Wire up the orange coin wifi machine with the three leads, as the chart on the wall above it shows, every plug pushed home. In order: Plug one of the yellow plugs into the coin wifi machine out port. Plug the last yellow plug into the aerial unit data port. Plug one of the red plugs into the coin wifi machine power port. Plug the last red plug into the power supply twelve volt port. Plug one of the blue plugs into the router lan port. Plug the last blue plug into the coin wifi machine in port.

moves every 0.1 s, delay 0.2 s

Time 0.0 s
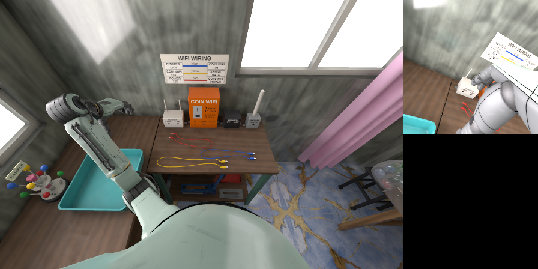C551 R404624370492599513523489597115t519487648i527625649m505626650r484626645e448636294

hold
Rm500498500
Ri497500500m500477498r500488501
Ri495500500m501448482r500451492
Ri493500499m502435455r502429465
Rm502452449r503439437
Rm502478463r503470444
Rm501495485r501494468
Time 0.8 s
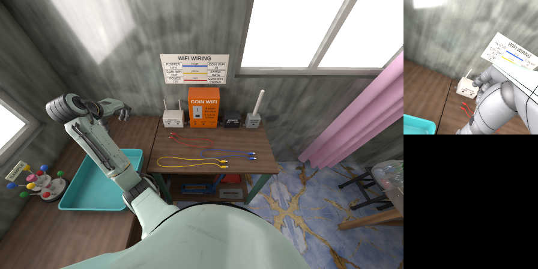C551 R404624370492599513523489597087t519487648i521623649m506564620r484564626e448636294

Rm501498492
Rm500500494
B500500496
B500500485
B500500471
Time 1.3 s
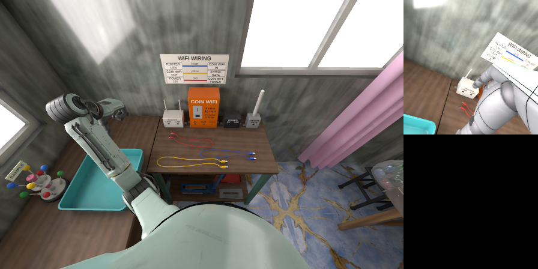C551 R404624370492599513523489597080t520487647i520621650m508552592r486549580e448636294

R502500501 B500500459
B500500450
R502500501 B500500445
B500500445
B500500449
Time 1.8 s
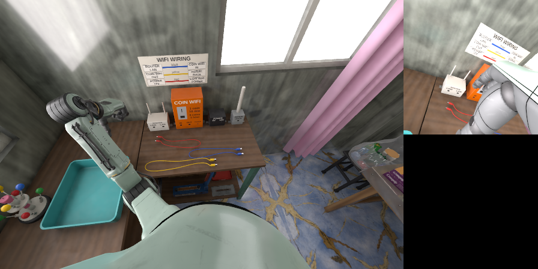C551 R404624371492599513523489597081t520487647i520621650m508553590r486548580e448636294

B500500457
B500500468
B500500481
R499500499 B502500493
R498500498 B511500500
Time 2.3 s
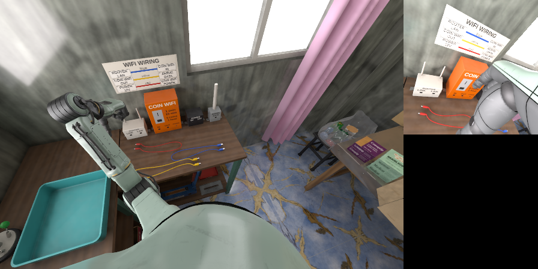C551 R404624371491599513523489597081t520487647i520621650m508553590r486548580e447636293

B525500501
B538500501
B546500501
B548500500
B544500500
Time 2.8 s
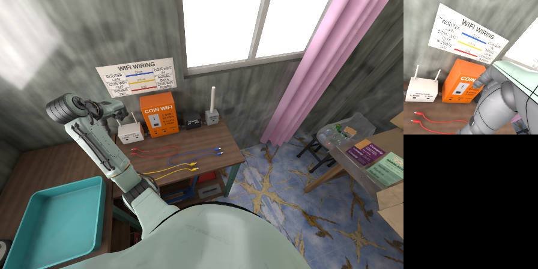C551 R404624371492599514523488597081t520487647i520621650m508553590r486548580e448636295

R499498497 B535500500
B522500500
B508500501
B501500507
B502500518
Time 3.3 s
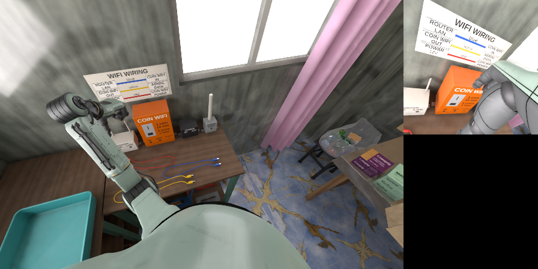C551 R404625370491599513523490597081t520487647i520621650m508553590r486548580e448636292

B505500529
R499501501 B506500539
B508500547
B510501554
R499499498 B510501559
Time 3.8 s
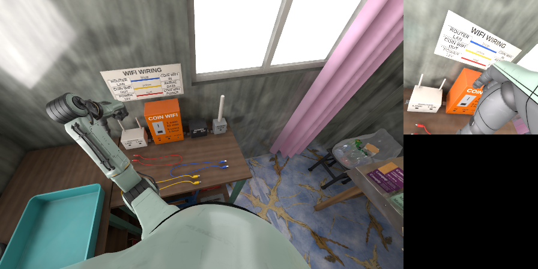C551 R404624370491599513523489597081t520487647i520621650m508553590r486548580e449636294

B510501561
B510501561
B511501560
B510501557
R500500500 B509501552
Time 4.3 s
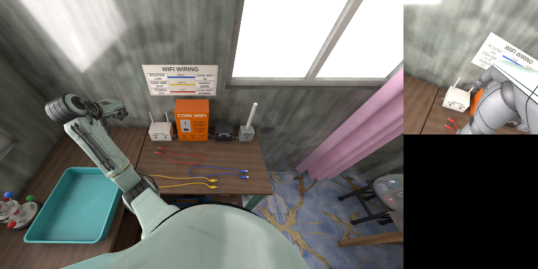C551 R404624370492599513523489597081t520487647i520621650m508553590r486548580e448636294

B508500545
B506500537
B504500528
R502499500 B503500517
R502499501
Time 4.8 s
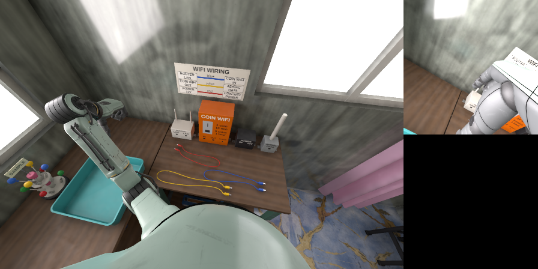C551 R404624370492599513523489597081t520487647i520621650m508553590r486548580e448636294

R502500501
hold
hold
hold
R509505499500500499500t500502500i500499500
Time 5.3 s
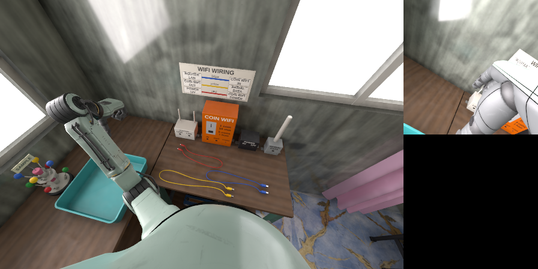C551 R404624370492599513523489597081t520487647i520621650m508553590r486548580e448636294

R520512498500501498500t500505501i500495500
R531518497500502496500t500508501i500493500
R539523496500502495500t500510501i500494499
R545528495500502495500t500511500
R549531495499502494500t500511500i500495499
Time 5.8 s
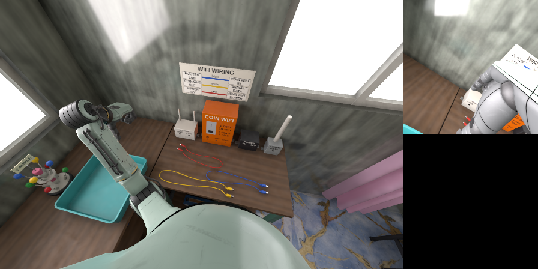C551 R414630369496599513524488596070t520493649i520612652m508553590r486548580e453641292

R551531495499502493500t500511500i500493500
R551531495500502493500t499511500i499491500
R551531494500503494500t499511500i499490500
R551531494500503494500t500510500i500490500
R551531495500502493500t500510500i500489500
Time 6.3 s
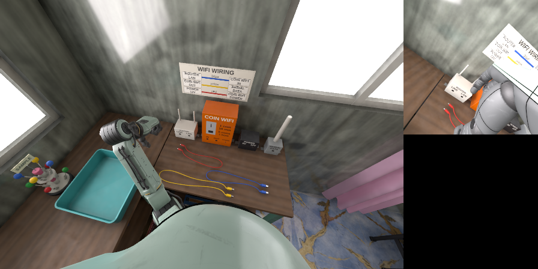C551 R442647367507599513526486595048t519510649i520602650m508553590r486548580e470654282

R551531495499502493500t500509500i500489500
R551531495499503493500t500509500i500489500
R551531495500503493500t501509500i501489500
R549530494500502494500t500510500i500493500
R546528494500502494500t500505500
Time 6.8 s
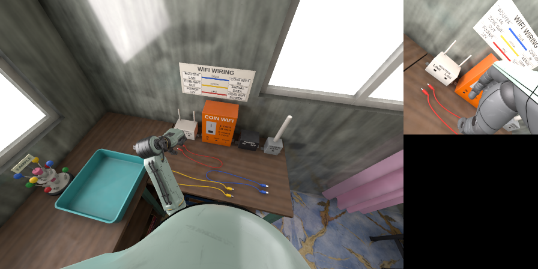C551 R471664364519597511529483594025t519525649i520586650m508553590r486548580e487663269

R540525495500502495500t501510498i502486497m500500499r500500498
R534522497500502495500t500499500i500497500m500499500r500500499
R528518498500502496500t500502500m500500501
R523514497501501497500t500511497i501491497m500500499r500500499
R518510498501501497500t500501500i500502500m500501500r500500501
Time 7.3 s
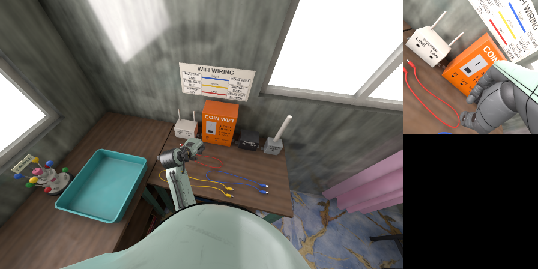C551 R492677362528596510530481593008t520535648i521573649m508552589r486549579e498667255

R515508498
R508505499500500499500m500500501
hold
hold
hold
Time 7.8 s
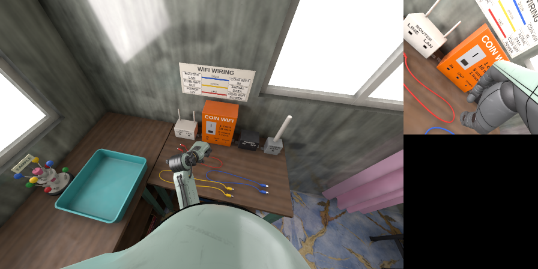C551 R502683360532594510531480593011t520535648i521577650m508553590r486548580e501667249

R508507496498500497500
R518515490497500494500
R526523485495500492500
R532528481494500490500
R537531479493500488500
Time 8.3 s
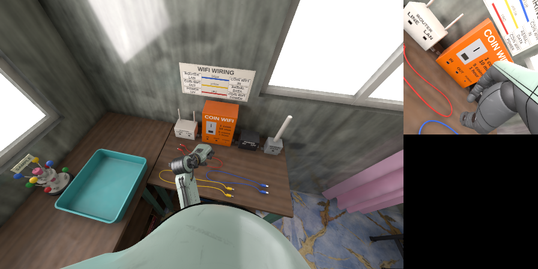C551 R507687357537592507530481594011t520534648i521577650m508553590r486549580e501668246

R538533478493500488500
R536532479493500489500
R532528481494500490500
R528524484494500491500
R523520487495500492500
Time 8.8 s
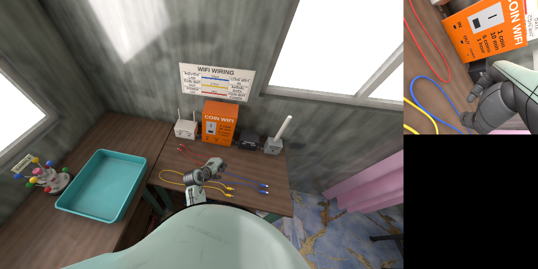C551 R528704346556583495526488596012t520534648i521577650m508553590r486549580e504667235

R518516490497500494500
R514512491497500495500
R510509494498500496500
R507506496499500498500
R503503498499500499500
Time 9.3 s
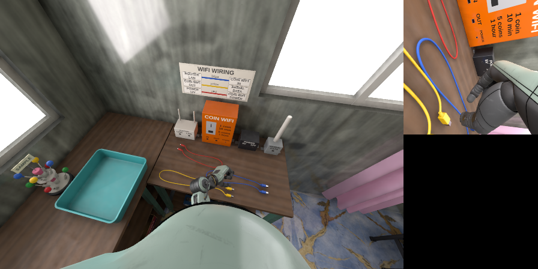C551 R539713339565575489525493596012t520534648i521577650m508553590r486549580e503667230

hold
R500500500
hold
R500501499
R497507496499500496500
R495514492498500492500
R494517491498501491500
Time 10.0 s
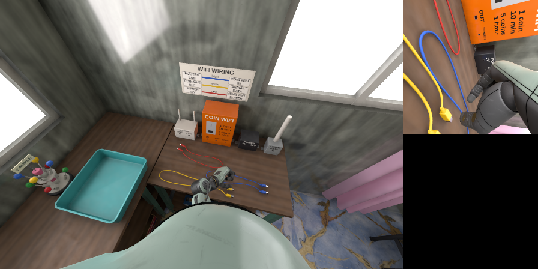C551 R541714338566574488525493597012t520534648i521577650m508553590r486549580e503667229

R495518492498501492500
R497516495499500496500
R499512498
R500508500
R500504501
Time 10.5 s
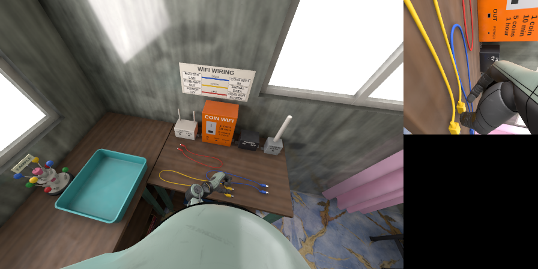C551 R538723334575564485525493597012t520534648i521577650m508553590r486549580e505667229

R500502500
hold
hold
R501501500t502502500i500499500
Rt501505500i500496500
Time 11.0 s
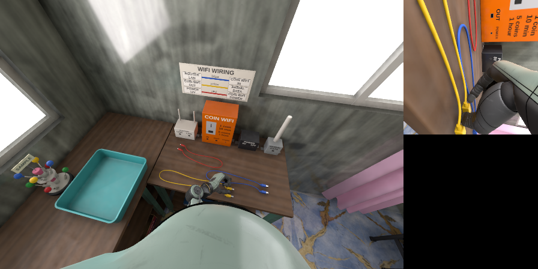C551 R538725334575564485525493597011t518534648i521577650m508553590r486549580e505667230

R501501499
Ri500496500
R501500500t502504500i501495500
hold
Rt502504500i501495500
Rt501504500i500495500
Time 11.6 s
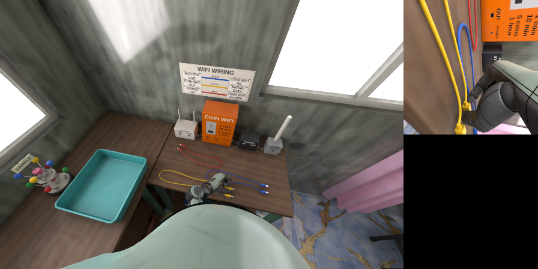C551 R539725334575564485525493597005t518539648i521572650m508553590r486549580e505667230

Rt501500500i500499500
Rt502506498i501493497m500500498r500500498
Rt502511496i502489495m500499496r500500496
Rt502507498i501493498
Ri501495498m500500496r500500496
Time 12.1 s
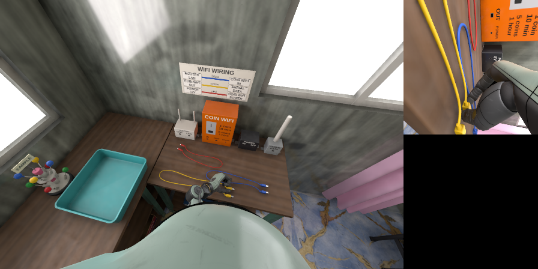C551 R539725334575564485525493597002t518540649i521570651m508553590r486549580e505667230

Rm500500496r500500497
Ri501494498m500500496r500500497
Rm500500496r500501497
hold
Rm500500496r500501497
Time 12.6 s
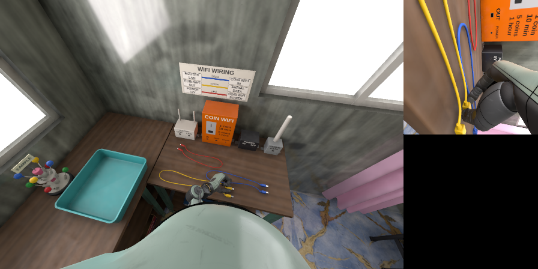C551 R539725334575564485525493597000t518541648i522569650m508552583r486549574e505667230

hold
Rm500500497r500501497
hold
Rm500501498r500501498
hold
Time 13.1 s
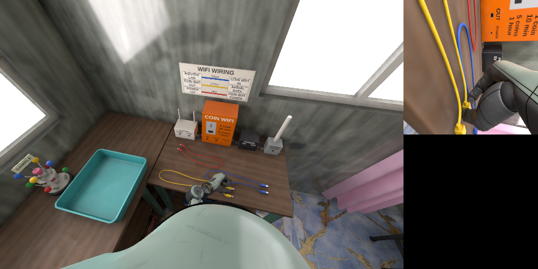C551 R539725334575564485525493597000t518541648i522569650m508552578r486550569e505667230

hold
R500492501499499499500
R499484504497498498500
R496483513492493496500
R492486523486487493500
R489489531481482490500t501507498i501493498r500501500
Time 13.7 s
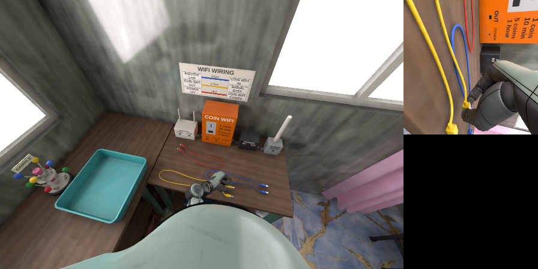C551 R538720335577562485522496598001t519541648i522569650m508553576r486551568e505667230

R488492535477479489500t501509498i501492498
R488494536476478489500t501510497i501490497m500501499
R489494536476478489500t502512497i502488496
R489495535476478489500t502513496i502486495
R489495535476478489500t502515495i503485494
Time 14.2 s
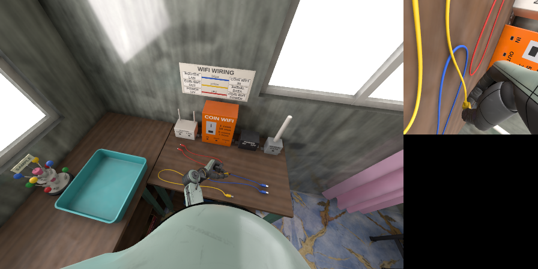C551 R533715353591541496489534593001t518542648i522569650m508554576r486552568e502668243

R489496535476478489500
R490496535476478489500
R490497535476478488500
R490498535476478488500
R491499534477478488500
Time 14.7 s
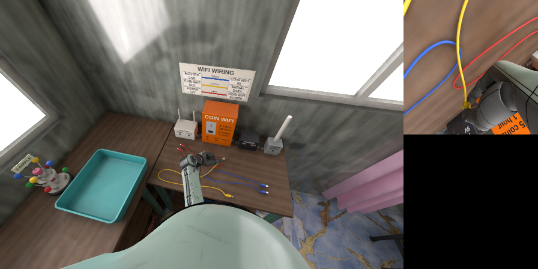C551 R527711374595523520469575558000t518542648i523568650m508554575r486552568e499666263

R492500532478479488500
R492503529480482489500
R493504526482484490500
R494505522485486491500
R496506519489489493500
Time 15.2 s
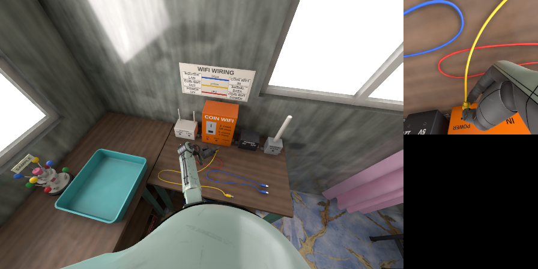C551 R522712393587516547477597510000t518542648i523568650m508554575r486552568e494660282

R498507516492492495500
R499506513495495497500
R500505510497497498500
R501504508t503512497i501488496r500500499
R501502504499499500500t502507498i500493498
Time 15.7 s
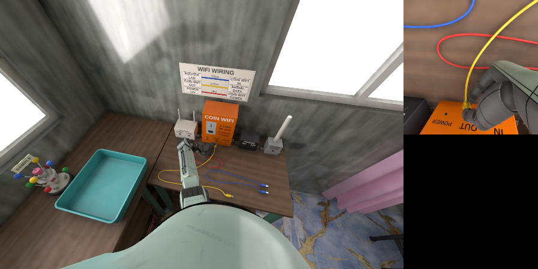C551 R520715403580515558488599491000t518542648i523568650m508554575r486552568e492653295

Rt502505499i500495499
Ri501494498
hold
hold
hold
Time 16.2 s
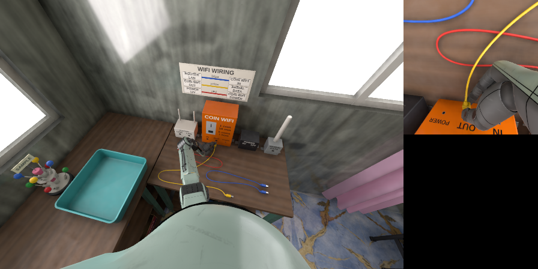C551 R520716404579516559489599489001t519541648i522569650m508554575r486552567e491652297

Rt501508498i501493498m500500501r500500501
Rt501511497i501489497
hold
Rt501512497i502487496
hold
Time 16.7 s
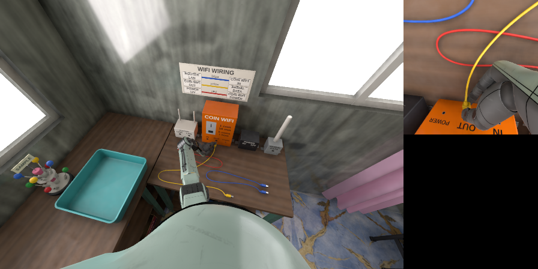C551 R520716404579516559489599489001t519542648i522569650m508554576r486552568e491652297

Rm500500499
Rt502512496
hold
hold
R501501503500501502500
R502503507501502502500
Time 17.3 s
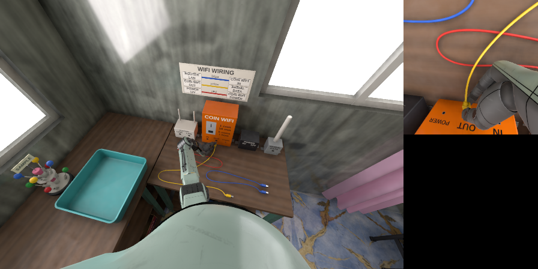C551 R520716404579516559489599489000t519542648i522569650m508554575r486552568e491652297

R502503508502501501500
R501502507503500500500
R501501505503500500500
R501501503503500500500
R501500503
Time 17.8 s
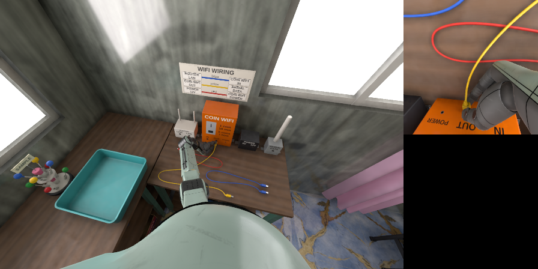C551 R521717407580515558487599492000t519542648i522569650m508554575r486552568e491649301

R501500504
R501500503501500500500t501514495i503484494
Rt501517494i503482493
Rt502520493i504479491
Rt502523492i504477490
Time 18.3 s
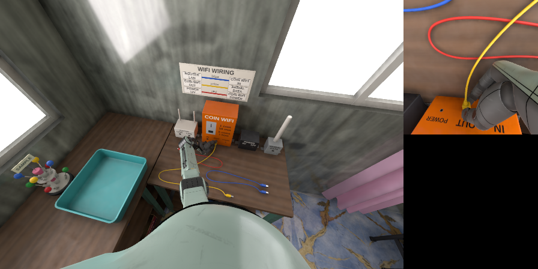C551 R522717409580513558487599496000t519542648i522569650m508554575r486552568e491649302

Rt503526490i505473488
R501501502501499500500t502520493i503480492r500500499
R501502504502498499500t503521493i504479492
R502501503502494500500t503524491i504476490
R503501501502489500500t502527490i503474488
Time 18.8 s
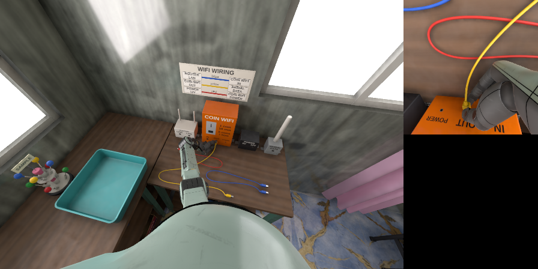C551 R522717409580513559487599496000t518542648i522568650m508554575r486552568e491649302

R504501500502485500500
R505501499502482500500t501526490
R505501500503480500500
R504500501503482500500
R502499502502489500500
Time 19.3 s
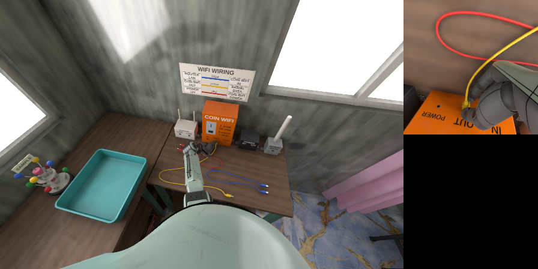C551 R522718410568510572487599498000t520542648i524567650m508554575r486552567e496657290

hold
hold
R499500505t503532487i504469485
R499500507t505538483i506463480
R499500510t505539482i506462479
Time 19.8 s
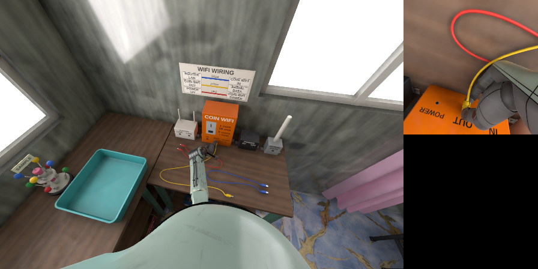C551 R522718409552508585487599498000t520542648i524567650m508554575r486552567e499660281

R500500514t505539481
R501499516
R502500515
R502500513
hold
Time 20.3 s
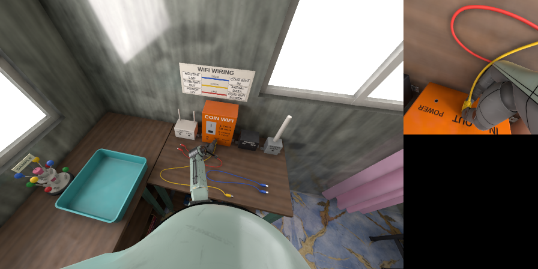C551 R523718412553508585487599499000t519542648i523567650m508554575r486552567e499659285

hold
R501500508t504536484i506466482m500499501r500500501
R500500504t503520493i503483492m500499506r500498505
R500500503t501501499i499502499m500499510r501495509
R500500503499499500500t500494500i498510500m500499508r500498508
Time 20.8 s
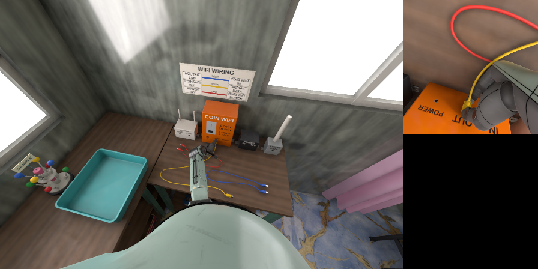C551 R523718412553508585487599499000t519542648i523567650m508554575r486552567e499659285

R500499501494499501500t500493501i497511501m500500507r500499507
R500498499491499502500t499493501i497510501m500500503r500501505
R500499499493499501500t499494501i499504500m500500503
Rt499495501i500499500m500500502
Rm500500502
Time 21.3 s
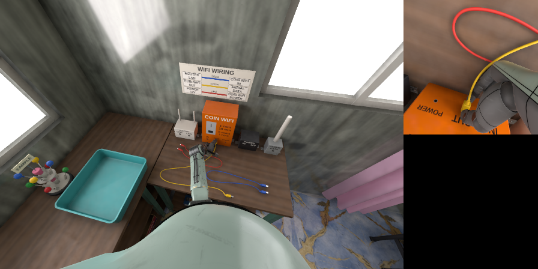C551 R522718411552513585486599493007t520538648i521576650m508553586r487548577e499659284

Rt499496501
R499499501t499495501i500501500
R493498497
R485496492500500501500
R479491483502503503500t500501500
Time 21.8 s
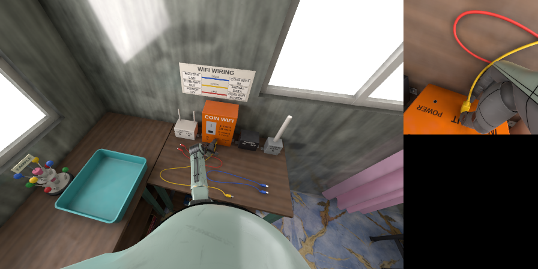C551 R522717410551517584486598489012t520534649i521577650m508553589r487549580e499659285

R478485477504508506500t500503499
R488486471509516512500
R501489468513523517500
R507493467515527518500t500501500
R508496467517527518500
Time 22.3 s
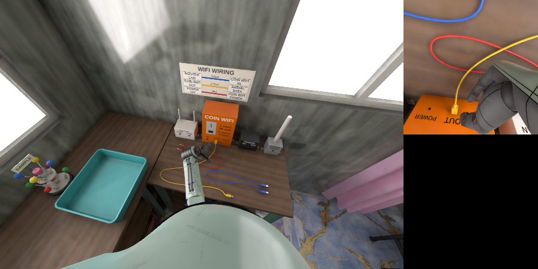C551 R514712398563517576471596502012t519534649i521578650m508553589r487549580e497663275

R507498467517527517500
R507499467517526516500
R508500468517525514500
R509501469517525514500
R508501469517525514500
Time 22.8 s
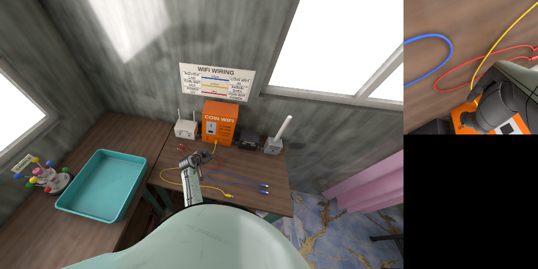C551 R518710380585523547455577544012t519534649i521578650m508553589r487549580e499666260

R508502468517526514500
R509502467518526515500
R510502466519527515500
R510502466519528514500
R510502466518527514500
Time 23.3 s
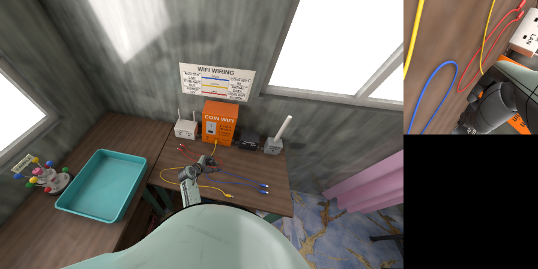C551 R523711361591538514469544584012t519534649i521578650m508553589r487549580e501668247

R510502467517525513500
R510502470516524512500
R508502474514521510500
R507502478512518508500
R506501483510515506500
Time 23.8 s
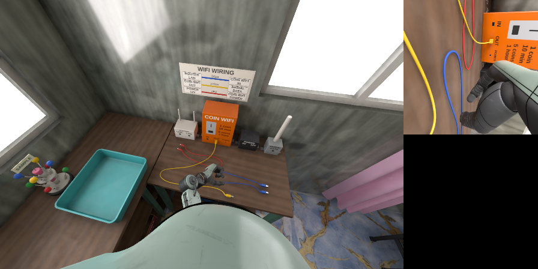C551 R528713342578561488509509599012t519534649i521578650m508553589r487549580e504667235

R504501487507511505500
R503501490505508503500
R502501492504506502500
R501500496502504501500
hold
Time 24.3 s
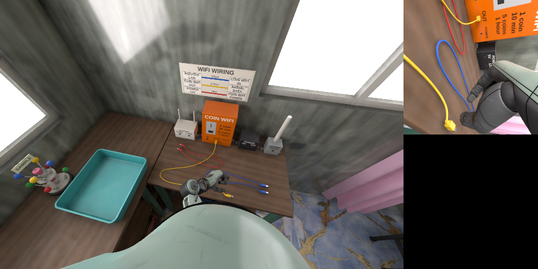C551 R531715332566573481534493594012t519534649i521578650m508553589r487549580e505667230

R500500500500500500500
hold
hold
R500497500
R500490500e500491500
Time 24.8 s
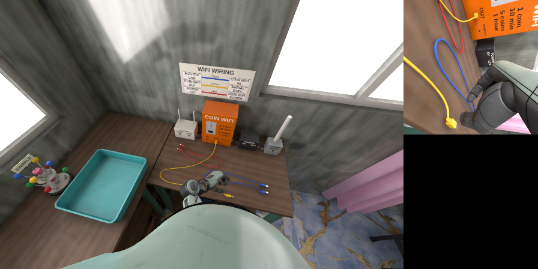C551 R531715331565574481536492593012t519534649i521578650m508553589r487549580e506667229

R500483500e500482500
R500479500e500478500
R500481500e500479500
R500487500e500485500
hold
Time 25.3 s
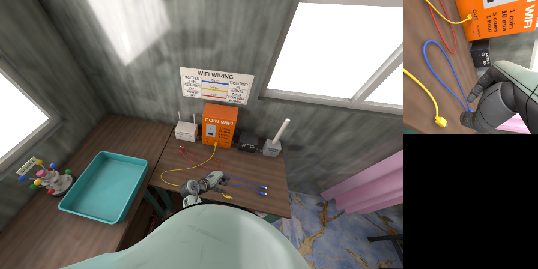C551 R531714331565574481536492593012t519534649i521578650m508553589r487549580e506668229

hold
hold
hold
R500509499
R500517498
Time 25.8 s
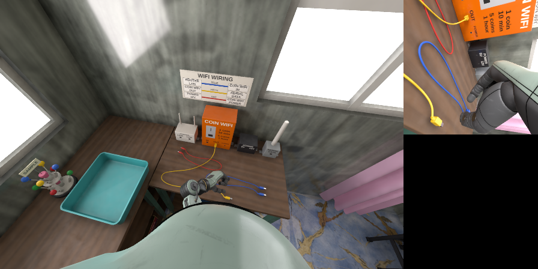C551 R531715331565574481536493593012t519534649i521578650m508553589r487549580e506667229

R500518498
R500516499
R500513499500500501500
R500509499
R500505500
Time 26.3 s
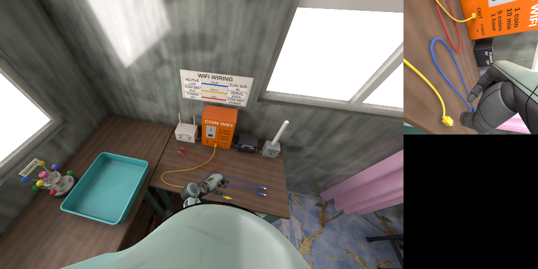C551 R531723330565574480537493593012t519534649i521578650m508553589r487549580e506667229

hold
hold
hold
R505506493497500494500
R509512488495500489500
R509517486495500487500
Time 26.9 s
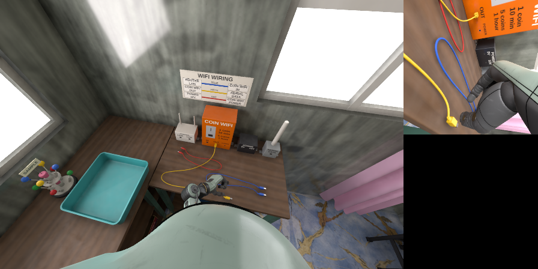C551 R531725330564574481537493593012t519534649i521578650m508553589r487549580e506667229

R509518487495500487500
R506517492497500492500
R502513497499500497500
R500509499
R500505500
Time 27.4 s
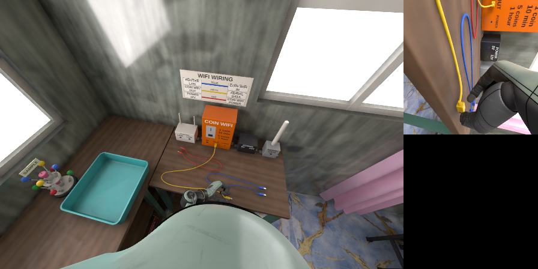C551 R536732324578558475535493593012t519534649i521578650m508553589r487549580e506667232

hold
R500501500
Rt502500500
hold
Rt502502500i500498500
R499501501t502505500i501495500
hold
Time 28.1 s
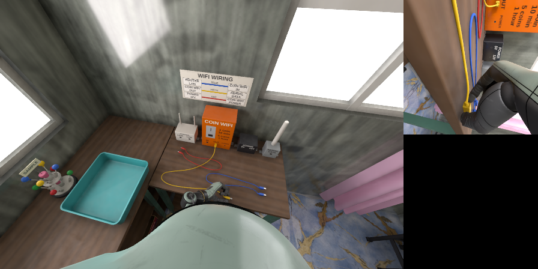C551 R536735324578557475535493593012t518535648i521578650m508553589r487549580e505667233

R499500501t502505500i500495500
Rt502505500i500494500
Rt502504500
Rt502505500i501494500
Rt501501500i500497499
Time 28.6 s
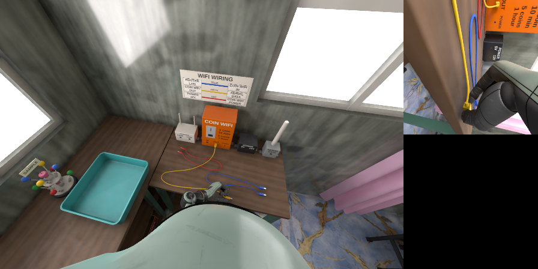C551 R536735324578557475535493593003t518540649i521571651m508553589r487549580e505667233

Rt502506498i501492497m500500499r500500499
Rt502513496i502486495m500500496r500500496
Rt503517494i503483494
Rm500500496r500500496
Ri503483494m500500496r500500497
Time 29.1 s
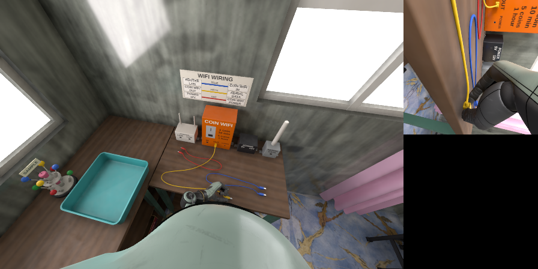C551 R536735324578557475535493593000t518542648i522569650m508553587r487549577e505667233

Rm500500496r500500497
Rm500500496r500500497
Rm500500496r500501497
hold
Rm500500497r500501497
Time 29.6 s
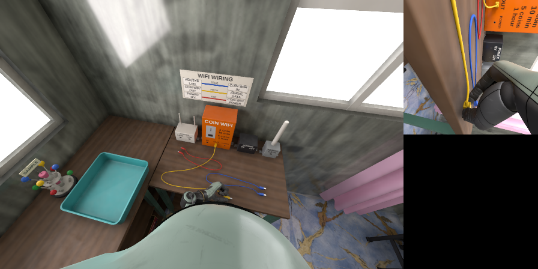C551 R536735324578557475535493593000t519543648i522569650m508553581r487549572e505667233

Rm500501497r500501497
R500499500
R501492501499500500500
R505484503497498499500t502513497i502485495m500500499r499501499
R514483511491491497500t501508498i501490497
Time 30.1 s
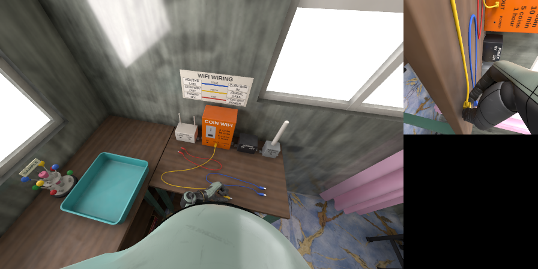C551 R536735324578557475535493593000t519543648i522569650m508554577r487551568e505667233

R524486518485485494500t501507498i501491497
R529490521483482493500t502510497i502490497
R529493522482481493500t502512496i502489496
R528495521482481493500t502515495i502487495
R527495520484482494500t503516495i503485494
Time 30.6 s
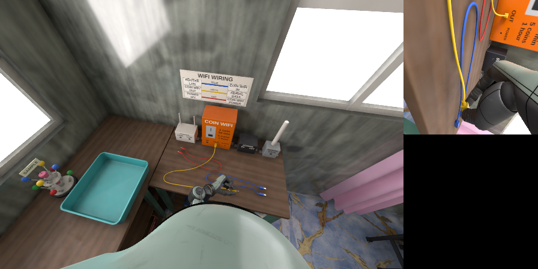C551 R547727332587545481514514598001t518541648i522568650m508554576r486552568e504667232

R526496519484483494500t503517495i503484494
R525496519485484494500
R525496518486485495500
R524497517486485495500
R523497516486485494500
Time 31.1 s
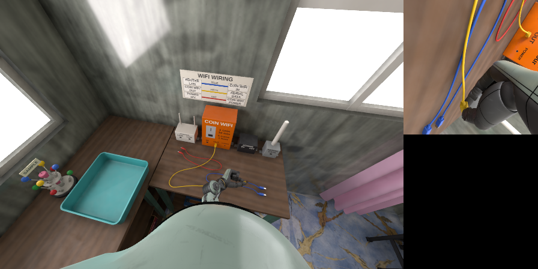C551 R562724344595531499487544589000t518542648i523568650m508554576r486552568e501667237

R523497516486485494500
R524497516486485494500
R524497516486485494500
R524498516486485494500
R525498517486485493500
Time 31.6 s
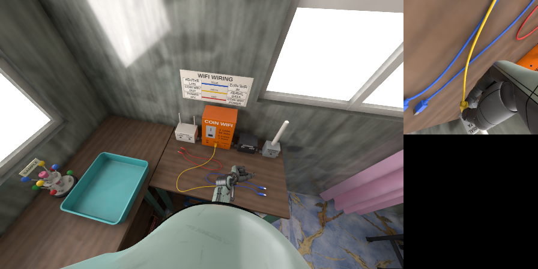C551 R575722354596523518471567568000t518542648i523568650m508554576r486552568e503668245

R526499517485485493500
R527500517485484493500
R529501519484483492500
R530502520483482490500
R530504519484482490500t504516495
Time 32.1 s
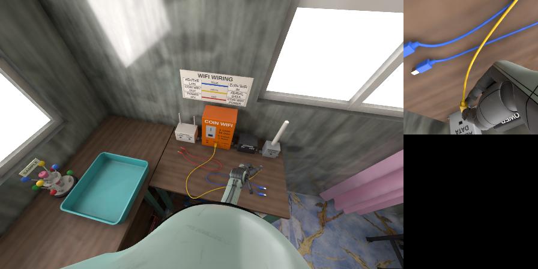C551 R588721363591519538465585540000t518542648i523568650m508554576r486552568e509667257

R527506517486484490500
R522506514489487491500
R518506511491489493500
R514505509492491494500
R511503507494493495500
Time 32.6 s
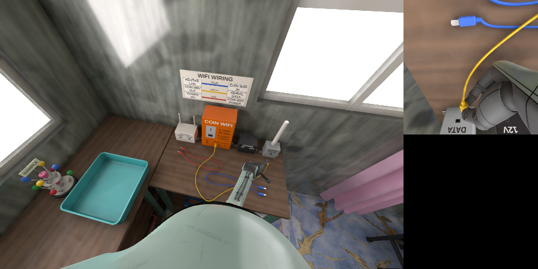C551 R603724374578516561477597504000t519542648i523568650m508554576r486552568e519662271

R506502504t504515495i501486495
R502501501499499499500t504510497i500491497
Rt503507498i500493498
hold
hold
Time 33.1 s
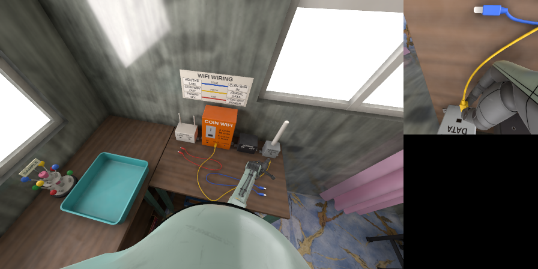C551 R607726377573516566483598495000t519542648i522568650m508554576r486552568e523660276

R503490501499500501500
R507483503
R513491505502499497500t500508498i501491497
R516504505505499493500t500507498i501492497
R512511506505499494500t500508498i501491497
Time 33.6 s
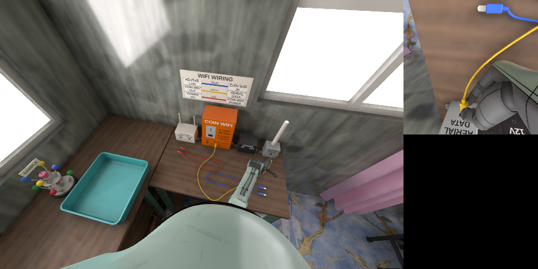C551 R609721378573516566483598495001t521542648i521569651m508554576r486552568e523660276

R505512507503499497500t500510497i501490497
R502509506502500498500t500512496i502488496
R501506505t500514496i502487496
Rt500508498i501492498
Rt500507498
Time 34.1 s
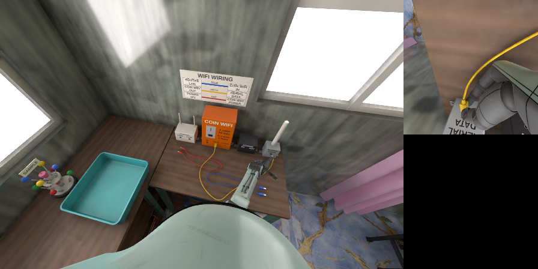C551 R614726381573506568491600501000t520542648i522569650m508554576r486552568e527657280

hold
R500500500
Rt501509498i502490497
Rt501512496i502488495
Rt501513496i502487495
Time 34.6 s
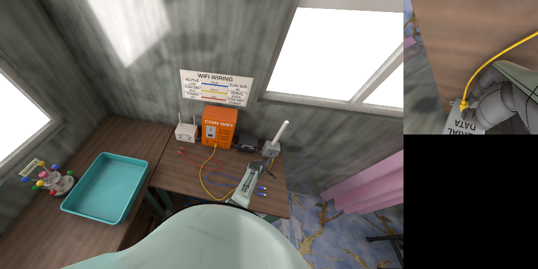C551 R614726382573506568491600501001t519541649i521569651m508554576r486552568e528657282

Rt501514496i502487495
hold
hold
hold
hold
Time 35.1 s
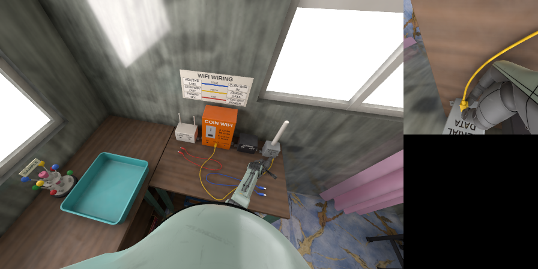C551 R614726382573506568491600501000t519542649i522568650m508554576r486552568e528657282

R499502506495502499500
R498502512492504498500
R499501513496503498500t501515495i502485495
R500502509501502499500t501514496i502487496
R501501505503500500500
R501500503
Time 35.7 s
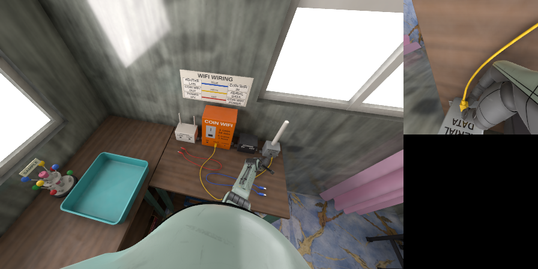C551 R614727386576509565493600495000t519542649i522568650m508554576r486552568e529653288

R501501503501500500500i502486495
R500501505501500499500
R500500504501500500500t502514496i503484495
Rt502517494i503482493
Rt502520493i504479492
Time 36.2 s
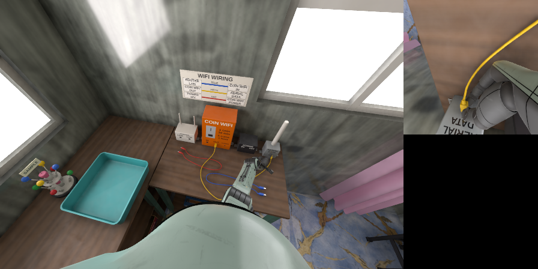C551 R614727388576506564494600498000t519542649i522569650m508554576r486552568e531651292

Rt502523492i504477491
R501499501t503527490i505474489
R500500497t503528489i504472488
R500500493
R499498494499500500500t503525490i505475489
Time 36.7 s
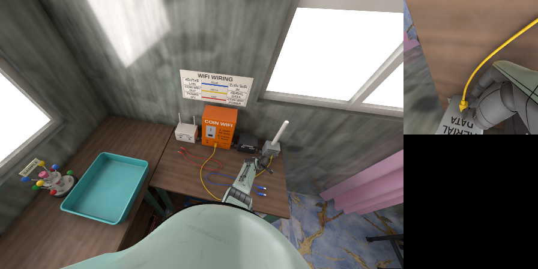C551 R614727388576506564493600499000t519542649i524568651m508554576r486552568e531651291

R499496499498500500500t503518494i503483493m500500499r500501499
R500497503t502513496i502487495
R500500505501500500500
R501501506
R501500505501500499500m500500501r500499500
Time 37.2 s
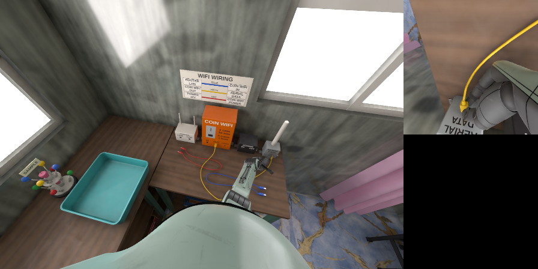C551 R614726387576507564493600497000t518542648i522568650m508554575r486552567e530653289

R501499504t502516495i503484494
Rt502519494i503481493
Rt503522492i504479491r500500501
Rt503524491i504476490
R502499502500499500500t504528489i505472488
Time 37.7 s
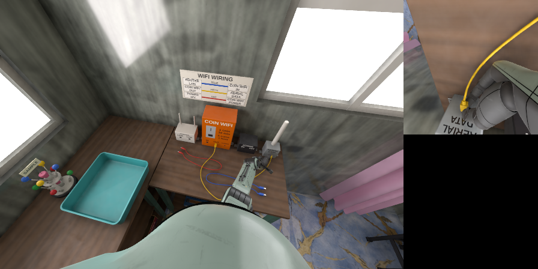C551 R614727388576506564494600498000t518542649i522568650m508554576r486552567e531651292

R503500502500496499500i503473488
R504501501499493498500
R504500502499492498500
R504500503500493500500
R503500502500492500500
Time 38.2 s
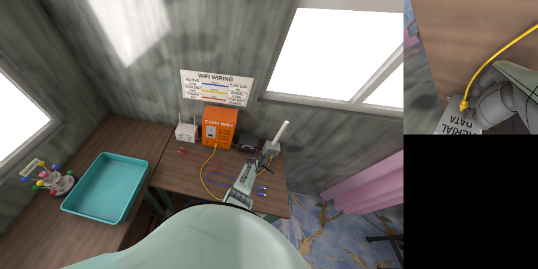C551 R614727388573505568495600497000t519542649i522567650m508554576r486552568e531652291

R502500503500492500500
R502500503501495500500
hold
R501499504500499499500
hold
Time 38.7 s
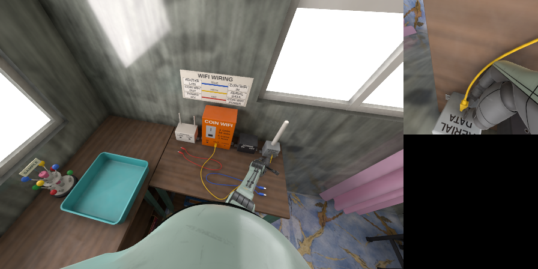C551 R615728389565506576495600497000t519542649i522567650m508554576r486552568e533653288

hold
R501500505t504533486i506468484
R502500506t506539482i508462480
R503500510t506540481i508461479
R504500513
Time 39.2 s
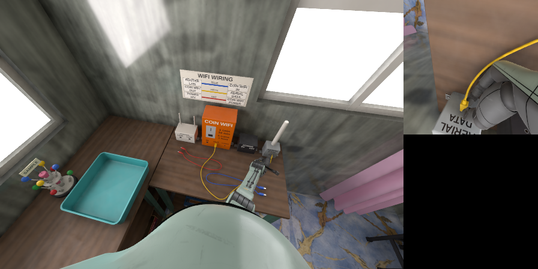C551 R615728389564506576495600497000t519542649i522567650m508554576r486552568e533652288

R505500515i508461478
R506499513
R506499513
hold
hold
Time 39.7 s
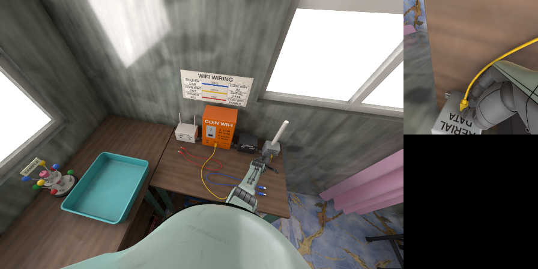C551 R616728392564506577495600497000t520543648i522567650m508554576r486552568e536650293

R504499508t504531487i506469485
R503499503t501511497i502489496
Rt500499500i501500500
R503499503500499499500i500501500
R503498501495499500500t500499500
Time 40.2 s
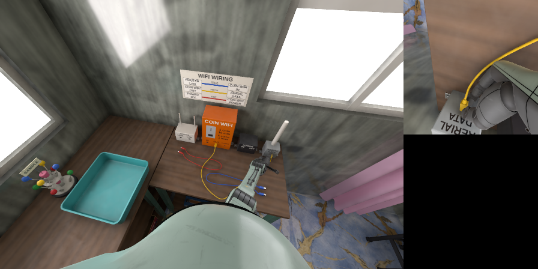C551 R615728390564506577495600497000t520543648i522568650m508554576r486552568e534651290

R502498499491500502500i499500499
R501498500493500502500t500496500i500501499
Rt500493500i499506499m500499503r500499503
Rt500491500i499507499m500498505r500499506
Rt500491501i499506500m500499509r500499506
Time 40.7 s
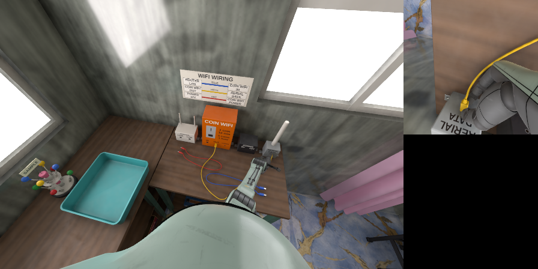C551 R615727389563514576493599488003t520541648i522571650m508554576r486552568e533651289

R500500500i499502501r500499507
R495499497r501499505
R489498494t499496501m499500503r501498505
R482496490t499501500m499500503
R479491487t499504500
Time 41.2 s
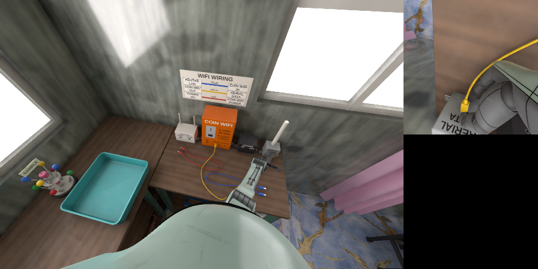C551 R615727389563514576493599488013t520533648i520578650m509553585r486550576e533652288

R482488485t500505500m500500503
R487485485
R493486486
R497489488
R498491491
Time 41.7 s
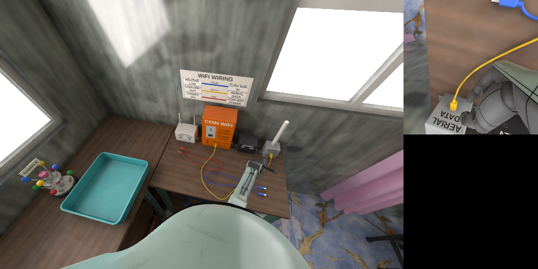C551 R606723383563514576493599487011t519535649i520577651m508552589r487548579e523660276

R498492493
R499495496
hold
hold
hold
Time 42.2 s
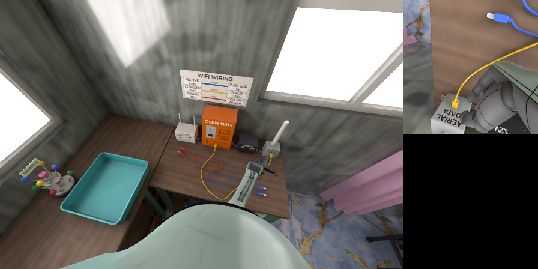C551 R604717377563514576493599487010t519536649i520577651m508552589r487548579e520662270

hold
Rt500495501i500507501
Rt500480502i499522502
Rt500464501i499538500
Rt500458498i499539497
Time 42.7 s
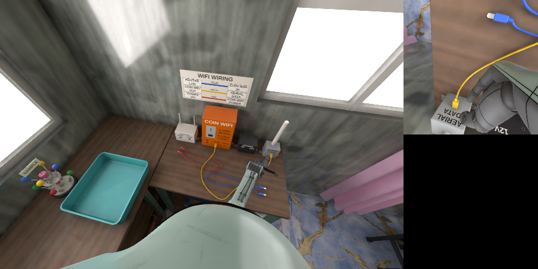C551 R604717377563514576493599487014t519534650i520580651m508552590r487548579e520662270

Rt500469496i500527495
hold
hold
Ri500501500
hold
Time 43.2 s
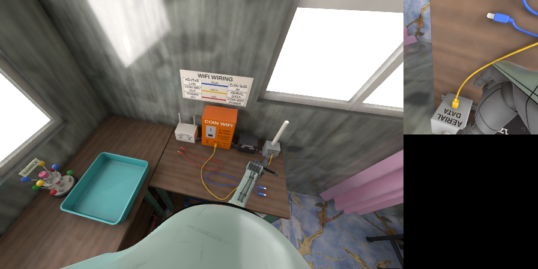C551 R604717377563514576493599487081t519488648i519625648m508552590r487548579e520662270

hold
hold
R491500501503504504500t500507502i500498501
R481501503506510509500t500510501i500495501
R471501505509515513500t500513501i500492501
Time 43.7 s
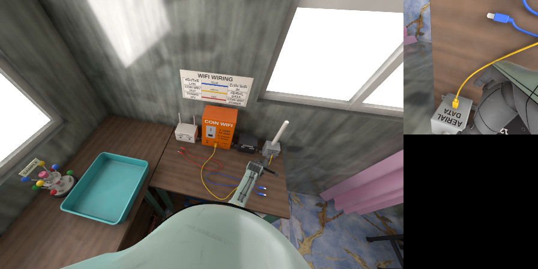C551 R604717377563514576493599487082t519487647i519625648m508552590r487548579e520662270

R465500507512518515500t500512500i500491501
R462501508513519516500t500511500i500490500
R462501507513519517500t500510499i500490500
R462502507513519517500t500510495i500489500
R462502507513520517500t501511488i500490496
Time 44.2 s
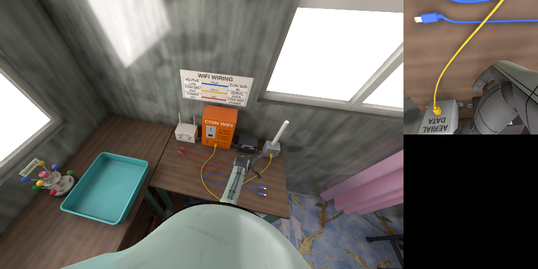C551 R587718380580520556467593514057t519505649i520611650m508552590r487548579e514663269

R462502508514520517500t502512482i500489491
R462502507514520516500t501506488i501490486
R462502507513520516500t501506491i502491484
R462502508513520516500t501506496i502491489
R463502508513520516500t501507497i502491495
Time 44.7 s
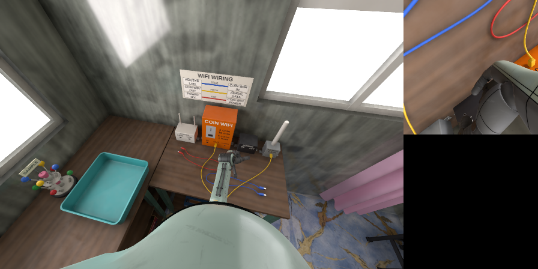C551 R566719382588535531453572551032t521521632i520593638m508552590r487548579e509664270

R463502507513520517500t500507499i501490499
R463502507513520517500t500507500i500495500
R463502507513521516500i500495500
R462502507513521516500t500501500i500498500
R462502507513521516500t501500500
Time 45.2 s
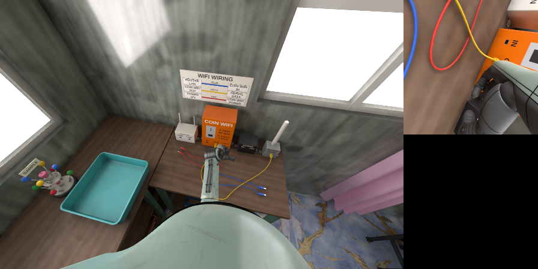C551 R545721385582557508462542583016t522531629i523581630m508552590r487548579e505663273

R462503506513521517500t500501500i500499500
R462503506513522517500t501501499i501496499m500500499
R463503506513522517500t499500500i500499500m500501500
R463503506513522516500t500501500m500500501
R463503506513522516500m500500501
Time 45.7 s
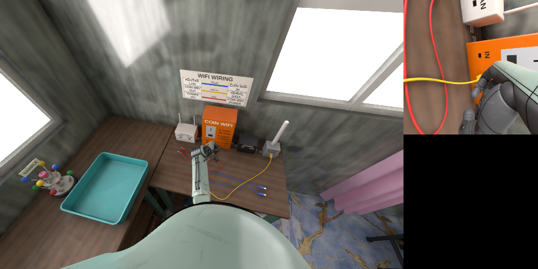C551 R523724388561579495493511599012t522534628i524577630m508552589r487548579e500662276

R462502506513522517500i500501500
R462503505513523518500
R461504505513523518500
R462504505513523518500
R462504505513523518500
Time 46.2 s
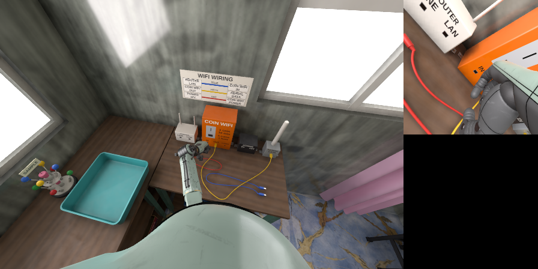C551 R501726391531595497535491593012t522534629i523578630m508552590r487548579e495661279

R461504504513523518500
R463504504512522517500
R467504503511521516500
R471503503509518514500
R475503503508515512500
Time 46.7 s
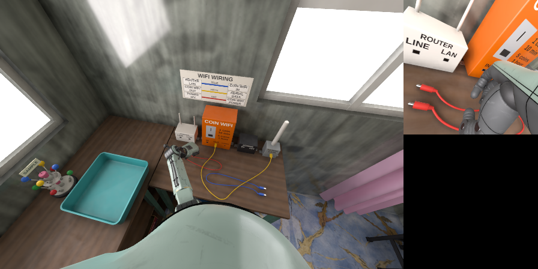C551 R479729394501599514574490567012t522534629i523578630m508552590r487548579e488659283

R481503502506512510500
R485502501505509508500
R489501501504507506500
R492501500503505504500
R495500500501503502500
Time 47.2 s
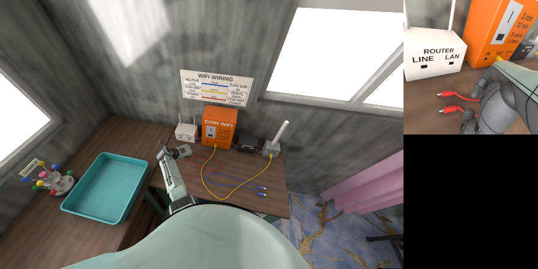C551 R467730396487595529589498546012t522534629i523578630m508552590r487548579e483657286

R498500500500501501500
hold
hold
R500500501t500499500
R498505507t500498500i500502500
R495510513500499500500
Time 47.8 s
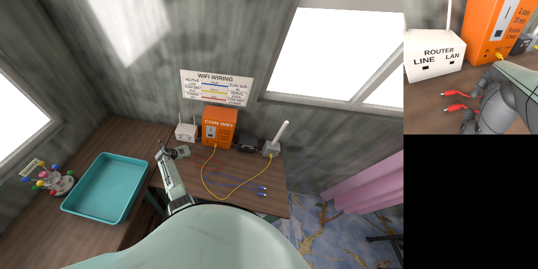C551 R465730396486594531591500543012t522534629i523578630m508552590r487548579e482656286

R494515515500498500500
R495517514500498500500t500499500
R497515508
R499511502
R500507499
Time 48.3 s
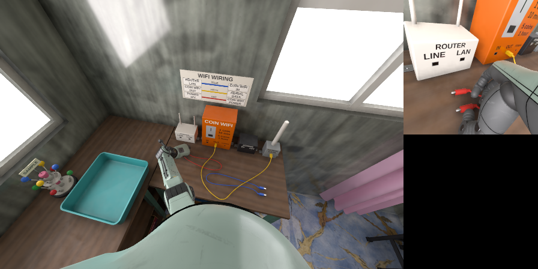C551 R462737403485594531590500545015t522532629i523580630m508552590r487548579e478650295

R500505499
Ri499500500
hold
hold
hold
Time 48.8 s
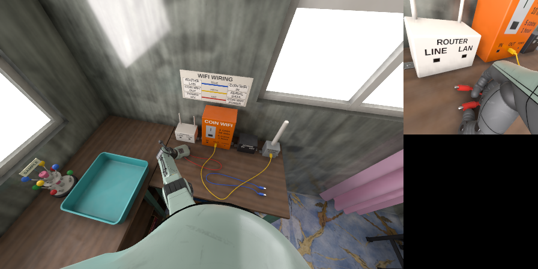C551 R462739403485594531589500545015t522532628i523581630m508552590r487548579e477648299

Rt500499501
Rt500503501i500497501
Rt500504501i501496501
Ri501495500
Rt500503500i501495500
Ri500495500
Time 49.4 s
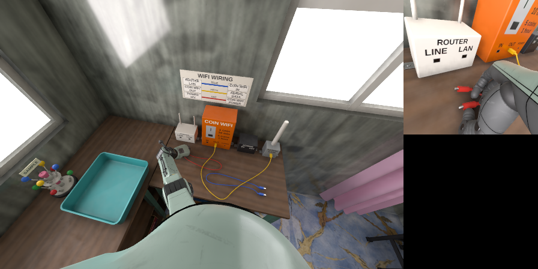C551 R462739403485594531589500545012t523535629i523578631m508552590r487548579e477648299

Rt499502500i500495500
Rt499502500i500495500
Rt499503500i500495500
Ri501495500
Rt500503501i501495500
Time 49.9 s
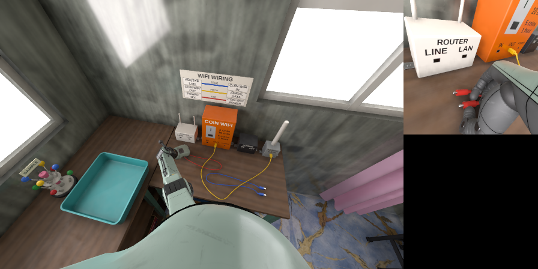C551 R462739403485594531589500545006t523537628i524573631m508552590r487548579e477648299

Rt500503501i501495500
Rt500501500i500498499
Rt500505498i501494497m500500497r500500498
Rt500509496i501491495m500499496r500500496
Rt501510496i502490495
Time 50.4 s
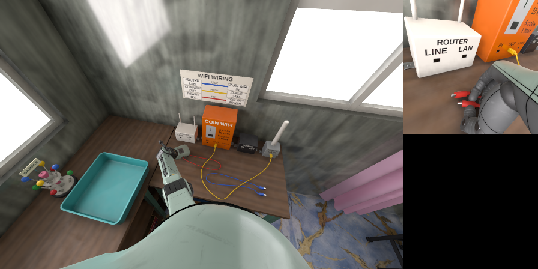C551 R462739403485594531589500545002t523540628i525569631m508552590r487548579e477648299

Rm500500496r500500496
Ri502491496m500500496r500500497
Rt500509496m500500496r500500497
Rm500500496r500501497
Rt500510496m500500496r500501497
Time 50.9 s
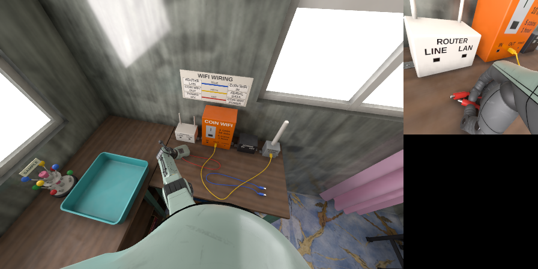C551 R462739403485594531589500545000t524541628i526566629m508552584r487548574e477648299

hold
R501499500i501491496m500500497r500501497
R503491499500500501500
R510484498500502503500t500509496i501492496m500501498
R521482496501505507500t500508497i500492497m500501498r499502499
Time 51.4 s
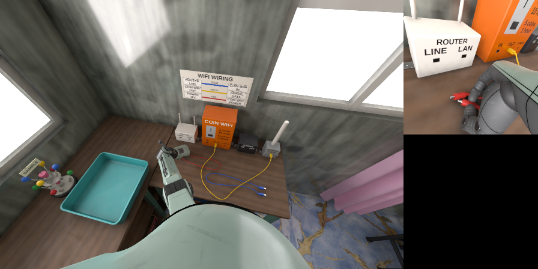C551 R462739403485594531589500545000t523541628i526566630m508552578r487550569e477648298

R530482495502506510500t500509496i501491496m500502498
R539485493501508514500t501510495
R547487493501510516500t501511495i502490495
R553488492501511518500
R556489491500512520500t501510495i502491495
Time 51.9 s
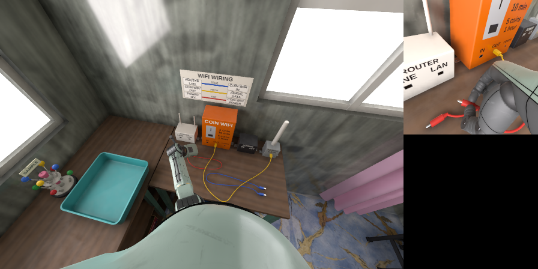C551 R477729400471589535593516534000t523541629i525566631m508554575r486552568e488657287

R558491491499513522500t500509496i501492496
R559493492498514522500t500508496i501493496
R558496495497513521500t500507497r500500499
R556500498497512520500t500505498i501496498
R551504500496512519500
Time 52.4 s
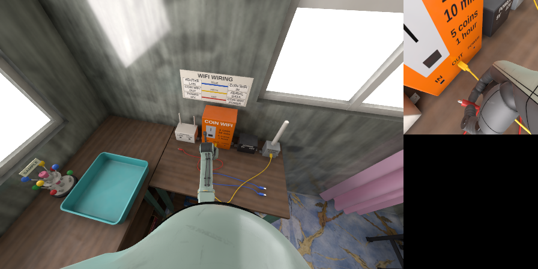C551 R507724396448574543584553512000t523541629i525566631m508554575r486552568e503662278

R544507503495510517500
R536508505495508513500i501495497
R530508506495507510500t501507497i501494497
R522508506496505507500t501508496i501493496
R515507507498503504500t501509496i501492496
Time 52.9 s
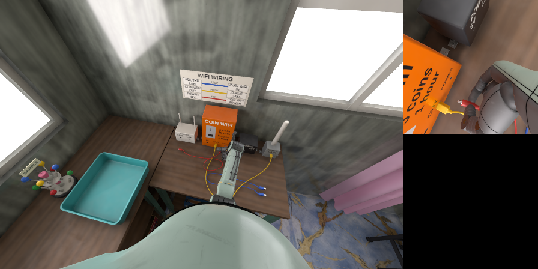C551 R531726398435558549563577492000t522541629i525566631m508554575r486552567e517657287

R509505507499502502500t501510495i502491495
R504503506499501501500t501511495i502490495
R502502504t501510495i502491495
Rt500507497i500494497
Rt500505498i500496498
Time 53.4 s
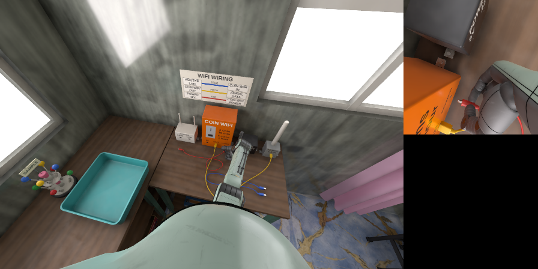C551 R537729401433555551557581487000t523541629i525566631m508554575r486552567e524651296

hold
hold
R500501502497501501500i501495497
R501502506493502502500
R502501508
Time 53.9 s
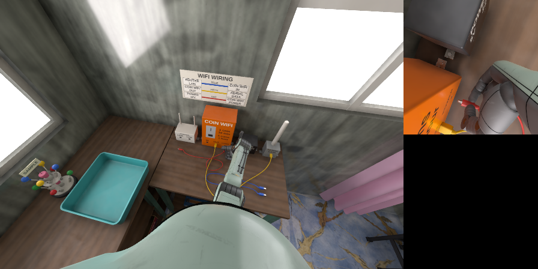C551 R538729402434555550557581486000t522541629i525566631m508554575r486552567e524650297

R502500507498500500500i501494497
R501500504499500500500i501495498
R501499504499500500500
R501500504499499500500
R502499505i501495497
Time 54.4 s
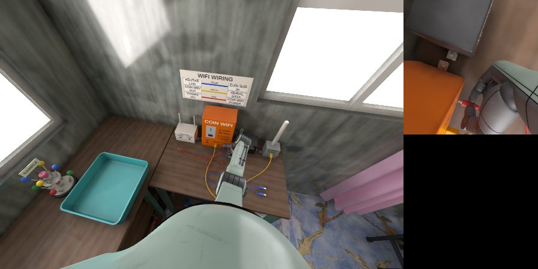C551 R538729405433557548556581481000t522541629i525566631m508554575r486552567e527644304

hold
Rt501506497i501494497
Rt502507496i501493496r500500501
Rt502508496i501492496
Rt502510495i502490495m500500501
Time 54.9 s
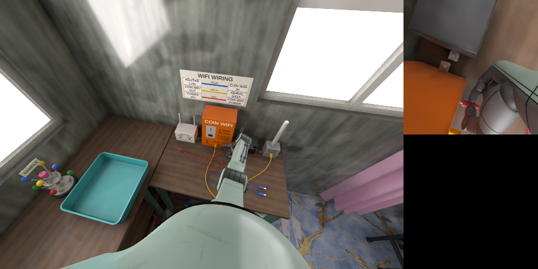C551 R539730406433558547556581480000t522541629i525566631m508554575r486552567e528641307

R500500501t503517491i503484490m500499502r500499501
R499500502t504525485i505477484
Rm500500501
R499499502t504526484i504477483m500501499
Rr500501499
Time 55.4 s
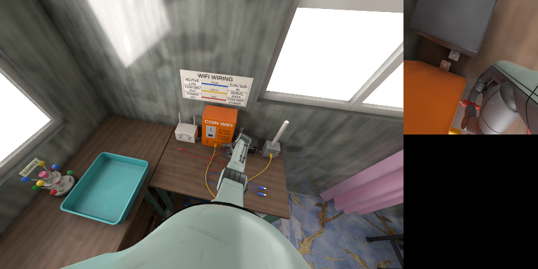C551 R538730406433558547556581480000t522542629i526565631m508553577r486551568e528641307

hold
hold
R501500503
R502500507
R502499511
R503498513
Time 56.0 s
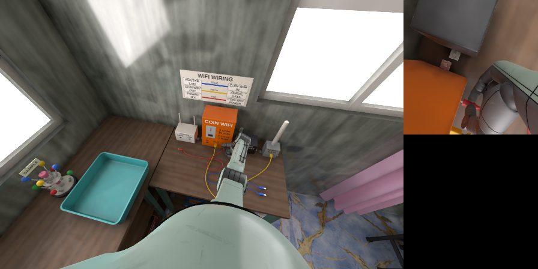C551 R538729406433558547556581480000t522542629i525565631m508554576r486552567e528641308

R503497513
R502497511500500500500
hold
hold
R501498506t506521488i504479486
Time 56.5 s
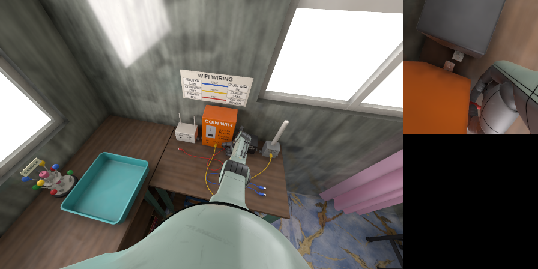C551 R539729410433558546555581480000t519543628i525566631m508554576r486552567e530635314

R500498503t503509496i502490495
R500498503t500499500i500499500
R500498503i500501500
R499498501t500499500
R498499498t501499500i500501500
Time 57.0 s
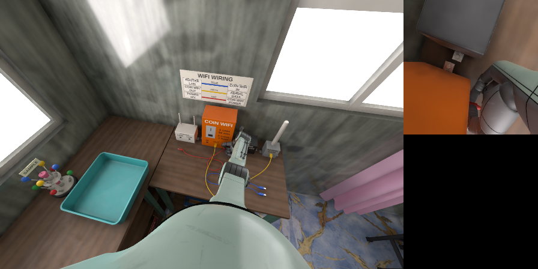C551 R539729409433558547555581480000t519542628i526566631m508554576r486552567e529637311

Rt501498500i500501499
Rt501494500i499507499m500499503r500499502
Rt502491501i498511499m500499507r500497507
Rt502494500i498511499r501497508
Rt502498500i499504500m500500507r501498508
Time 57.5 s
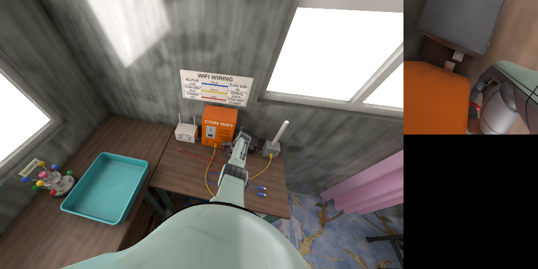C551 R538729408433558547556581480002t519540628i525569631m508554576r486552567e528638310

R501499499t501502500m500500506r500499506
R505495495m500499506r500500504
R509490491i500499500
R510485488501499499500r500500501
R508480486502498498500t501500500
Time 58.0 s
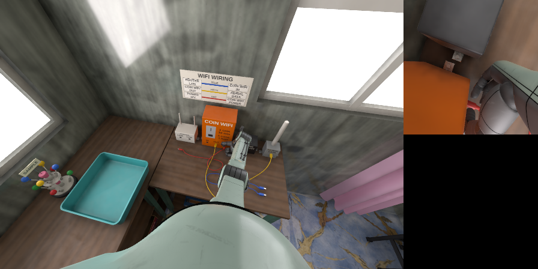C551 R539728407433558546556581480011t522535629i523578630m508553588r486548579e528640308

R502480486503497496500
R487485488506493493500
R473490491509489489500
R467493492510486487500
R460495495511481486500
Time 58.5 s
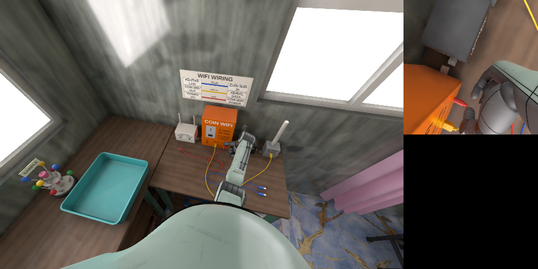C551 R540719401435560546562577488010t522535629i523578630m508552589r486548580e524651295

R452498500511475484500
R448502504511472483500
R448506507511471484500
R448510507511471485500
R448510508511472485500
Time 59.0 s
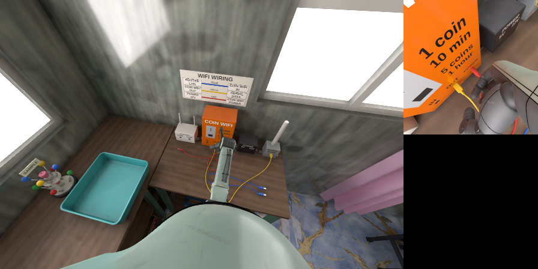C551 R518717399438571533578555530010t522535629i523578630m508552589r486548580e511660283

R448512508510472485500
R448513507510472485500
R451513507509475486500
R456512506507478487500
R463509505506481488500
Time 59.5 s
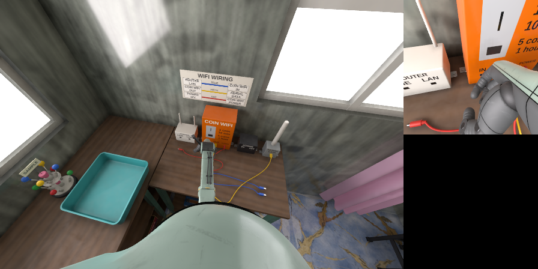C551 R490723402448584516560523577010t522535629i523578630m508552589r486548580e503660281

R469507505505484490500
R475506503503488492500
R481505502503491494500
R486504502502493495500
R490503502501495497500
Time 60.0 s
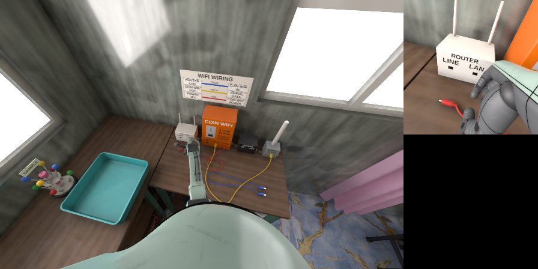C551 R471729404463592509533504594010t522535629i523578630m508552589r486548580e497659285

R494501501501497499500
R499500500
hold
hold
R495505504500501500500t500501500i500499500
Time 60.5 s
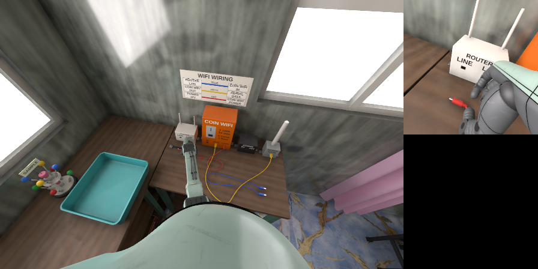C551 R466730405467594509525500597010t522535629i523578630m508552589r486548580e495658287

R489511509t500502499i500498499
R487515512t500507497i501493497m500500497r500500497
R489517511t500501500i500499500m500500501r501500500
R494515506t501505499i501495499m500500498r500500498
R498511501t500497502i500503502m500500502r500500502
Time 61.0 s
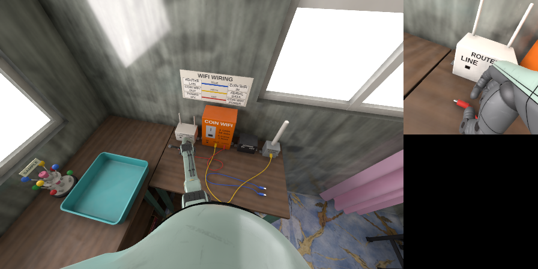C551 R463733407467594509526500596009t523537628i523577630m508552589r486548580e493655293

R500507499i500502501
R501504499t499496501
hold
R500503499t499497501
Rt499496502i499501501
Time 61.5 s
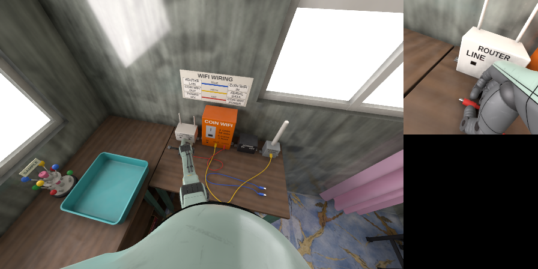C551 R461739410467594509526500597006t523539628i524576630m508552589r487548580e491651298

hold
Rt499499502i499499501
Rt499503501i500495500
hold
Rt500503500i501495500
Ri501495500
R501504500t500502500i501495500
Rt499502501i500495500
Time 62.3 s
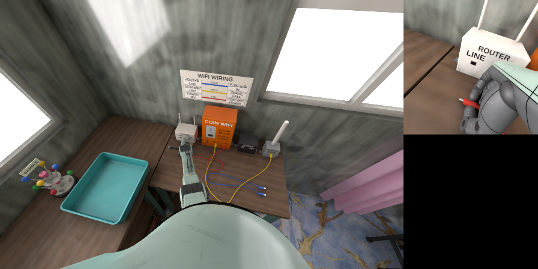C551 R461739410467594509526500596003t523539628i524571631m508552589r487548580e491652298

Rt499500500i500499499
Rt500504498i501496497m500500497r500500497
Rt501508496i502493495m500499496r500500496
Ri501492495
Rt500509497i501491496m500500496r500500496
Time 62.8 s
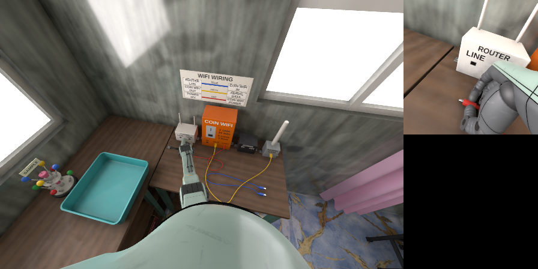C551 R461739410467594509526500596000t523541628i525568630m508552589r487548579e491651298

Rm500500496
Rm500500496r500500497
Rm500500496r500501497
R501501499m500500496r500501497
R502494498500501499500
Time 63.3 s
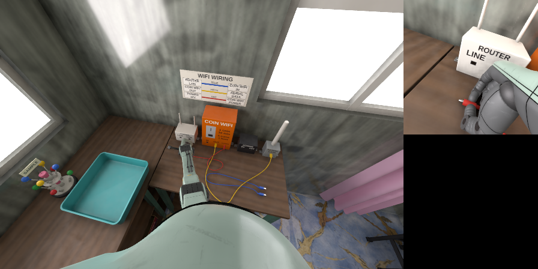C551 R461740410467594509526500596000t523541627i525566630m508552583r487548574e491651298

R506486497500502499500m500501497r500501497
R519481491500504499500t501506498i501495498r500501497
R533482485499507498500t501503499i501497499m500501498
R546485481498509496500t501505498i501496498m500501498r500501498
R553486481498511496500t501506497i501495497m500501499r500501499
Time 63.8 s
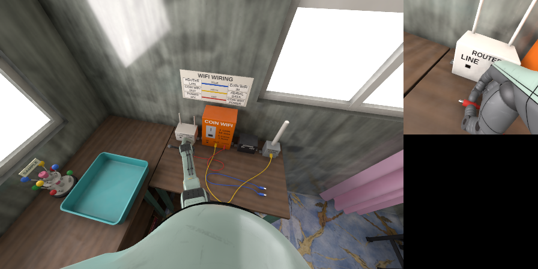C551 R463735408468594510529500596000t522541628i525566630m508552578r487550570e493655291

R557488482497513496500t501507497i501494497
R558489484497514496500t501508496i501493496
R559490486497515496500t501509496i501492496
R559492487497516496500
R560493489498518497500t502511496i502491496
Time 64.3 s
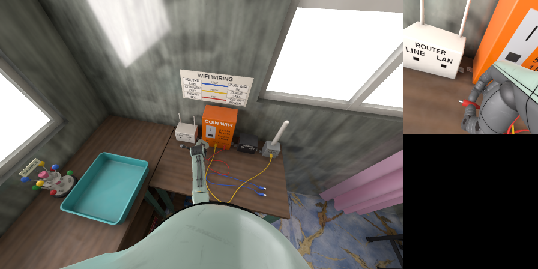C551 R494727398477597512550501587000t522541628i525566630m508554576r487551567e500662277

R561496489499520498500
R561498491499521499500
R562500492499522499500
R562501493501524500500
R561503494502526500500
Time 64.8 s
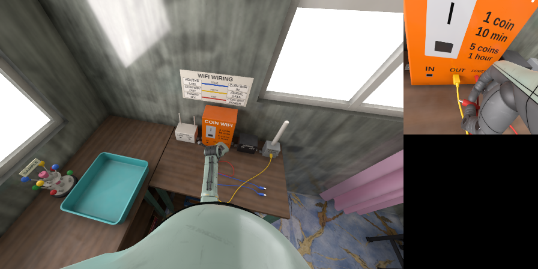C551 R527724392485598516576501565000t523542629i526566631m508554576r487551567e506663275

R561504495502528500500
R559505495503528500500
R554505496504527499500
R548505496505526499500
R540504497505523499500
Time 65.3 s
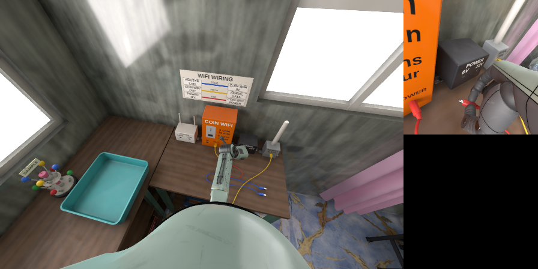C551 R560726389493597525598501522000t523542629i526566631m508554576r487551567e513660282

R533504498504519499500
R525503501502514499500
R517504504501510499500
R510504506501506499500
R506503505t501507496i500493497
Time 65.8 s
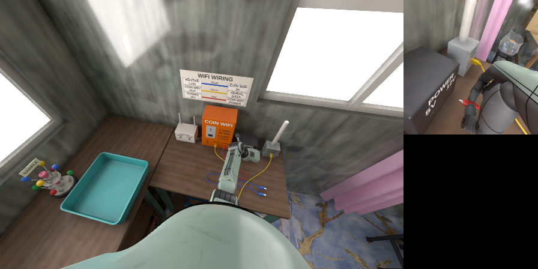C551 R581728389505594533599501483000t523542629i526566631m508554576r487551567e519653292

R502501503500501500500t501506497i500494498
Rt501505497i500496498
hold
hold
R502501504500501503500t501505498
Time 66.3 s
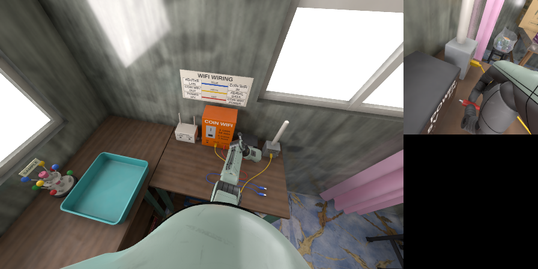C551 R584729391507594533597500477000t523542628i525567632m508554576r487551567e521650298

R504501508499503505500
R503500509499503504500i501495497
R501500507t501506497i501494497
R501500505t501505498i501495498
R501498504499499500500
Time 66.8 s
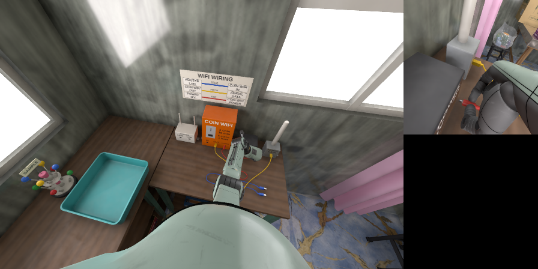C551 R585730393504595532597505474000t523542628i525567631m508554576r487551567e524646303

R501499504
R501500504499500500500
hold
R500499502i501494497
Rt502507497i501493496
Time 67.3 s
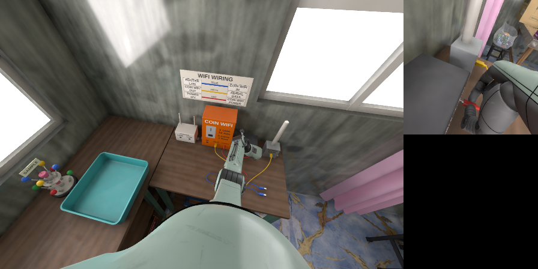C551 R585730396503595531597505475000t523542628i525567632m508554576r487551567e525642307

Rt502508496
Rt502511495i502489494r500500501
Rt503519490i504483489m500500501
R501500502t504525485i505477483
hold
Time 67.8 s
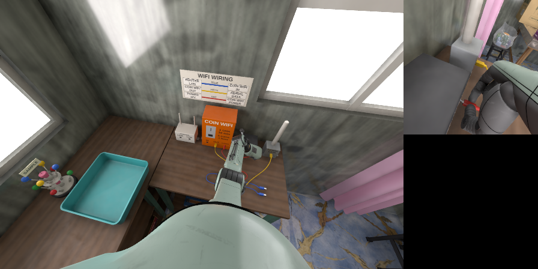C551 R585730396503595531597505474000t523542628i525566631m508554576r487551567e525642308

R502499501t504526484i505476483
Rm500500499r500500499
hold
R502499503
R502499505
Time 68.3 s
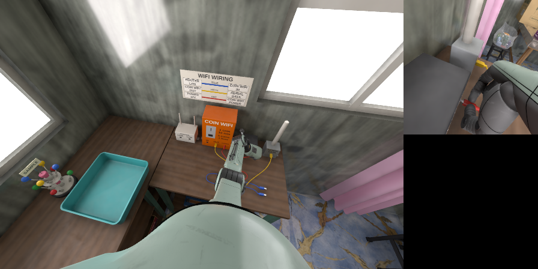C551 R585730396503595531597505475000t523542629i525566632m508554577r487551568e526642307

R502499509
R502498512
R502498514
R502497515
R502497513t506525485i505476482
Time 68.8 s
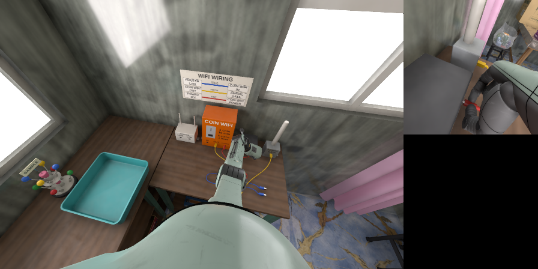C551 R586730397504595530597505474000t521543628i525566632m508554576r487551567e527639311

R501497512
hold
hold
R500498506t506519490i504481487
R499497502t502507497i501493496
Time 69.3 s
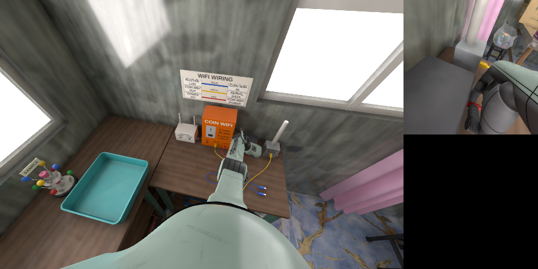C551 R586730399504595530596505474000t517544628i525566631m508554576r487551567e528635316

R499498501t500499500i500499500
R499499501i500501500
R499499499t500499500
R499501497t500499499i500500499
R499505494t500497500i500502499
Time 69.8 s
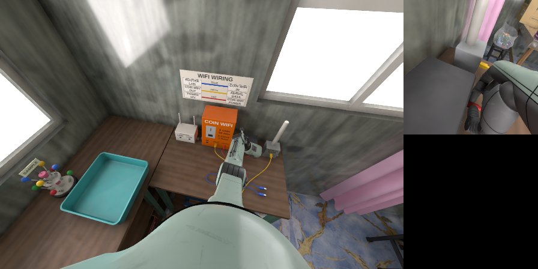C551 R586729398504595531597505474000t517542628i524568632m508554576r487551567e526638311

R499508492t501492501i499508499m500499504r500499504
R499507494t504489501i499512498m500498508r500497507
R499502498t505491501i499509499m500499510r500498509
Rt504498500i500503500r500499507
R500500500t502503500m500501506r500500505
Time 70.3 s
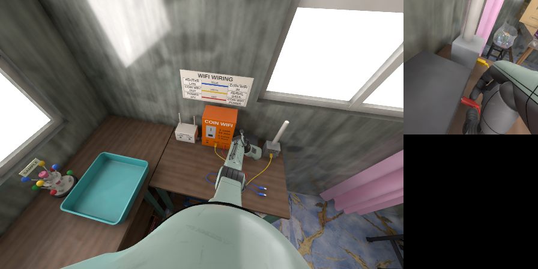C551 R585731396503595531597505474007t518537628i524573631m508553578r487551569e526641309

Rt500504500i500498500r500500503
Rt500501500r500500502
Rt500503500i500496500
Rt500503500i500495500
Rt500504500
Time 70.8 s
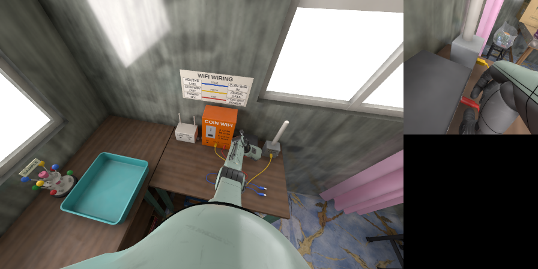C551 R585731395503595531597505474012t522534629i523578630m508553589r487549579e526641308

Rt500503500i501495500
Rt500503500i501495500
Ri501495500
Rt500497500i500495500
Rt500497500i500495500
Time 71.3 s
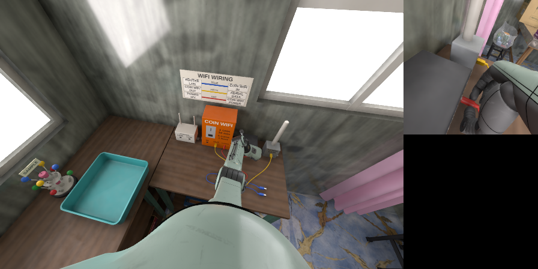C551 R585731396503595531597505475005t522538629i524572631m508553589r487549579e526641308

Rt500504498i500496498
Rt501515494i502489493m500500497r500500498
Rt503524488i504482487m500500496r500500496
Rt504524487i505480485
Rt503524487i505478485m500500496r500500497
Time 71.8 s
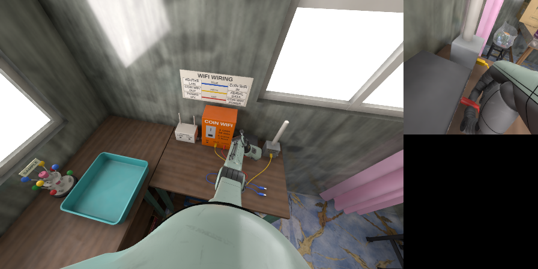C551 R585731396503595531597505474001t522540628i525566630m508553588r487549579e526641308

Rt503523488m500500496r500500497
Rr500500497
Rt504522488m500500496r500500497
Rm500500496r500501497
hold
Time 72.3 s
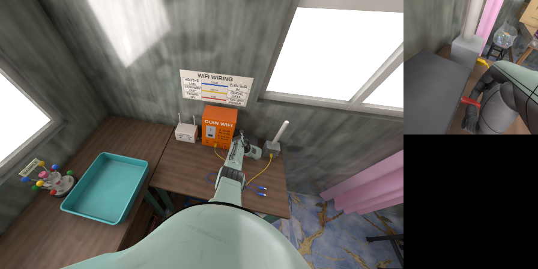C551 R585731396503595531597505474000t522543627i525566629m508553582r487549573e526641308

Rm500500497r500501497
R499500502t504521489i505479486m500501497r500501497
R499500505t503517492i504482489m500501497r500501497
R500500508t502512495i503486492m500501497r500501497
R500499511r500501498
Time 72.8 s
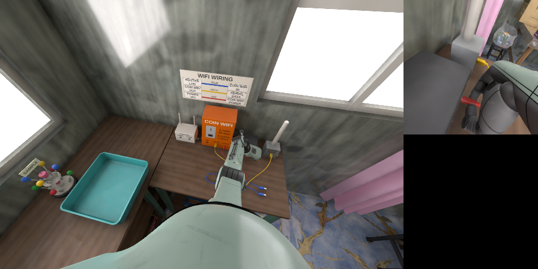C551 R585732396503595531597505474000t522543627i525566630m508553577r487550569e526640309

R500498513t504515493i504483490m500501500r500501499
R500498513t505517492i504481489m500500501r500501501
R500497511t505519491i504480487e508467526
R500493509500499500500t505518490i505481486e507470522
R500490507t504518489i504484487e504483512
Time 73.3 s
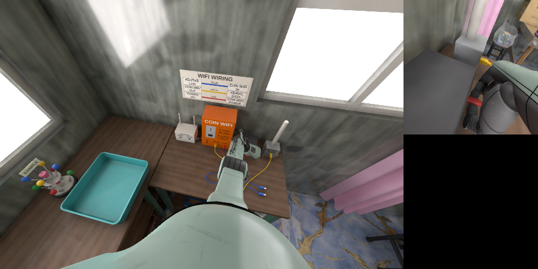C551 R585733398503595531596505474000t521545626i525564629m508554574r487552566e528632317

Rt505522487i505479485
hold
Rt505522487
R501492506t505519488i504482486m500499502r500499501e499504498
Rt503507495i501495493m500499506r500498505e496516489
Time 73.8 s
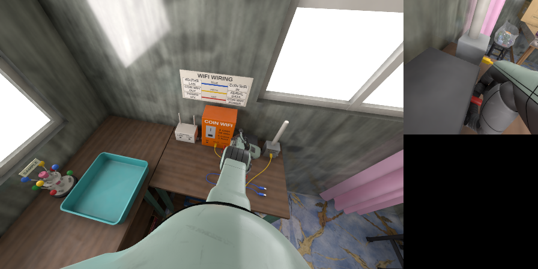C551 R584733398502595530597505475000t521548627i526560630m508555574r487552567e529625321

R501492505t502492500i499511499m500498511r500497510
Rt502486503i498516500m499499509r500499508
R501493503t502485503i498516500m499499508r500499507
R500498499t501488502i499511499m499500505r500499504
Rt502492500i499507500
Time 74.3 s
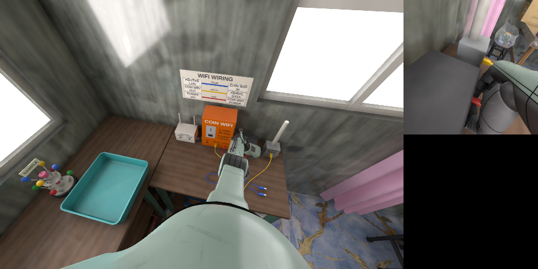C551 R585732399503595530597505475000t522543628i524571630m508552583r487549576e528631317

R500501499i500501500m500500504
Rt501498499i500497500
Rt501500499
R500500500t500502498i500497500m500501502
Rt500503500m500501502
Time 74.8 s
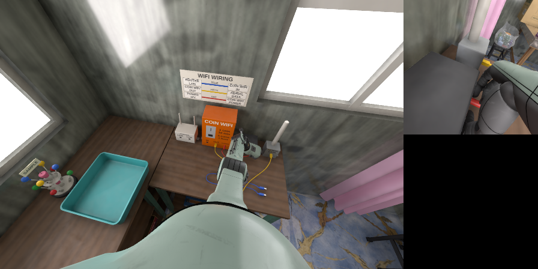C551 R585731399503595531597505475017t523530629i523580630m508552588r487548580e527634315

Rt499504500
hold
R500498499
R500493497m500500502
R499489495m501500500
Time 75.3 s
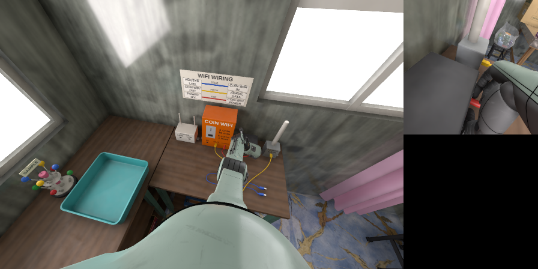C551 R585731399503595531597505475012t522534628i523578630m508553589r487548580e527634315

R499483493m500500499
R499480492
R499482493
R499486495
R499488497
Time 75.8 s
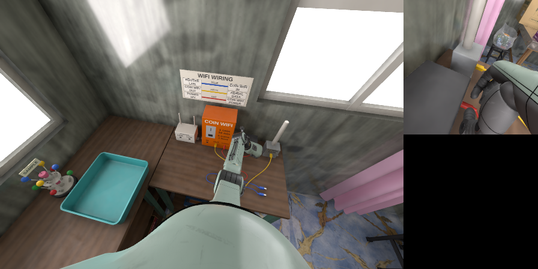C551 R584724396503595531597505475011t522535628i523578630m508553590r487548580e524644305

R500491497
R500495498
hold
hold
hold
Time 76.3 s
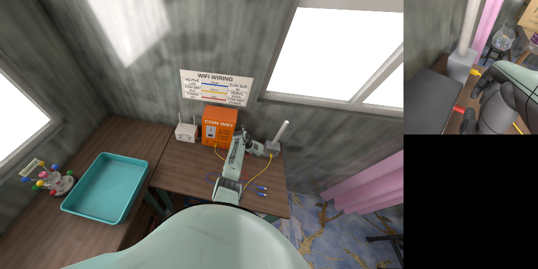C551 R584718394503595531597505475011t522535628i523578630m508553590r487548580e523648301

hold
Rt500500501i500500501
Rt500495507i498507509
Rt500481518i496523518
Rt501464520i496539517
Rt499460512i499534509
Rt498470502i501524500
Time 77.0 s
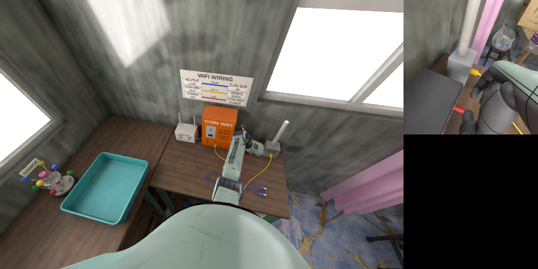C551 R584718394503595531597505475021t522529636i521586641m508553590r487548580e523647301

Rt497485498i501510498
hold
hold
R500500493498494497500t500502501i500498501
R500500484495488494500t500506501i499496500
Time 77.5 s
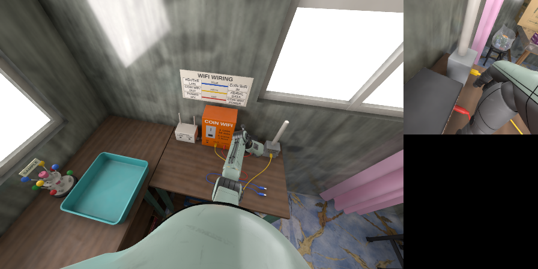C551 R584718394503595531597505475082t520487648i520623649m508553590r487548580e523647301

R500502476491482490500t500509501i499493500
R501504471489477488500t500511501i500491500
R501509466488473486500t500509500i500490500
R502511463486471485500t500507500i500490500
R502512461485471485500t500504499i500489500
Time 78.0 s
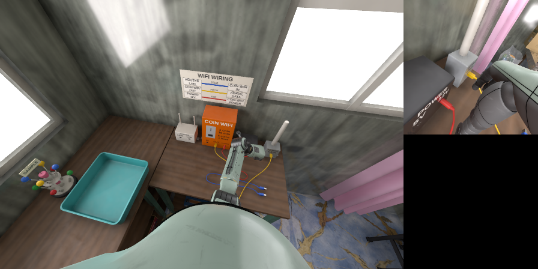C551 R585719384509597520600490501070t519495648i519614650m508553590r487548580e519656288

R502511461485472486500t500503498i500489500
R501509461485473486500t500506499i500489500
R501507462486475487500t500508500i500489500
R500505464486477488500t500510500i500489500
R500503466487479488500t500511500i501489500
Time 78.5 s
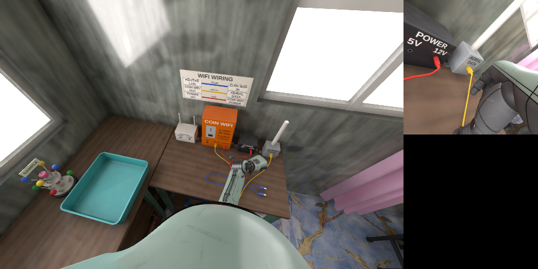C551 R586724363530595503578474556051t520505649i519597650m508553590r487548580e512665263

R499502468488480488500t500511500i501489500
R499502469488482489500t500511500i500493500
R500501471489483490500t500511500i500495500
R500500472489484490500t500510500i500496500
R499500474489485490500t500511500
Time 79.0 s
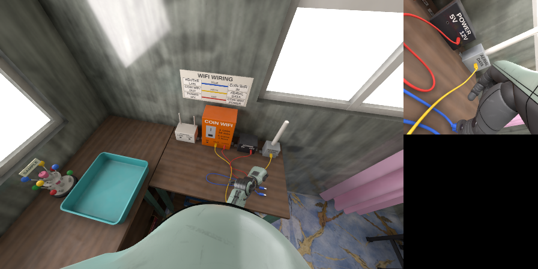C551 R587725344550586497543478587028t520520649i520582650m508553589r487548580e503668245

R499500478491486492500t501503499i501494499
R500499483493489494500t501516496i503481495m500500497r500501497
R500499487494492495500t500501500i500501500m500500501r500501500
R500500490496494496500t500501500i500501500m500500501r500500501
R500500494497497498500t499496502i498511503
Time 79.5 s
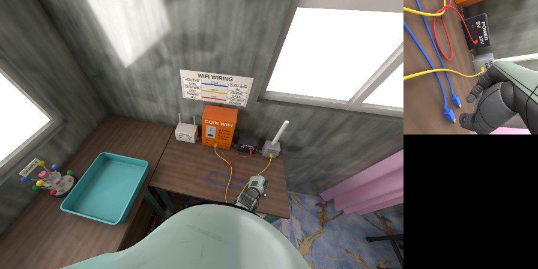C551 R588725331564577499515489598010t520534648i522572649m508553589r487548579e496667236

Ri499505501
hold
R501500500500500500500
hold
R500500500
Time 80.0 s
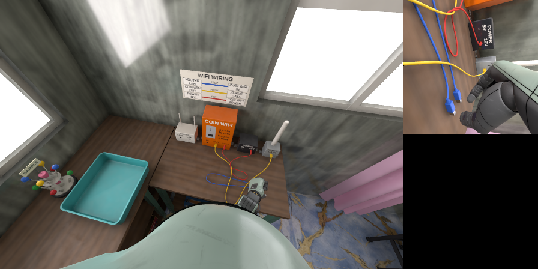C551 R588724329567574499509493599011t519535649i521577650m508553590r487548580e494667235

R499502500500501499500
R499505500499504496500
R498507500499506494500
R498507501499506493500
R498506501499505493500
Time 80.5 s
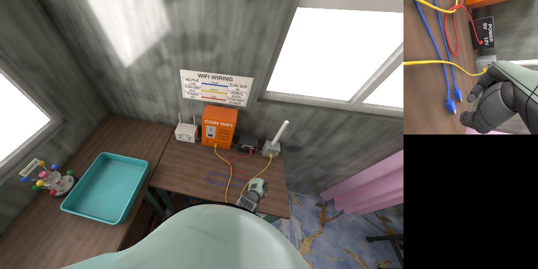C551 R588725328569572496512494599011t519535649i521578650m508553590r487548580e495667234

R498508501498505493500
R498510501498506493500
R498511502499506493500
R499511501499506494500
R499510501499504496500
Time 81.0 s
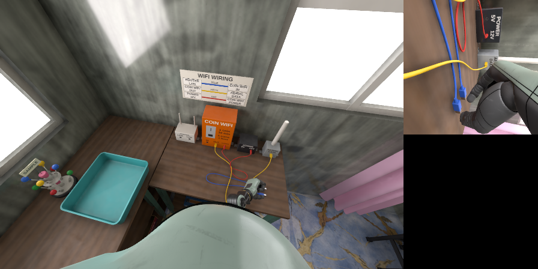C551 R587729328577563487522494597011t519535649i521578650m508553590r487548580e497667235

R500509501500501498500
R500507500
R500505499
hold
hold
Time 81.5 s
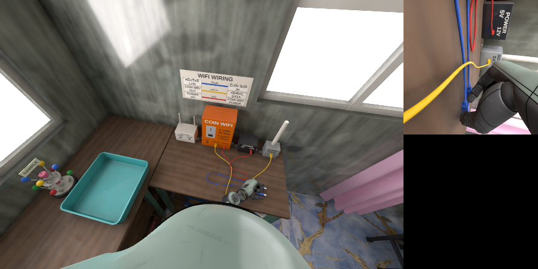C551 R587734329580557482527493596011t519535649i521577650m508553590r487548580e499667238

Rt501499500
hold
Rt501502500i500499500
Rt501505500i500496500
R499500500t501504500
Rt501505500i500496500
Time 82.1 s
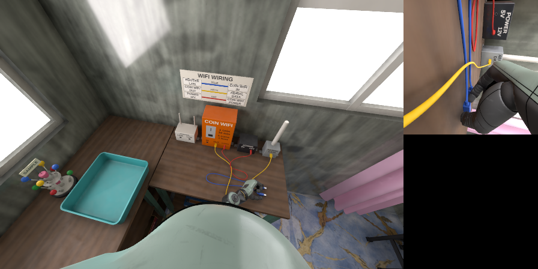C551 R587735329580557482527493596010t518535648i521577650m508553590r487548580e499667238

Rt501504500i501495500
Rt501504500
Rt501504500i501495500
Rt501500500i500499500
Rt501506498i500494498m500500499r500500499
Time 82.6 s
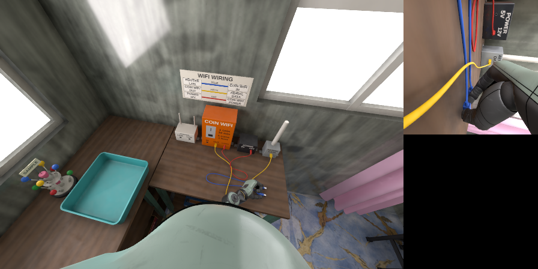C551 R586735329580557482527493596002t519541649i522571650m508553590r487548580e499667238

Rt502511496i502489496m500499496r500500496
Rt501509497i501492497
Rt501506498i501494498m500500496r500500496
Rm500500496r500500497
Rm500500496r500500497
Rm500500496r500500497
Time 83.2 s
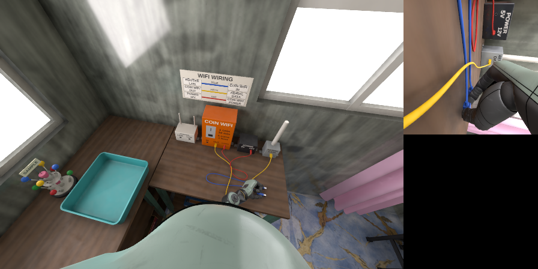C551 R586735329580557482527493596000t519542648i522569650m508552586r487548576e499667238

Rm500500496r500501497
hold
Rm500500496r500501497
hold
Rm500501497r500501497
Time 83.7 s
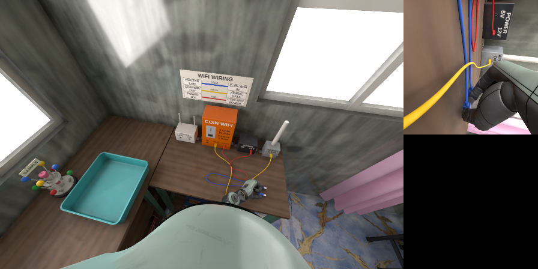C551 R586735329580557482527493596000t519542648i522569650m508553580r487549571e499667238

hold
hold
hold
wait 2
R498492501
R494483504498498499500
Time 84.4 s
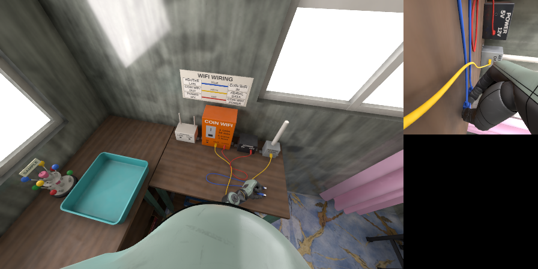C551 R586735329580557482527493596001t519542648i522569650m508554576r487550568e499667238

R482482512493494497500
R469485520488490495500
R459486527484487493500t501507498i501493498r500501500
R453487531482485491500t501509498i501491497
R449488533482484491500t501510497i501490496
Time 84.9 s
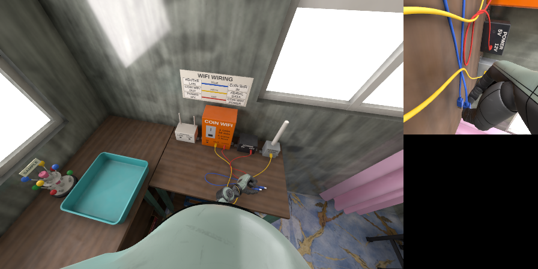C551 R577727335585550484516505599001t519542648i522569650m508554576r487551568e499667236

R449488533481483492500t502512497i502488496
R450487532481484492500t502513496i502487496
R450488532481484492500t502515495i503485495
R449488532481484492500m500501499r500500499
R450487532481484491500t502515495
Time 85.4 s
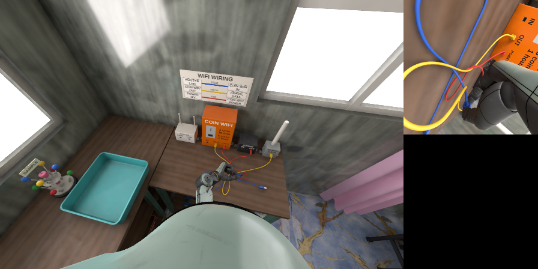C551 R552720351594533496492535593000t519543648i522569650m508554576r487551568e502668243

R450487532482484491500
R450487532482484492500
R450487532481484492500
R451486531481484491500
R452486531482484491500
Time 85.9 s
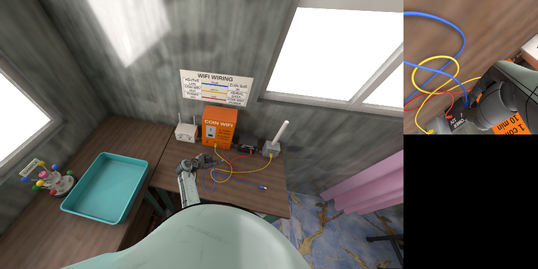C551 R522711371597517519475570566000t519543648i523569650m508555576r487551567e498666260

R452486531482484492500
R452486531482484492500
R452486531482484492500
R455487529483485492500
R459488526485486492500
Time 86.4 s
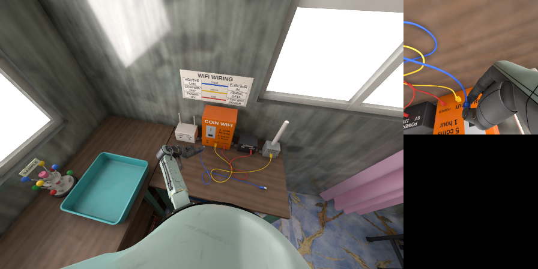C551 R495704389589511543475592529000t519543648i523569650m508555576r487551567e486660280

R464489523487487493500
R470490519488489495500
R476492515491492496500
R481494512493493497500
R485495510494494498500
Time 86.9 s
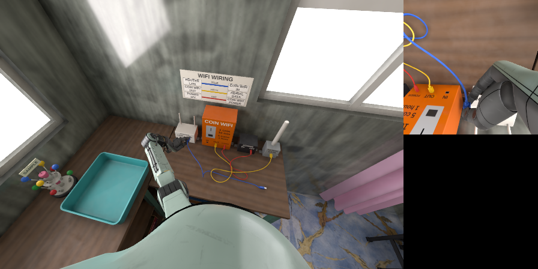C551 R474698402578513561485599499000t519543648i523569650m508555576r487551567e473647297

R489496507496496498500
R494498504498498499500t503512496i501487495
Rt503507498i500492497
Rt503505499i500493498
hold
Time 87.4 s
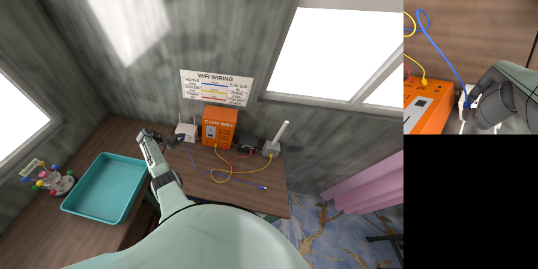C551 R467696407574514566489599490000t519543648i522569650m508555576r487551567e467641303

Rt501506499i501493498
hold
hold
hold
hold
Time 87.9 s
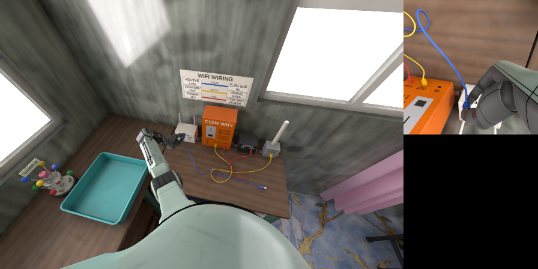C551 R468696407574515566489599490001t520542649i522569650m508554575r487551567e467641303

R500503500e500503500
R500510500e500510500
R500517500e500517500
R500523500e500520501
R500526500e499520501
R500524500e500520501
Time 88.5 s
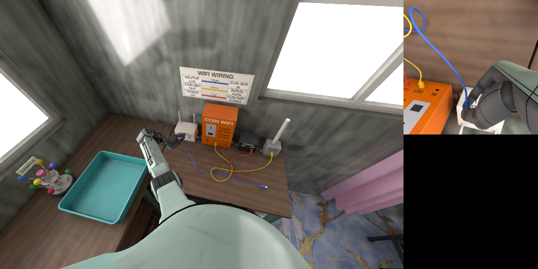C551 R468696407574515565489599490001t520542649i522569650m508554575r487551567e467639303

R500521500e500520500
R500520500e500520500
R500519500e501521500
R500519500e501521499
R500520500t500507498e500520500
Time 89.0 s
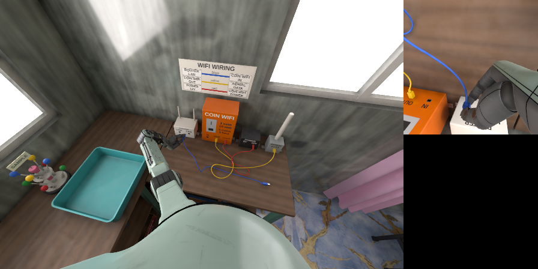C551 R468698407574515565489599490001t520542649i522569650m508554575r487551567e467639304

R500520500e500520500
R500518500e501521499
R500513499e501522498
R500507499e501514499
hold
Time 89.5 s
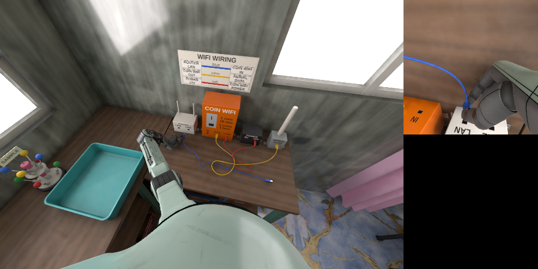C551 R468697407574515566489599490001t519542649i522569650m508554575r487551567e467640303

hold
R501500500
hold
hold
hold
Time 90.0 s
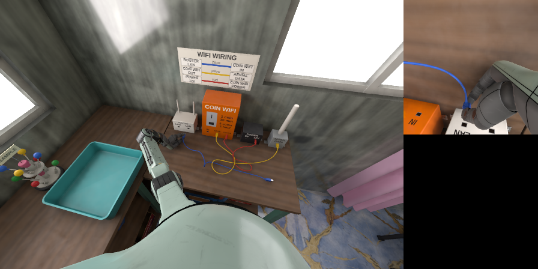C551 R468696406574515566489599490001t519542649i522569650m508554575r487551567e467641303

hold
hold
Rt500508497i501492497m500499501r500500501
Rt501512496i502489496
Ri502488496
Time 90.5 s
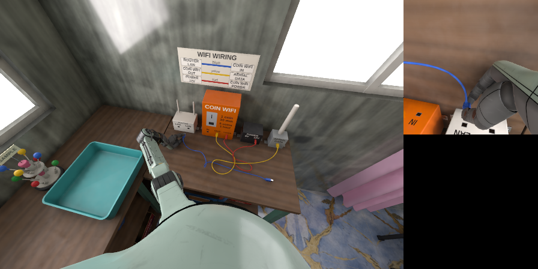C551 R468696406574515566489599490001t519542649i522569650m508554575r487551567e467641303

hold
Rm500501499
Rr500500499
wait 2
R500499500
Re500506500
Re501512499
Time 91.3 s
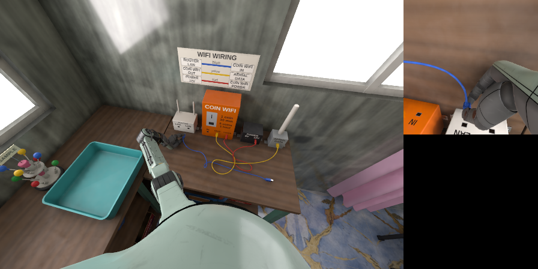C551 R468696406574515566489599490000t519542648i522569650m508554575r487551567e467641303

Re501517498
Re501518499
Re501518499
R500500500e500515500
Re500510500
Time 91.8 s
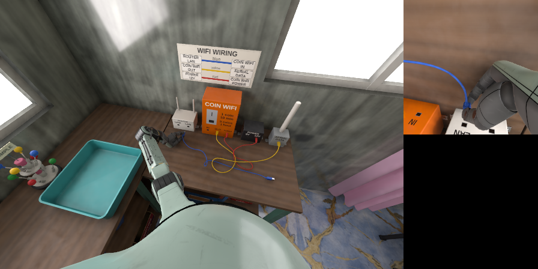C551 R468691406574515566489599490000t519542648i522569650m508554575r487551567e468643302

hold
hold
hold
hold
R504501507499502502500
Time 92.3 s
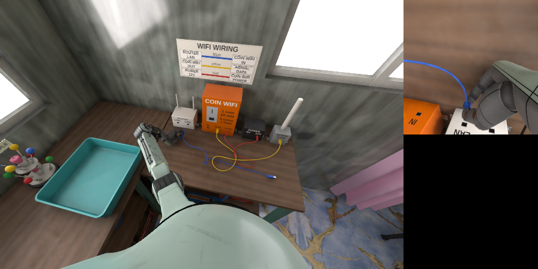C551 R468686407574515566489599490000t519542648i522569650m508554575r487551567e468642302

R508501515498504503500
R509500518498505504500t502513496i502487495
R509500517498504504500t502516495i502484494
R506500515500502502500t503519494i503482493
R504501511501501501500t503521493i504480492
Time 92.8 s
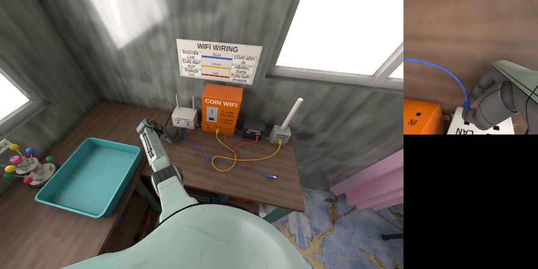C551 R470687411577519561485598489000t519542648i522569650m508554575r487551567e468636308

R502501509503500500500t503518494i503482493
R501501507504499500500t503516495i503484494
R501502505503499500500t502511497i501489496
R501501503503500499500
R501500503
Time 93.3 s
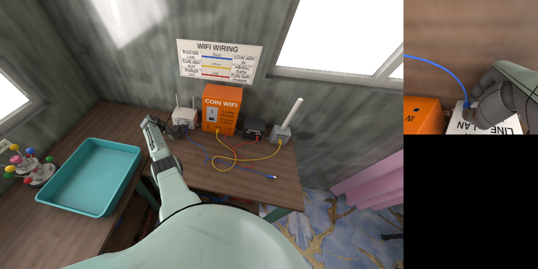C551 R473687417578518560483598492000t519543648i522569650m508554575r487551567e467631314

R501501504501500500500t502515495i501486495
R501500504t502518494i502484494
R501500504t502520493i503481493
Rt503523492i504479492
Rt503525490i504476490
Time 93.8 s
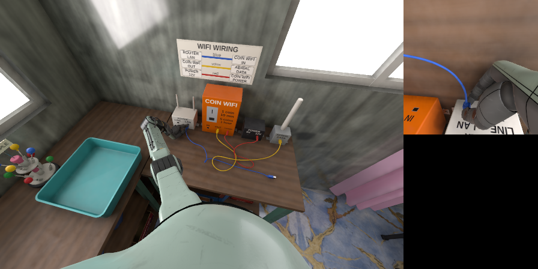C551 R473687419578516560484599495000t519542648i522569649m508554575r487551567e467630315

R501499503t503527489i504475489
R500500499
R500501494500499500500t504525490
R500500496499498499500
R500499499498497498500t506519493i501481492
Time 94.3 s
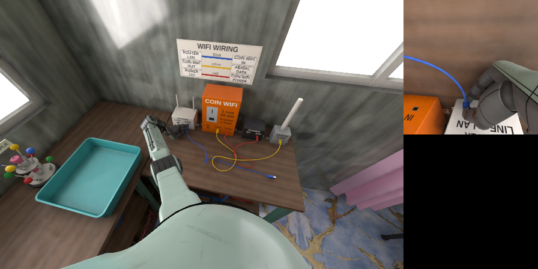C551 R473687418578516561484599495000t518544648i525568650m508554575r487551567e467631314

R501499502500498498500t506511497i500488496r499501500
R501501503i501489496
R501501505501500499500t505511497
R501501505t503512496
R501500504501500500500
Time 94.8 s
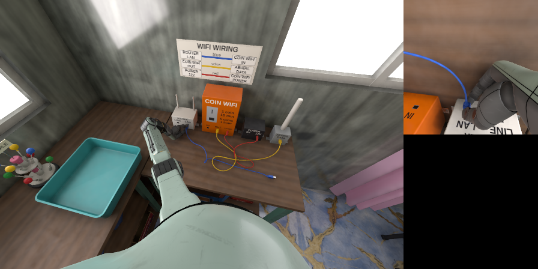C551 R473687418576514563486599494000t519543648i522569650m508554575r486552567e468633312

Rt501514495i502486495
R502500502t500517495i502483494
Rt501519493i503480492
R501500501t502523491i504476490
R500500498t503526490i505474489
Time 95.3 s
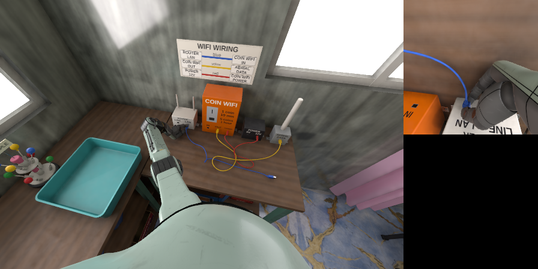C551 R473687419576513563487599495000t521543648i522569650m508554575r486552567e467631314

R499500494t502525490
R499499495495499500500
R500498500491499500500t502519493i503480492
R501498504t502514495i503484494
R501500505t502510497i502488496
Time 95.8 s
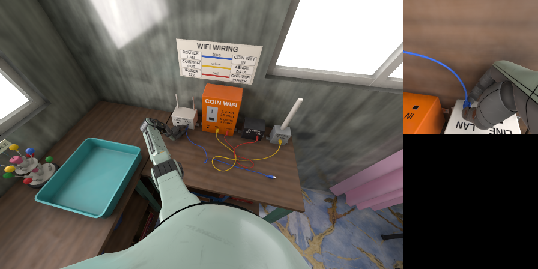C551 R472687417576515564487599492000t519544648i521569650m508554575r486552567e467633312

R501501505
R502500506501500500500t501512497i502487496
R502501505t501516495i503484494
Rt500518494i503481493
Rt501520492i504478491
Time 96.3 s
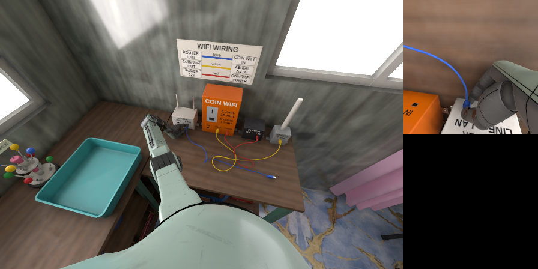C551 R473687420576518563487598488000t521543648i522569650m508554575r486552567e467628317

Rt501523491i504476490
R501500502t501525490i505474488
R500501498
R499500494i505473488
R499499494499500500500
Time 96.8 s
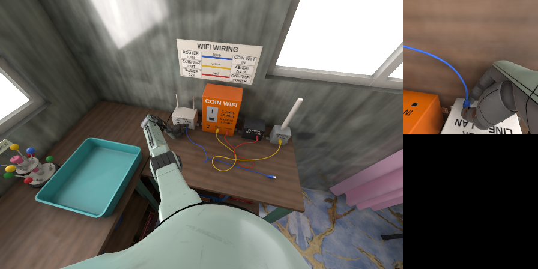C551 R473687420576517563487598488000t521544648i522569650m508554575r486552567e466628317

R499497498498500500500
R500498502t503519494i503480492
R501500504501500500500t503511497i501488496
R502500506t503510497
R502500506501500500500t503512496
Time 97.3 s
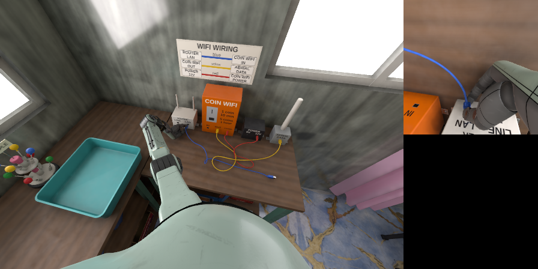C551 R472687418576519563487598486000t517543648i523569650m508554575r486552567e467629315

R502500506501500500500t503516495i502485494
Rt503519494i503482493
Rt501521493i503479492
R501500504t501524491i503477490
Rt501526490i503474489
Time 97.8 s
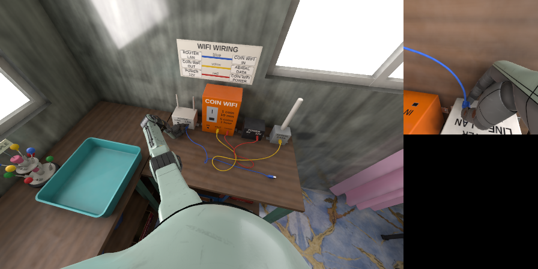C551 R473687420576517563487598488000t521543648i523569650m508554575r486552567e466628317

hold
hold
hold
hold
hold
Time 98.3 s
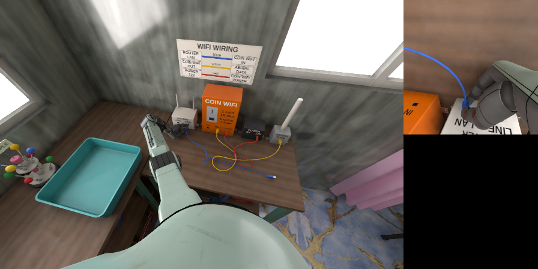C551 R472687420576518562487598488000t521543648i523568650m508554575r486552567e466627317

hold
hold
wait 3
R501500499
R500500495
R500503495499500500500
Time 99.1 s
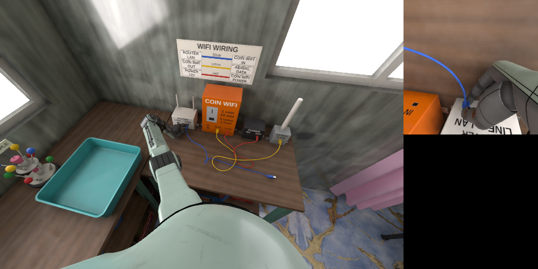C551 R472687420576517562487598488000t520543648i523568650m508554575r486552567e466627317

R501503498498500500500t503519494i502480492
R501502501499500500500t503511497i501487495
R501501504501500500500t503510497i501488496
R501501506502500500500
R502501505
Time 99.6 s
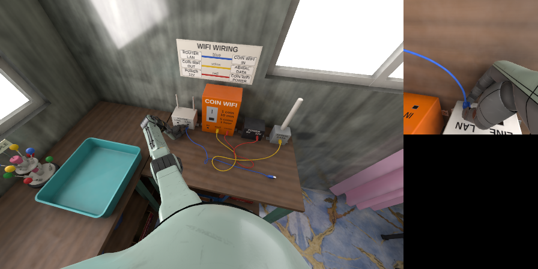C551 R473688418576519562487598486000t519543648i522569650m508554575r486552567e467629315

R502500505t501514495i502486494
Rt501517494i502483493
Rt501520493i503481492
Rt501522492i503478491
Rt502525491i504476490
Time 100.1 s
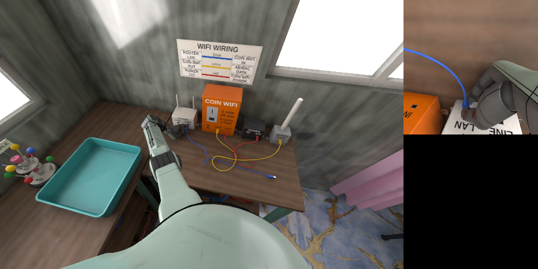C551 R473688420576518562487598488000t521542648i523569650m508554575r486552567e466627317

Rt502526490i504474489
hold
R501499503
R500499499
R499499496
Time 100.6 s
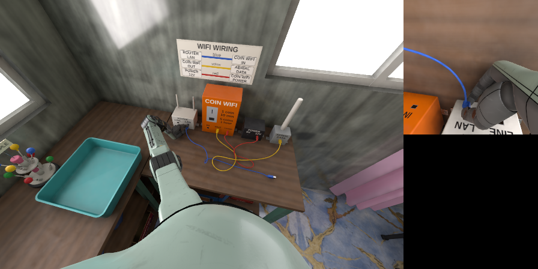C551 R473688420576518562487598488000t520543648i522569650m508554575r486552567e466627317

R498496496499500500500
R498492498498500500500t502519493i504481492
R499494502t501512497i502488496
R501499504501500500500t501511497i502489496
R502501505502500500500
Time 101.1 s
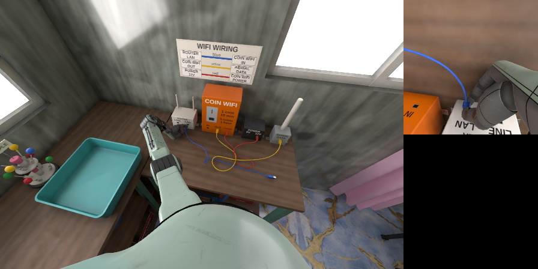C551 R472686418576519563487598486000t519543648i522569650m508554575r486552567e467630315

R502501505
R501500505t500515495i502486495
Rt500517494i502483494
R501500504t501520493i503480493
Rt501522492i504478491
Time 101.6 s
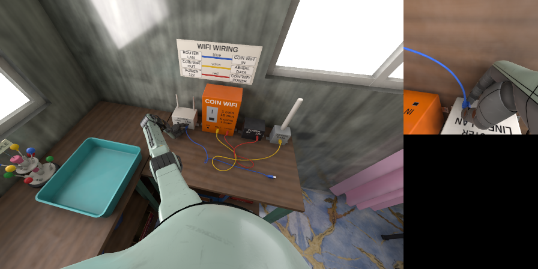C551 R472686420576518563487598488000t520542648i522569650m508554575r486552567e466628317

R501500503t502526490i505474489
R500500499i505474488
R499500495t502526490
R501504495499500500500
R502507497498500500500t502520493i504481492
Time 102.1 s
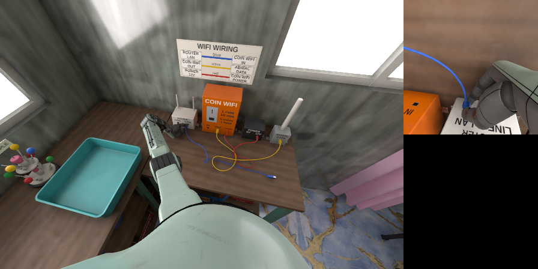C551 R472686419576518563487598488000t519543648i522568650m508554575r486552567e467629316

R502506501499500500500t501512496i502488496
R502503504501500500500t501511496i502489496
R502501506502500500500
R501500505
R501499504t501513496i501487495
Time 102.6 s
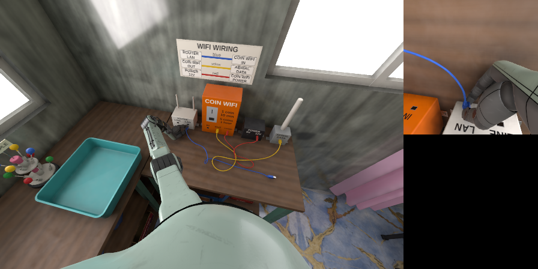C551 R473689419576518563487598487000t519542648i522569650m508554575r486552567e467629315

Rt502516495i502485494
Rt502519494i502482493
Rt503522493i503480492
Rt503524492i503477491
Rt503527490i504475489
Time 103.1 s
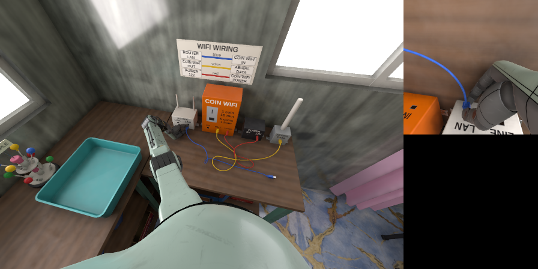C551 R473689420576518563487598488000t519542648i523568649m508554575r486552567e467628317

R500500502
R499500497
R499500490t504525490i501474488
R498500490t505517494i498480492
R499499496501500499500t507509497i498487495
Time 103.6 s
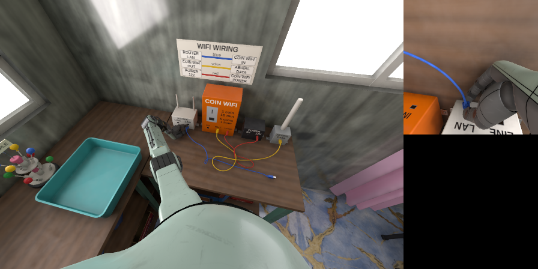C551 R473689419576518563487598488000t517545648i527569650m508554575r486552567e467629315

Ri500488496
Ri502488496
R500500500t502511497
hold
hold
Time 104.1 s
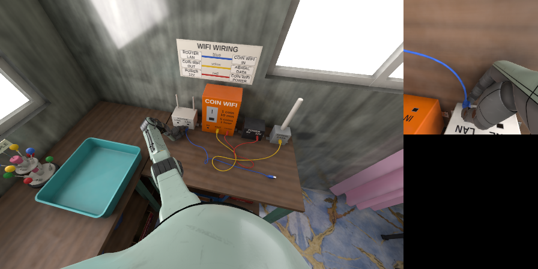C551 R473689416576517563487599489000t521543648i522569650m508554575r486552567e467632312

hold
hold
R499497502500502500500
R498494503501503500500
R499495504t501513496i502487495
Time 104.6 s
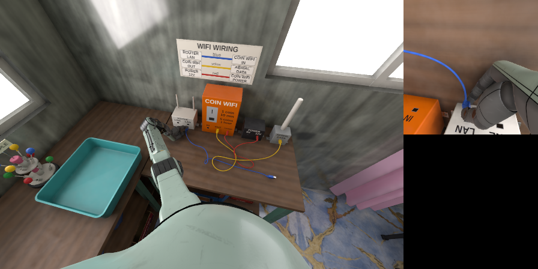C551 R472689416576517563487599489000t520542648i522569650m508554575r486552567e467632312

R501500504501501500500t501511497i502488496
R501500504502501500500
R501500503
R501500503501500500500
R501500503
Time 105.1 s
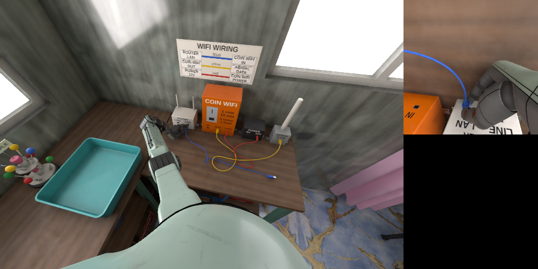C551 R472687418578515561487599491000t520542648i522569650m508554575r486552567e466628316

R500501503501500500500
R500501503502499500500
R501500503t500514495i502485494
R501500502500500500500t500517494i502483493
R501500502t500520493i503480492
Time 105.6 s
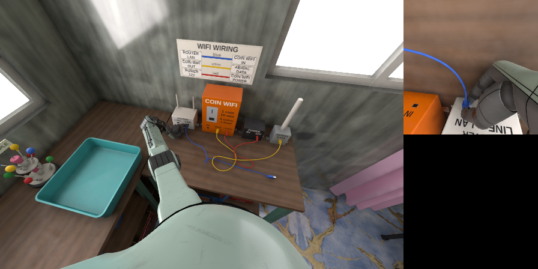C551 R472687420578514561487599494000t521542649i522569650m508554575r486552567e466626317

Rt501523492i504478491
Rt502526490i505475489
R502502501
hold
R502503502
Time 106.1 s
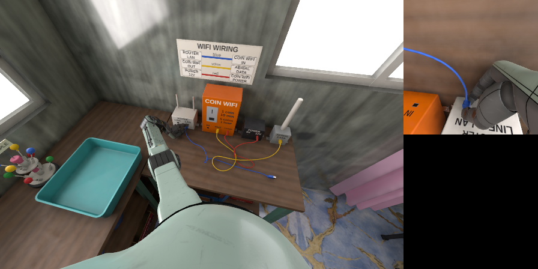C551 R473687420578514561488599494000t520543648i522568649m508554575r486552567e465626317

hold
R502503503
R502503504
hold
R503502503
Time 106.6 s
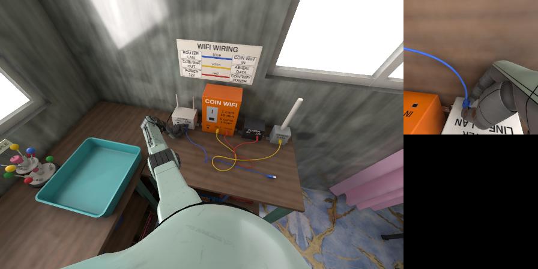C551 R473687421578513561488599494000t520543648i522568649m508554575r486552567e465625318

hold
Rt500526490i505474489
hold
R503502503501498502500
R504502502502497504500
R505502502503496505500
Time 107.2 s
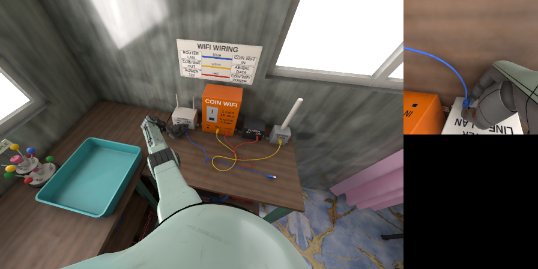C551 R473688421578513561488599494000t521543648i522569650m508554575r486552567e465625319

R504502502503496504500
R504503503501497499500
R504504504499498494500
R503504505498500493500
R502503505497501494500
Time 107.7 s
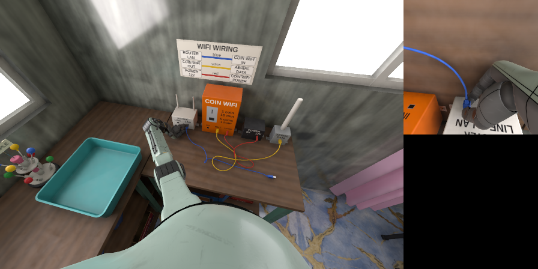C551 R473688421574515566482598498000t519543648i522569650m508554575r486552567e469635312

R502503504499501499500
R503502504501500504500
hold
R503502504500500502500
R503502504
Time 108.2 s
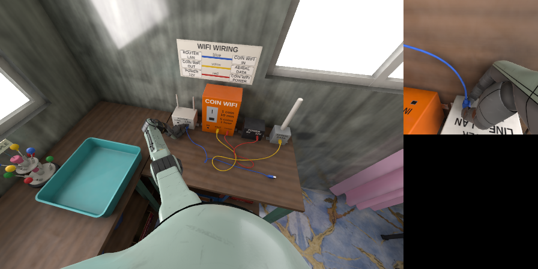C551 R473688421575510565490599497000t520543648i522568650m508554575r486552567e468631314

hold
Rt500528489i505472487
Rt501529488i506470486
R504502505t501530487i506469485
R504502506
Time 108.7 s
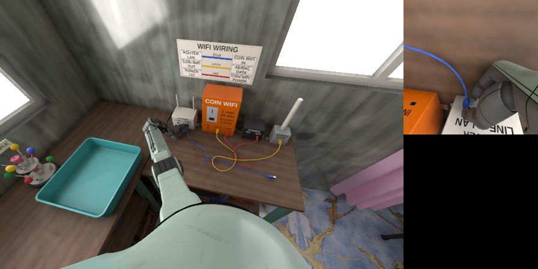C551 R473688421575511565487599498000t520543648i522569650m508554575r486552567e468632314

R504502507
hold
Rt503530487i506470485
hold
hold
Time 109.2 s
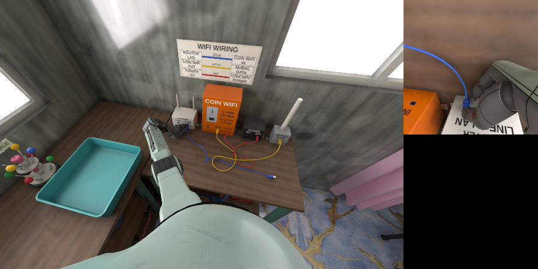C551 R474688422575511565487599497000t520543648i522568650m508554575r486552567e468631315

R504502507
hold
R505501508
R505501509
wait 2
R506501508499499499500t503534485i506467483
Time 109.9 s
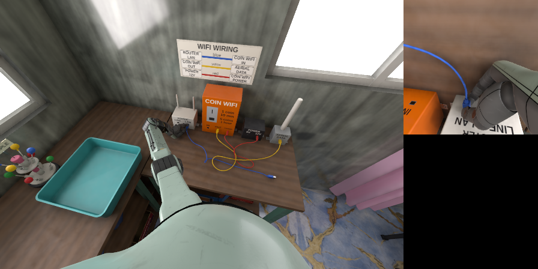C551 R474688422575511565487599497000t521544648i522568650m508554575r486552567e468630316

R506501508498499498500t504537483i508464481
R506501508497499497500t504537482i507463480
R506500508497498497500
R507501508498497498500
R507502507500497500500
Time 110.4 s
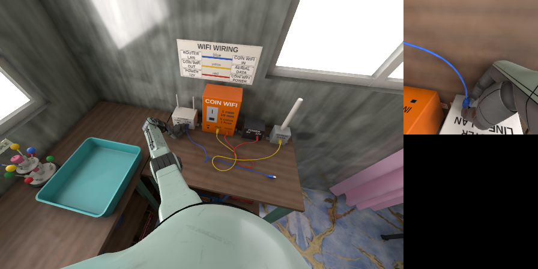C551 R474688423575511565491599495000t521544648i522568650m508554575r486552567e467628317

R507502508503500502500
R506503509504503503500
R505502510502503502500
R505501510499502500500
R506501510498500499500
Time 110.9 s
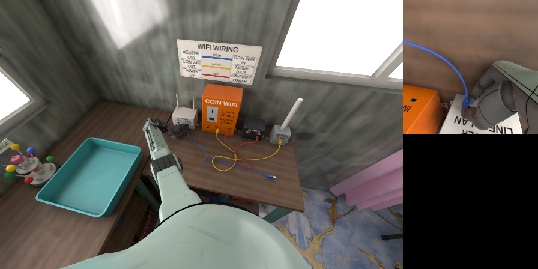C551 R474688423575510566490599497000t522544648i522568650m508554575r486552567e467629316

R507501509498498500500
R508501509499497500500
hold
R507501509
hold
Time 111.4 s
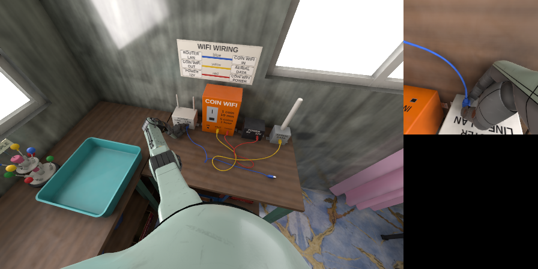C551 R474688423575510565491599495000t522544647i523568650m508554575r486552567e467627318

hold
R508501511
R508501513
R509500515
R510500516
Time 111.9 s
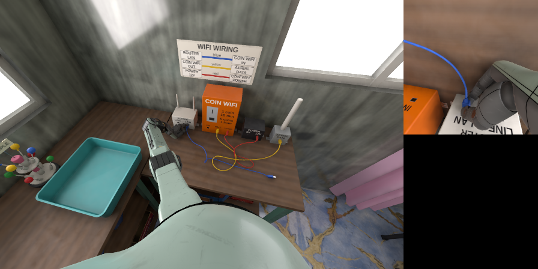C551 R474688423575510566491599495000t522544647i523568650m508554575r486552567e467627318

hold
hold
R508501508t501528488i504471486
R507501503t500510497i501490497
R507501502t500499500i499500500
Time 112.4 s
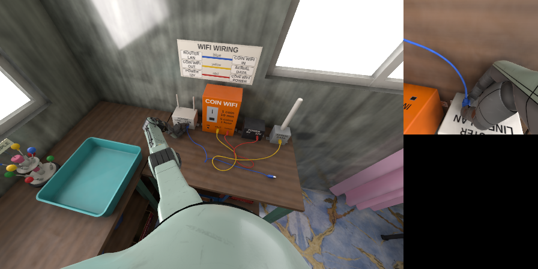C551 R474688424575510566492600495000t523544647i523569650m508554575r486552567e466625320

Ri499500500
R506500501496500501500t501499500i500501500
R505499500493500502500t501499500
R504500500494500502500t501497500i500502499
R502501500t499494500i499504499m500498503r500498504
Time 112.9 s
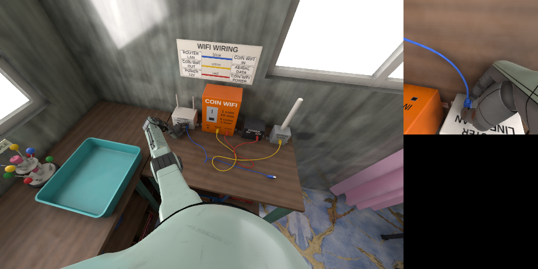C551 R474687422574513566490599491002t522542647i522572650m508554575r486552567e467628316

Rt498493501i499505499m500500505r500499506
R501500500t497493502i499504501m500499510r501499506
Rt496493502m500501506r501499507
Rt495493502m500500503
R500499501t495493502i499500500m500500503r500498505
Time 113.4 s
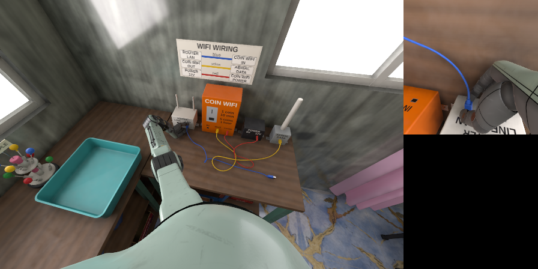C551 R474688422574516565489599488008t522538647i521576650m508553581r486551572e468628317

R494498498t494493501m500500503r500499503
R488496493
R485492484501502501500t496496500m500500502
R486488477502504503500t501502500m500500502
R499489475504507505500t503504500
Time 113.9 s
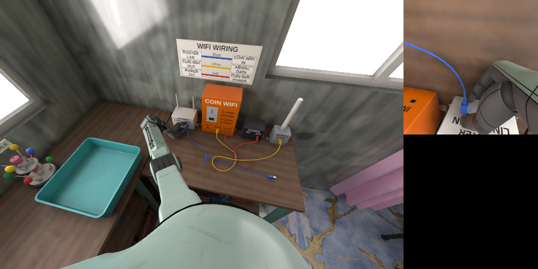C551 R471687419574516565489599488016t516530649i520577650m508553587r487549579e467629315

R514493475505509506500t503504499m500499502
R523496476505510507500
R527496475506512507500
R533496472509514508500
R539497468511516510500
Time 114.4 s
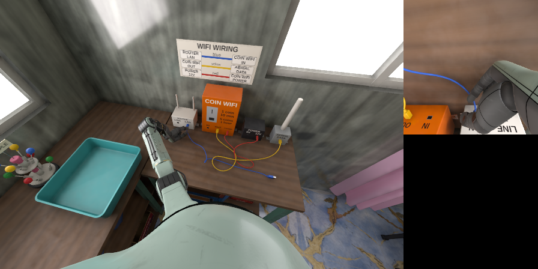C551 R475682406580521556476597498012t519534648i520577650m508552589r487549579e471642303

R545498467513518511500
R549498468515520510500
R551499469516521510500
R551500470517521510500
R552501471517520510500
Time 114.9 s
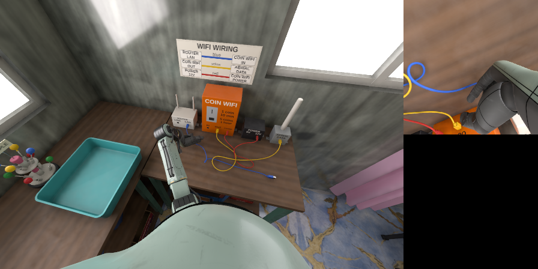C551 R496681389589527536462589526012t519534648i520577650m508552590r487549579e485656287

R553501471517520510500
R554501472517520509500
R554501473518520509500
R553501473518520509500
R553501473518520509500
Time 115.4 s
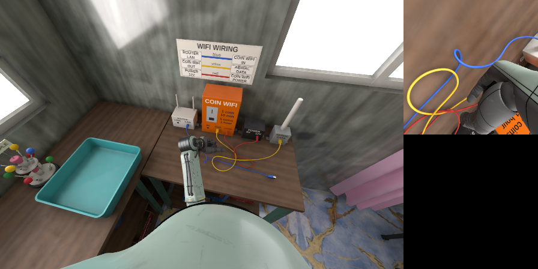C551 R528682371591540509466562570012t519534648i520577650m508552590r487549579e498664269

R554501474518520509500
R555502474517520509500
R555502473517520509500
R553501474518520509500
R549501476517519508500
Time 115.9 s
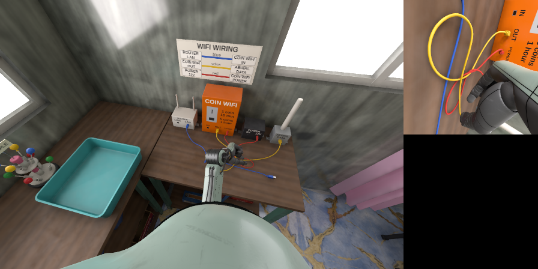C551 R558683355582557492489529595012t519534648i520577650m508552590r487549579e504667254

R545501478514516507500
R539502481512514505500
R532501485511512504500
R525501488508509504500
R519501491506507503500
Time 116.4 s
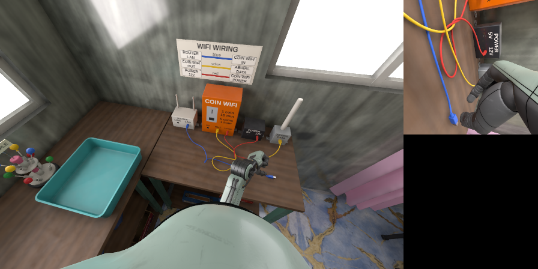C551 R580684343569571486516503599012t519534648i520577650m508552590r487549579e504668248

R514500494505505502500
R510500495503504501500
R505500497
hold
R500500500500500500500
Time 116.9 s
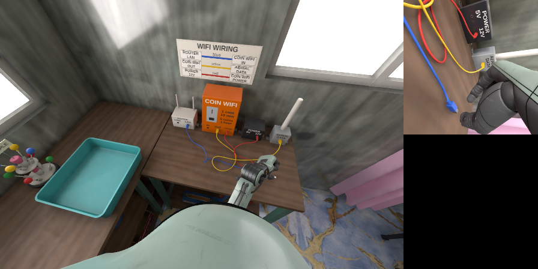C551 R590685338563576486529493595012t519534648i520577650m508552590r487549579e505668247

hold
R500501500
R500507501500497500500
R500514502500494500500
R500517501500494500500
R500517500500496500500
R500514500
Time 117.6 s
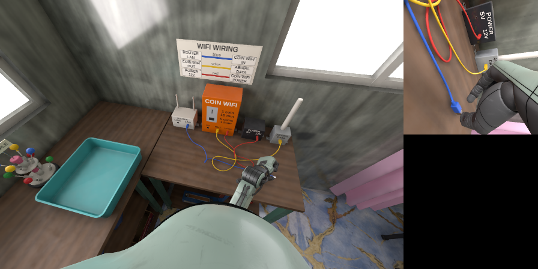C551 R590689339564576489524493597012t519534648i520577650m508552590r487549579e504668246

R500509500
R500506500
R500503500
R500503500
Rt502500501
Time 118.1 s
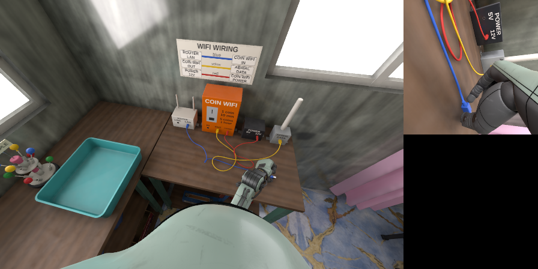C551 R590695339564576491522493597011t518534648i520577650m508552590r487549579e503668245

Rt503500501
hold
Rt503502500i500497499
Rt502505500i501494500
Rt502506500
Ri500495500
Rt503506500i501494500
Rt503506500i501494500
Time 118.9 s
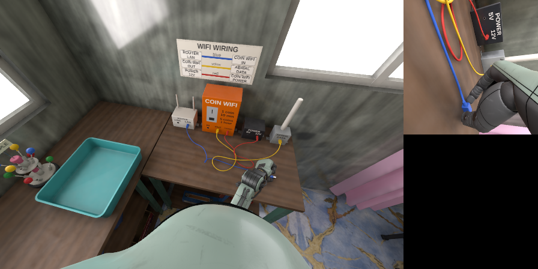C551 R590695339564576491522493597008t517536649i521574650m508552590r487549579e503668245

Ri501494500
Rt502504499i501495498
Rt503510497i502489496m500500497r500500498
Rt503516494i503484493m500499496r500500496
Rt503518494i503482493
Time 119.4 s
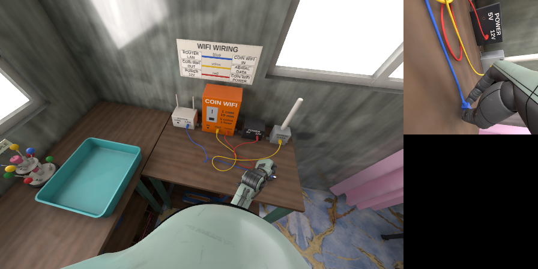C551 R590694339564576491522493597001t517541649i521569651m508552590r487549579e503668245

Rm500500496r500500497
Rm500500496r500500497
Rm500500496r500500497
Rm500500496r500500497
R499501499m500500496r500501497
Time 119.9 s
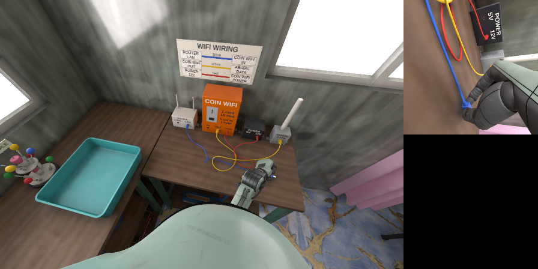C551 R591695339564576492522492597000t518543648i522568650m508552584r487549574e503668244

R498494500499499500500
R494486503497497499500m500500497r500501497
R483483513492493495500t503511497i502487496m500501497r500501497
R470486522486488491500t502507498i501491497
R460489529481484489500m500502498r500502498
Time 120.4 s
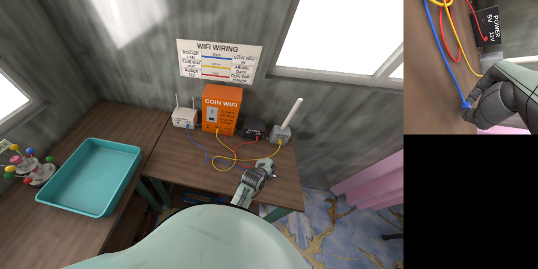C551 R590693339564576491521494598000t518542648i522568650m508552579r487550570e503668245

R454492533478482488500t503509498i502489497
R452494535477480488500t503512497i502488497
R451495535476480488500t502514496i502487496
R451496535476480488500t502516495i502485494
R450496535476479488500t503517495i503483494
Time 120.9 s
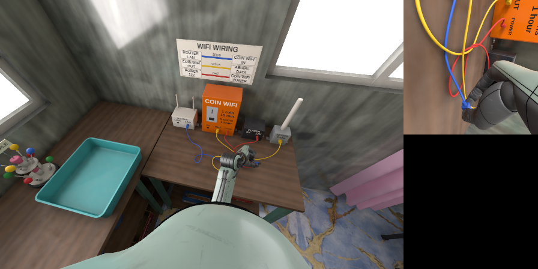C551 R568685355582556490492528596001t518541649i522568651m508554576r487552567e505667254

R450496535476479488500t503518494i503483493
R451497535476480488500
R452498535476480488500
R452499535476480489500
R453500534476480489500
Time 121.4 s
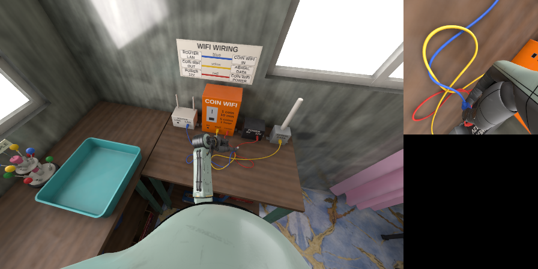C551 R541682375595532505473572564000t517542649i522567650m508554576r487552567e501663274

R455501533476480489500
R459504531478482490500
R464505528481484491500
R471506523485486493500
R476507519487489495500
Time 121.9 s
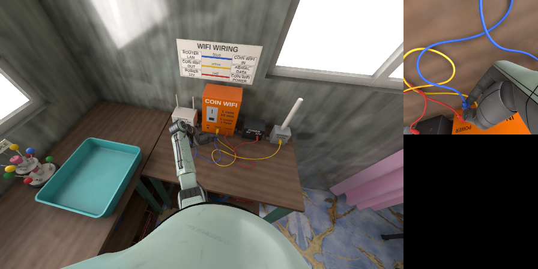C551 R516682395594517529477596515000t517542648i522568650m508554576r487552567e489652296

R484507516491492496500
R490506514494494498500
R496505510497497499500
R499503508499499500500
R500503504t504515496i502485495
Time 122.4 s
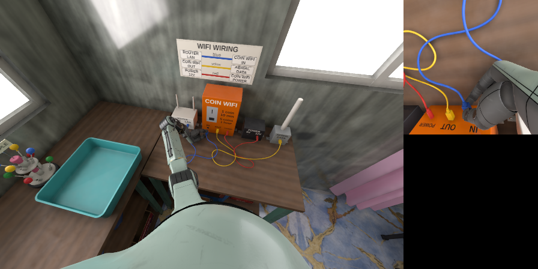C551 R504685405589515543488599490000t517542648i522568650m508554576r487552567e481643307

Rt504510498i502490497
Rt503508498i501492498
hold
Ri501491497
hold
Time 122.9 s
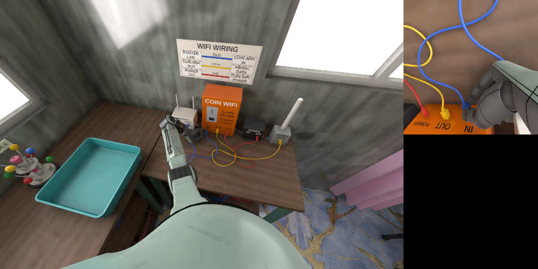C551 R504687408589515543488599489001t518542649i522568651m508554576r487552567e481640309

hold
R501501504504500500500
R502502508508500500500
R503502508508500499500
R502501507506500499500
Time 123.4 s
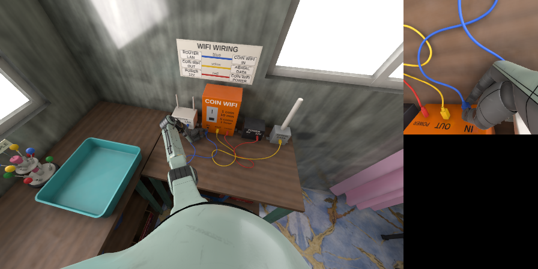C551 R504687408589515544488599491001t518541649i522568651m508554576r487552567e481641309

R501501505504500499500
R500501504503500500500
R500501503
R501500503501500500500
R501500503t502511497i502490497
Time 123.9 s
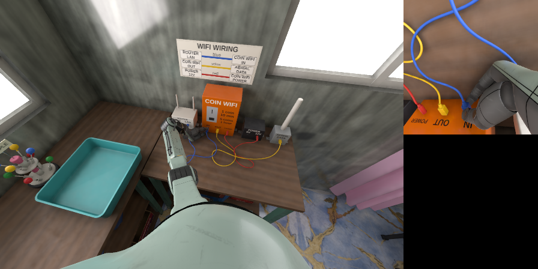C551 R505687412589509545489599502001t518541649i522568651m508554576r487552567e481641309

Rt502512496i502488496
Rt501514496i502487496
Rt501515495i502485494
Rt502519494i503481493r500499501
R502500502501498500500t503527490i505473488m500500501
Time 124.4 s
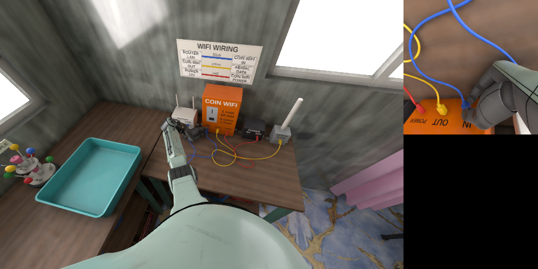C551 R505688413589508544489599503000t519542649i522568651m508554576r487552567e481640310

R502500503501495500500t504528489i505473488
R502500502501493500500t504529489i505473488
R503500501501490500500
R503501500502486499500
R503501500502481499500
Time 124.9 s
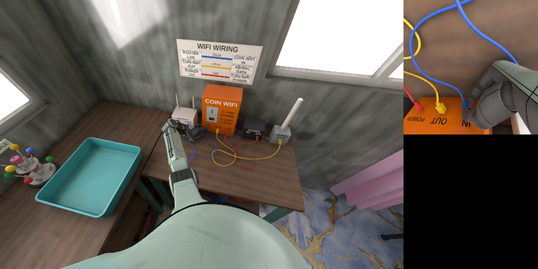C551 R505688413586508550489599503000t518542648i522567650m508554576r487551568e482643307

R504500499502478499500
R504500500503478499500
R503500501503480499500
R502500501502483498500
R502500501501490499500
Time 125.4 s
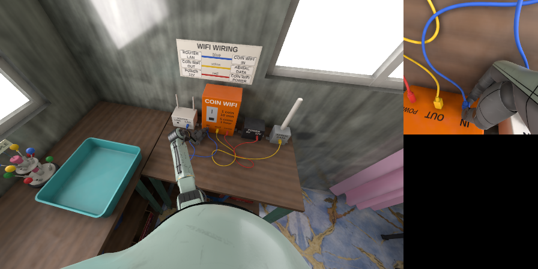C551 R506688413565505576488599503000t519542649i522567650m508554576r487551568e490656290

R501500501501496499500
R500500501
hold
hold
hold
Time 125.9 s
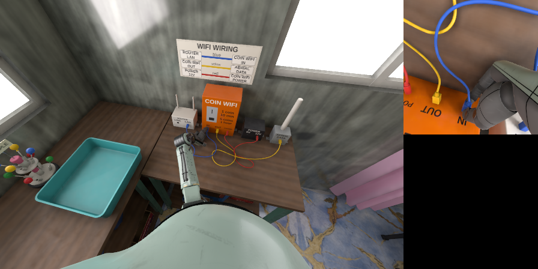C551 R506688413553504585488599503000t517543648i522568650m509554576r487551568e493659283

hold
hold
hold
hold
hold
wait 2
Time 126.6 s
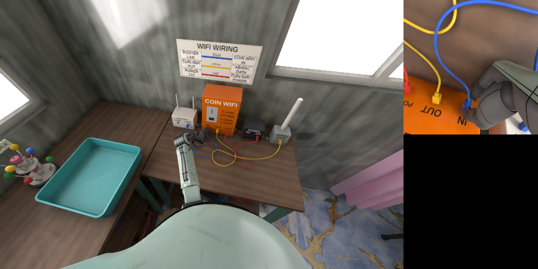C551 R506688413553504585488599503000t517543648i522567650m509554576r487551568e494659283

R501501502t506532486i506468484m500500499
R501501503t507538482i507462480
R502502506t508539481i508461479
R503502510t508539481i508461478
R504502511
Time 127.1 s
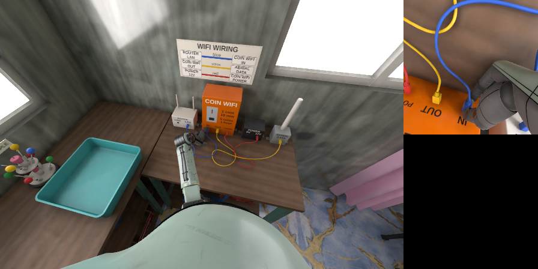C551 R507688414553504585488599503000t517543648i522567650m509554576r487551568e494659284

R504501511
hold
hold
R502502506t503521493i503479492
R501501502t500499500i500499500
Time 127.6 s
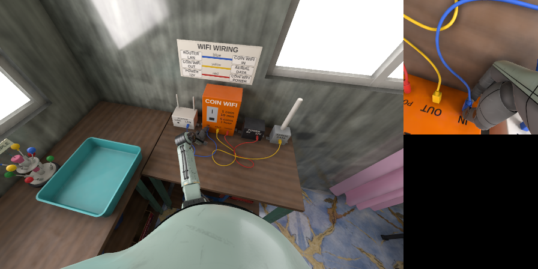C551 R507688416552504585488599502000t517543648i522567650m509554576r487551568e494659286

Ri501500500
R502501502500500499500i501500500
R502500500495499500500t500499500i500500499
R501499499491499501500i500500499
R501499499493499501500t501496500i499505499m500500501r500500501
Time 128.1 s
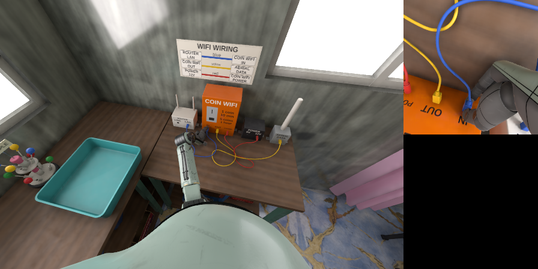C551 R507688415552505585488599501002t517541648i522570651m509554576r487551568e494659284

Rt502493500i498508499m500500502r500498505
Rt503492500m500498508r500497508
Rt503494500i499504500m500499505r500497508
R499501499t502493501i499504501m499499509r500499506
R493501496t502491501i499508501r500500504
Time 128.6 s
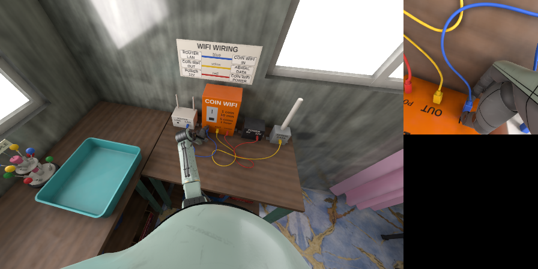C551 R507688414551512585487599493011t519535648i521576649m509553580r487549574e494658286

R486498492t500494500i499510500m499500506
R479493487t499499500i499510500
R475487481i499508500m500500502r500500501
R479478473i499501500
R486473466i500497500m500500501
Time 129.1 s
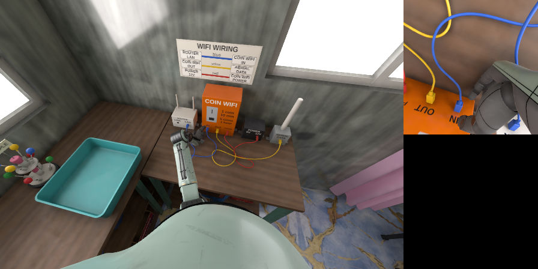C551 R500685410551513585487599493023t520527649i520586650m508553588r487548579e492659284

R490474465
R493477468
R495481473
R495484479i500499500
R496487484
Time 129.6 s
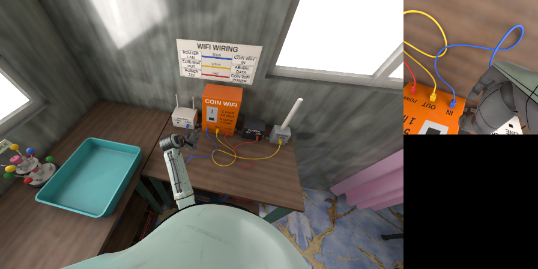C551 R494674394551513585487599493021t520528649i520585650m508552589r487548580e492663273

R497490487
R498493491
R499495494
hold
R500500499
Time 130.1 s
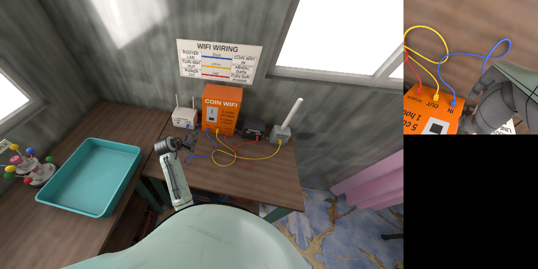C551 R492667385551513585487599493021t520528649i520584650m508552589r487548580e492664269

hold
hold
hold
hold
hold
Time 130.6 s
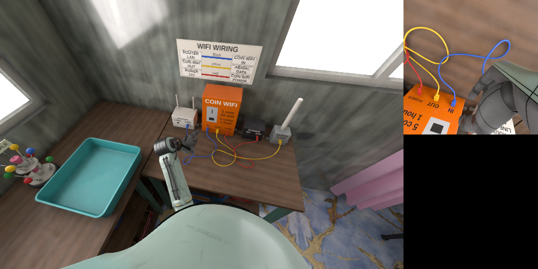C551 R492667384551513585487599493021t520528649i520584650m508552589r487548580e492664268

hold
hold
hold
hold
hold
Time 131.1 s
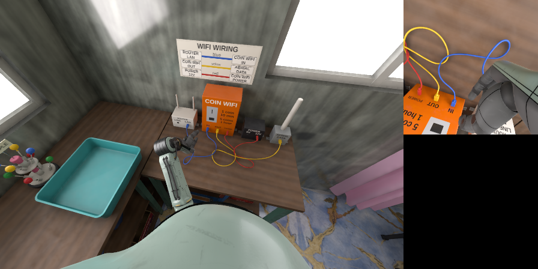C551 R492667384551513585487599493021t520528649i520584650m508552589r487548580e492664268

done
